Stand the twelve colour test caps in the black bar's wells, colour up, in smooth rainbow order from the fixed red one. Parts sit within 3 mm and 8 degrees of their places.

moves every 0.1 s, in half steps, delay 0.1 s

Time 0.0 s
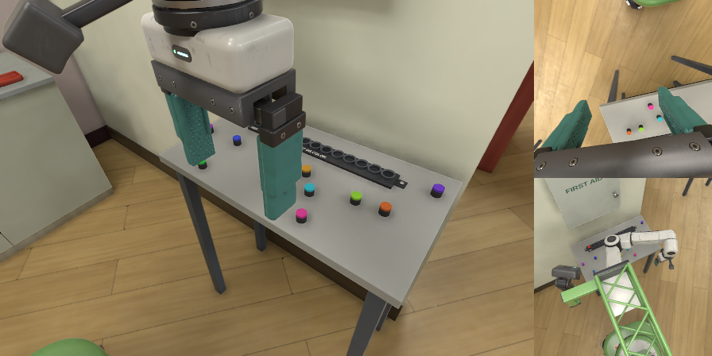C542 R491544299500600500427500569094e468500377

hold
R500504500
R500516500e500516500
R500532500e500534500
R500546500e500546500
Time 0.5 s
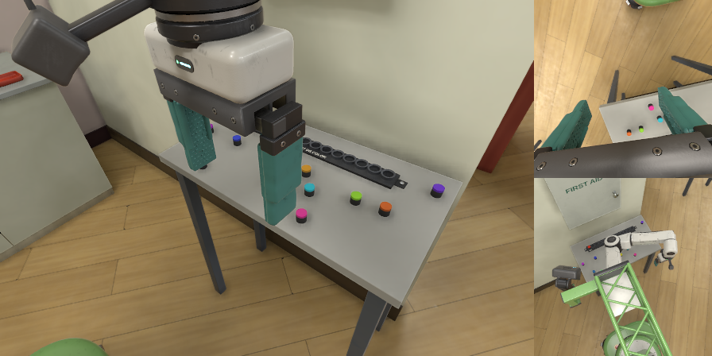C542 R491547299500600500427500569094e468501377

R500552500e497550500
R500548500e497546500
R500540500e500540500
R499540498e500540500
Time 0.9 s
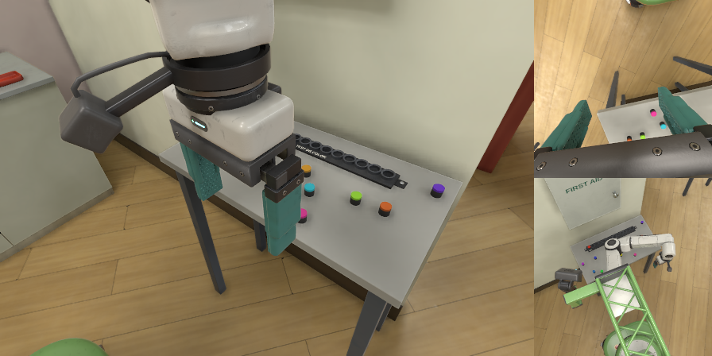C542 R491557299500600500427500569094e468511377

R499540498e500540500
R500538500e500538500
R500536500e501538502
R500530500e503536500
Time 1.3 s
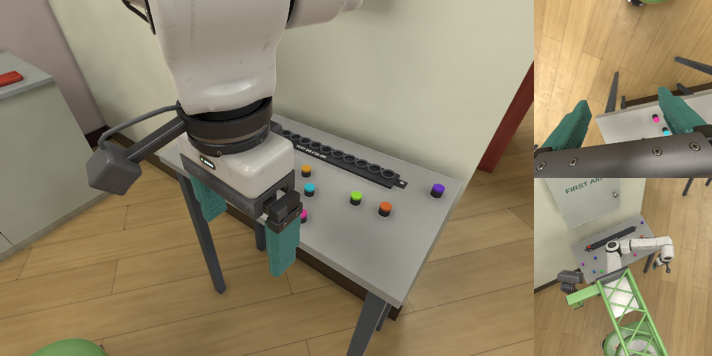C542 R491566299500600500427500569094e468520377

R500518500e504526499
hold
hold
hold
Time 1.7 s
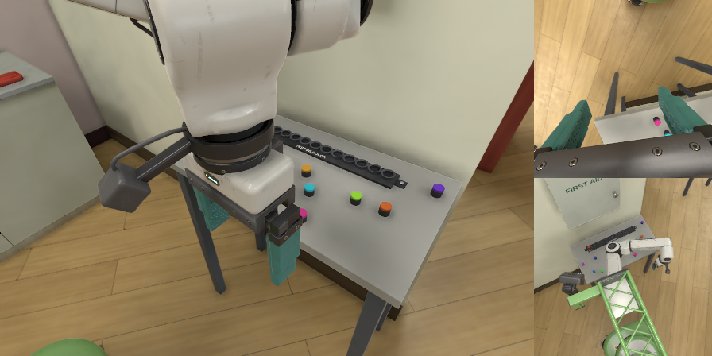C542 R491569299500600500427500569094e469525377

hold
hold
B501497500
B505488500
B510476500
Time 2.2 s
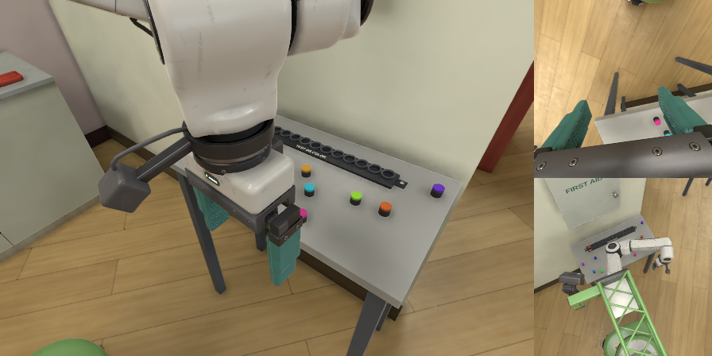C542 R492569299500600500427500569094e469525377

R502502499 B515465500
B520456499
B523449499
B524445499
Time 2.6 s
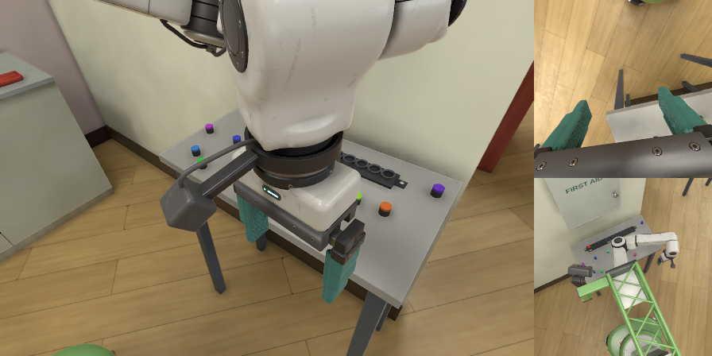C542 R506569293500600500428500569094e484525371

B523444500
B522447500
B521452499
B517460499
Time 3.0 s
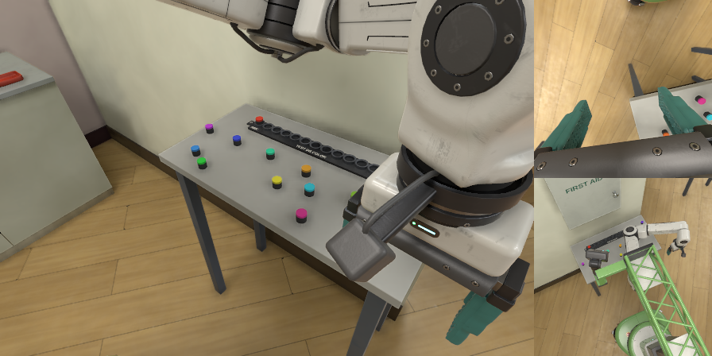C542 R531569284500600500428500569094e509525362

B513471500
B507483500
hold
hold
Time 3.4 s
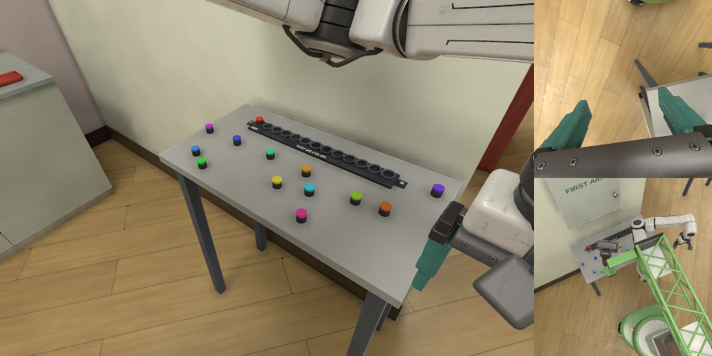C542 R545569279500600500428500569094e522525357

hold
hold
hold
hold
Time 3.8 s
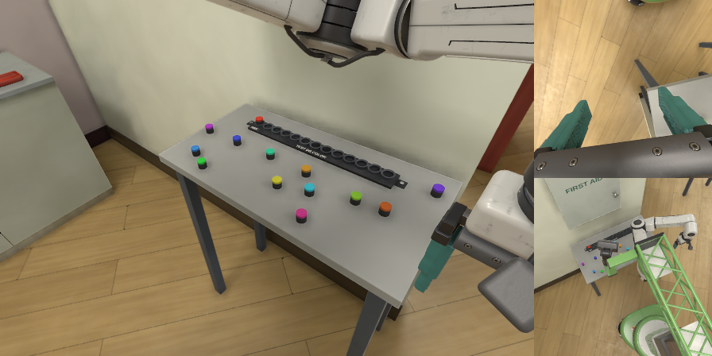C542 R545569279500600500428500569094e522525357

R501508504500506500460e499494508
R502520512500512500460e496488518
R502534529500522500460e491482530
R505544542500532500500e480488542
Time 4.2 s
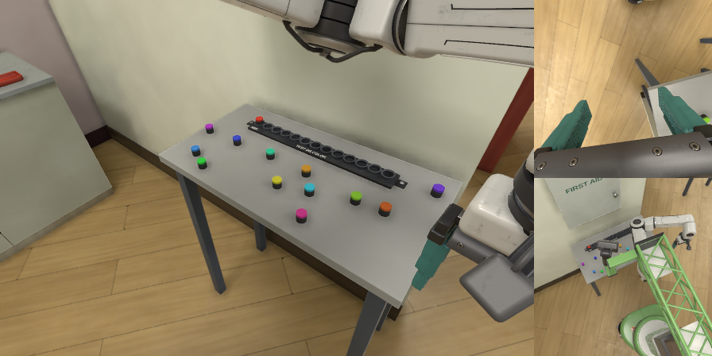C542 R545572280500600500432500573094e522524358

R507546553500536500460
R508544558500538500460
R509542562500540500462
R508540565500540500500
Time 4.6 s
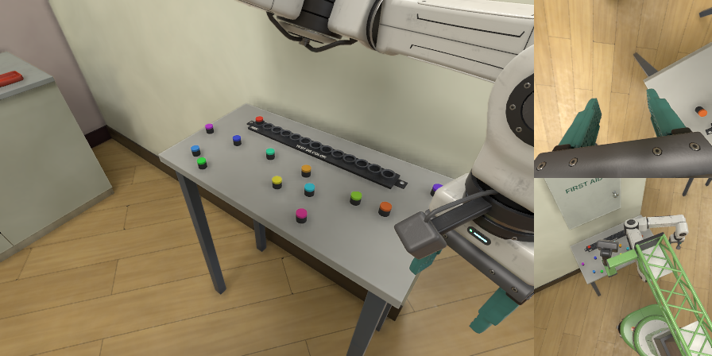C542 R546580290500600500451500587065e517523367

R509538567500538500500e460506542
R509536567500538500500
R509536569500540500500
R510534571500540500500
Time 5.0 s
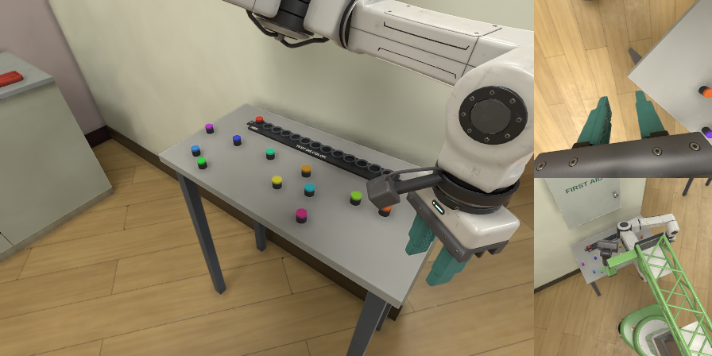C542 R549590306500600500481500598036e508523376

R509532572500540500500
R509530572500540500500
R510528574500540500500e471482531
R511528575500540500500
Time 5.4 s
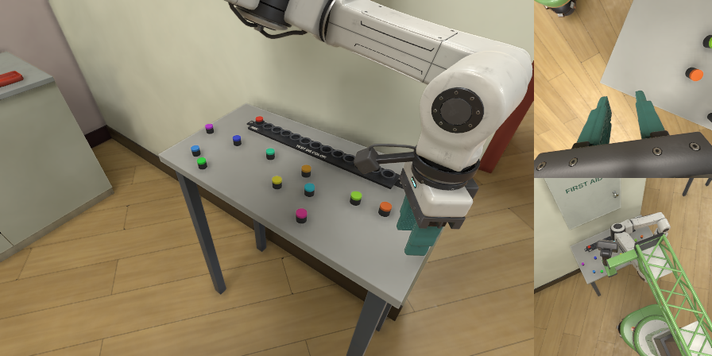C542 R550597321500600500511500599036e500522384

R511528578502540499500
R510526577500538500500
R510524577500538500500
R511522578502540499500
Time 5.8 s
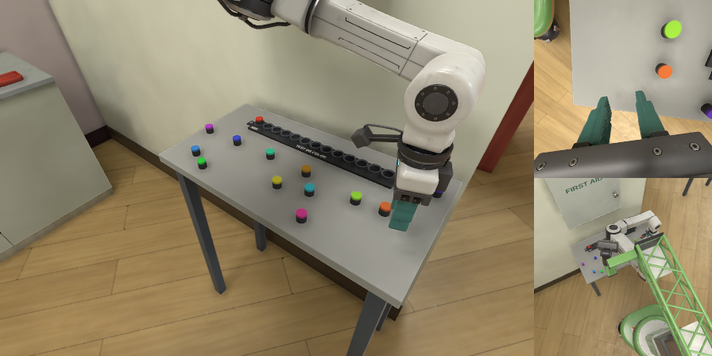C542 R553603338500600500538501592036e494519389

R509520572502538499500e484486515
R509516562500532500500
R506510546500522500500
R504504530500514500500
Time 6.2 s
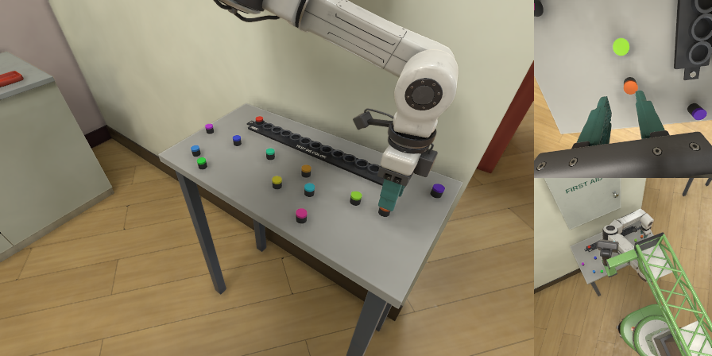C542 R555607352500600500560500580036e490517392

hold
hold
hold
R500500500
hold
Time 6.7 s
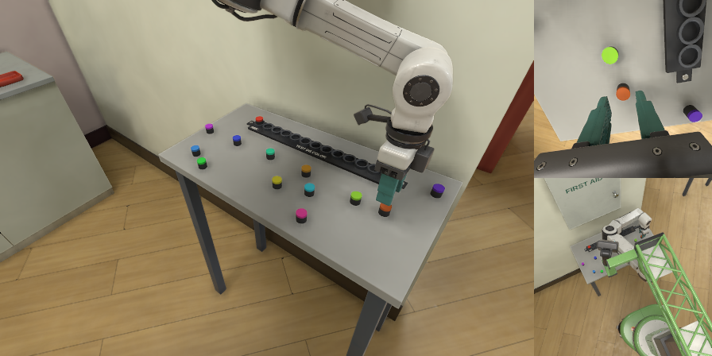C542 R555607355500600500564500577036e489517393

Re489522496
Re475546491
Re469560486
Re471560482
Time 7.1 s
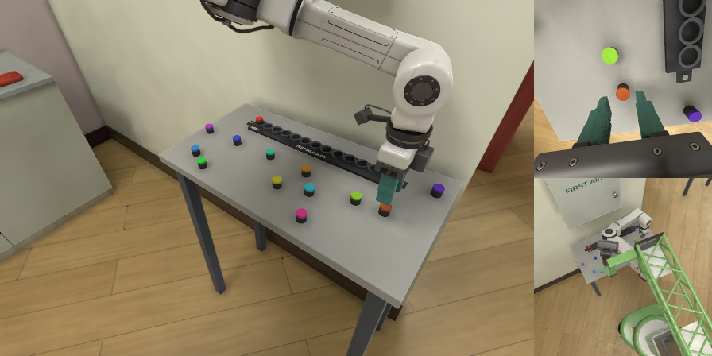C542 R555607355500600500564500577036e486521392

Re473560478
Re476558476
Re479554473
hold
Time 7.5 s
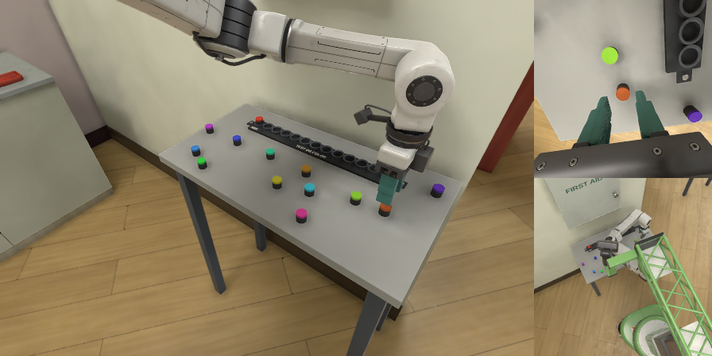C542 R555607355500600500564500577036e480534388

hold
hold
R500520497
R502540496502502499500
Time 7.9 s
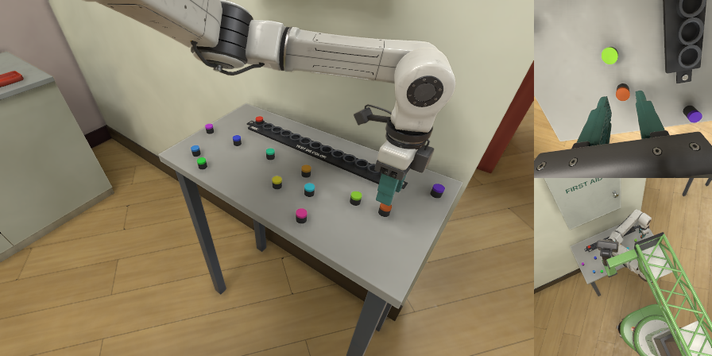C542 R555607355500600500564500577036e479538386

R502546496
R502538499500500500479
R501524502
R500510500
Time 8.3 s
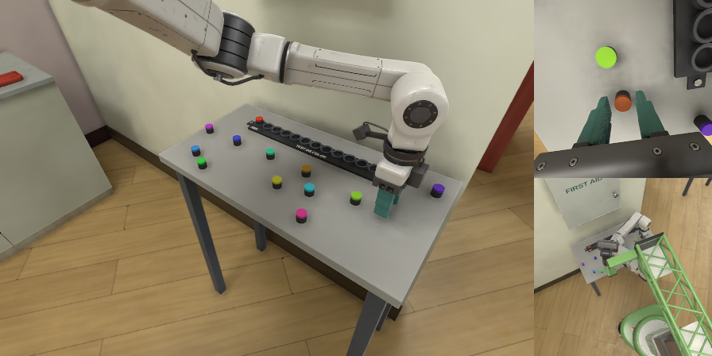C542 R555616354500600500564500577036e479541383

hold
hold
R500500500502500499486
hold
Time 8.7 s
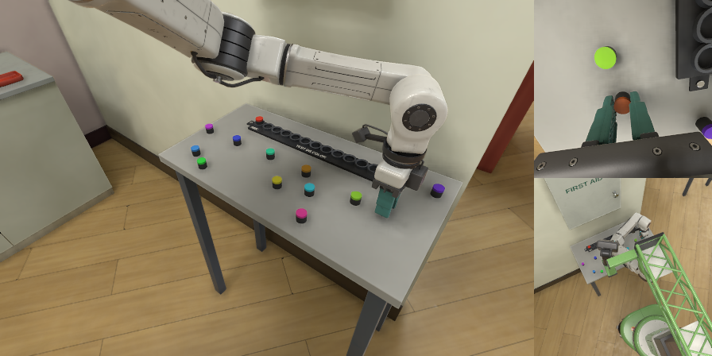C542 R555617354500600500564500577022e479541383

R500496500500500500500
R500482500
R498466501
R492456512
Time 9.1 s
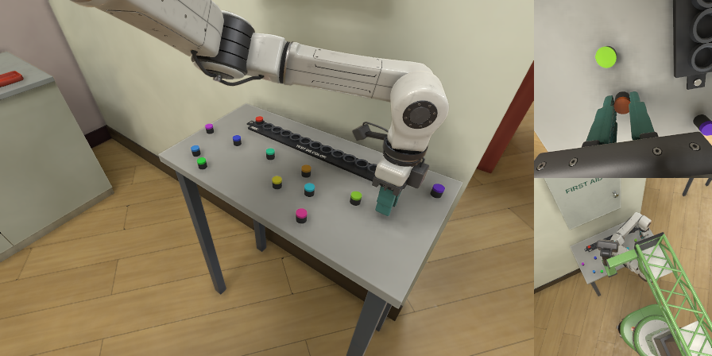C542 R555615355500600501564499577021e479541383

R481456525
R466462547
R452472569
R442482582
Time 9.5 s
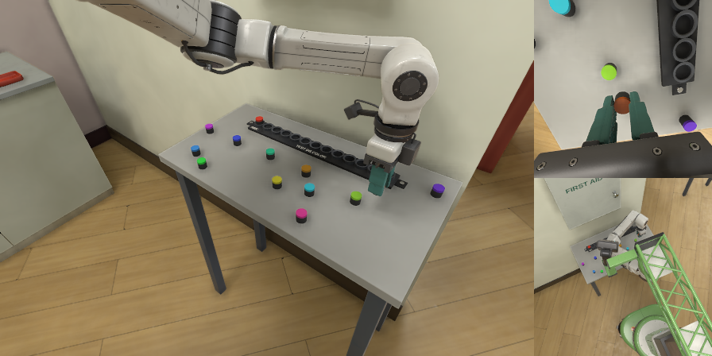C542 R550606362501600501564499577021e474538388

R440490586
R439496584e429482523
R439498587e432480521
R439498587e434482517
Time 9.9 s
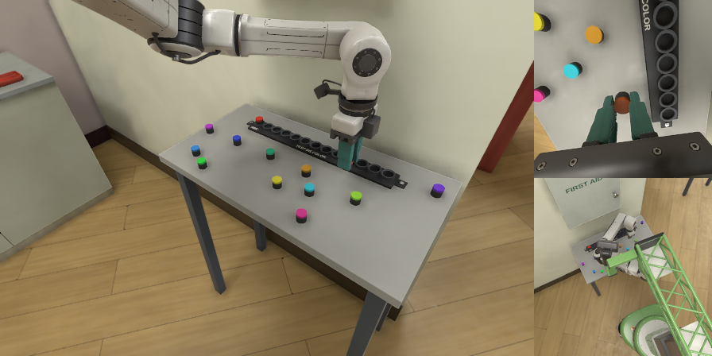C542 R537605380500600501564499577021e458535393

R440500586e437484511
R440500586
R440498586
R439498587
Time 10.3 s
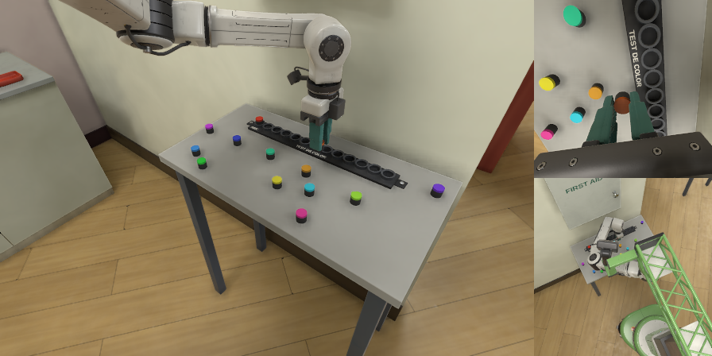C542 R524605398500600500564500577021e444531396

R439498587
R439500584
R440500586e464480503
R440500586
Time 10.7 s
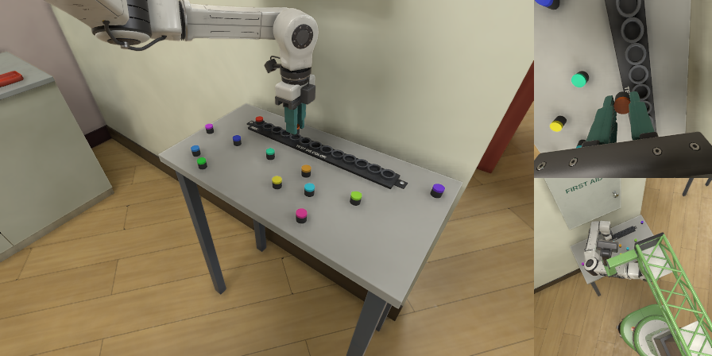C542 R511604416500600500564500577021e434528396

R440502586
R446506576
R452506569
R465508549
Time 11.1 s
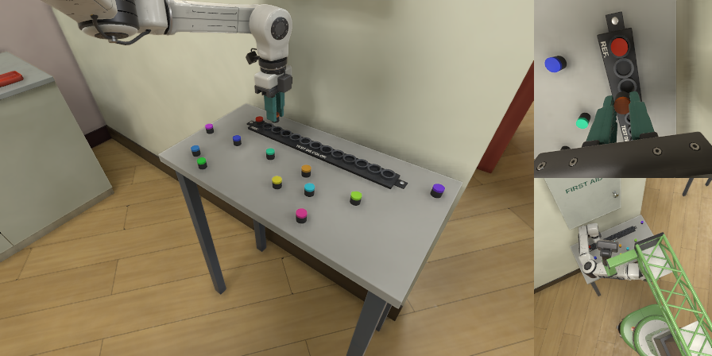C542 R499605434500600500564500577021e428526396

R478508530
R490506513
hold
hold
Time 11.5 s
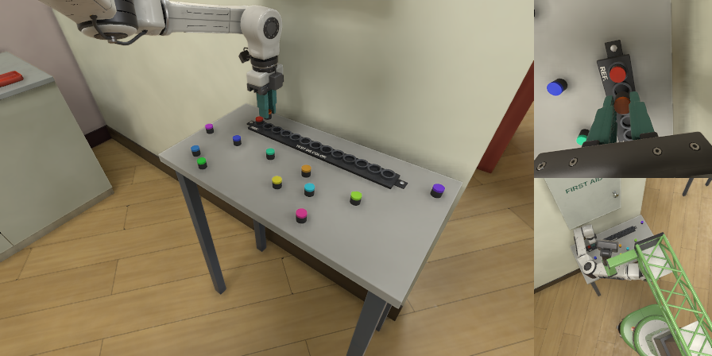C542 R495607439500600500564499577021e428526396

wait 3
R502498499
hold
R502498499
hold
hold
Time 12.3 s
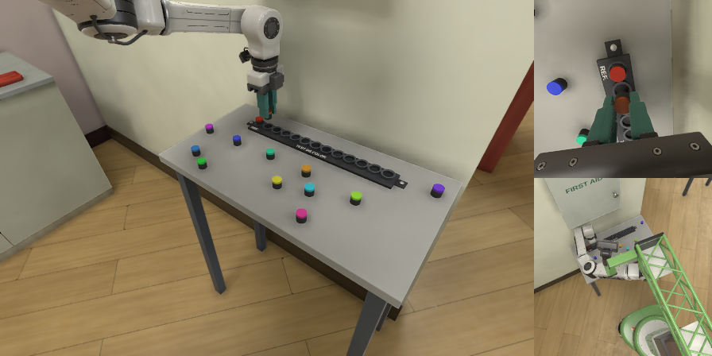C542 R495607439500600501564499577021e428526396

R500516500
R499532498
R500534497e512510498
R500524500
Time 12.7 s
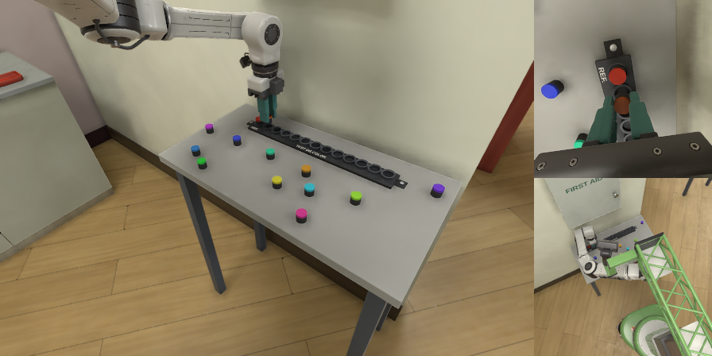C542 R495611439500600500564500577021e429527395

R500516500
R500514500500500500514
hold
hold
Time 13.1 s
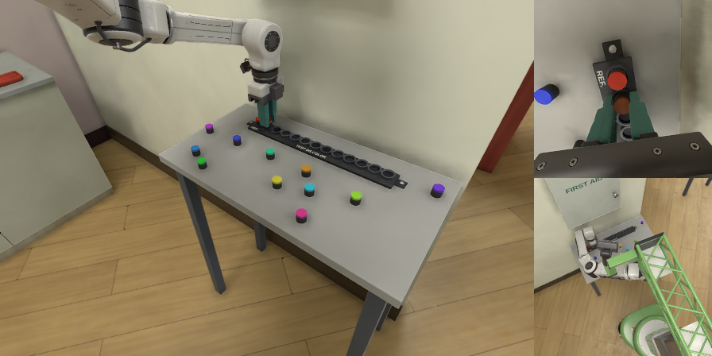C542 R495614439500600500564500577021e430528395

hold
R500500500
hold
hold
hold
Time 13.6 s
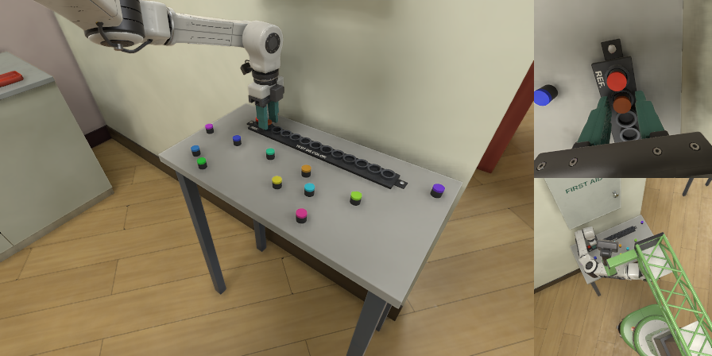C542 R495615439500600500564500577035e431529395

R500480500
R503462498
R506458488
R512466473
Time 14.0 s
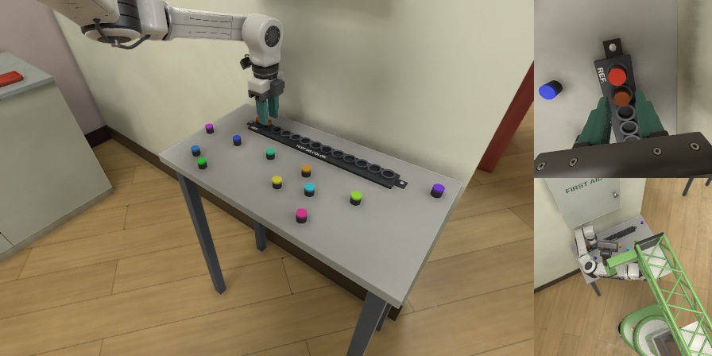C542 R496610439500600501564499577035e429527396

R520480448
R530494425
R537500412e503508498
R540500409
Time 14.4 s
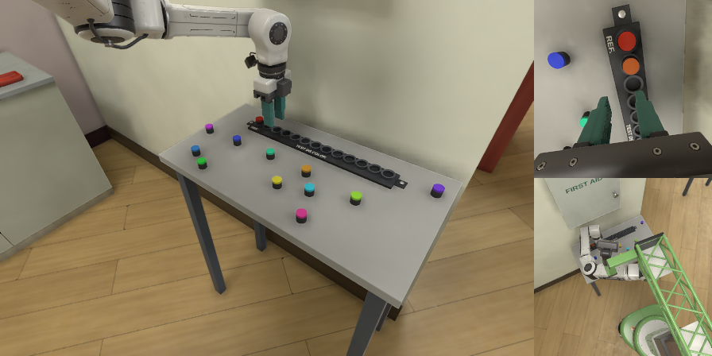C542 R501607426500600501564499577035e427527395

R539500408
R541500406
R539502408
R539504408
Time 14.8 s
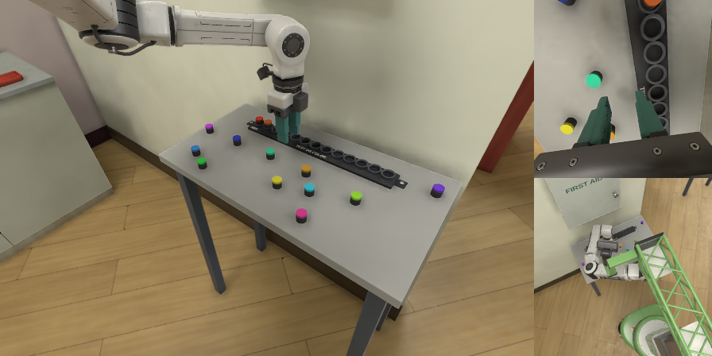C542 R509607407500600501564499577035e429530394

R535506416e530516496
R531508427
R522508447
R514508466
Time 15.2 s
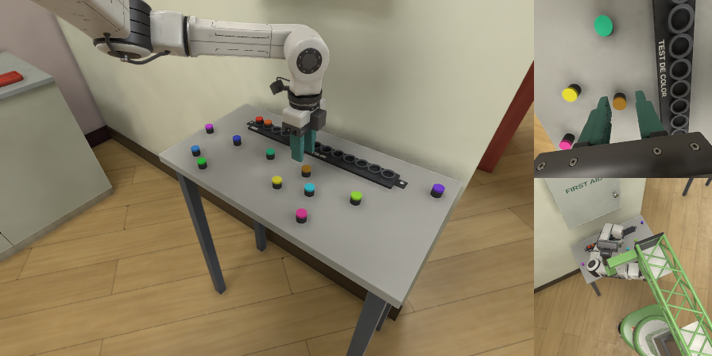C542 R516608390500600501564499577035e434533393

R506506485
R502502496
hold
hold
hold
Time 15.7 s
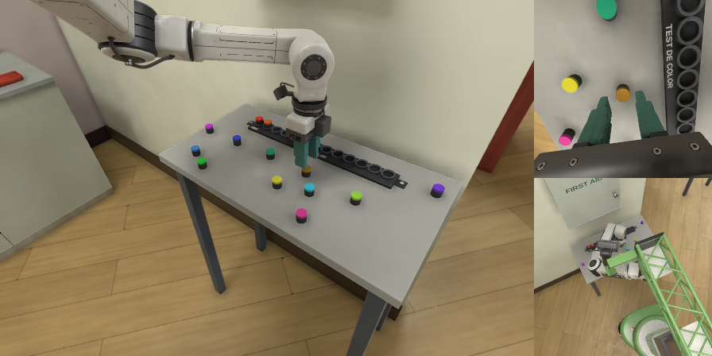C542 R518609387500600500564500577035e436535392

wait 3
R500516500
R500532500498500501500
R499536498
R498530501500500500479
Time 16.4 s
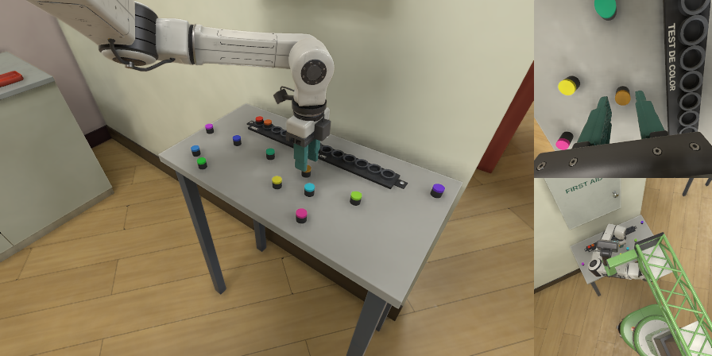C542 R518613387500600500564500577035e437537392

R500520500
hold
R500502500
R500500500500500500487
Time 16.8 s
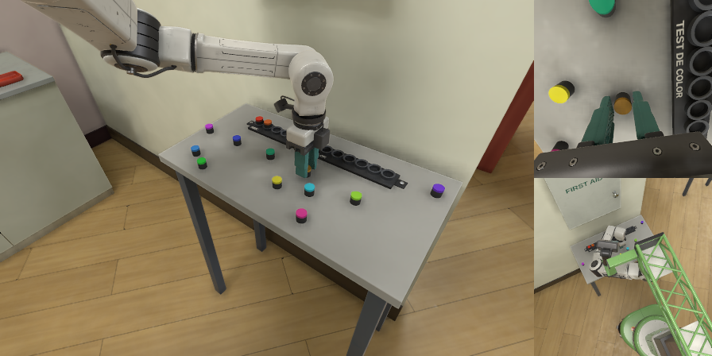C542 R518617388500600500564500577024e437538390

hold
R500496500
R500482500
R498466501
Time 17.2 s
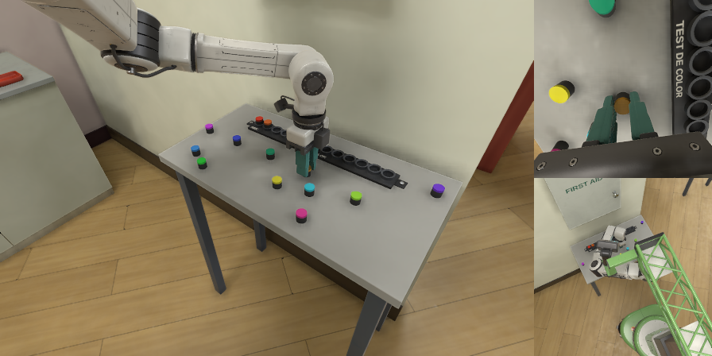C542 R518617388500600500564500577021e437538390

R494456512
R490456529
R479462557
R472472584
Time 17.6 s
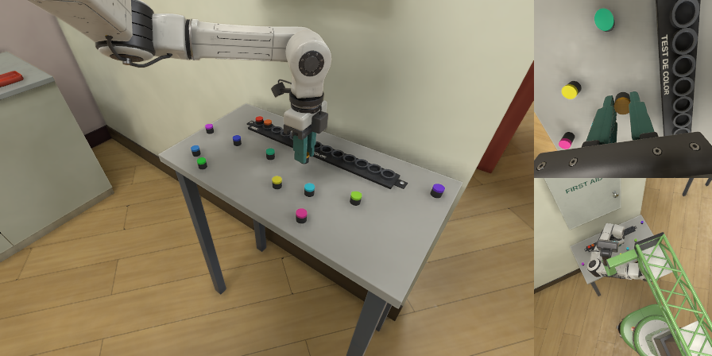C542 R516608392500600500564500577021e435535393

R467482597e476468514
R464492600
R464498603
R464502600
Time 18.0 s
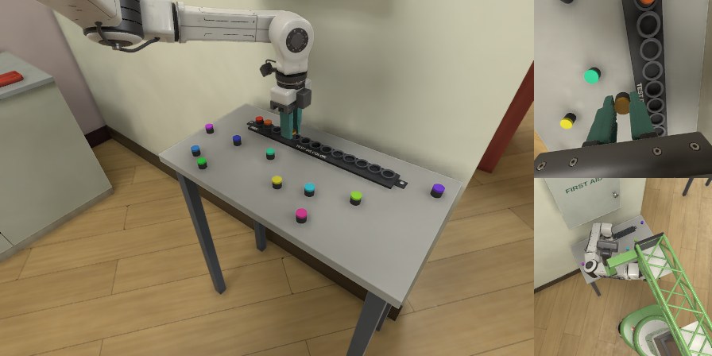C542 R509605412500600499564501577021e430529395

R468506592
R472508581
R480508559
R486508537
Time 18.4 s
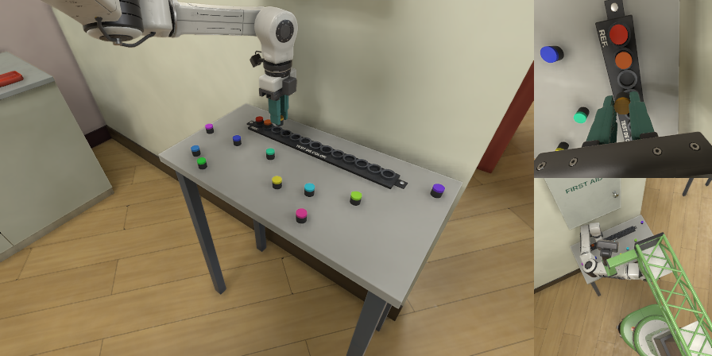C542 R502606431500600499564501577021e430527396

R494506515
R498502504
hold
R500498500
hold
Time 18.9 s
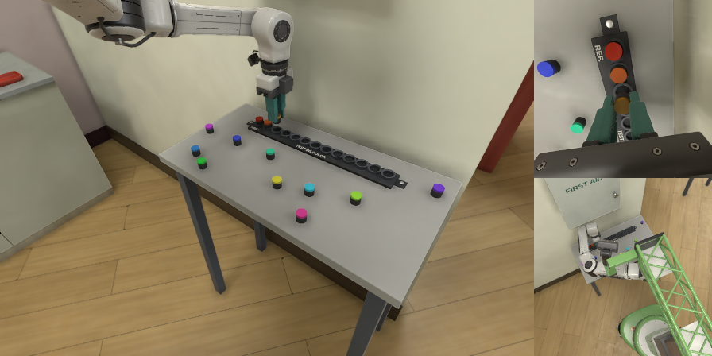C542 R501607434500600500564500577021e431527396

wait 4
R500516497e503502500
R500530497
R499532498
R500524500
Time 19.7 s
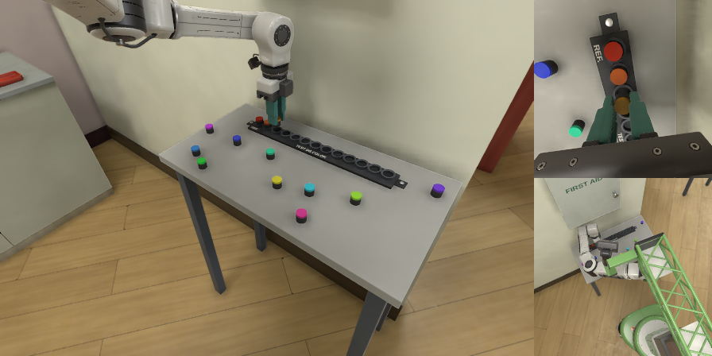C542 R501610434500600500564501577021e432527396

R500518500
R502512499500500500514
R500506500
R500502500
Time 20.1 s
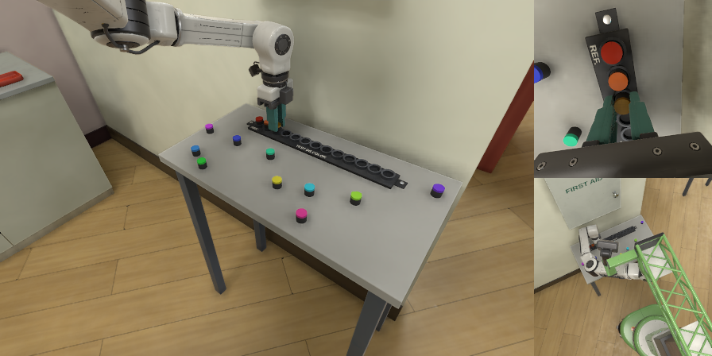C542 R501615434500600500564500577021e433530395

hold
hold
hold
hold
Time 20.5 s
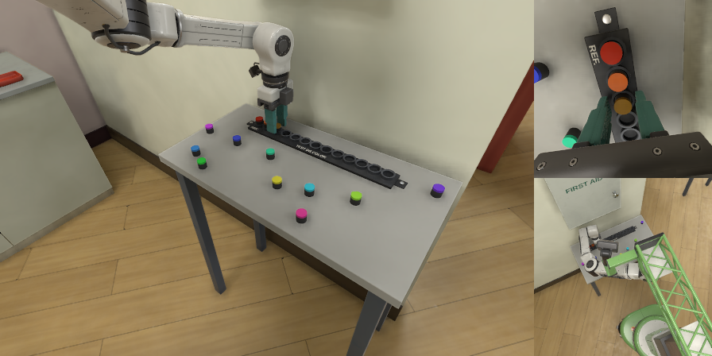C542 R501615434500600500564500577035e433530395

hold
R500482500502500499500
R500464497
R499458486
R499466470
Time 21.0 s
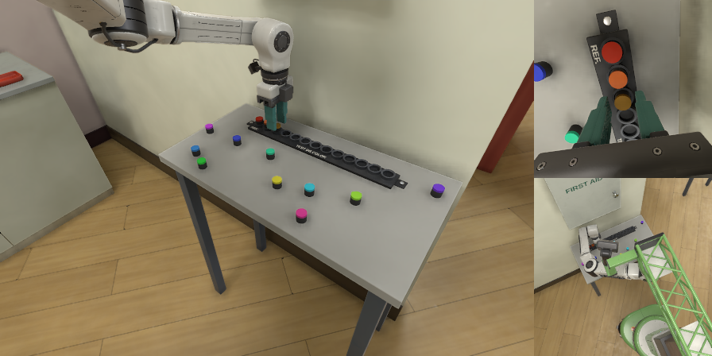C542 R501611434500600500564499577035e431528396

R498480446
R498492420e468502489
R498500404e469508486
R497500403e472512484
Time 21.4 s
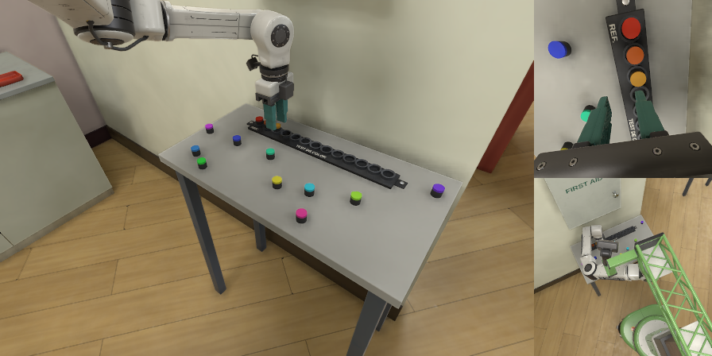C542 R501607423500600501564499577035e426528394

R497500400e476516483
R496500401e482516484
R497504400e485518484
R497504403
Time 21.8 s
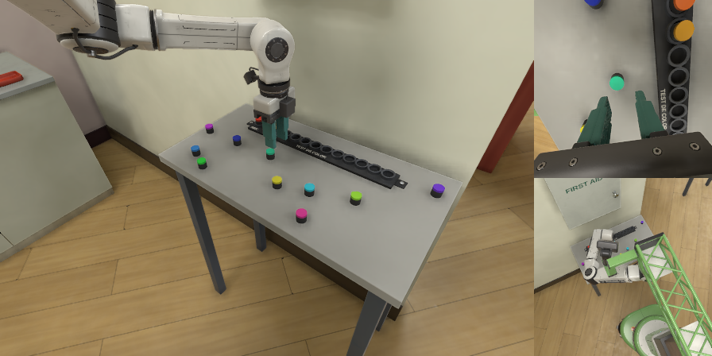C542 R500607402500600501564499577035e420530391

R498506410
R498508420
R500510442
R498508466
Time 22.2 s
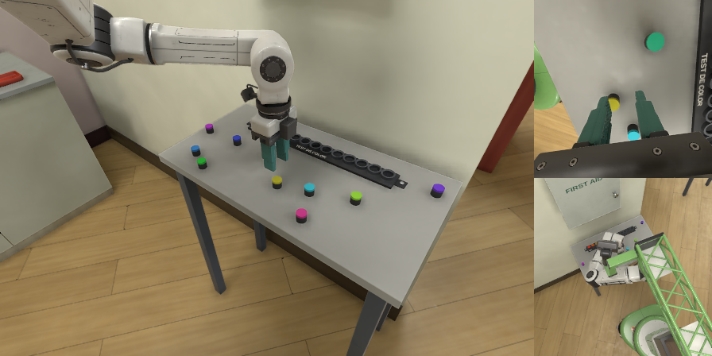C542 R500608383500600501564499577035e418535388

R498504484
hold
hold
hold
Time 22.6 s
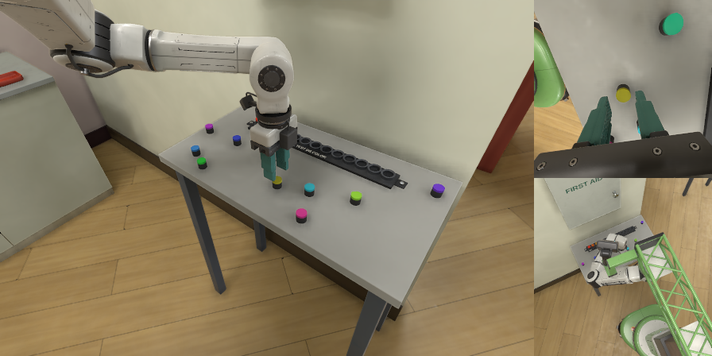C542 R500609378500600500564500577035e418536387

hold
R500516500
R501532502
R502536499
R500530500500500500479
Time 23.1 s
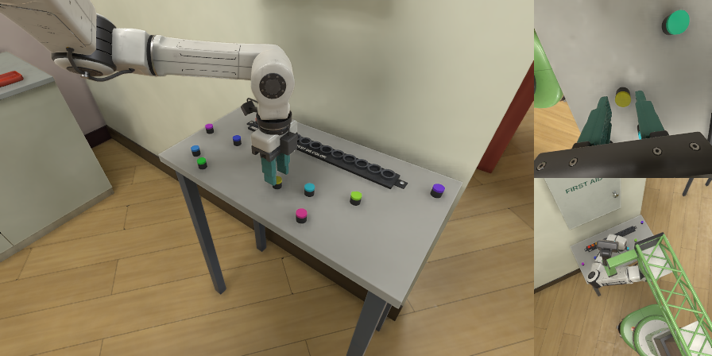C542 R500614378500600500564500577035e419538386

R500518500
R500508500
hold
hold
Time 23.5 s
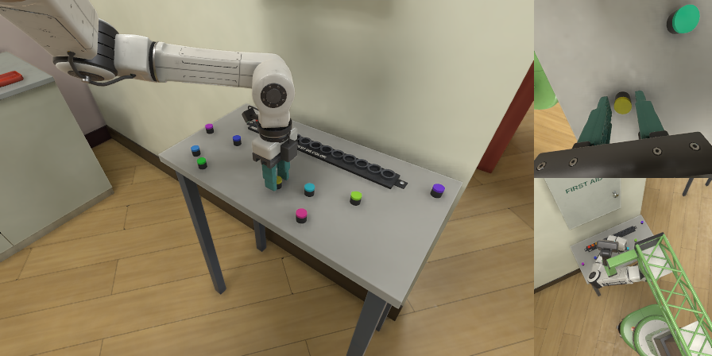C542 R500617378500600500564500577031e419539385

R500500500500500500485
hold
R500496500
R500482500
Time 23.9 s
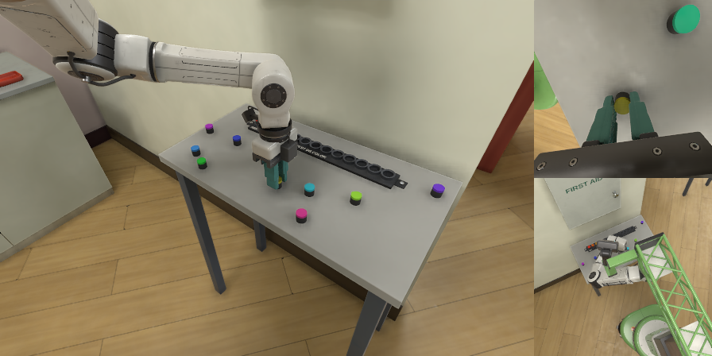C542 R500617378500600500564500577021e419539385

R501466502
R503456513
R505456532
R509462562
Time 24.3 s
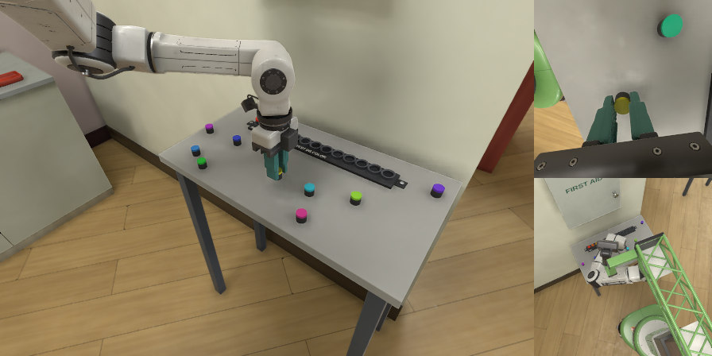C542 R500610380500600500564500577021e419537386

R514472588
R516484604
R517492609
R517498612
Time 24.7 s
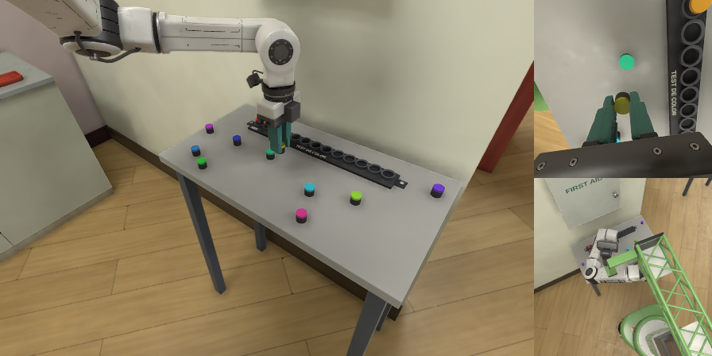C542 R503605399500600500564500577021e421531391

R517502609
R516506600
R513508587
R510508564
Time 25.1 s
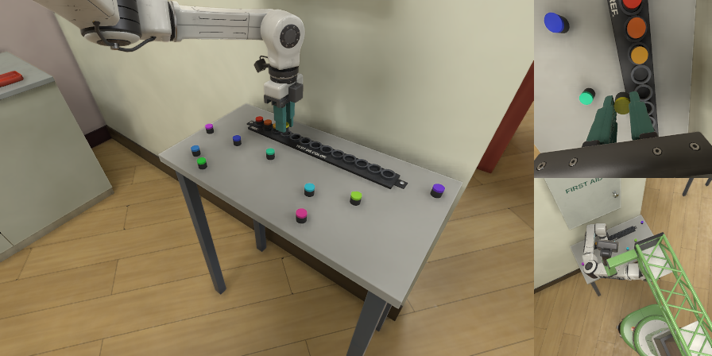C542 R506606421500600499564500577021e429528395

R505508539
R502506516
R501502504
hold
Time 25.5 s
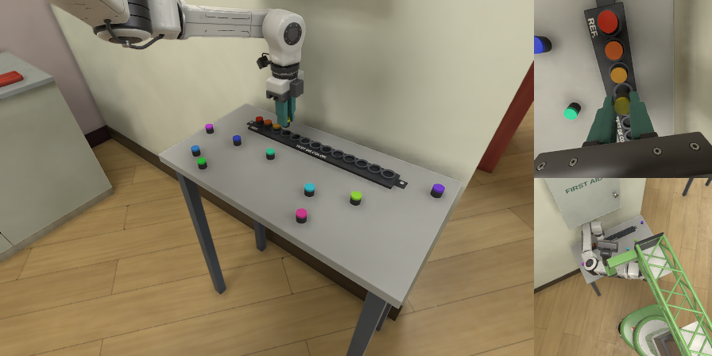C542 R508607429500600500564500577021e434528396

hold
R500514500
R498530501
R499532498e509508498
R499524498
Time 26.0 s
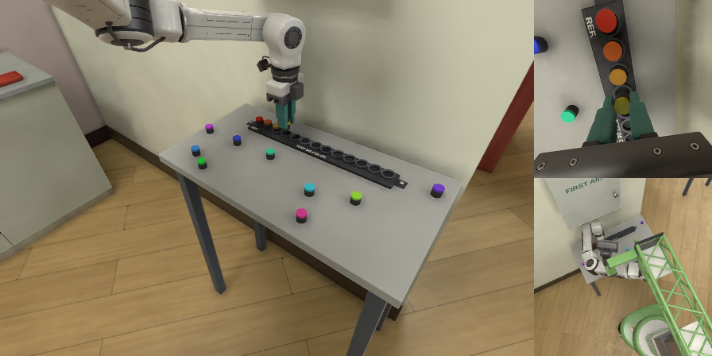C542 R508610429500600500564500577021e435529396

R500518500
R500514500500500500514
R500506500
hold
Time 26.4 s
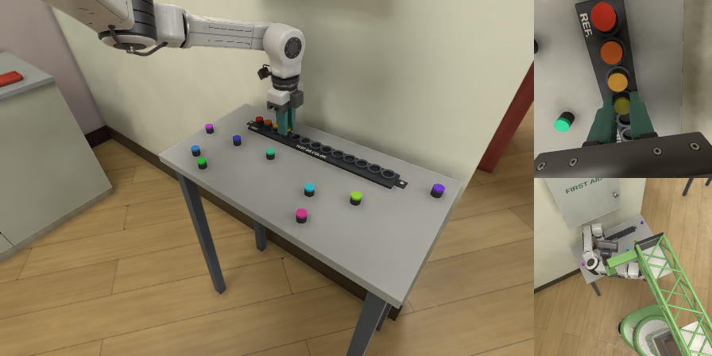C542 R508615429500600500564500577021e436530395

R500500500
hold
hold
hold
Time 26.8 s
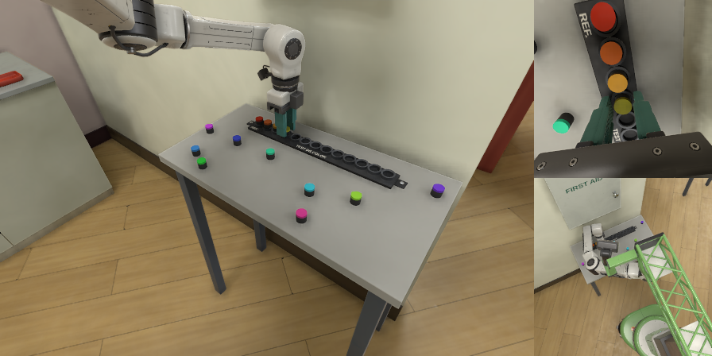C542 R507615429500600500564500577035e436531395

hold
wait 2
R500482500
R500464497
R506458488
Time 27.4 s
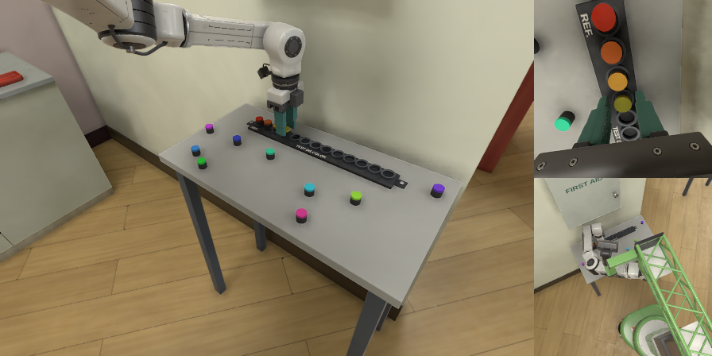C542 R508613429500600500564500577035e436530395

R516466472
R529480444
R541492419
R549498405e524510499
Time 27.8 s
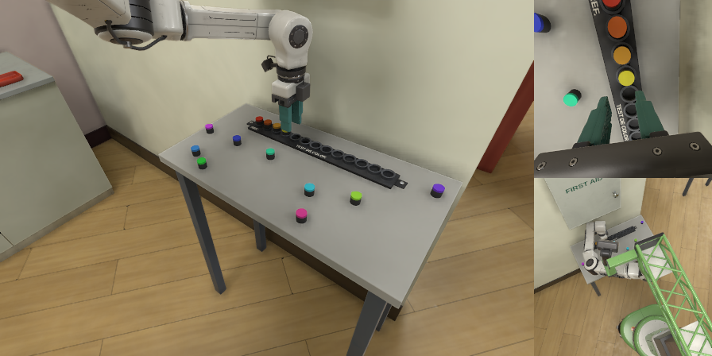C542 R512607420500600500564500577035e435528396

R553500402
R550500402
R551500401498500501500
R553500402
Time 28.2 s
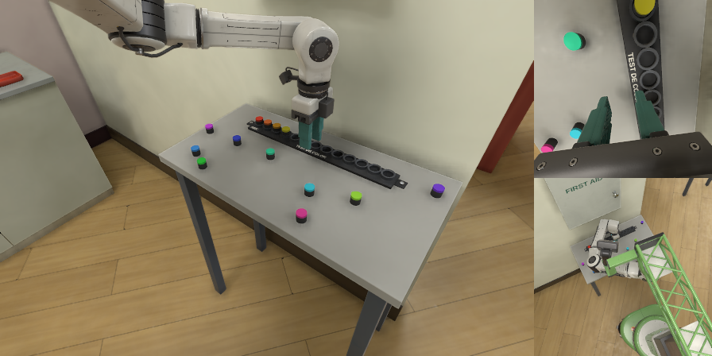C542 R523607400500600500564500577035e441531395

R550500402e552516492
R550500402e557514491
R550502402
R546506410
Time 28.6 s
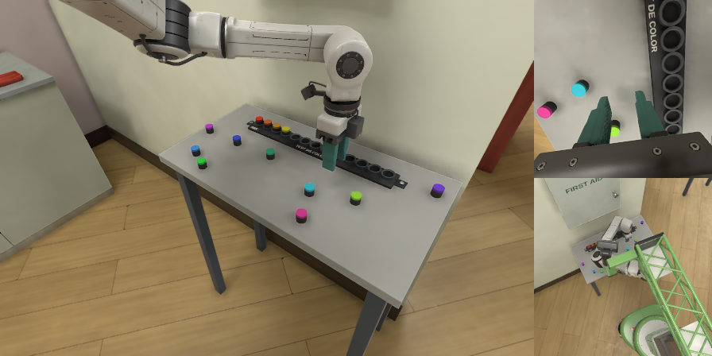C542 R534607379499600500564500577035e452535394

R540508422
R529510444
R518508465
R509504485
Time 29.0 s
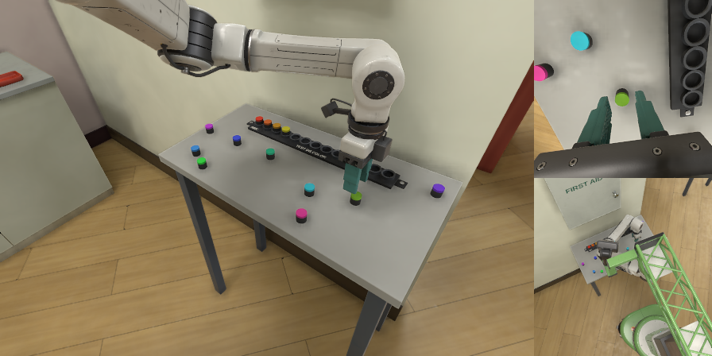C542 R541609364499600500564500577035e463539390

R503502495
R500500500
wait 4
R498500501
hold
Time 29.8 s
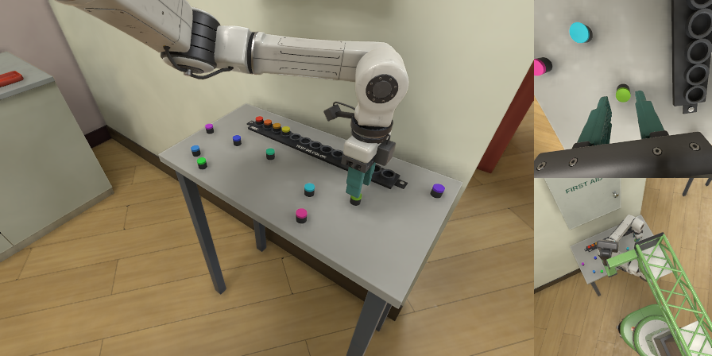C542 R542609363500600500564500577035e464540389

hold
hold
R500516500
R500532500
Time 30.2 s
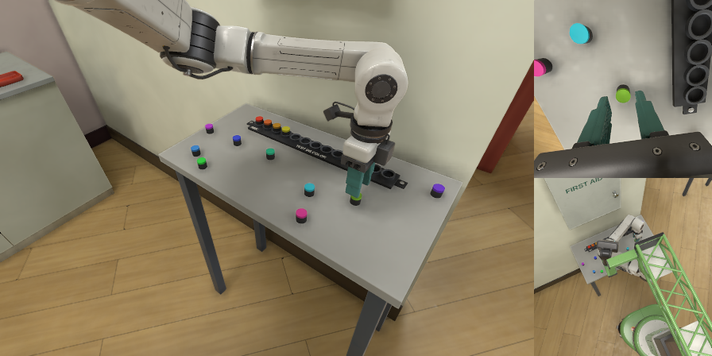C542 R542610363500600500564500577035e464540389

R500534500
R500528500502500499479
R500518497
R500508500500500500500
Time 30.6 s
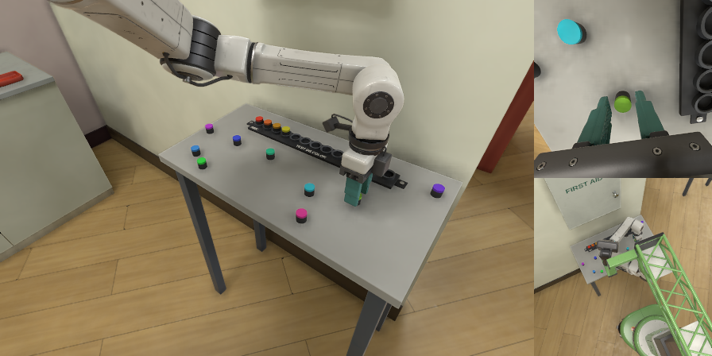C542 R542617363500600500564500577035e464543387

hold
R500500500
R500500500500500500490
hold
R500498500
R500482500
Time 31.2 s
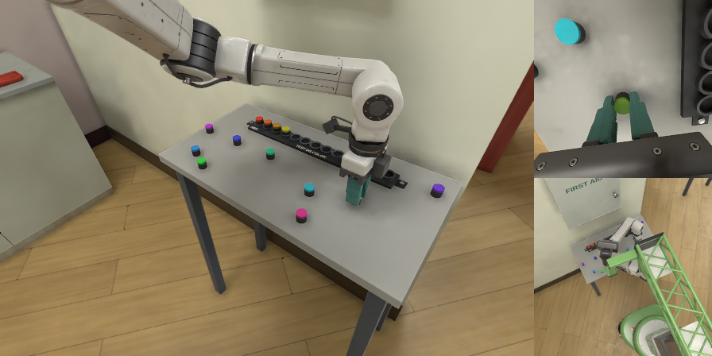C542 R542617363500600500564500577021e464543387

R498464501
R494456512e492476519
R487456526
R476464550
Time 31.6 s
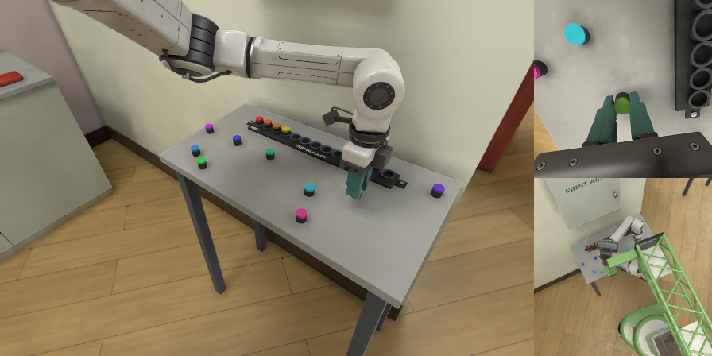C542 R542611364500600500564500577021e463540389

R466472570
R460482585
R458490589
R458496592
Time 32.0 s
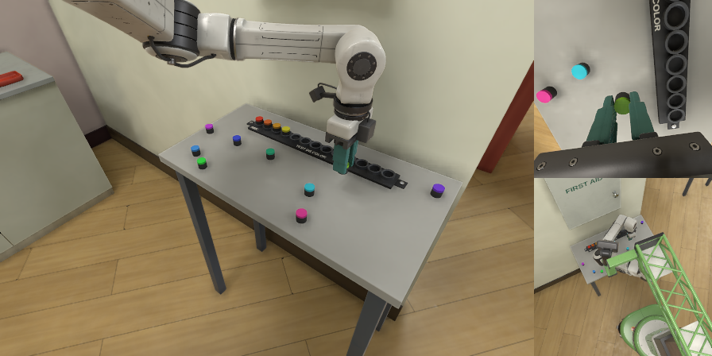C542 R535605378500600500564500577021e454535393

R458498589e454478513
R458500589e459478512
R457500590e463482509
R458502589e468486505
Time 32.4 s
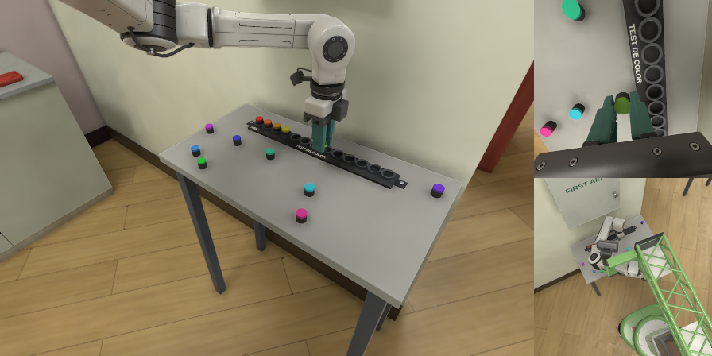C542 R526605397500600500564500577021e445531396

R460502588e474486506
R462506584e480488503
R468508572e487492503
R476508550
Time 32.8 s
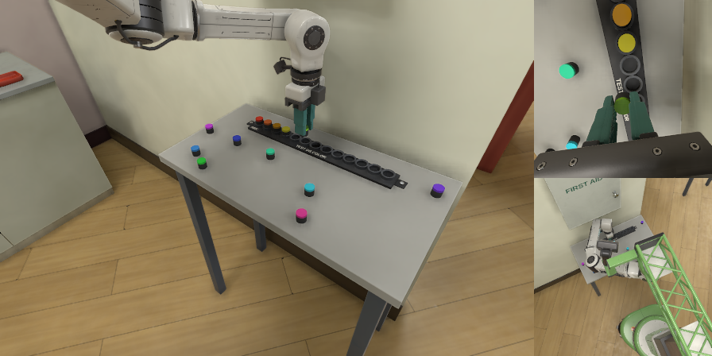C542 R517605416500600500564500577021e439528397

R485508532
R492504516
hold
hold
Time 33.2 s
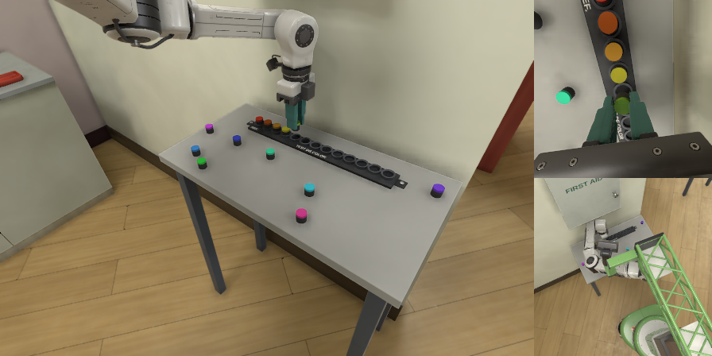C542 R514607424500600500564500577021e438528397

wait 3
R500500497
hold
R502500499
hold
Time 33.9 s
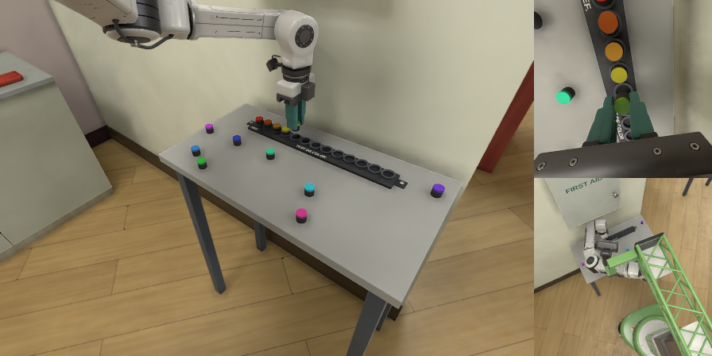C542 R514607423500600500564500577021e438528397

hold
R499514498
R499530498
R500532500
R500524500
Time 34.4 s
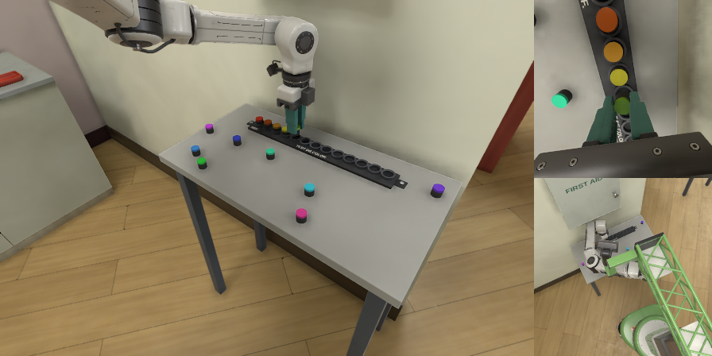C542 R514611423500600500564500577021e439530396

R500518500
R500514500500500500514
hold
R500502500
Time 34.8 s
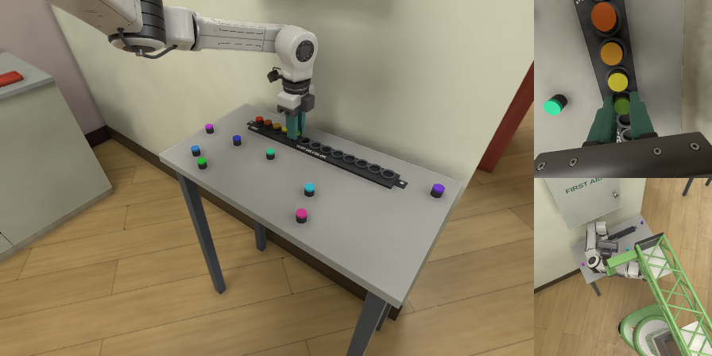C542 R514615423500600500564500577021e440532395

hold
hold
hold
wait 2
R500482500
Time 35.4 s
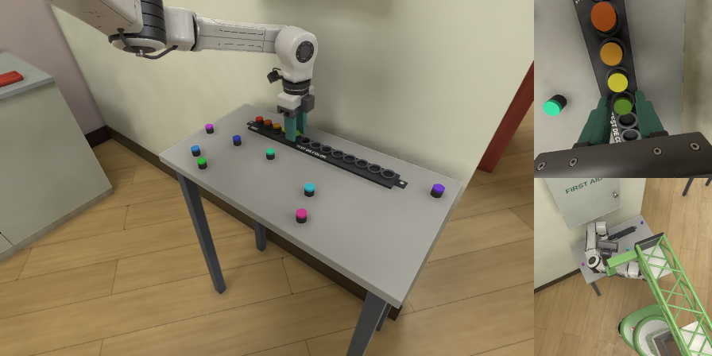C542 R514615423500600500564500577035e440532395

R499464498
R488458494
R473464488
R447478481e439488494
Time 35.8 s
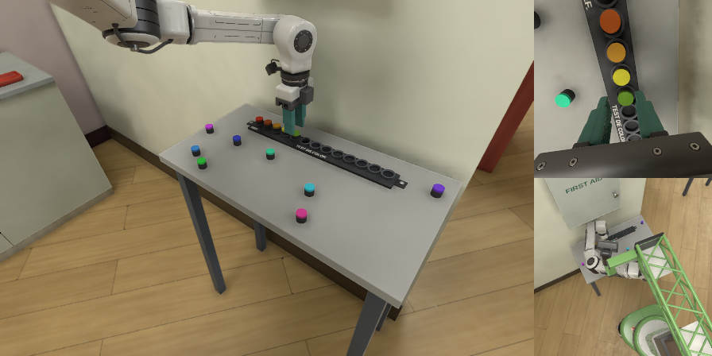C542 R512609423500600500564500577035e438530396

R424492471e419494485
R411500466e410500474
R410500464e408500468
R410500464e410496464
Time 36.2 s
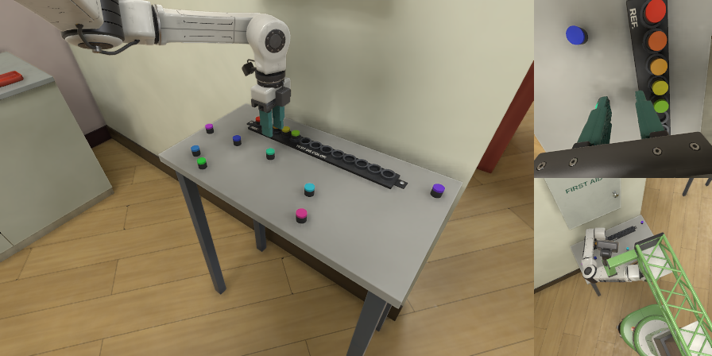C542 R496607416500600500564500577035e422529393

R409500465e412494460
R407500464e413490454
R407500464
R407502464
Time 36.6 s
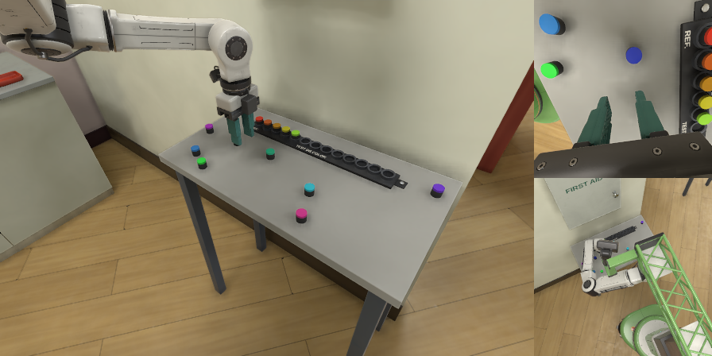C542 R477607409500600500564500577035e403527384

R409504465
R417506469
R428508470
R448508480
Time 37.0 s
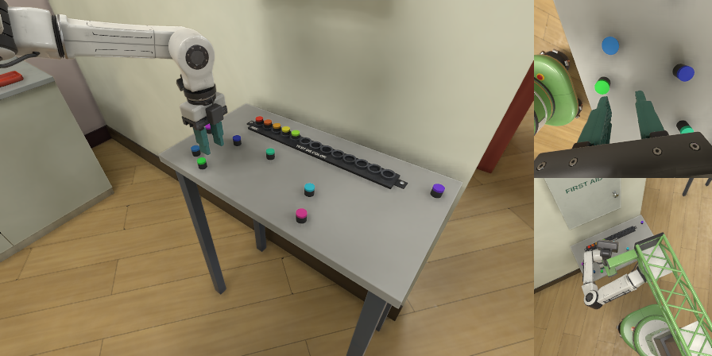C542 R458608402500600500564500577035e387525372

R467508488
R485506494
hold
hold
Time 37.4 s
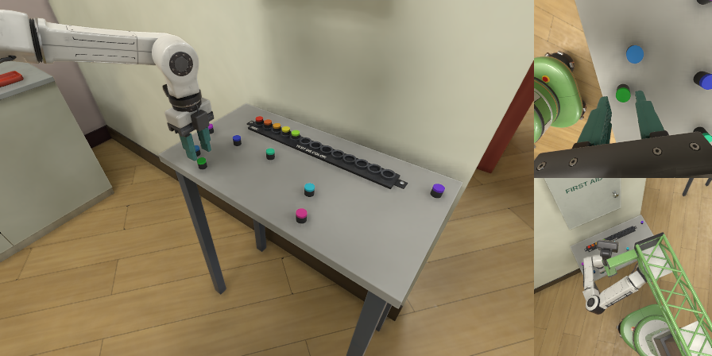C542 R452609399500600500564500577035e381523366

hold
hold
R500516500
R500532500
R500534500
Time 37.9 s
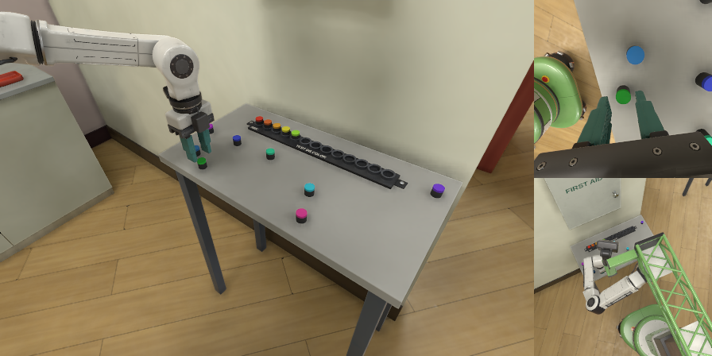C542 R452612399500600500564500577035e382524366

R500528500500500500479
R500518500
R502508499
R500502500
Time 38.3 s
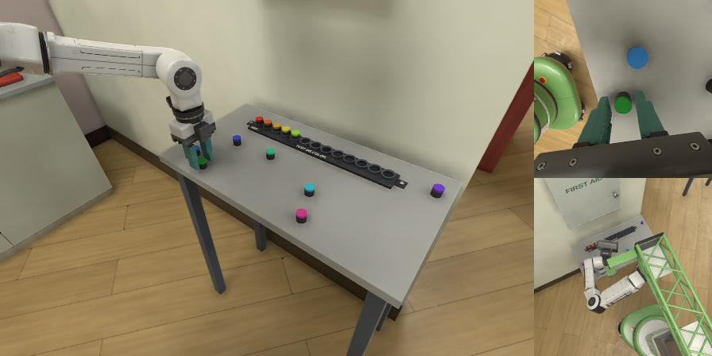C542 R452617399500600500564500577035e383527366

hold
R500500500500500500482
hold
R500496500
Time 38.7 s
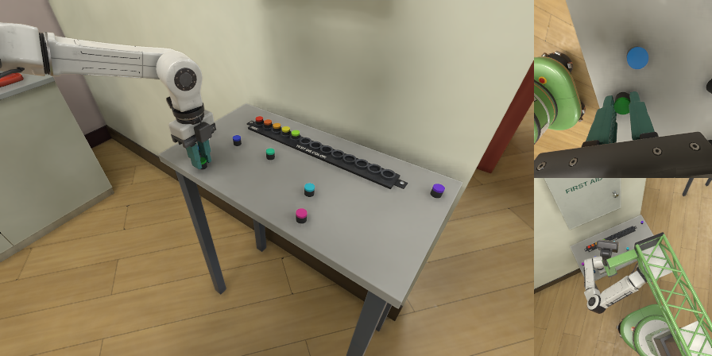C542 R452617399500600500564500577021e383527366

R500482500
R503464500
R512456503
R529456508
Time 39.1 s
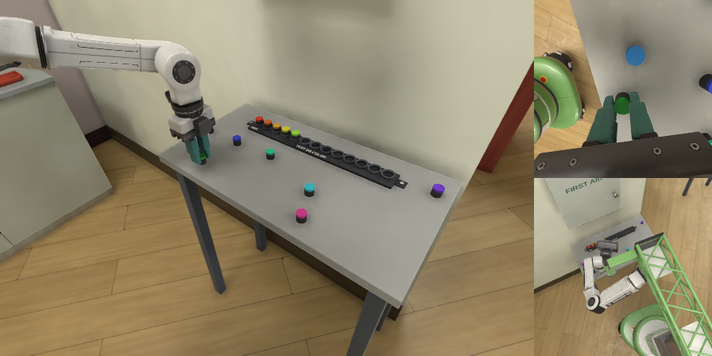C542 R453612399500600500564500577021e382525366

R558464515
R583474521
R597484525
R599490528502500499500
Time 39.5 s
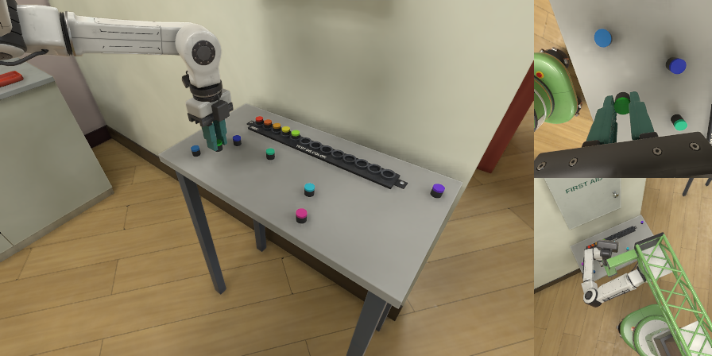C542 R466605403500600500564501577021e389525374

R601494527
R601498527
R602500526
R602500526
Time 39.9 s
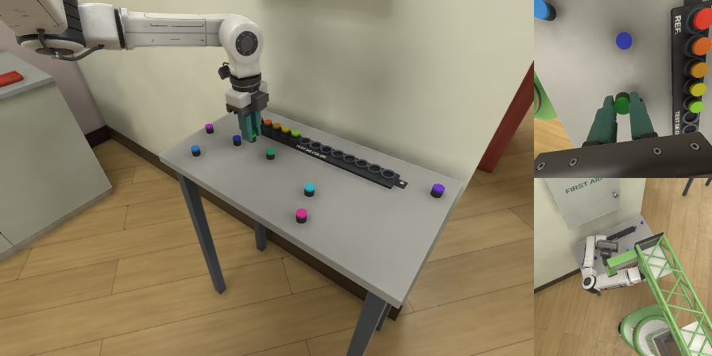C542 R488605409500600500564500577021e407528386

R602500529e598500540
R599502528
R592504526
R580508521
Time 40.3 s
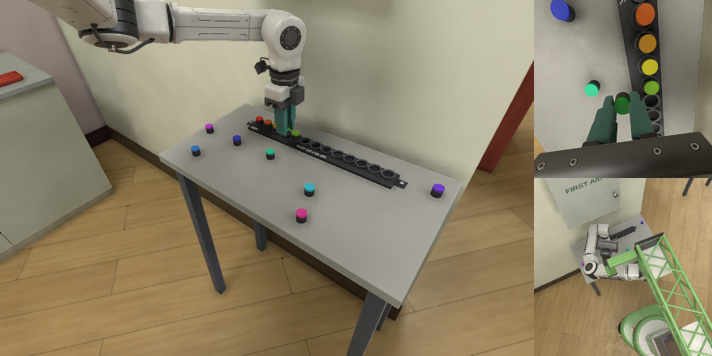C542 R509605415500600500564500577021e428529395

R558508515
R536508510
R517504505
hold
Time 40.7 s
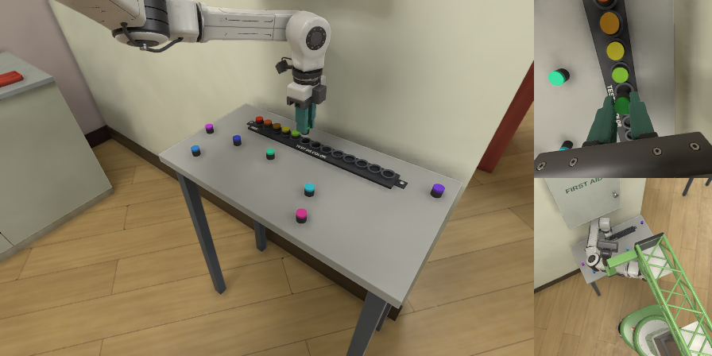C542 R520607418500600500564500577021e442530396

hold
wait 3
R498500501
hold
R498498501
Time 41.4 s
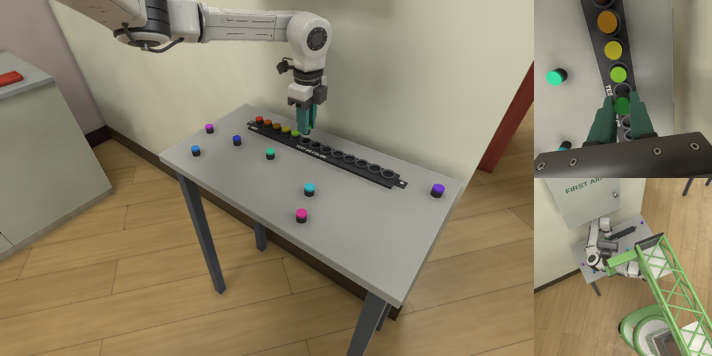C542 R520607418500600500564500577021e442530396

hold
hold
R500516500
R500532500
R499534498
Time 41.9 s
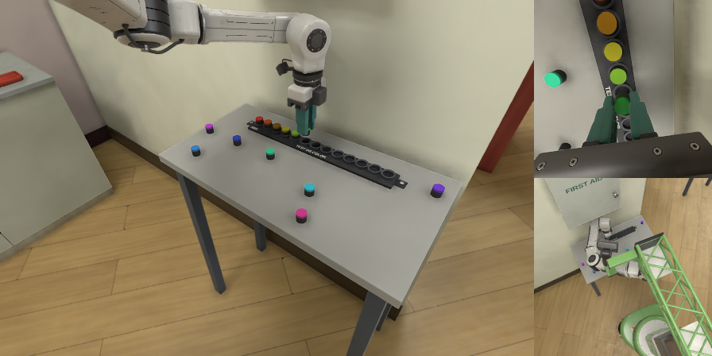C542 R520609418500600500564500577021e442530396

R499524498
R500518500
R502512499500500500514
R500508500
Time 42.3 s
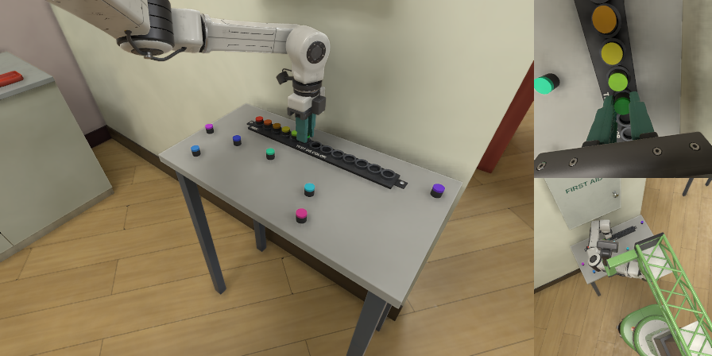C542 R520614418500600500564500577021e443533395

hold
hold
hold
hold
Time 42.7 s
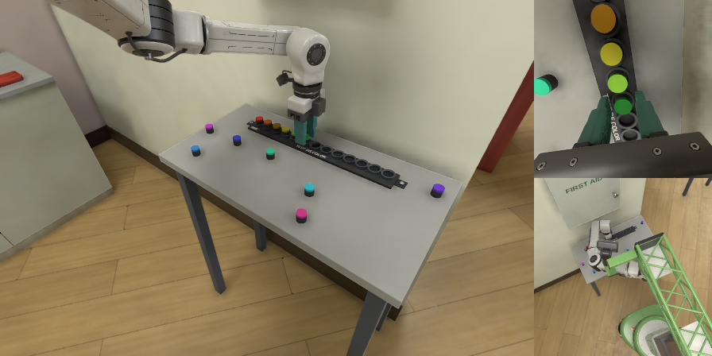C542 R520615418500600500564500577035e444534394

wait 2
R500482500
R497464500e492478512
R488458494
R472466484
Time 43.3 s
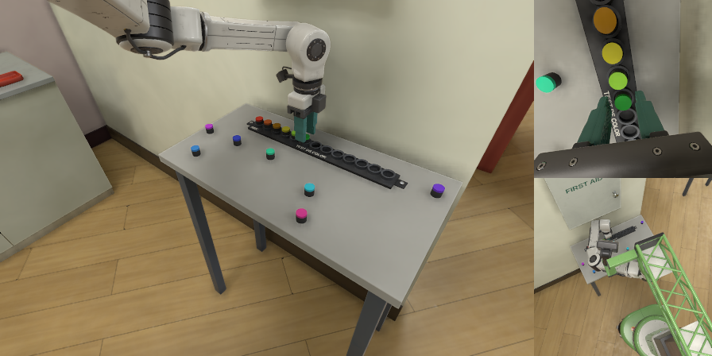C542 R520611418500600500564500577035e443532396

R444482471498500501500
R422496463
R415506458
R424508458
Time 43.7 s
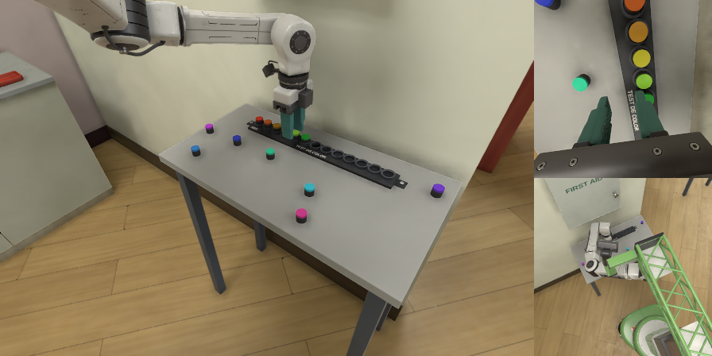C542 R509607413500600500564500577035e430531394

R444510471
R465508482e468498489
R485506491
hold
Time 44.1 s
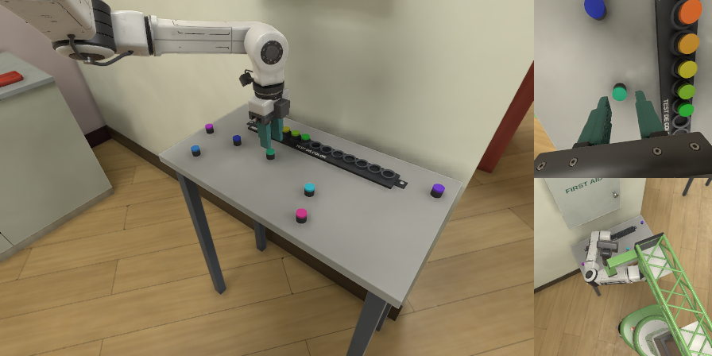C542 R497609406500600500564500577035e418532389

R500500500
R500498500
R500500500
R500516500
R500532500
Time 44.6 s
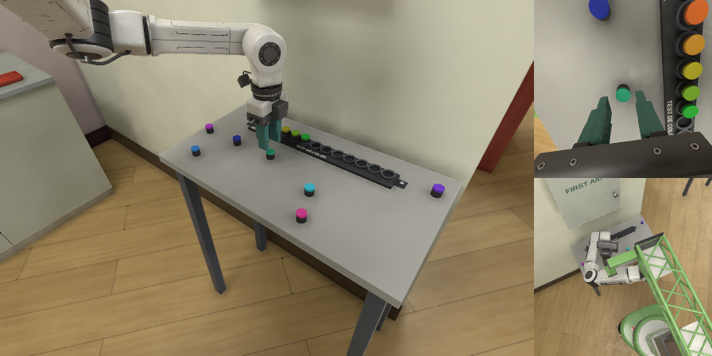C542 R496609406500600500564500577035e417532389

R500534500
R500528500500500500479
R498518501
R500508500
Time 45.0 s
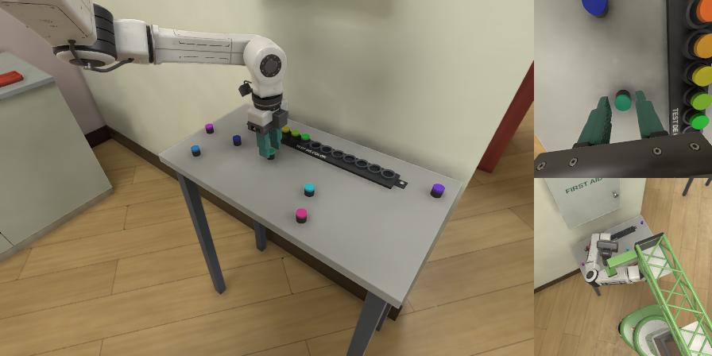C542 R496616406500600499564501577035e419535388

hold
hold
R500500500500500500490
hold
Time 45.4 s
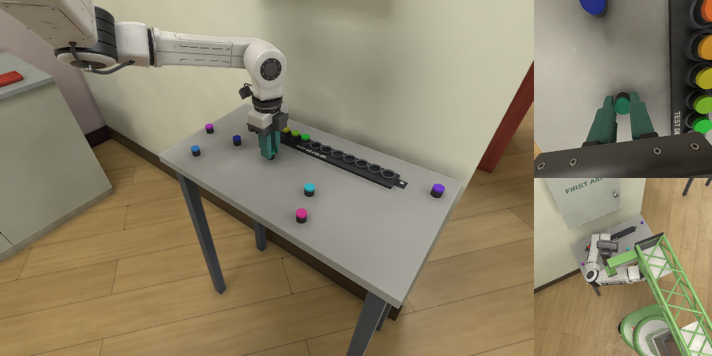C542 R496617406500600500564501577021e419535388

R500490500
R500474500
R506460501
R517454502
R536458507
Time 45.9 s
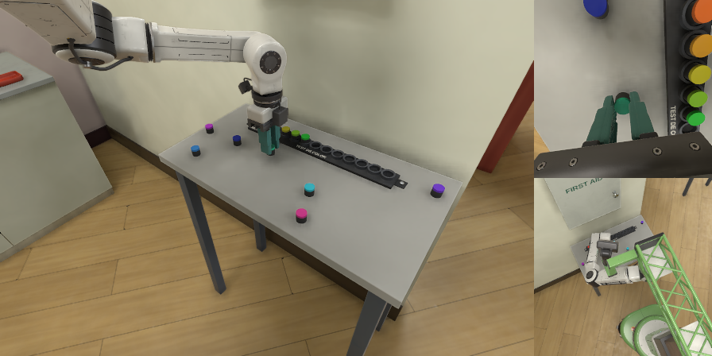C542 R496612406500600500564500577021e418533389

R561468513
R578480517
R585490517
R582498517e581494518
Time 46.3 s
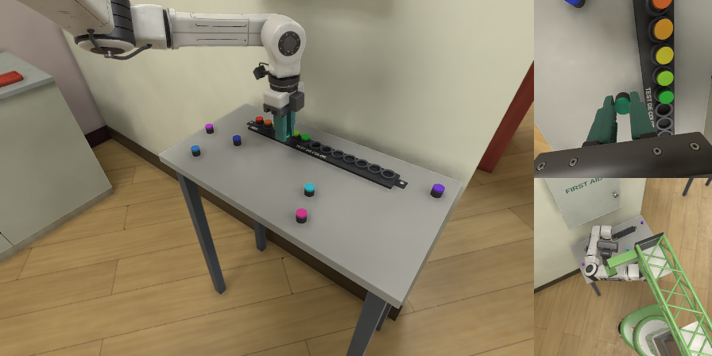C542 R508605409500600499564501577021e429531393

R575506514e574494513
R558508512
R539508507
R522506505
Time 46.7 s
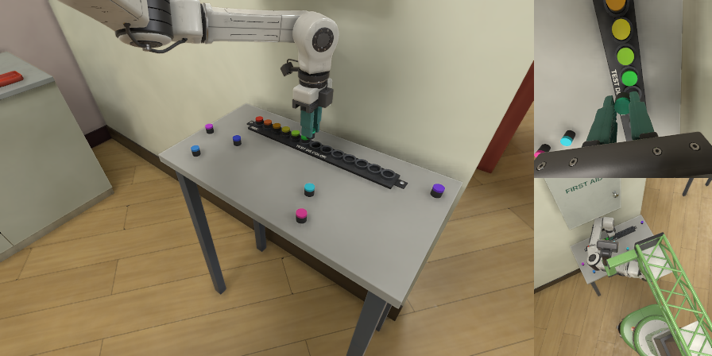C542 R524606412499600499564501577021e445530396

hold
hold
hold
R498516501
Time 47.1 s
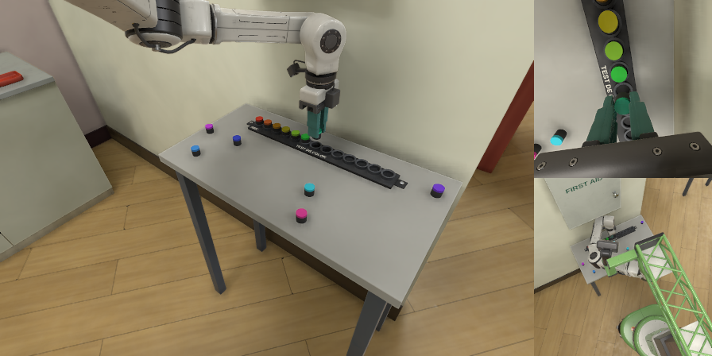C542 R527607413500600499564501577021e448530396

R498530501502502499500
R499532498
R500524500
R500518500
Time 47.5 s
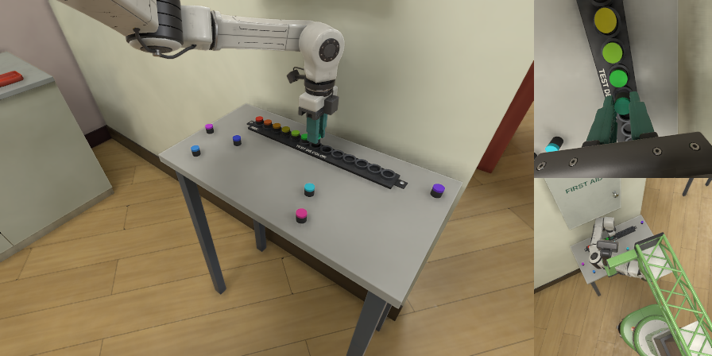C542 R526612413500600500564500576021e448533395

R500512500500500500514
R502506499
R500502500
hold
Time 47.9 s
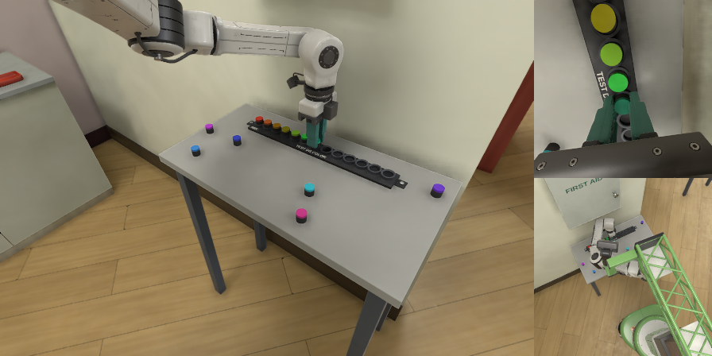C542 R526615413500600500564500576021e449534394

hold
hold
hold
hold
R500482500
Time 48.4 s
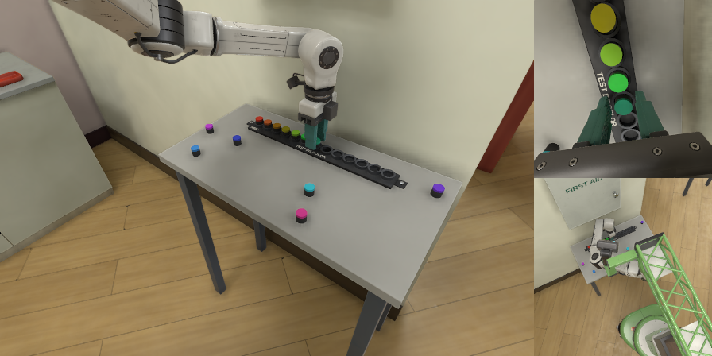C542 R526615413500600500564500576035e448534394

R499464498
R497458487
R493466472
R490480449e480496501
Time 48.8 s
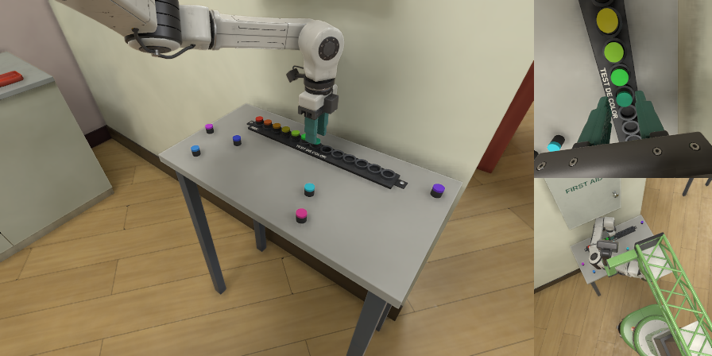C542 R526609412500600500564500576035e447532395

R484494426e476504496
R482500412
R481500408
R481500408
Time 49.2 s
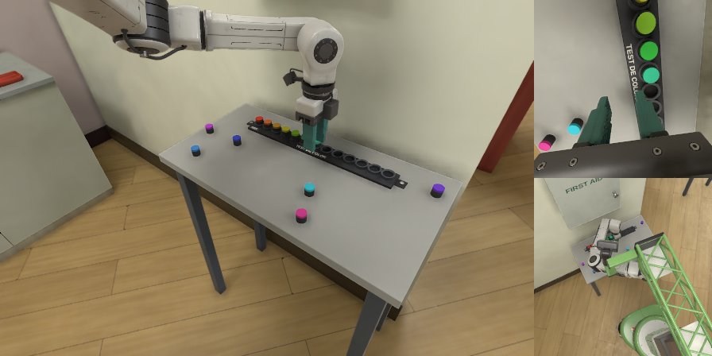C542 R523607398501600500564499576035e442533394

R483504408
R483506417
R486508427498498501500
R489510447
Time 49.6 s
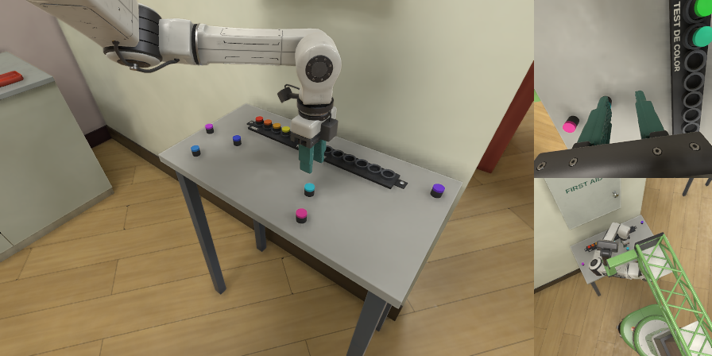C542 R520608379501600501564499576035e438538391

R494508467
R498504484
R499502496
R500500500
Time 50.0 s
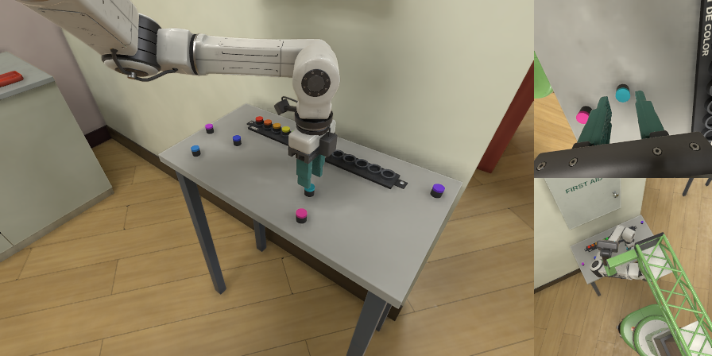C542 R518609371500600500564500577035e438540389

hold
hold
hold
R500516500
R500532500
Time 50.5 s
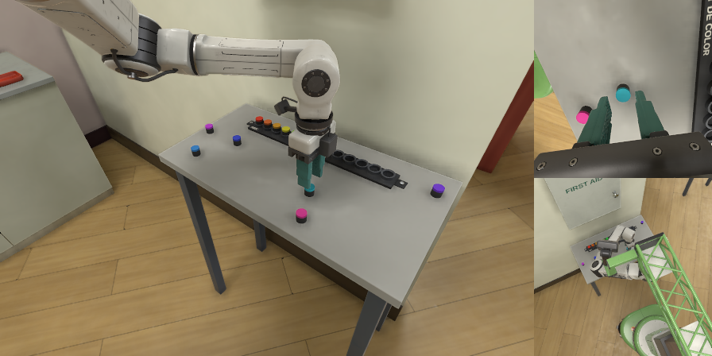C542 R518610371500600500564500577035e438540389

R498536501
R498528501502502499479
R500518500
R500508500500500500500
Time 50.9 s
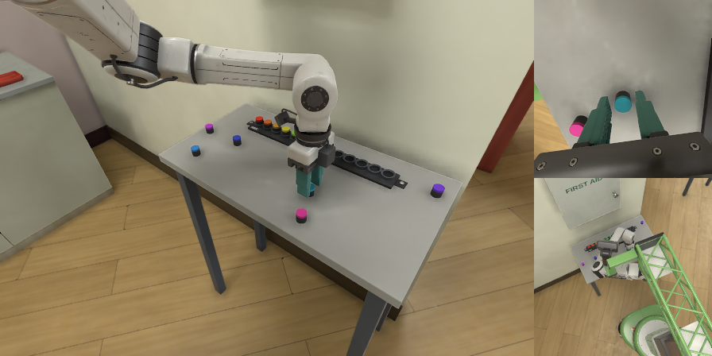C542 R518616371500600500564500577035e438543387

R500502500
hold
R502500499500500500482
hold
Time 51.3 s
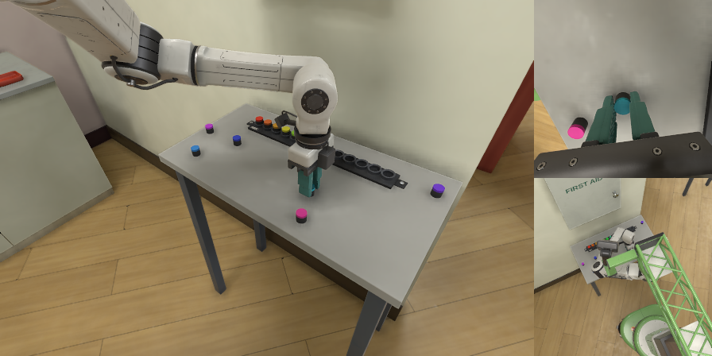C542 R518617371500600500564500577022e438543387

R500496500
R500482500
R500466503
R504456512
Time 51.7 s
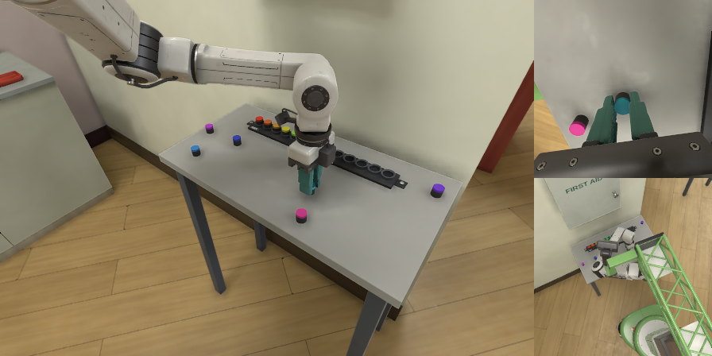C542 R518615371500600500564500577021e438543388

R512456528
R523462558
R534474585e528466526
R541484600
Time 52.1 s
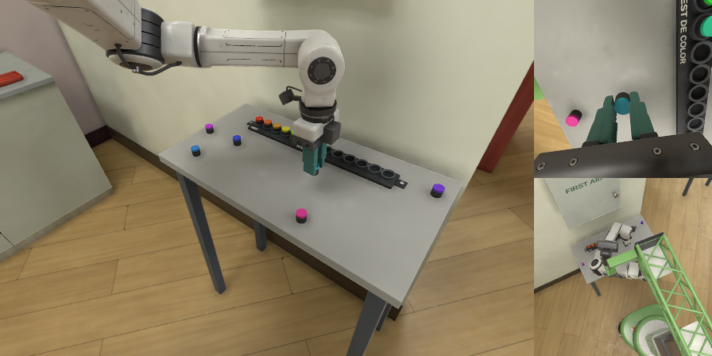C542 R521606380500600500564500577021e439538391

R542494602
R539502594
R535506582
R524508560
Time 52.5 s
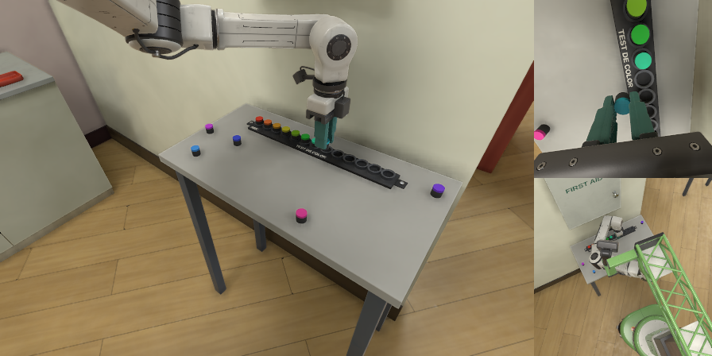C542 R530606401500600499564501577021e448533395

R514508537
R505506516
R501502504
hold
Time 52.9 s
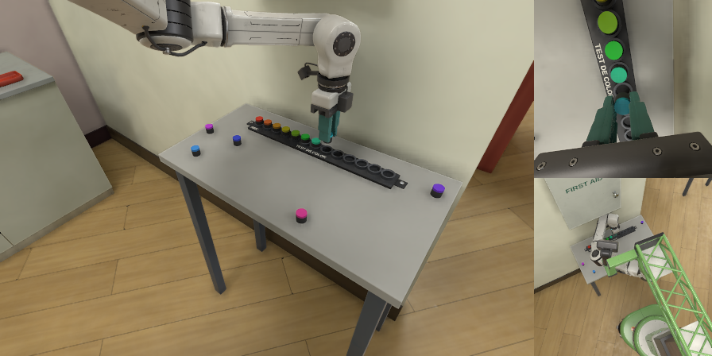C542 R533607408500600500564500577021e452532396

hold
hold
R500516500
R498532501
R498534501
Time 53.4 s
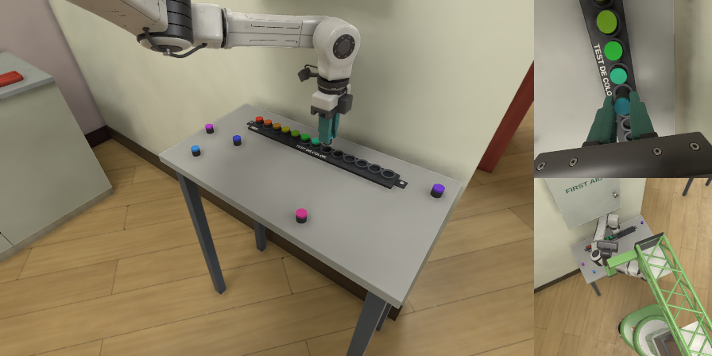C542 R533609408500600500564500577021e453532395

R500524500
R502516499
R502512499500500500514
R499506498
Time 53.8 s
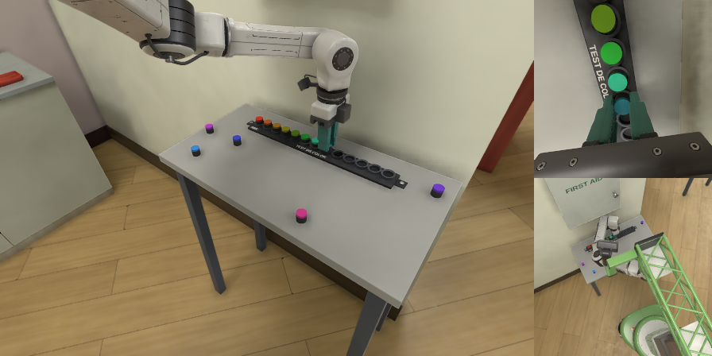C542 R533614408500600500564500577021e454535394

hold
R498500501
hold
hold
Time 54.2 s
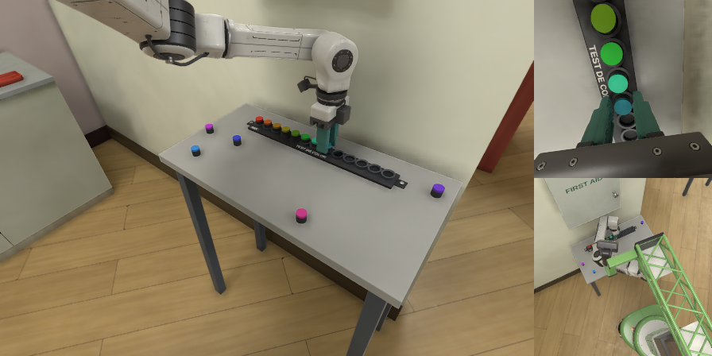C542 R533615408500600500564500577034e454535393

hold
hold
R500482500e499486508
R497464500
R486458501
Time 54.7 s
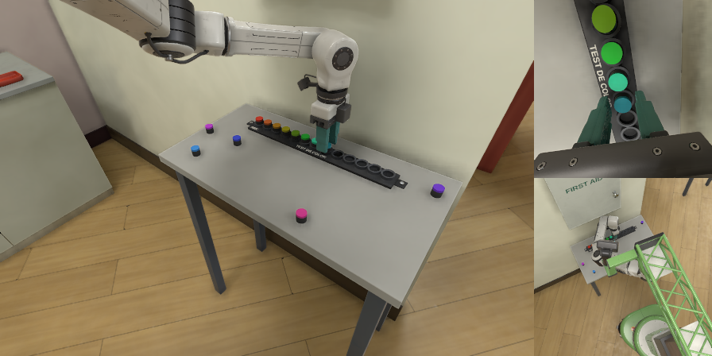C542 R533613408500600500564500577035e454534394

R467466501
R437478504
R410492505
R394500508
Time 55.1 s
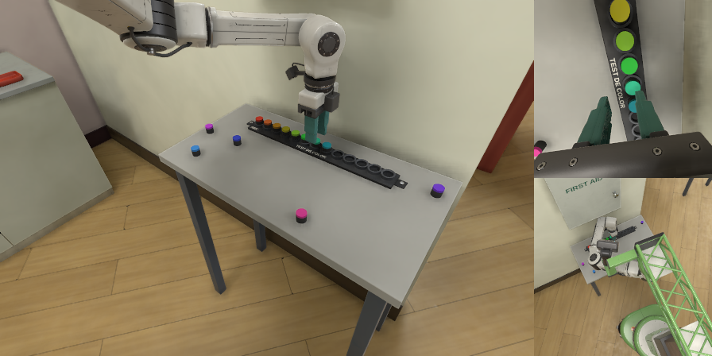C542 R523607408500600500564500577035e445532395

R388500507e396494485
R388498507501500502500e398488481
R388498507e402488473
R388500507e404486466
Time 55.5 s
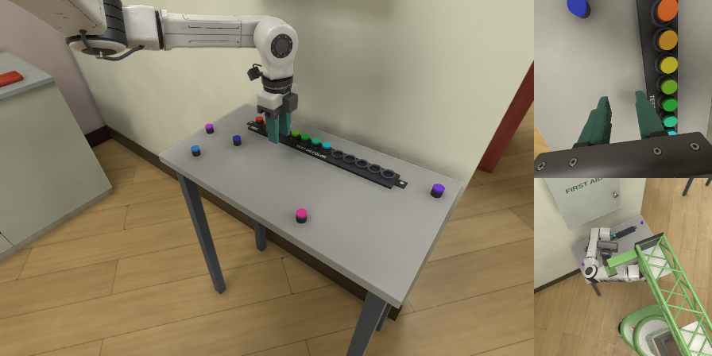C542 R502607410500600501564499577035e423531392

R388500507
R388500507
R388500507
R388502507
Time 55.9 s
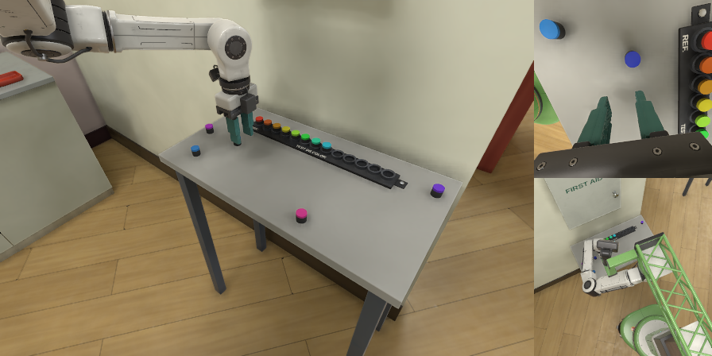C542 R476607411500600501564499577035e403528384

R391504507
R398504507
R411506507
R435508505
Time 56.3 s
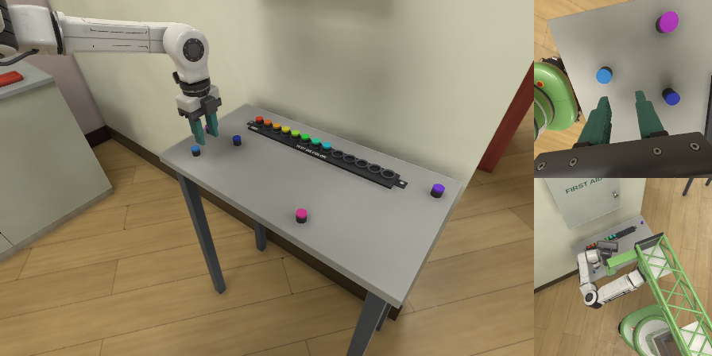C542 R453608413500600501564499577035e387524373

R461510503
R483506501
hold
hold
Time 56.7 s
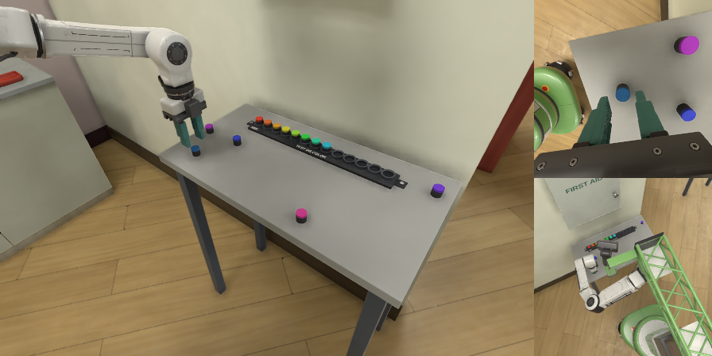C542 R446609413500600501564500577035e382523368

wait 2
R500516500
R500532500499500498500
R500536500
R500528500500500500479
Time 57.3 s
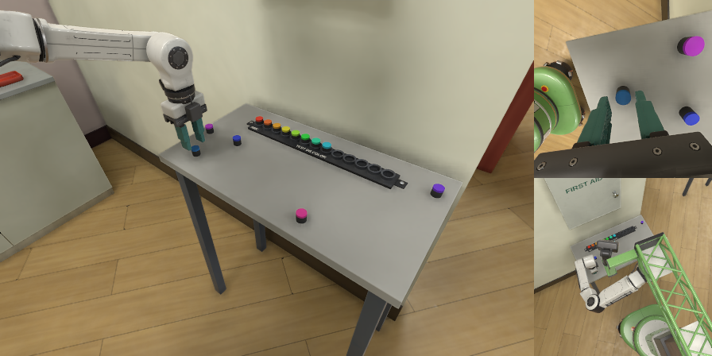C542 R446613413500600500564500577035e383525367

R502518499
R500508500
R498502501
hold
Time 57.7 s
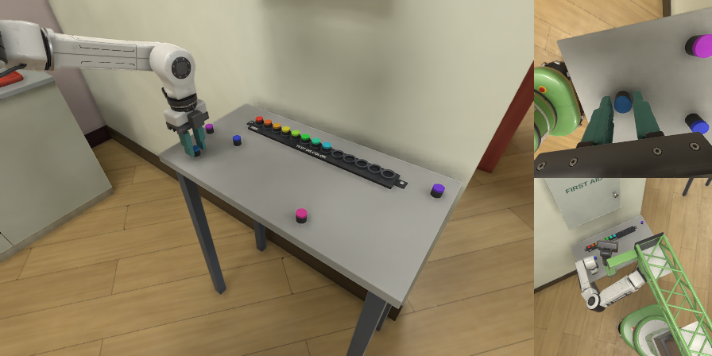C542 R446617413500600500564500577025e384527367

R500500500500500500490
hold
R500496500
R500482500
R502466499
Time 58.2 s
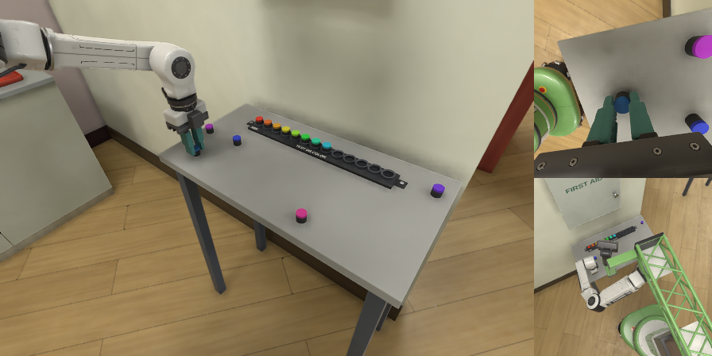C542 R446616413500600500564500577021e384527367

R513456497
R532456495
R561464493
R587472490e544500549
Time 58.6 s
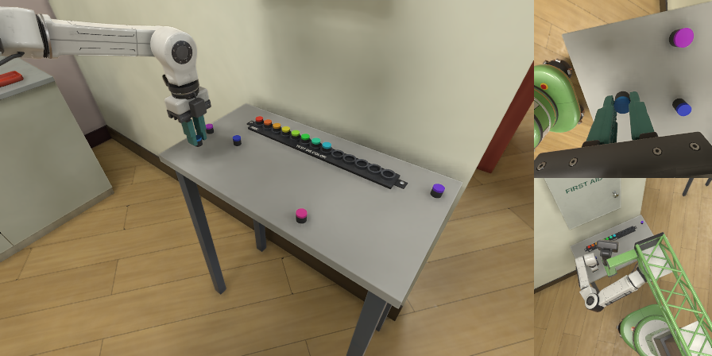C542 R450608413500600500564500577021e384524369

R601484486e559508555
R605490488
R607496487
R607498487
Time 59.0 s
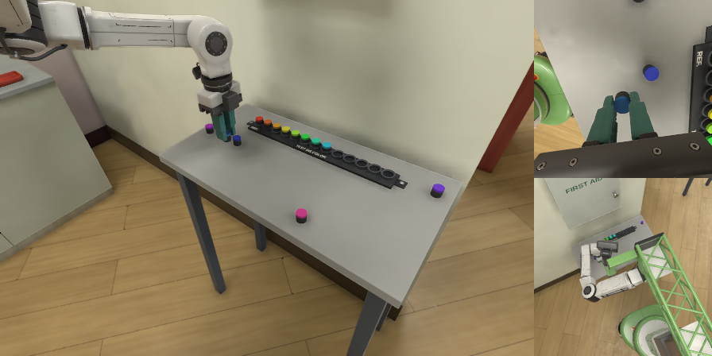C542 R472604410500600500564500577021e395525379

R606500485
R604500486
R604500486
R605498488
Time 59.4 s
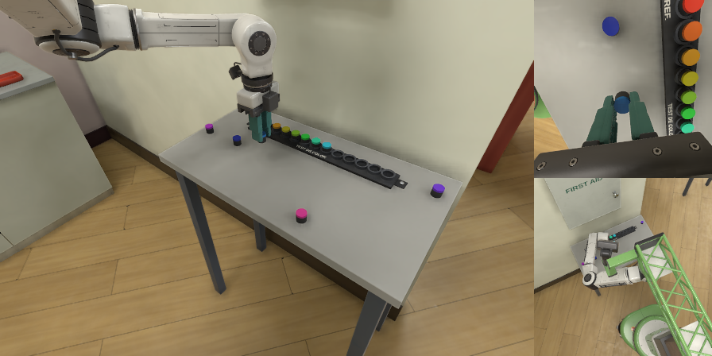C542 R494605408500600500564500577021e413529388

R607500487
R607500487e600502523
R606502485
R602502488
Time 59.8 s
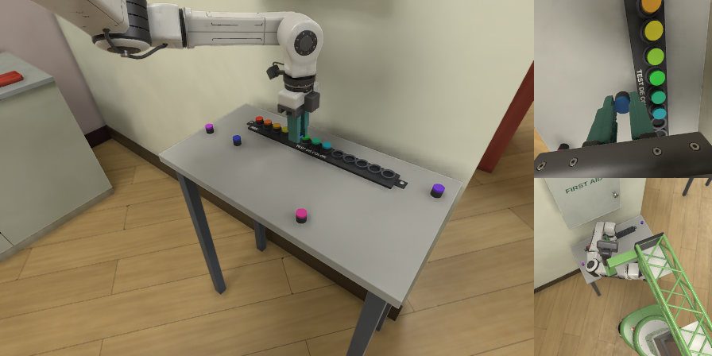C542 R517605405500600500564500577021e433532394

R595506488
R584508490
R561508493
R537506496
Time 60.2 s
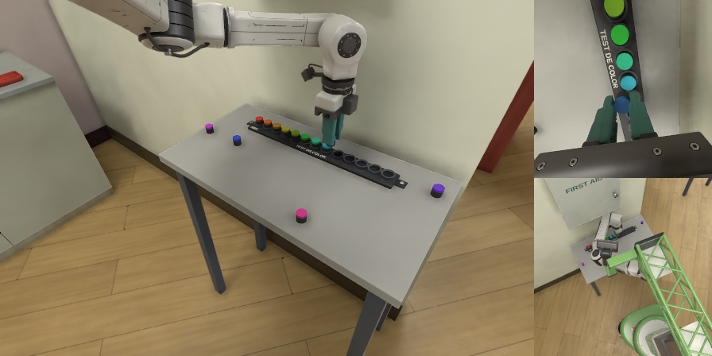C542 R536606402500600500564500577021e453532395

R517504499
hold
hold
hold
R499516498
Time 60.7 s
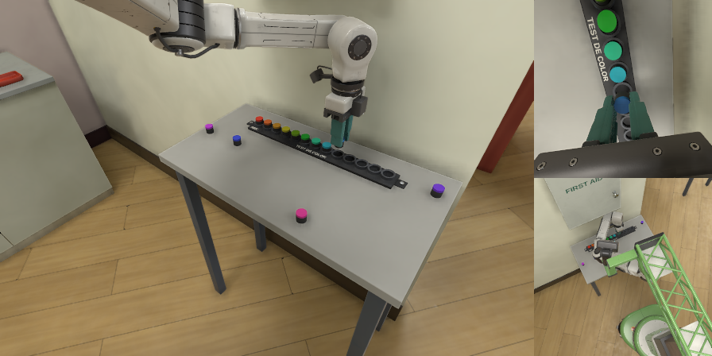C542 R539607402500600500564500577021e458532395

R500530497
R500532497
R500524500
R498518501
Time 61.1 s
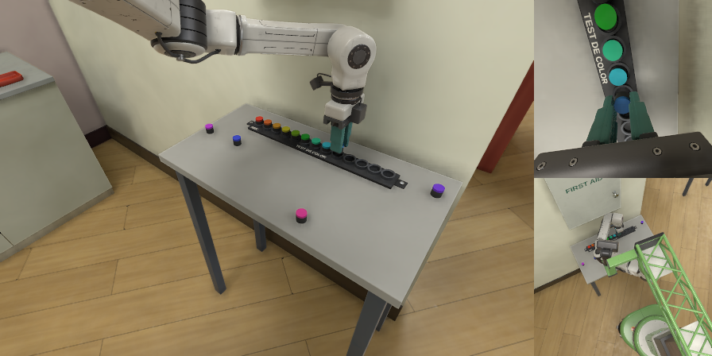C542 R539612402500600500564500577021e459535393

R500514500500500500515
hold
R500502500
hold
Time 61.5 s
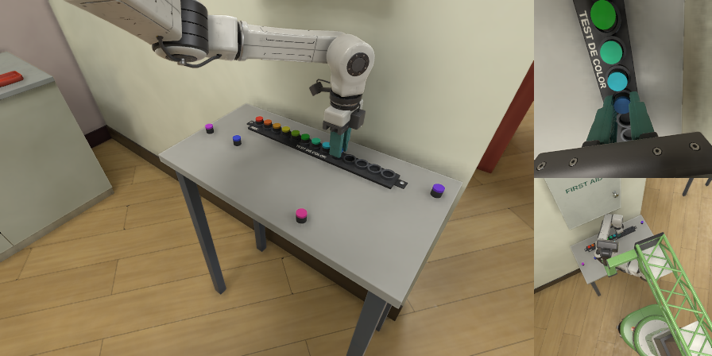C542 R539615402500600500564500577024e460536392

hold
hold
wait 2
R500482500e497486510
R497464500
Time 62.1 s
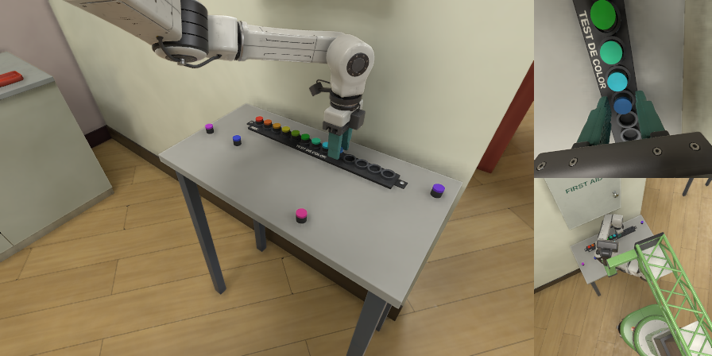C542 R539615402500600500564500577036e460536392

R487458503
R473464508
R445478518
R419492526
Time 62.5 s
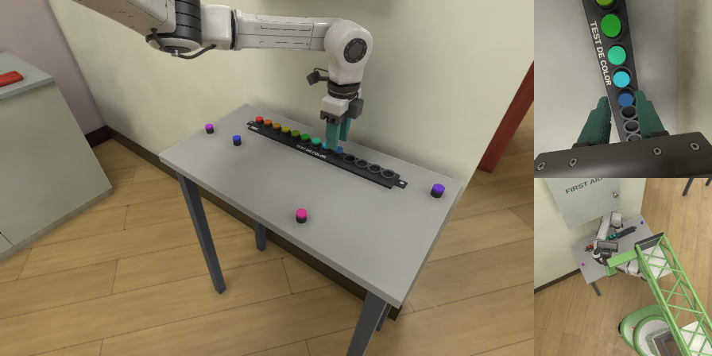C542 R537608403500600500564500577036e456532395

R404500530
R402500532e411494497
R402500532e413490493
R401498533e414490489
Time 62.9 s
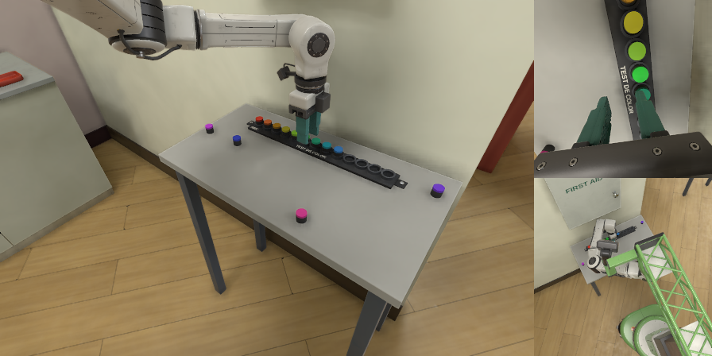C542 R518607409500600500564500577036e438532395

R400500531e417492482
R400500531e420490479
R402500532e426488477
R402504532e430488476
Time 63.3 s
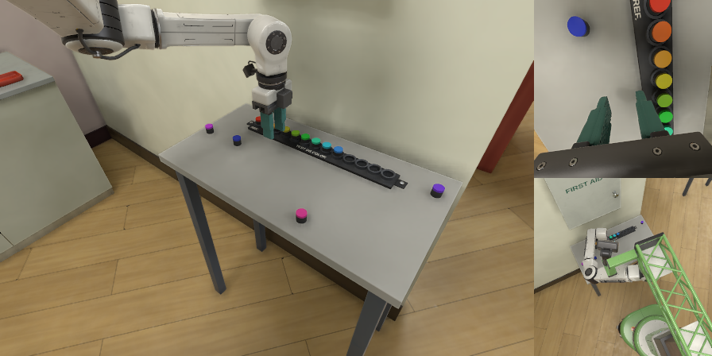C542 R497607416500600500564500577036e419530391

R410506528
R420508525
R444508519
R466508512
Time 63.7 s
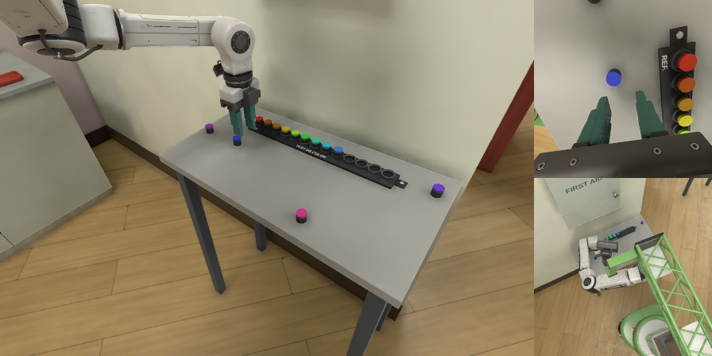C542 R478608422500600500564500577036e406528386

R485506504
hold
R500500500
R500498500
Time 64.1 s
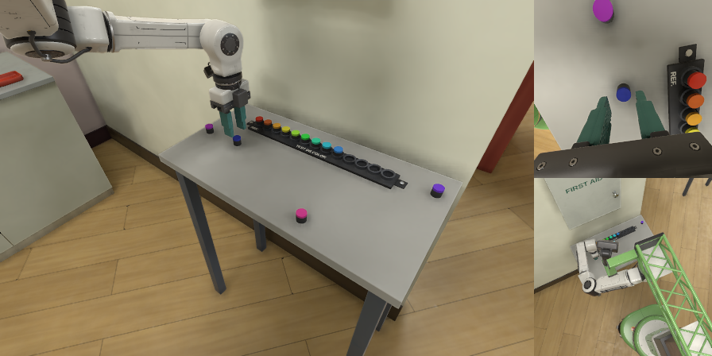C542 R473609423500600500564500577036e403528384

R500500500
R500516500
R500532500
R500534500
R500528500500498500479
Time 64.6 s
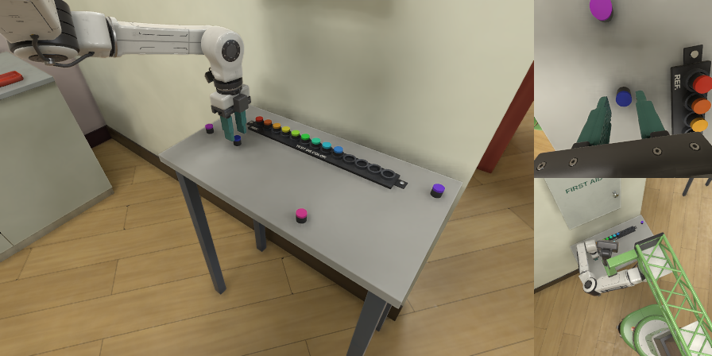C542 R473614423500600500564500577036e404530383

R500518500
R500508500
R500502500
hold
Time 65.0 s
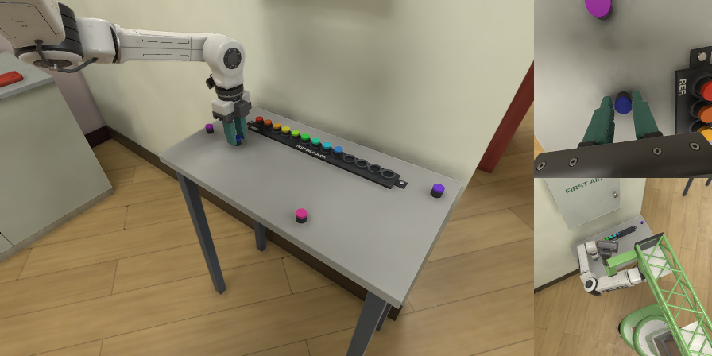C542 R473617423500600500564500577023e406532383

R500500500500500500490
hold
R500490500
R500474500
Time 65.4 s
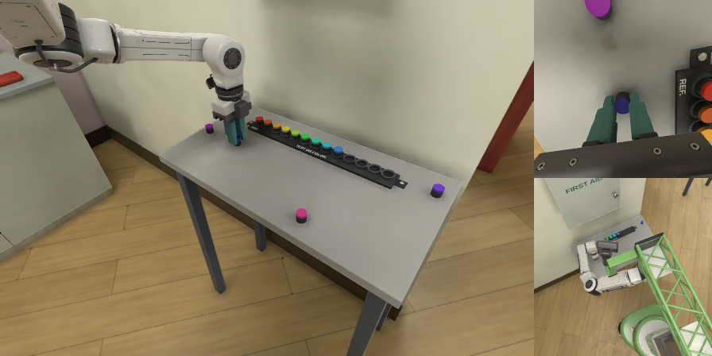C542 R473617423500600500564500577021e406532383

R506460498
R518454494
R542458485
R565468476e537490527
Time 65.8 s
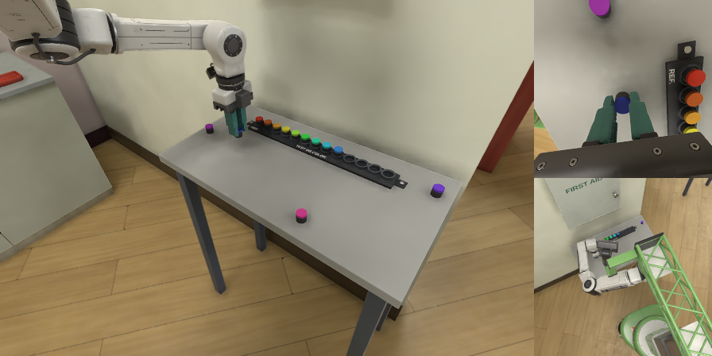C542 R476609422500600500563500577021e405529384

R583478470e553496532
R591486466
R594494464
R592498465
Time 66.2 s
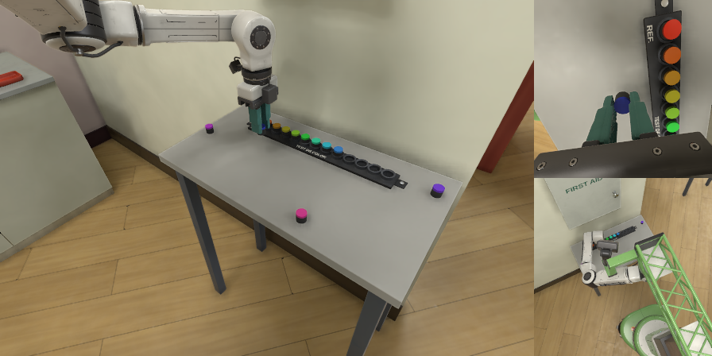C542 R493605416500600500564500577021e415528390

R594500467
R592500465
R595500465
R592500465e586502511
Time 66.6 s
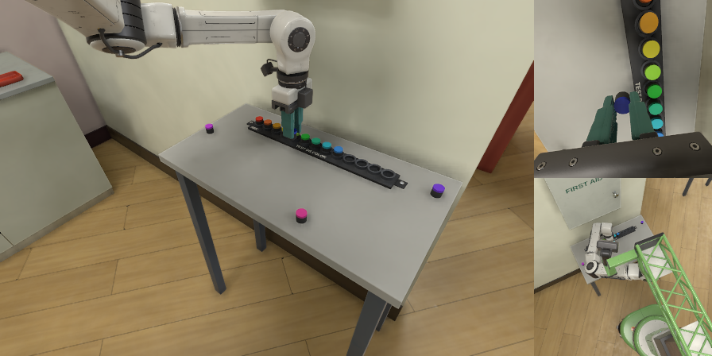C542 R513605409500600500564501577021e431531394

R592500465e586498508
R594502467
R589506468
R580506469
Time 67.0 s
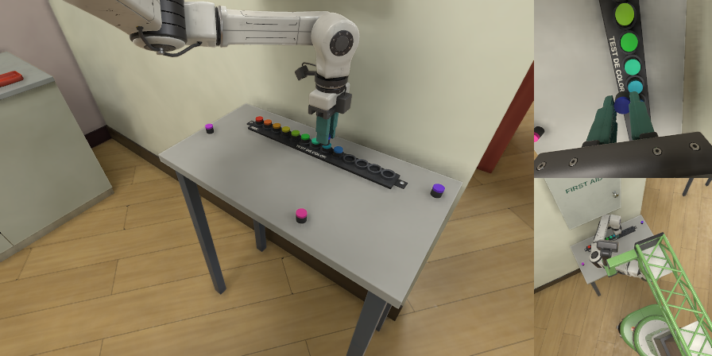C542 R533605402500600499564501577021e450532396

R564506477
R543508484
R523508490
R509504495
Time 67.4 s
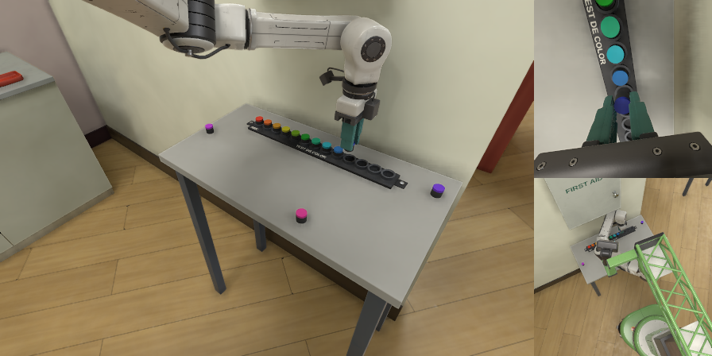C542 R545607397500600500563500577021e463533394

hold
hold
hold
R500514500
R500530500
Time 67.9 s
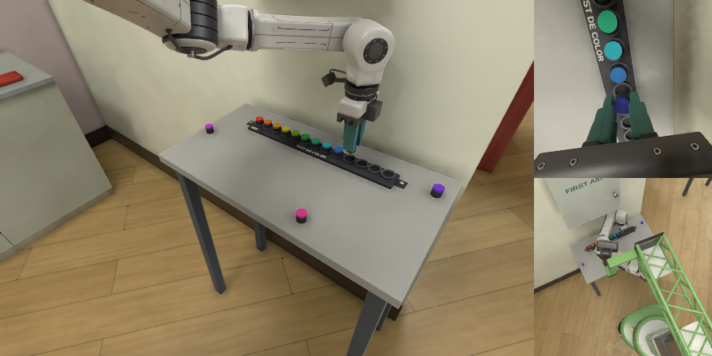C542 R546607397500600500564500577021e464533393

R499532498
R500524500
R500518500
R499512498500502500514
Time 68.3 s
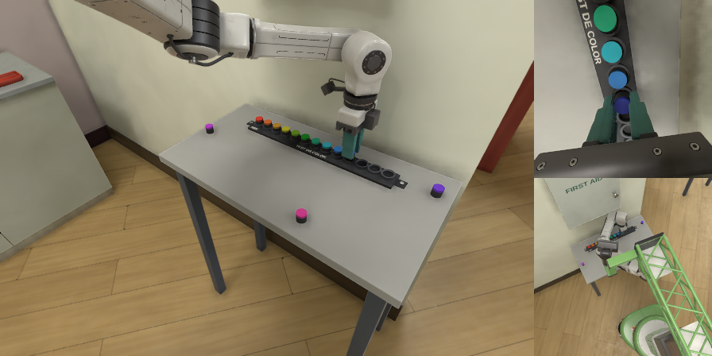C542 R546613397500600500564500577021e465536392

R500506500
R500502500
hold
hold
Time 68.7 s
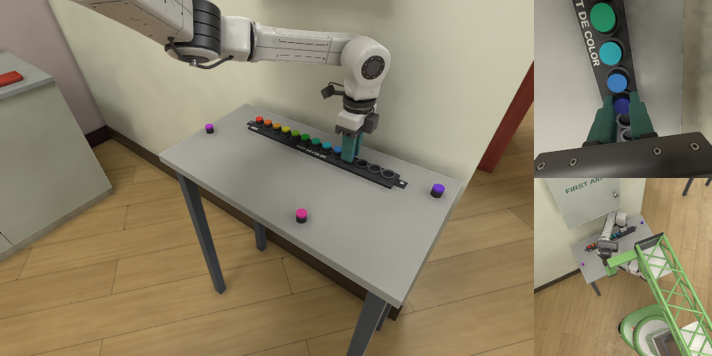C542 R546615397500600500564500577021e465536391

hold
hold
hold
R500482500
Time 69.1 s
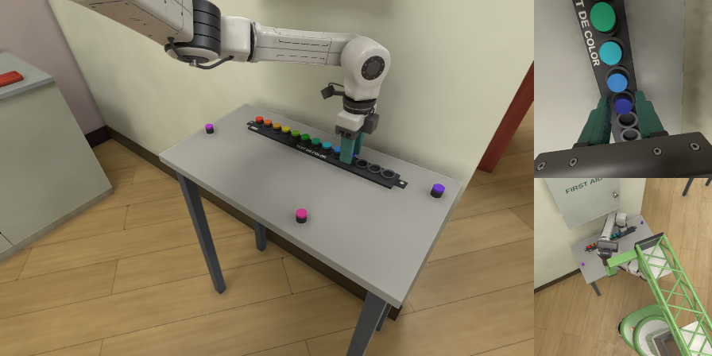C542 R546615397500600500564500577035e465536391

R502464499e498480514
R511458491
R525466480
R551480462
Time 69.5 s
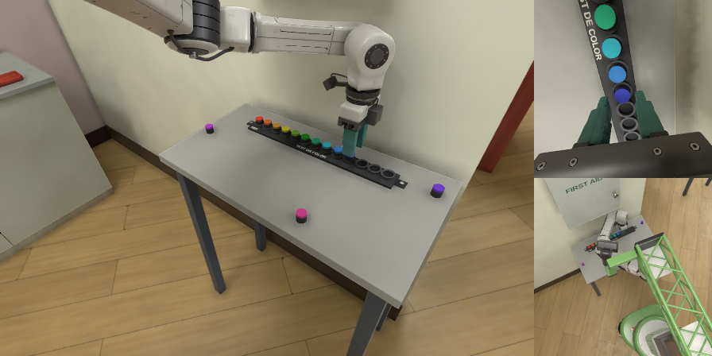C542 R547609396500600500564500577035e466533393

R572492446
R586500434
R589500432
R589502432e596488460
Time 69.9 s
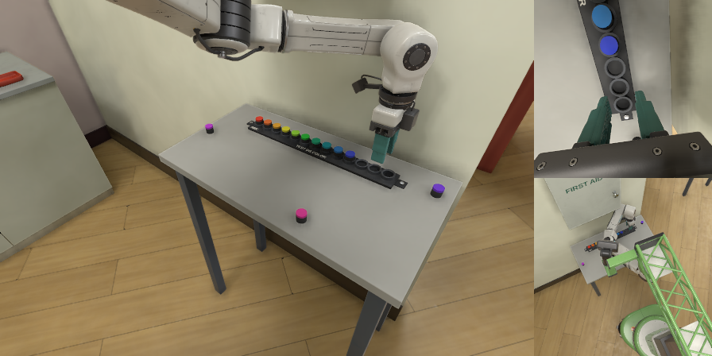C542 R563607384500600500564501577035e479533389

R589504435502500499500
R582506440
R572506446
R551508462
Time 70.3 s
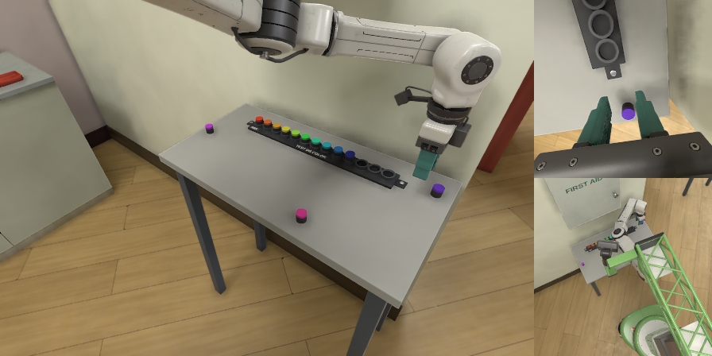C542 R581608371500600500564500577035e499530379

R533508477
R515504490
hold
hold
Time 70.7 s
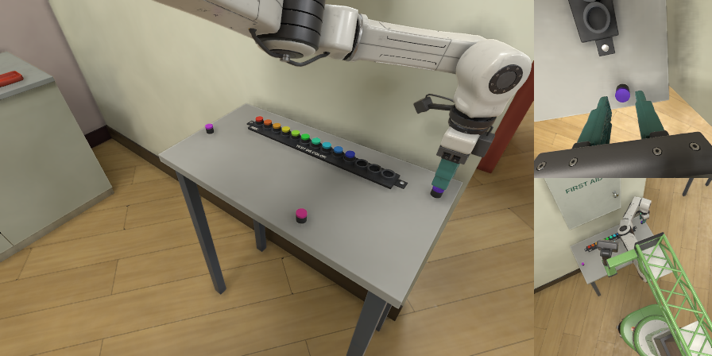C542 R587609366500600500564500577035e507530373

R498516501500498500500
R497532500
R497536500
R500528500500500500479
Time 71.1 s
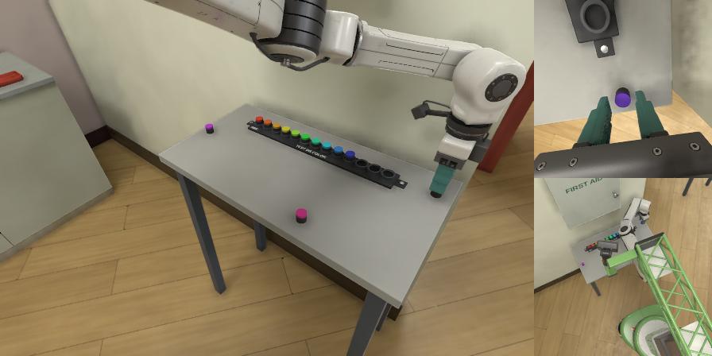C542 R587613367500600500564500577035e507531371

R500518500
R500508500
hold
hold
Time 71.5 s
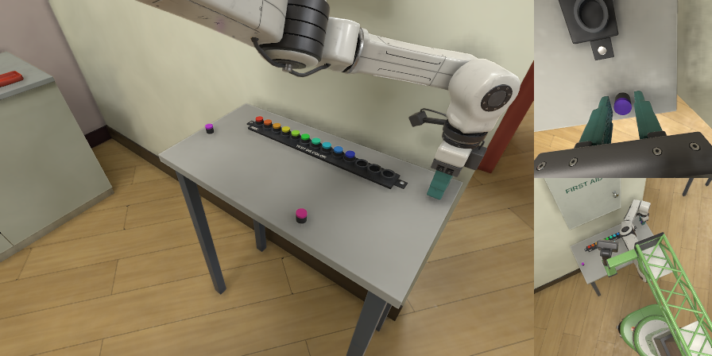C542 R587617367500600500564500577028e508533369

R500500500500500500488
hold
R500496500
R500482500
R498464501
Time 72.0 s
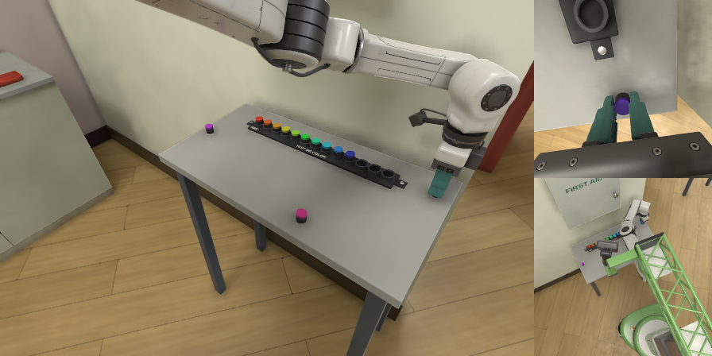C542 R587617367500600500564500577021e508533369

R489454506e484482531
R477456516
R456464532
R438474544
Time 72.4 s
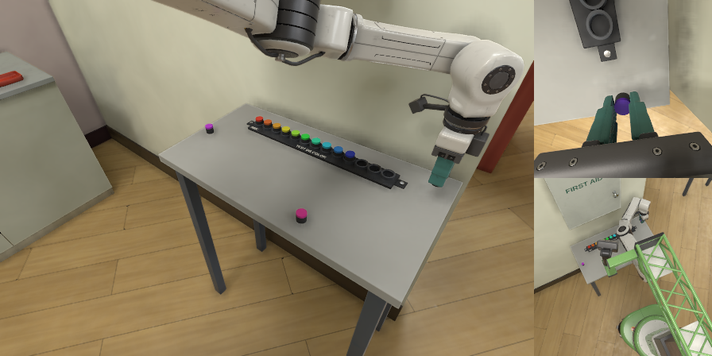C542 R585609368500600500564500577021e505530375

R426484551
R424490553e422504547
R424496555e423504541
R425502554e425506534
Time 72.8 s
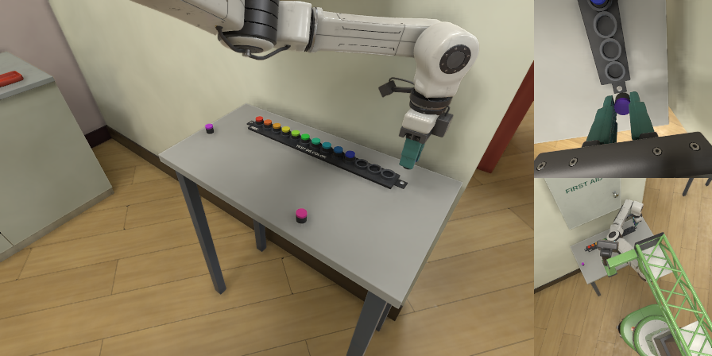C542 R570605378500600500564500577021e489531386

R430506550e430508525
R440508543e441506519
R458508531e457504511
R474508518e474504506
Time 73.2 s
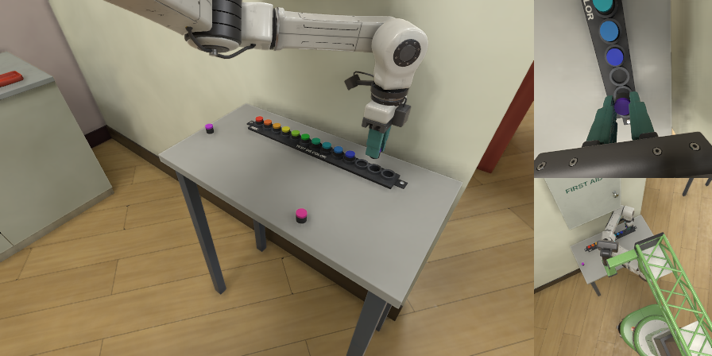C542 R555606389500600500564500577021e474532391

R488506507e488502502
hold
R500500500
R500498500
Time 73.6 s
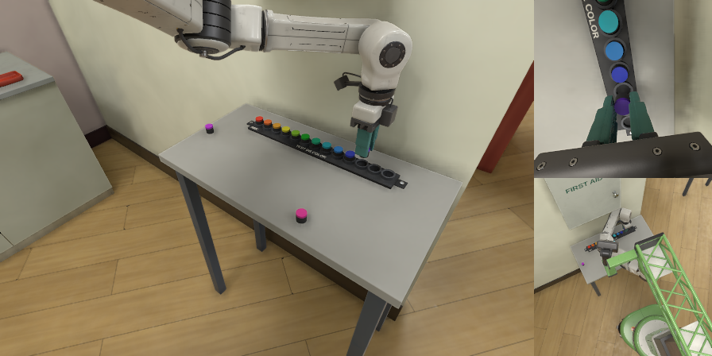C542 R552607392500600500564500577021e471533392

R500500500
R500516500
R498530501
R498532501
R501524502
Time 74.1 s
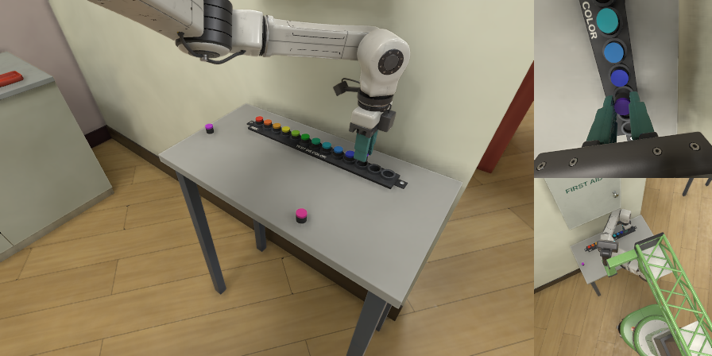C542 R551611392500600500564500577021e471534391

R500518500
R500512500500500500514
R500506500
R500502500
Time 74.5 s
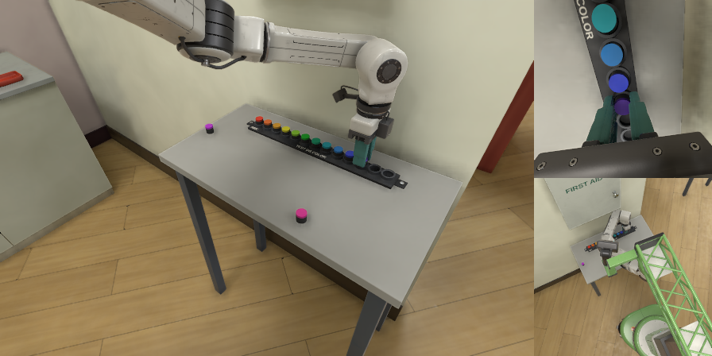C542 R552615392500600500564500577021e471536390

hold
R500500500
hold
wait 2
R500482500
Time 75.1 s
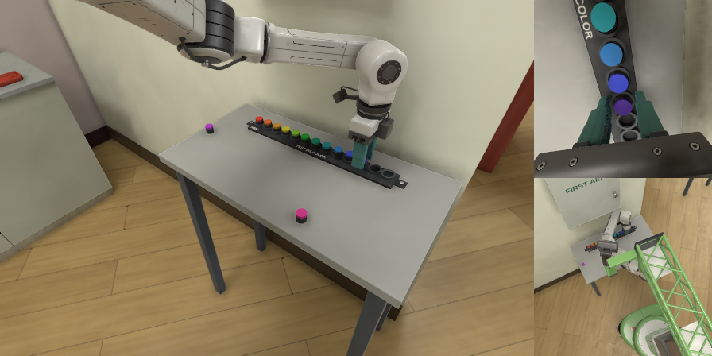C542 R552615392500600500564500577035e472536390

R497464500
R485456507
R470464514
R444478529e441488519
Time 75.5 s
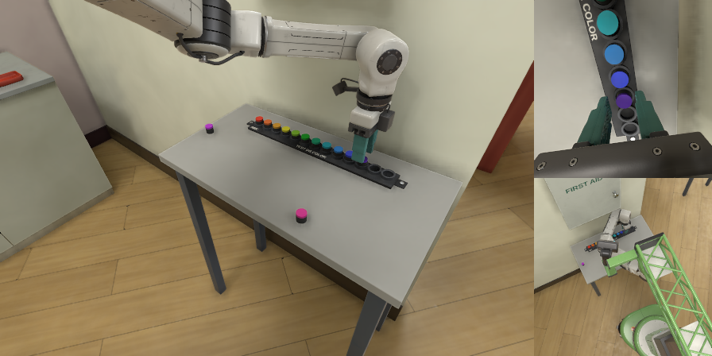C542 R551609392500600500564500577035e469534391

R418492542e417494517
R402500547e405498512
R399500547500500500500e403498506
R399500550e404494502
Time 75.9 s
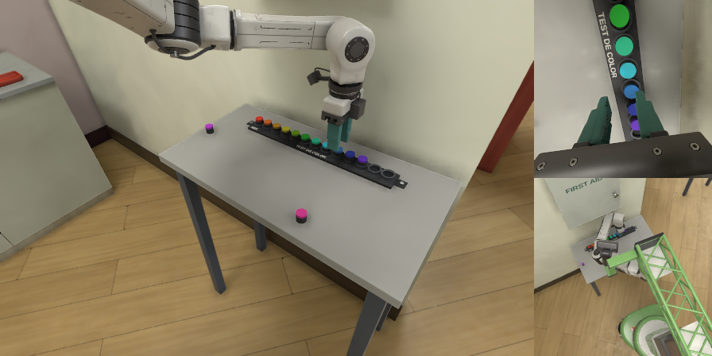C542 R535607400500600500564500577035e454533395

R397500551e409492498
R399500550
R399498550
R399500550
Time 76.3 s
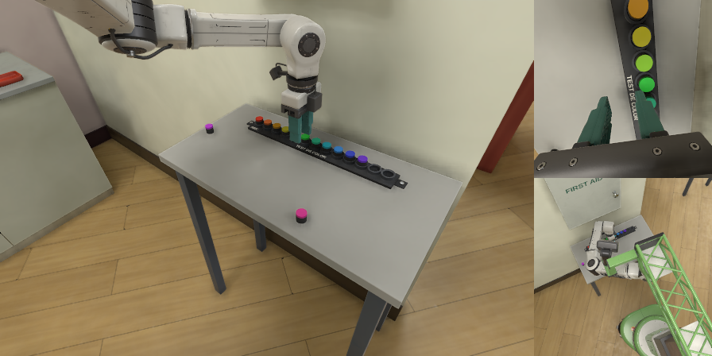C542 R513607411500600500564499577035e434532394

R399500550
R399500550
R399498550e432480482
R399500550e438478483
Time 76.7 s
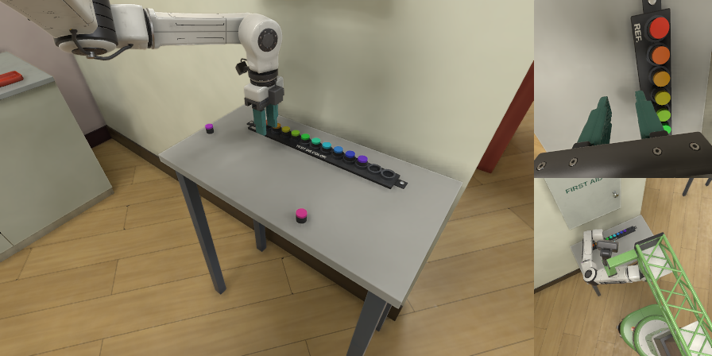C542 R492607421500600500564500577035e417530390

R399500550
R399502550
R400502548
R408506545
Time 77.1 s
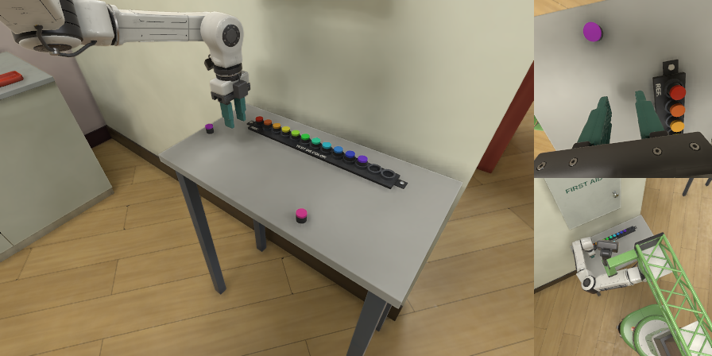C542 R470607432500600500564500577035e405526386

R419508539
R441508529500502500500
R464508519
R483506508
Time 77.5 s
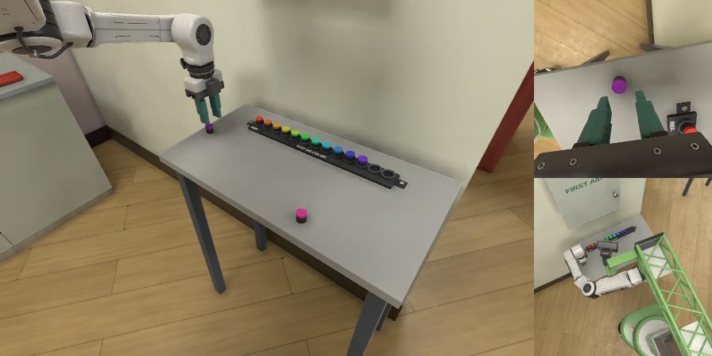C542 R453609440500600500564500577035e399526382

hold
hold
hold
hold
hold
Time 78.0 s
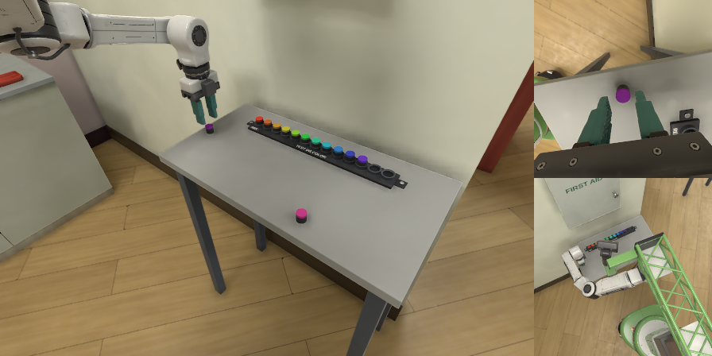C542 R451609441500600500564500577035e398526382

R502498499
hold
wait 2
R500516500e505502503
R500532500
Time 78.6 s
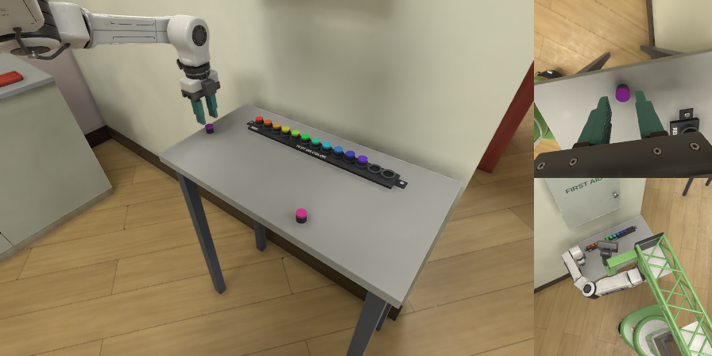C542 R451609441500600500564500577035e398526382

R500536500
R500530500500498500479
R500518500
R500508500
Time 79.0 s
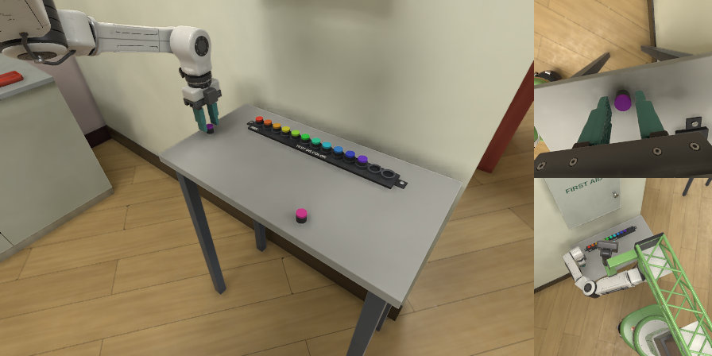C542 R451616441500600500564500577035e401529382

hold
hold
R500500500500500500490
hold
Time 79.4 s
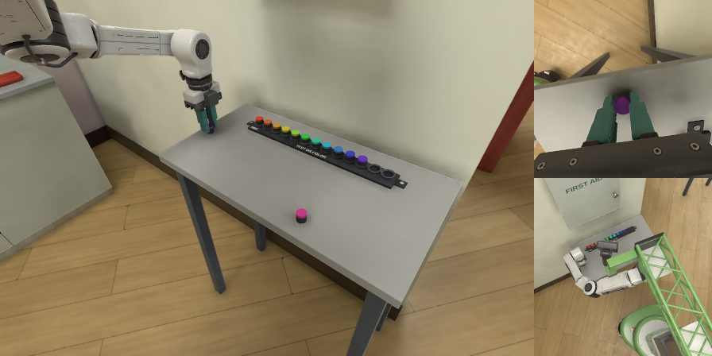C542 R451617441500600500564500577022e401529382

R502496499
R502482499
R502466499
R511456494
R527454486
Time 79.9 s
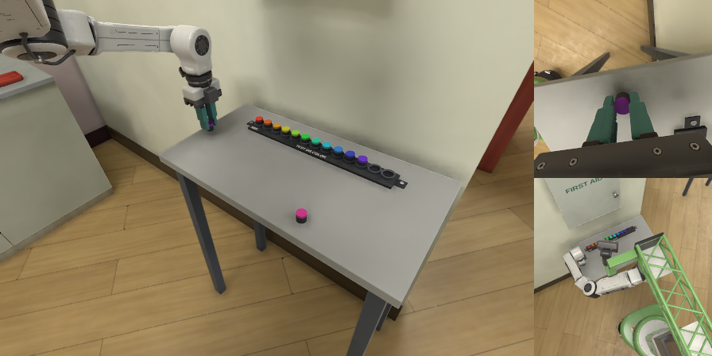C542 R451614441500600500564500577021e400528382

R556462471
R580472459e521492519
R592484452e533498522
R595490450e541504523
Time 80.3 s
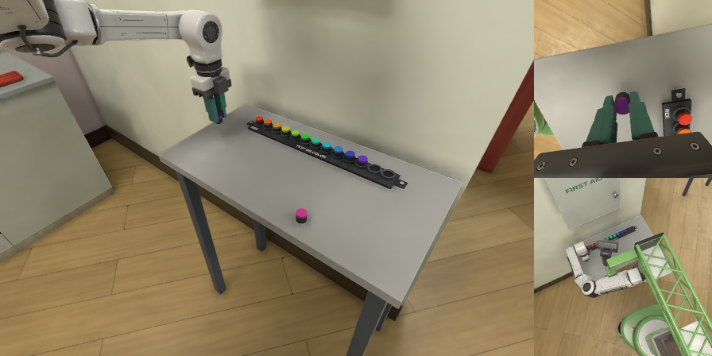C542 R462606435500600500564500577021e401525384

R598496450
R598498450
R598500450
R598500450
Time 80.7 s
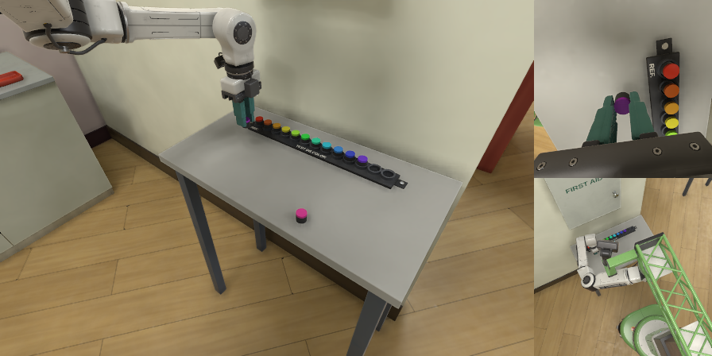C542 R483605425500600500564500577021e411527389

R597500449
R597498449e573508521
R598498450
R597498451
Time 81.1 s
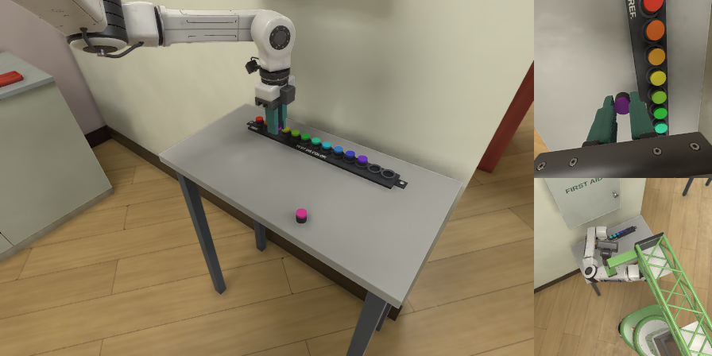C542 R504605414500600500564500577021e425530393

R597500449
R598500450
R597500451
R597500451e591500499
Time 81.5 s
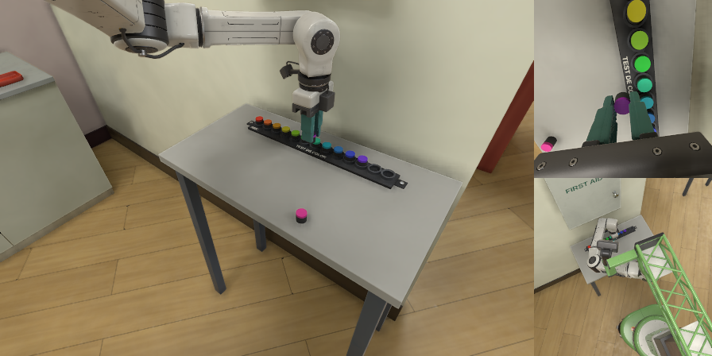C542 R525605404500600500564500577021e443532395

R597502449e596496495
R595502450
R588504453
R579506461
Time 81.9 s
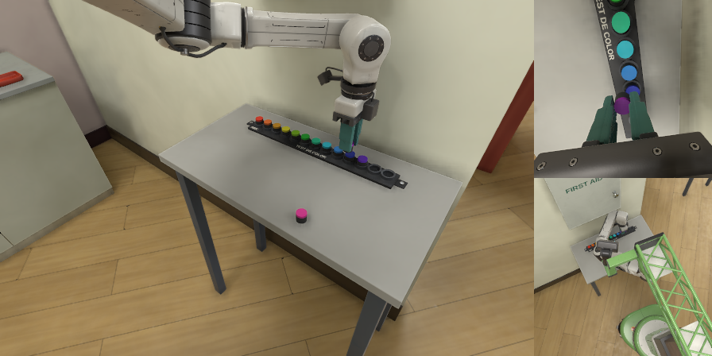C542 R545605393500600500564500577021e464532394

R556508471
R535508483
R515506493
hold
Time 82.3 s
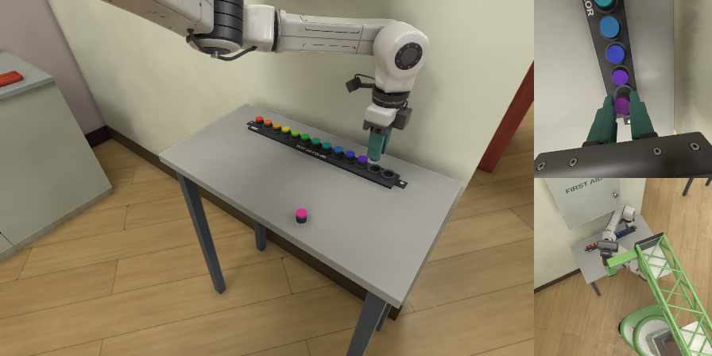C542 R558607387500600500564500577021e477533390

hold
hold
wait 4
R497514500
R497530500
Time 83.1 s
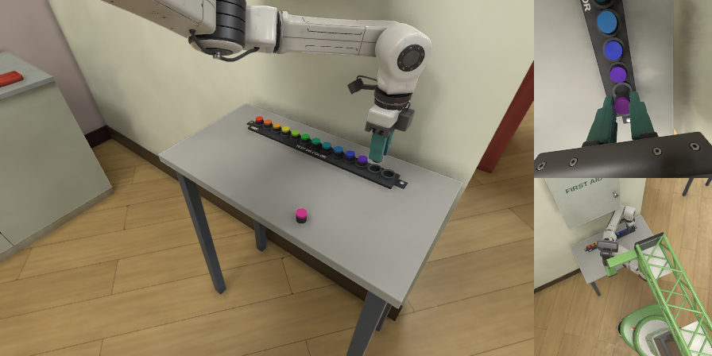C542 R558607387500600500564500577021e477533390

R497532500
R500524500
R500518500
R500512500500502500514
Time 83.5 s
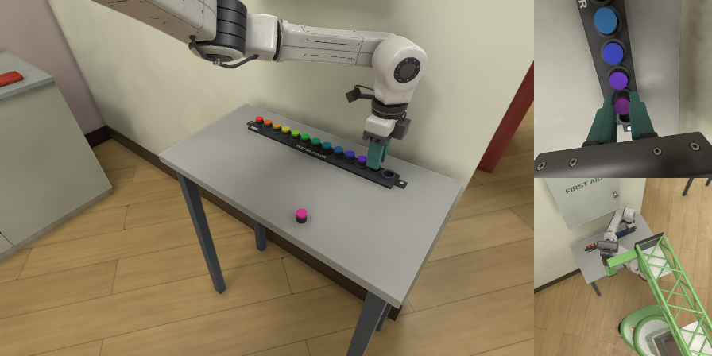C542 R558613387500600500564500577021e477536388

R500508500
hold
hold
hold
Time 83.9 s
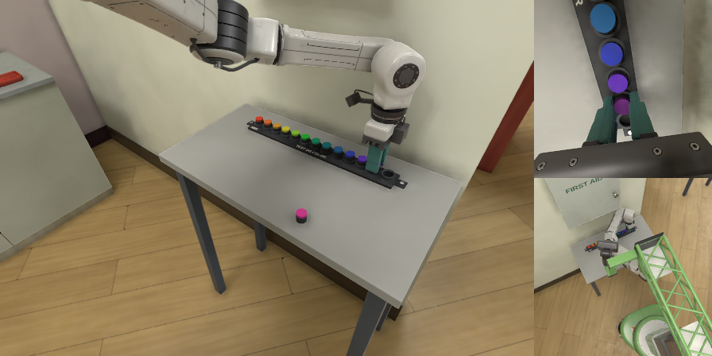C542 R558615387500600500564500577023e478536387

hold
hold
hold
R500482500
R497464500e494482515
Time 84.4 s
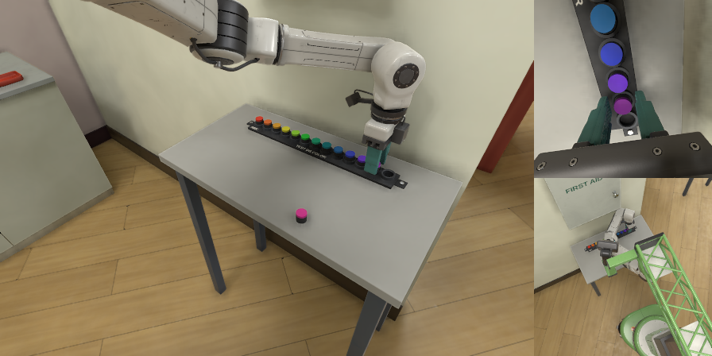C542 R558615387500600500564500577035e478536387

R488458492
R475466481
R453480466
R433492451
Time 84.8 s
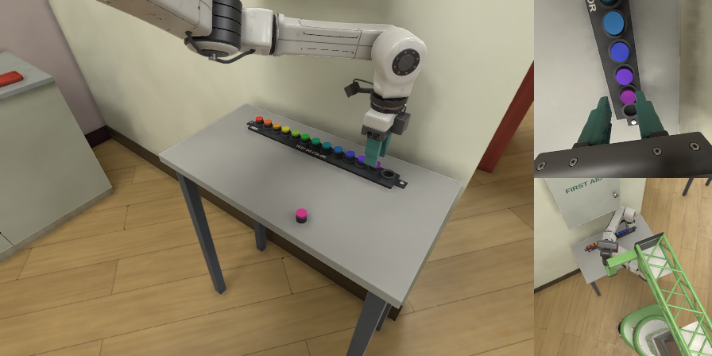C542 R556608385500600500564500577035e474534390

R423500441e431518503
R420500438e432516501
R417500438e432516498
R416500436e432516495
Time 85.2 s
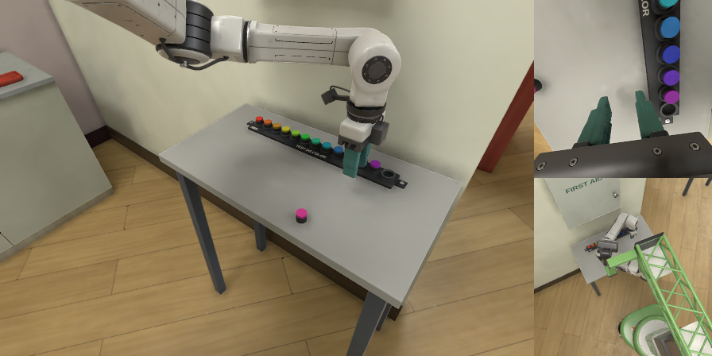C542 R540607373501600500564499577035e460537391

R417502438e435516493
R417504438e439514490
R424508443
R435508450
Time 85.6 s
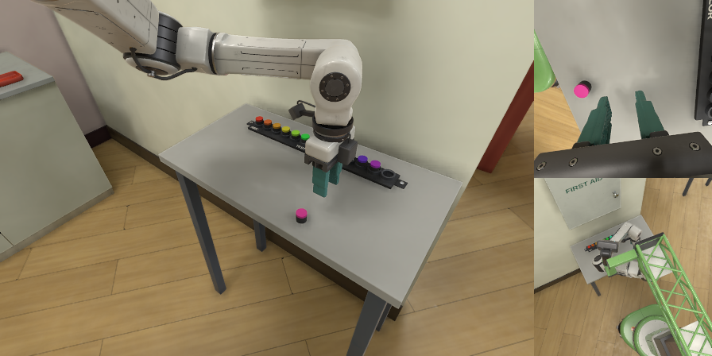C542 R523607360501600500564499577035e446541390

R453510463
R470508478
R487504490
hold
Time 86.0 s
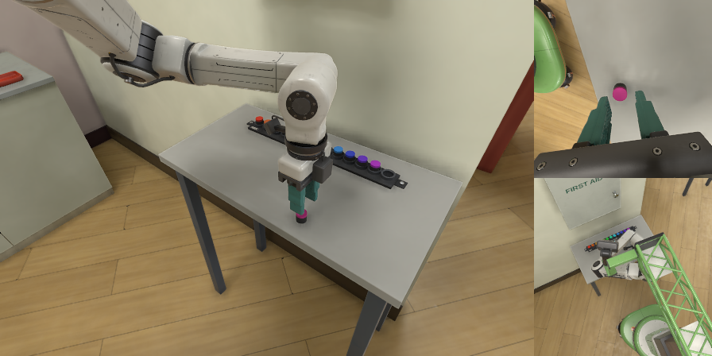C542 R512609352500600500564500577035e438542388

R500500500
R500500500500498500500
hold
hold
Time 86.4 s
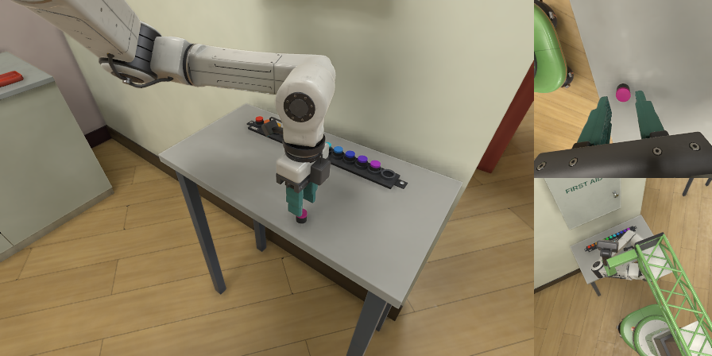C542 R512609352500600500564500577035e437542388

R500516500
R498532501
R498536501
R500530500500502500479
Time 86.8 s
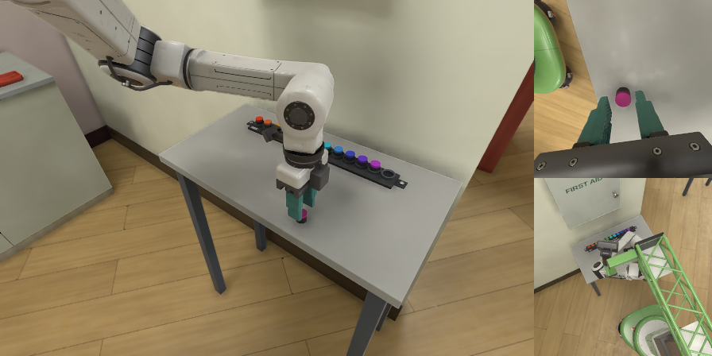C542 R512614352500600500563500577035e437543387

R502518499
R500508500
R500502500
hold
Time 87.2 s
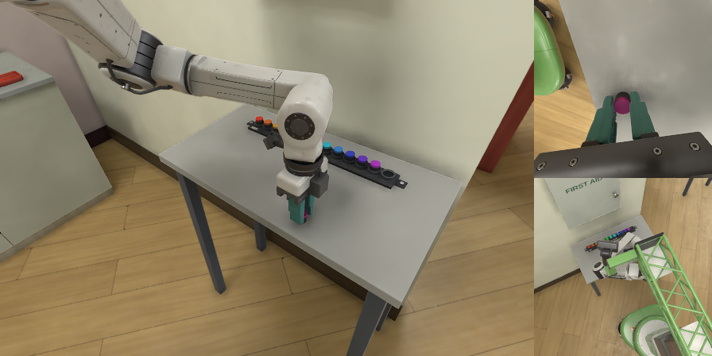C542 R512617352500600500564500577022e437544386

R500500500500500500490
hold
R500498500
R500482500
R501466502
R512456506
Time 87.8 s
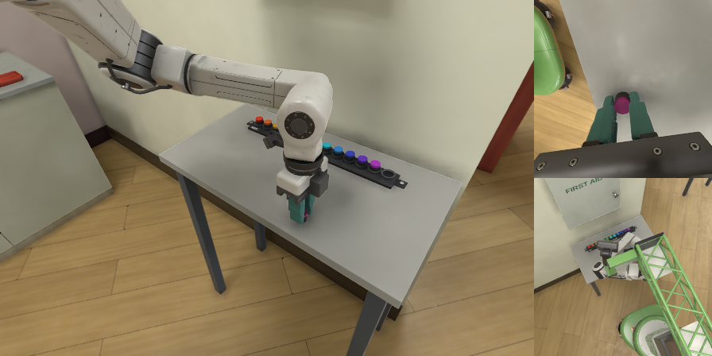C542 R512616352500600500564500577021e437544386

R527456514
R552462527
R576474542
R590484549
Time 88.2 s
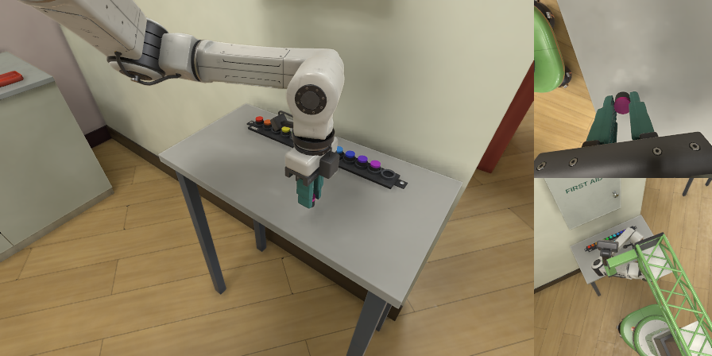C542 R518607355500600500564500577021e442541389

R592490552
R594496551
R594500551
R594502551
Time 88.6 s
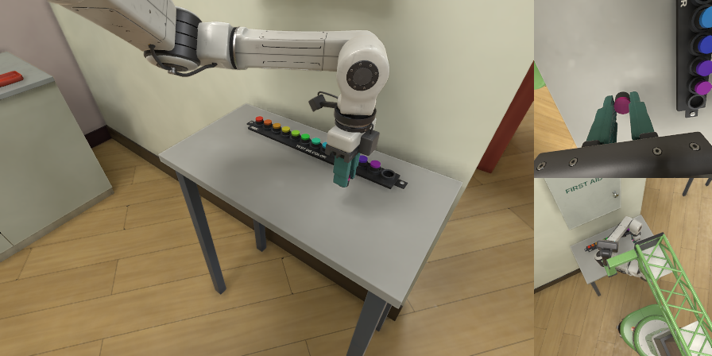C542 R537605366500600500564501577021e458539390

R592504552
R586506547
R575508543e571478490
R553510532
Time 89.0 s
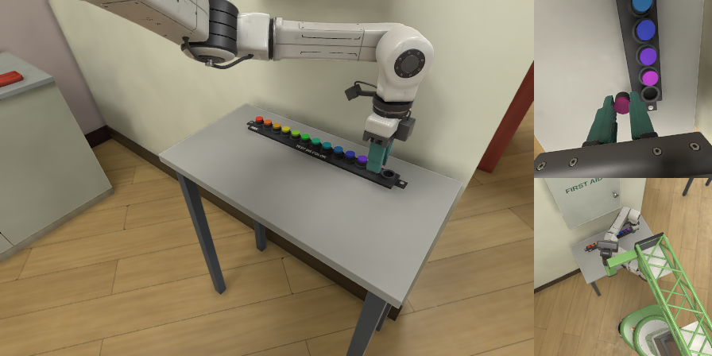C542 R556605376499600499564501577021e475536389

R533508519
R515506509
R505502503
hold
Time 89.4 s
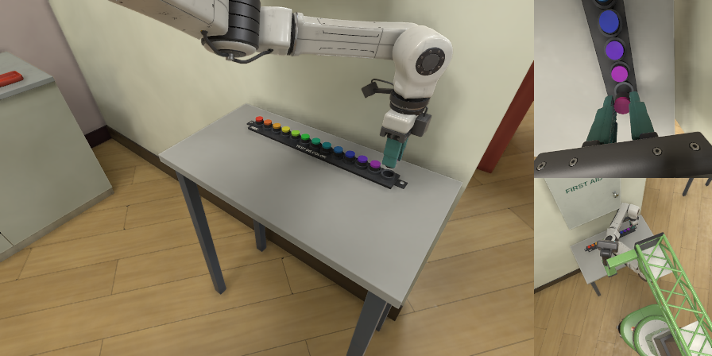C542 R565607381500600500564500577021e483533387

hold
R498514501
R498530501
R500532500
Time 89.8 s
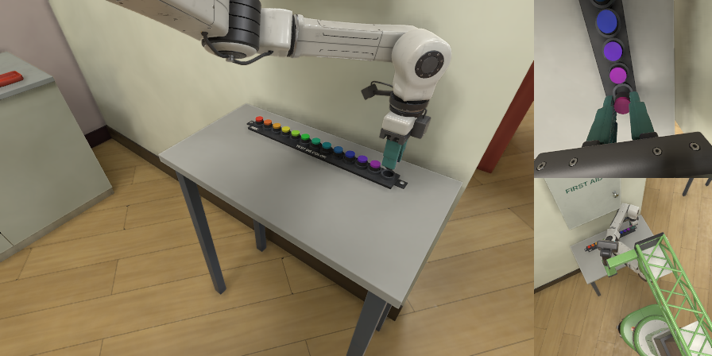C542 R565609381500600500564500577021e483534387

R500524500
R499518498
R499514498501498502514
hold
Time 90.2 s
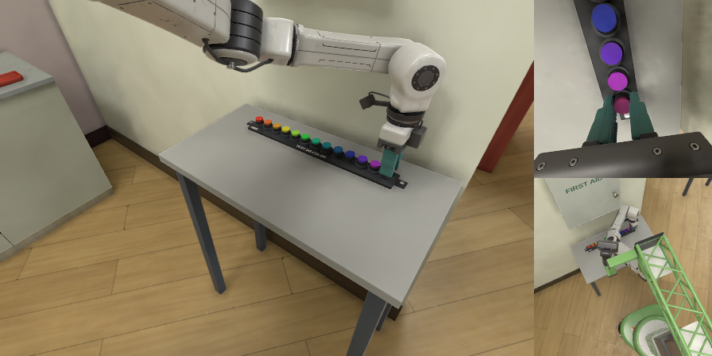C542 R564615381500600500564500577021e484536385

R500502500500500500500
hold
R500500500
hold
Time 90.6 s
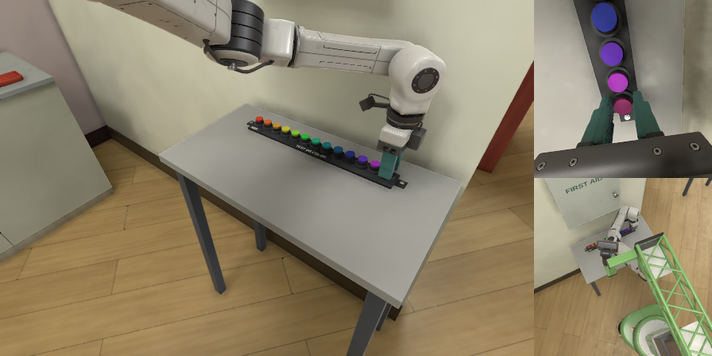C542 R564615381500600500564500577034e484536384

hold
hold
R500482500
R497466500
R489452496
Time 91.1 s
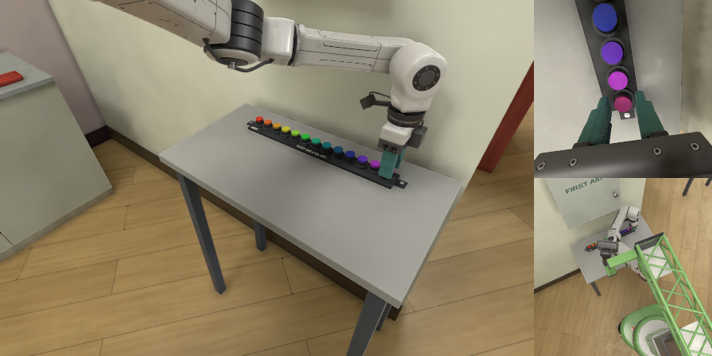C542 R565613381500600500564500577035e484536385

R480450488
R459454477e459490525
R440460466e445496524
R430468461e438504519
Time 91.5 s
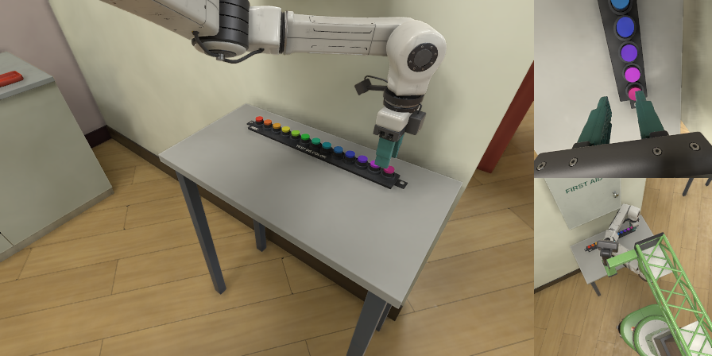C542 R558603378500600501564500577035e479534389

R428478458e437510511
R428486458e439512507
R428490458e441514503
R433494461e446512502
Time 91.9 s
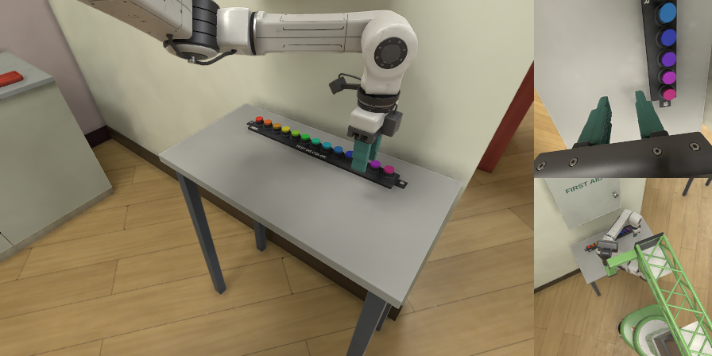C542 R543598369500600501564499577035e465535392

R441494465
R457496475
R475498484
R488498494
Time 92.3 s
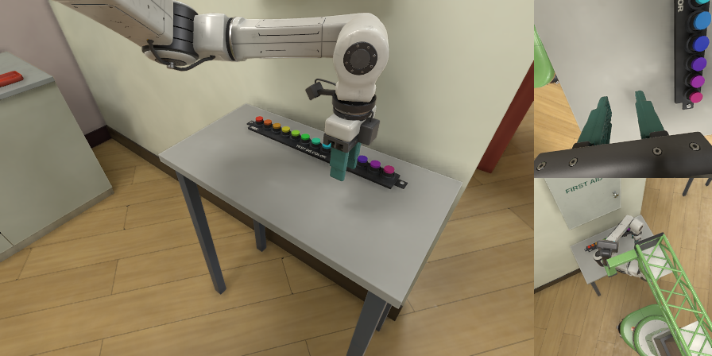C542 R532597363500600500564500577035e455537392

hold
hold
hold
hold
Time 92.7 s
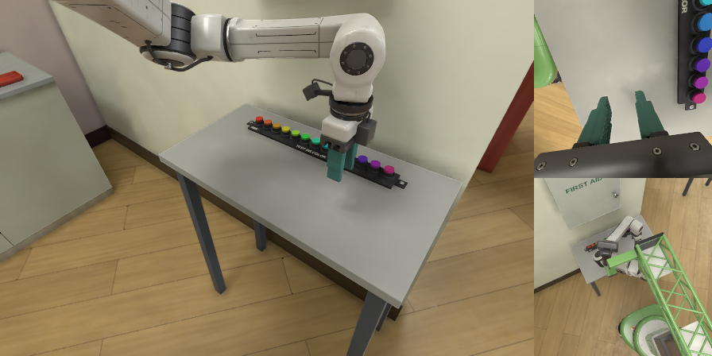C542 R531597362500600500564500577035e454538392

hold
hold
hold
hold
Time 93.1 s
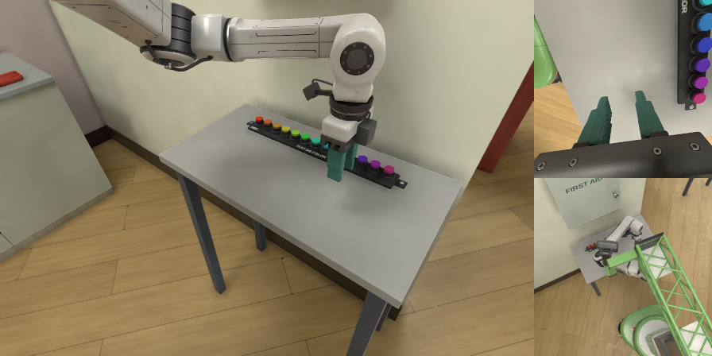C542 R531597362500600500564500577035e454537392

hold
hold
hold
hold
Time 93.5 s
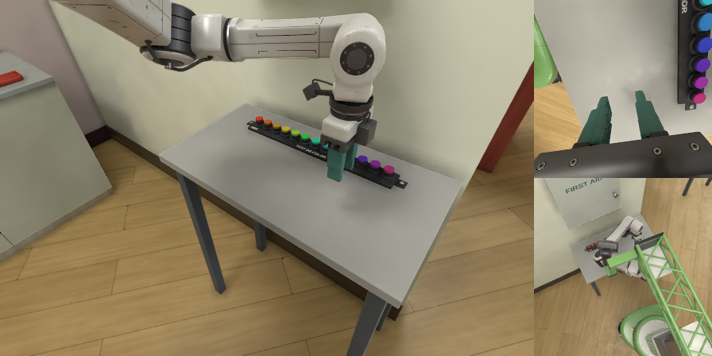C542 R531597362500600500564500577035e454537392

done
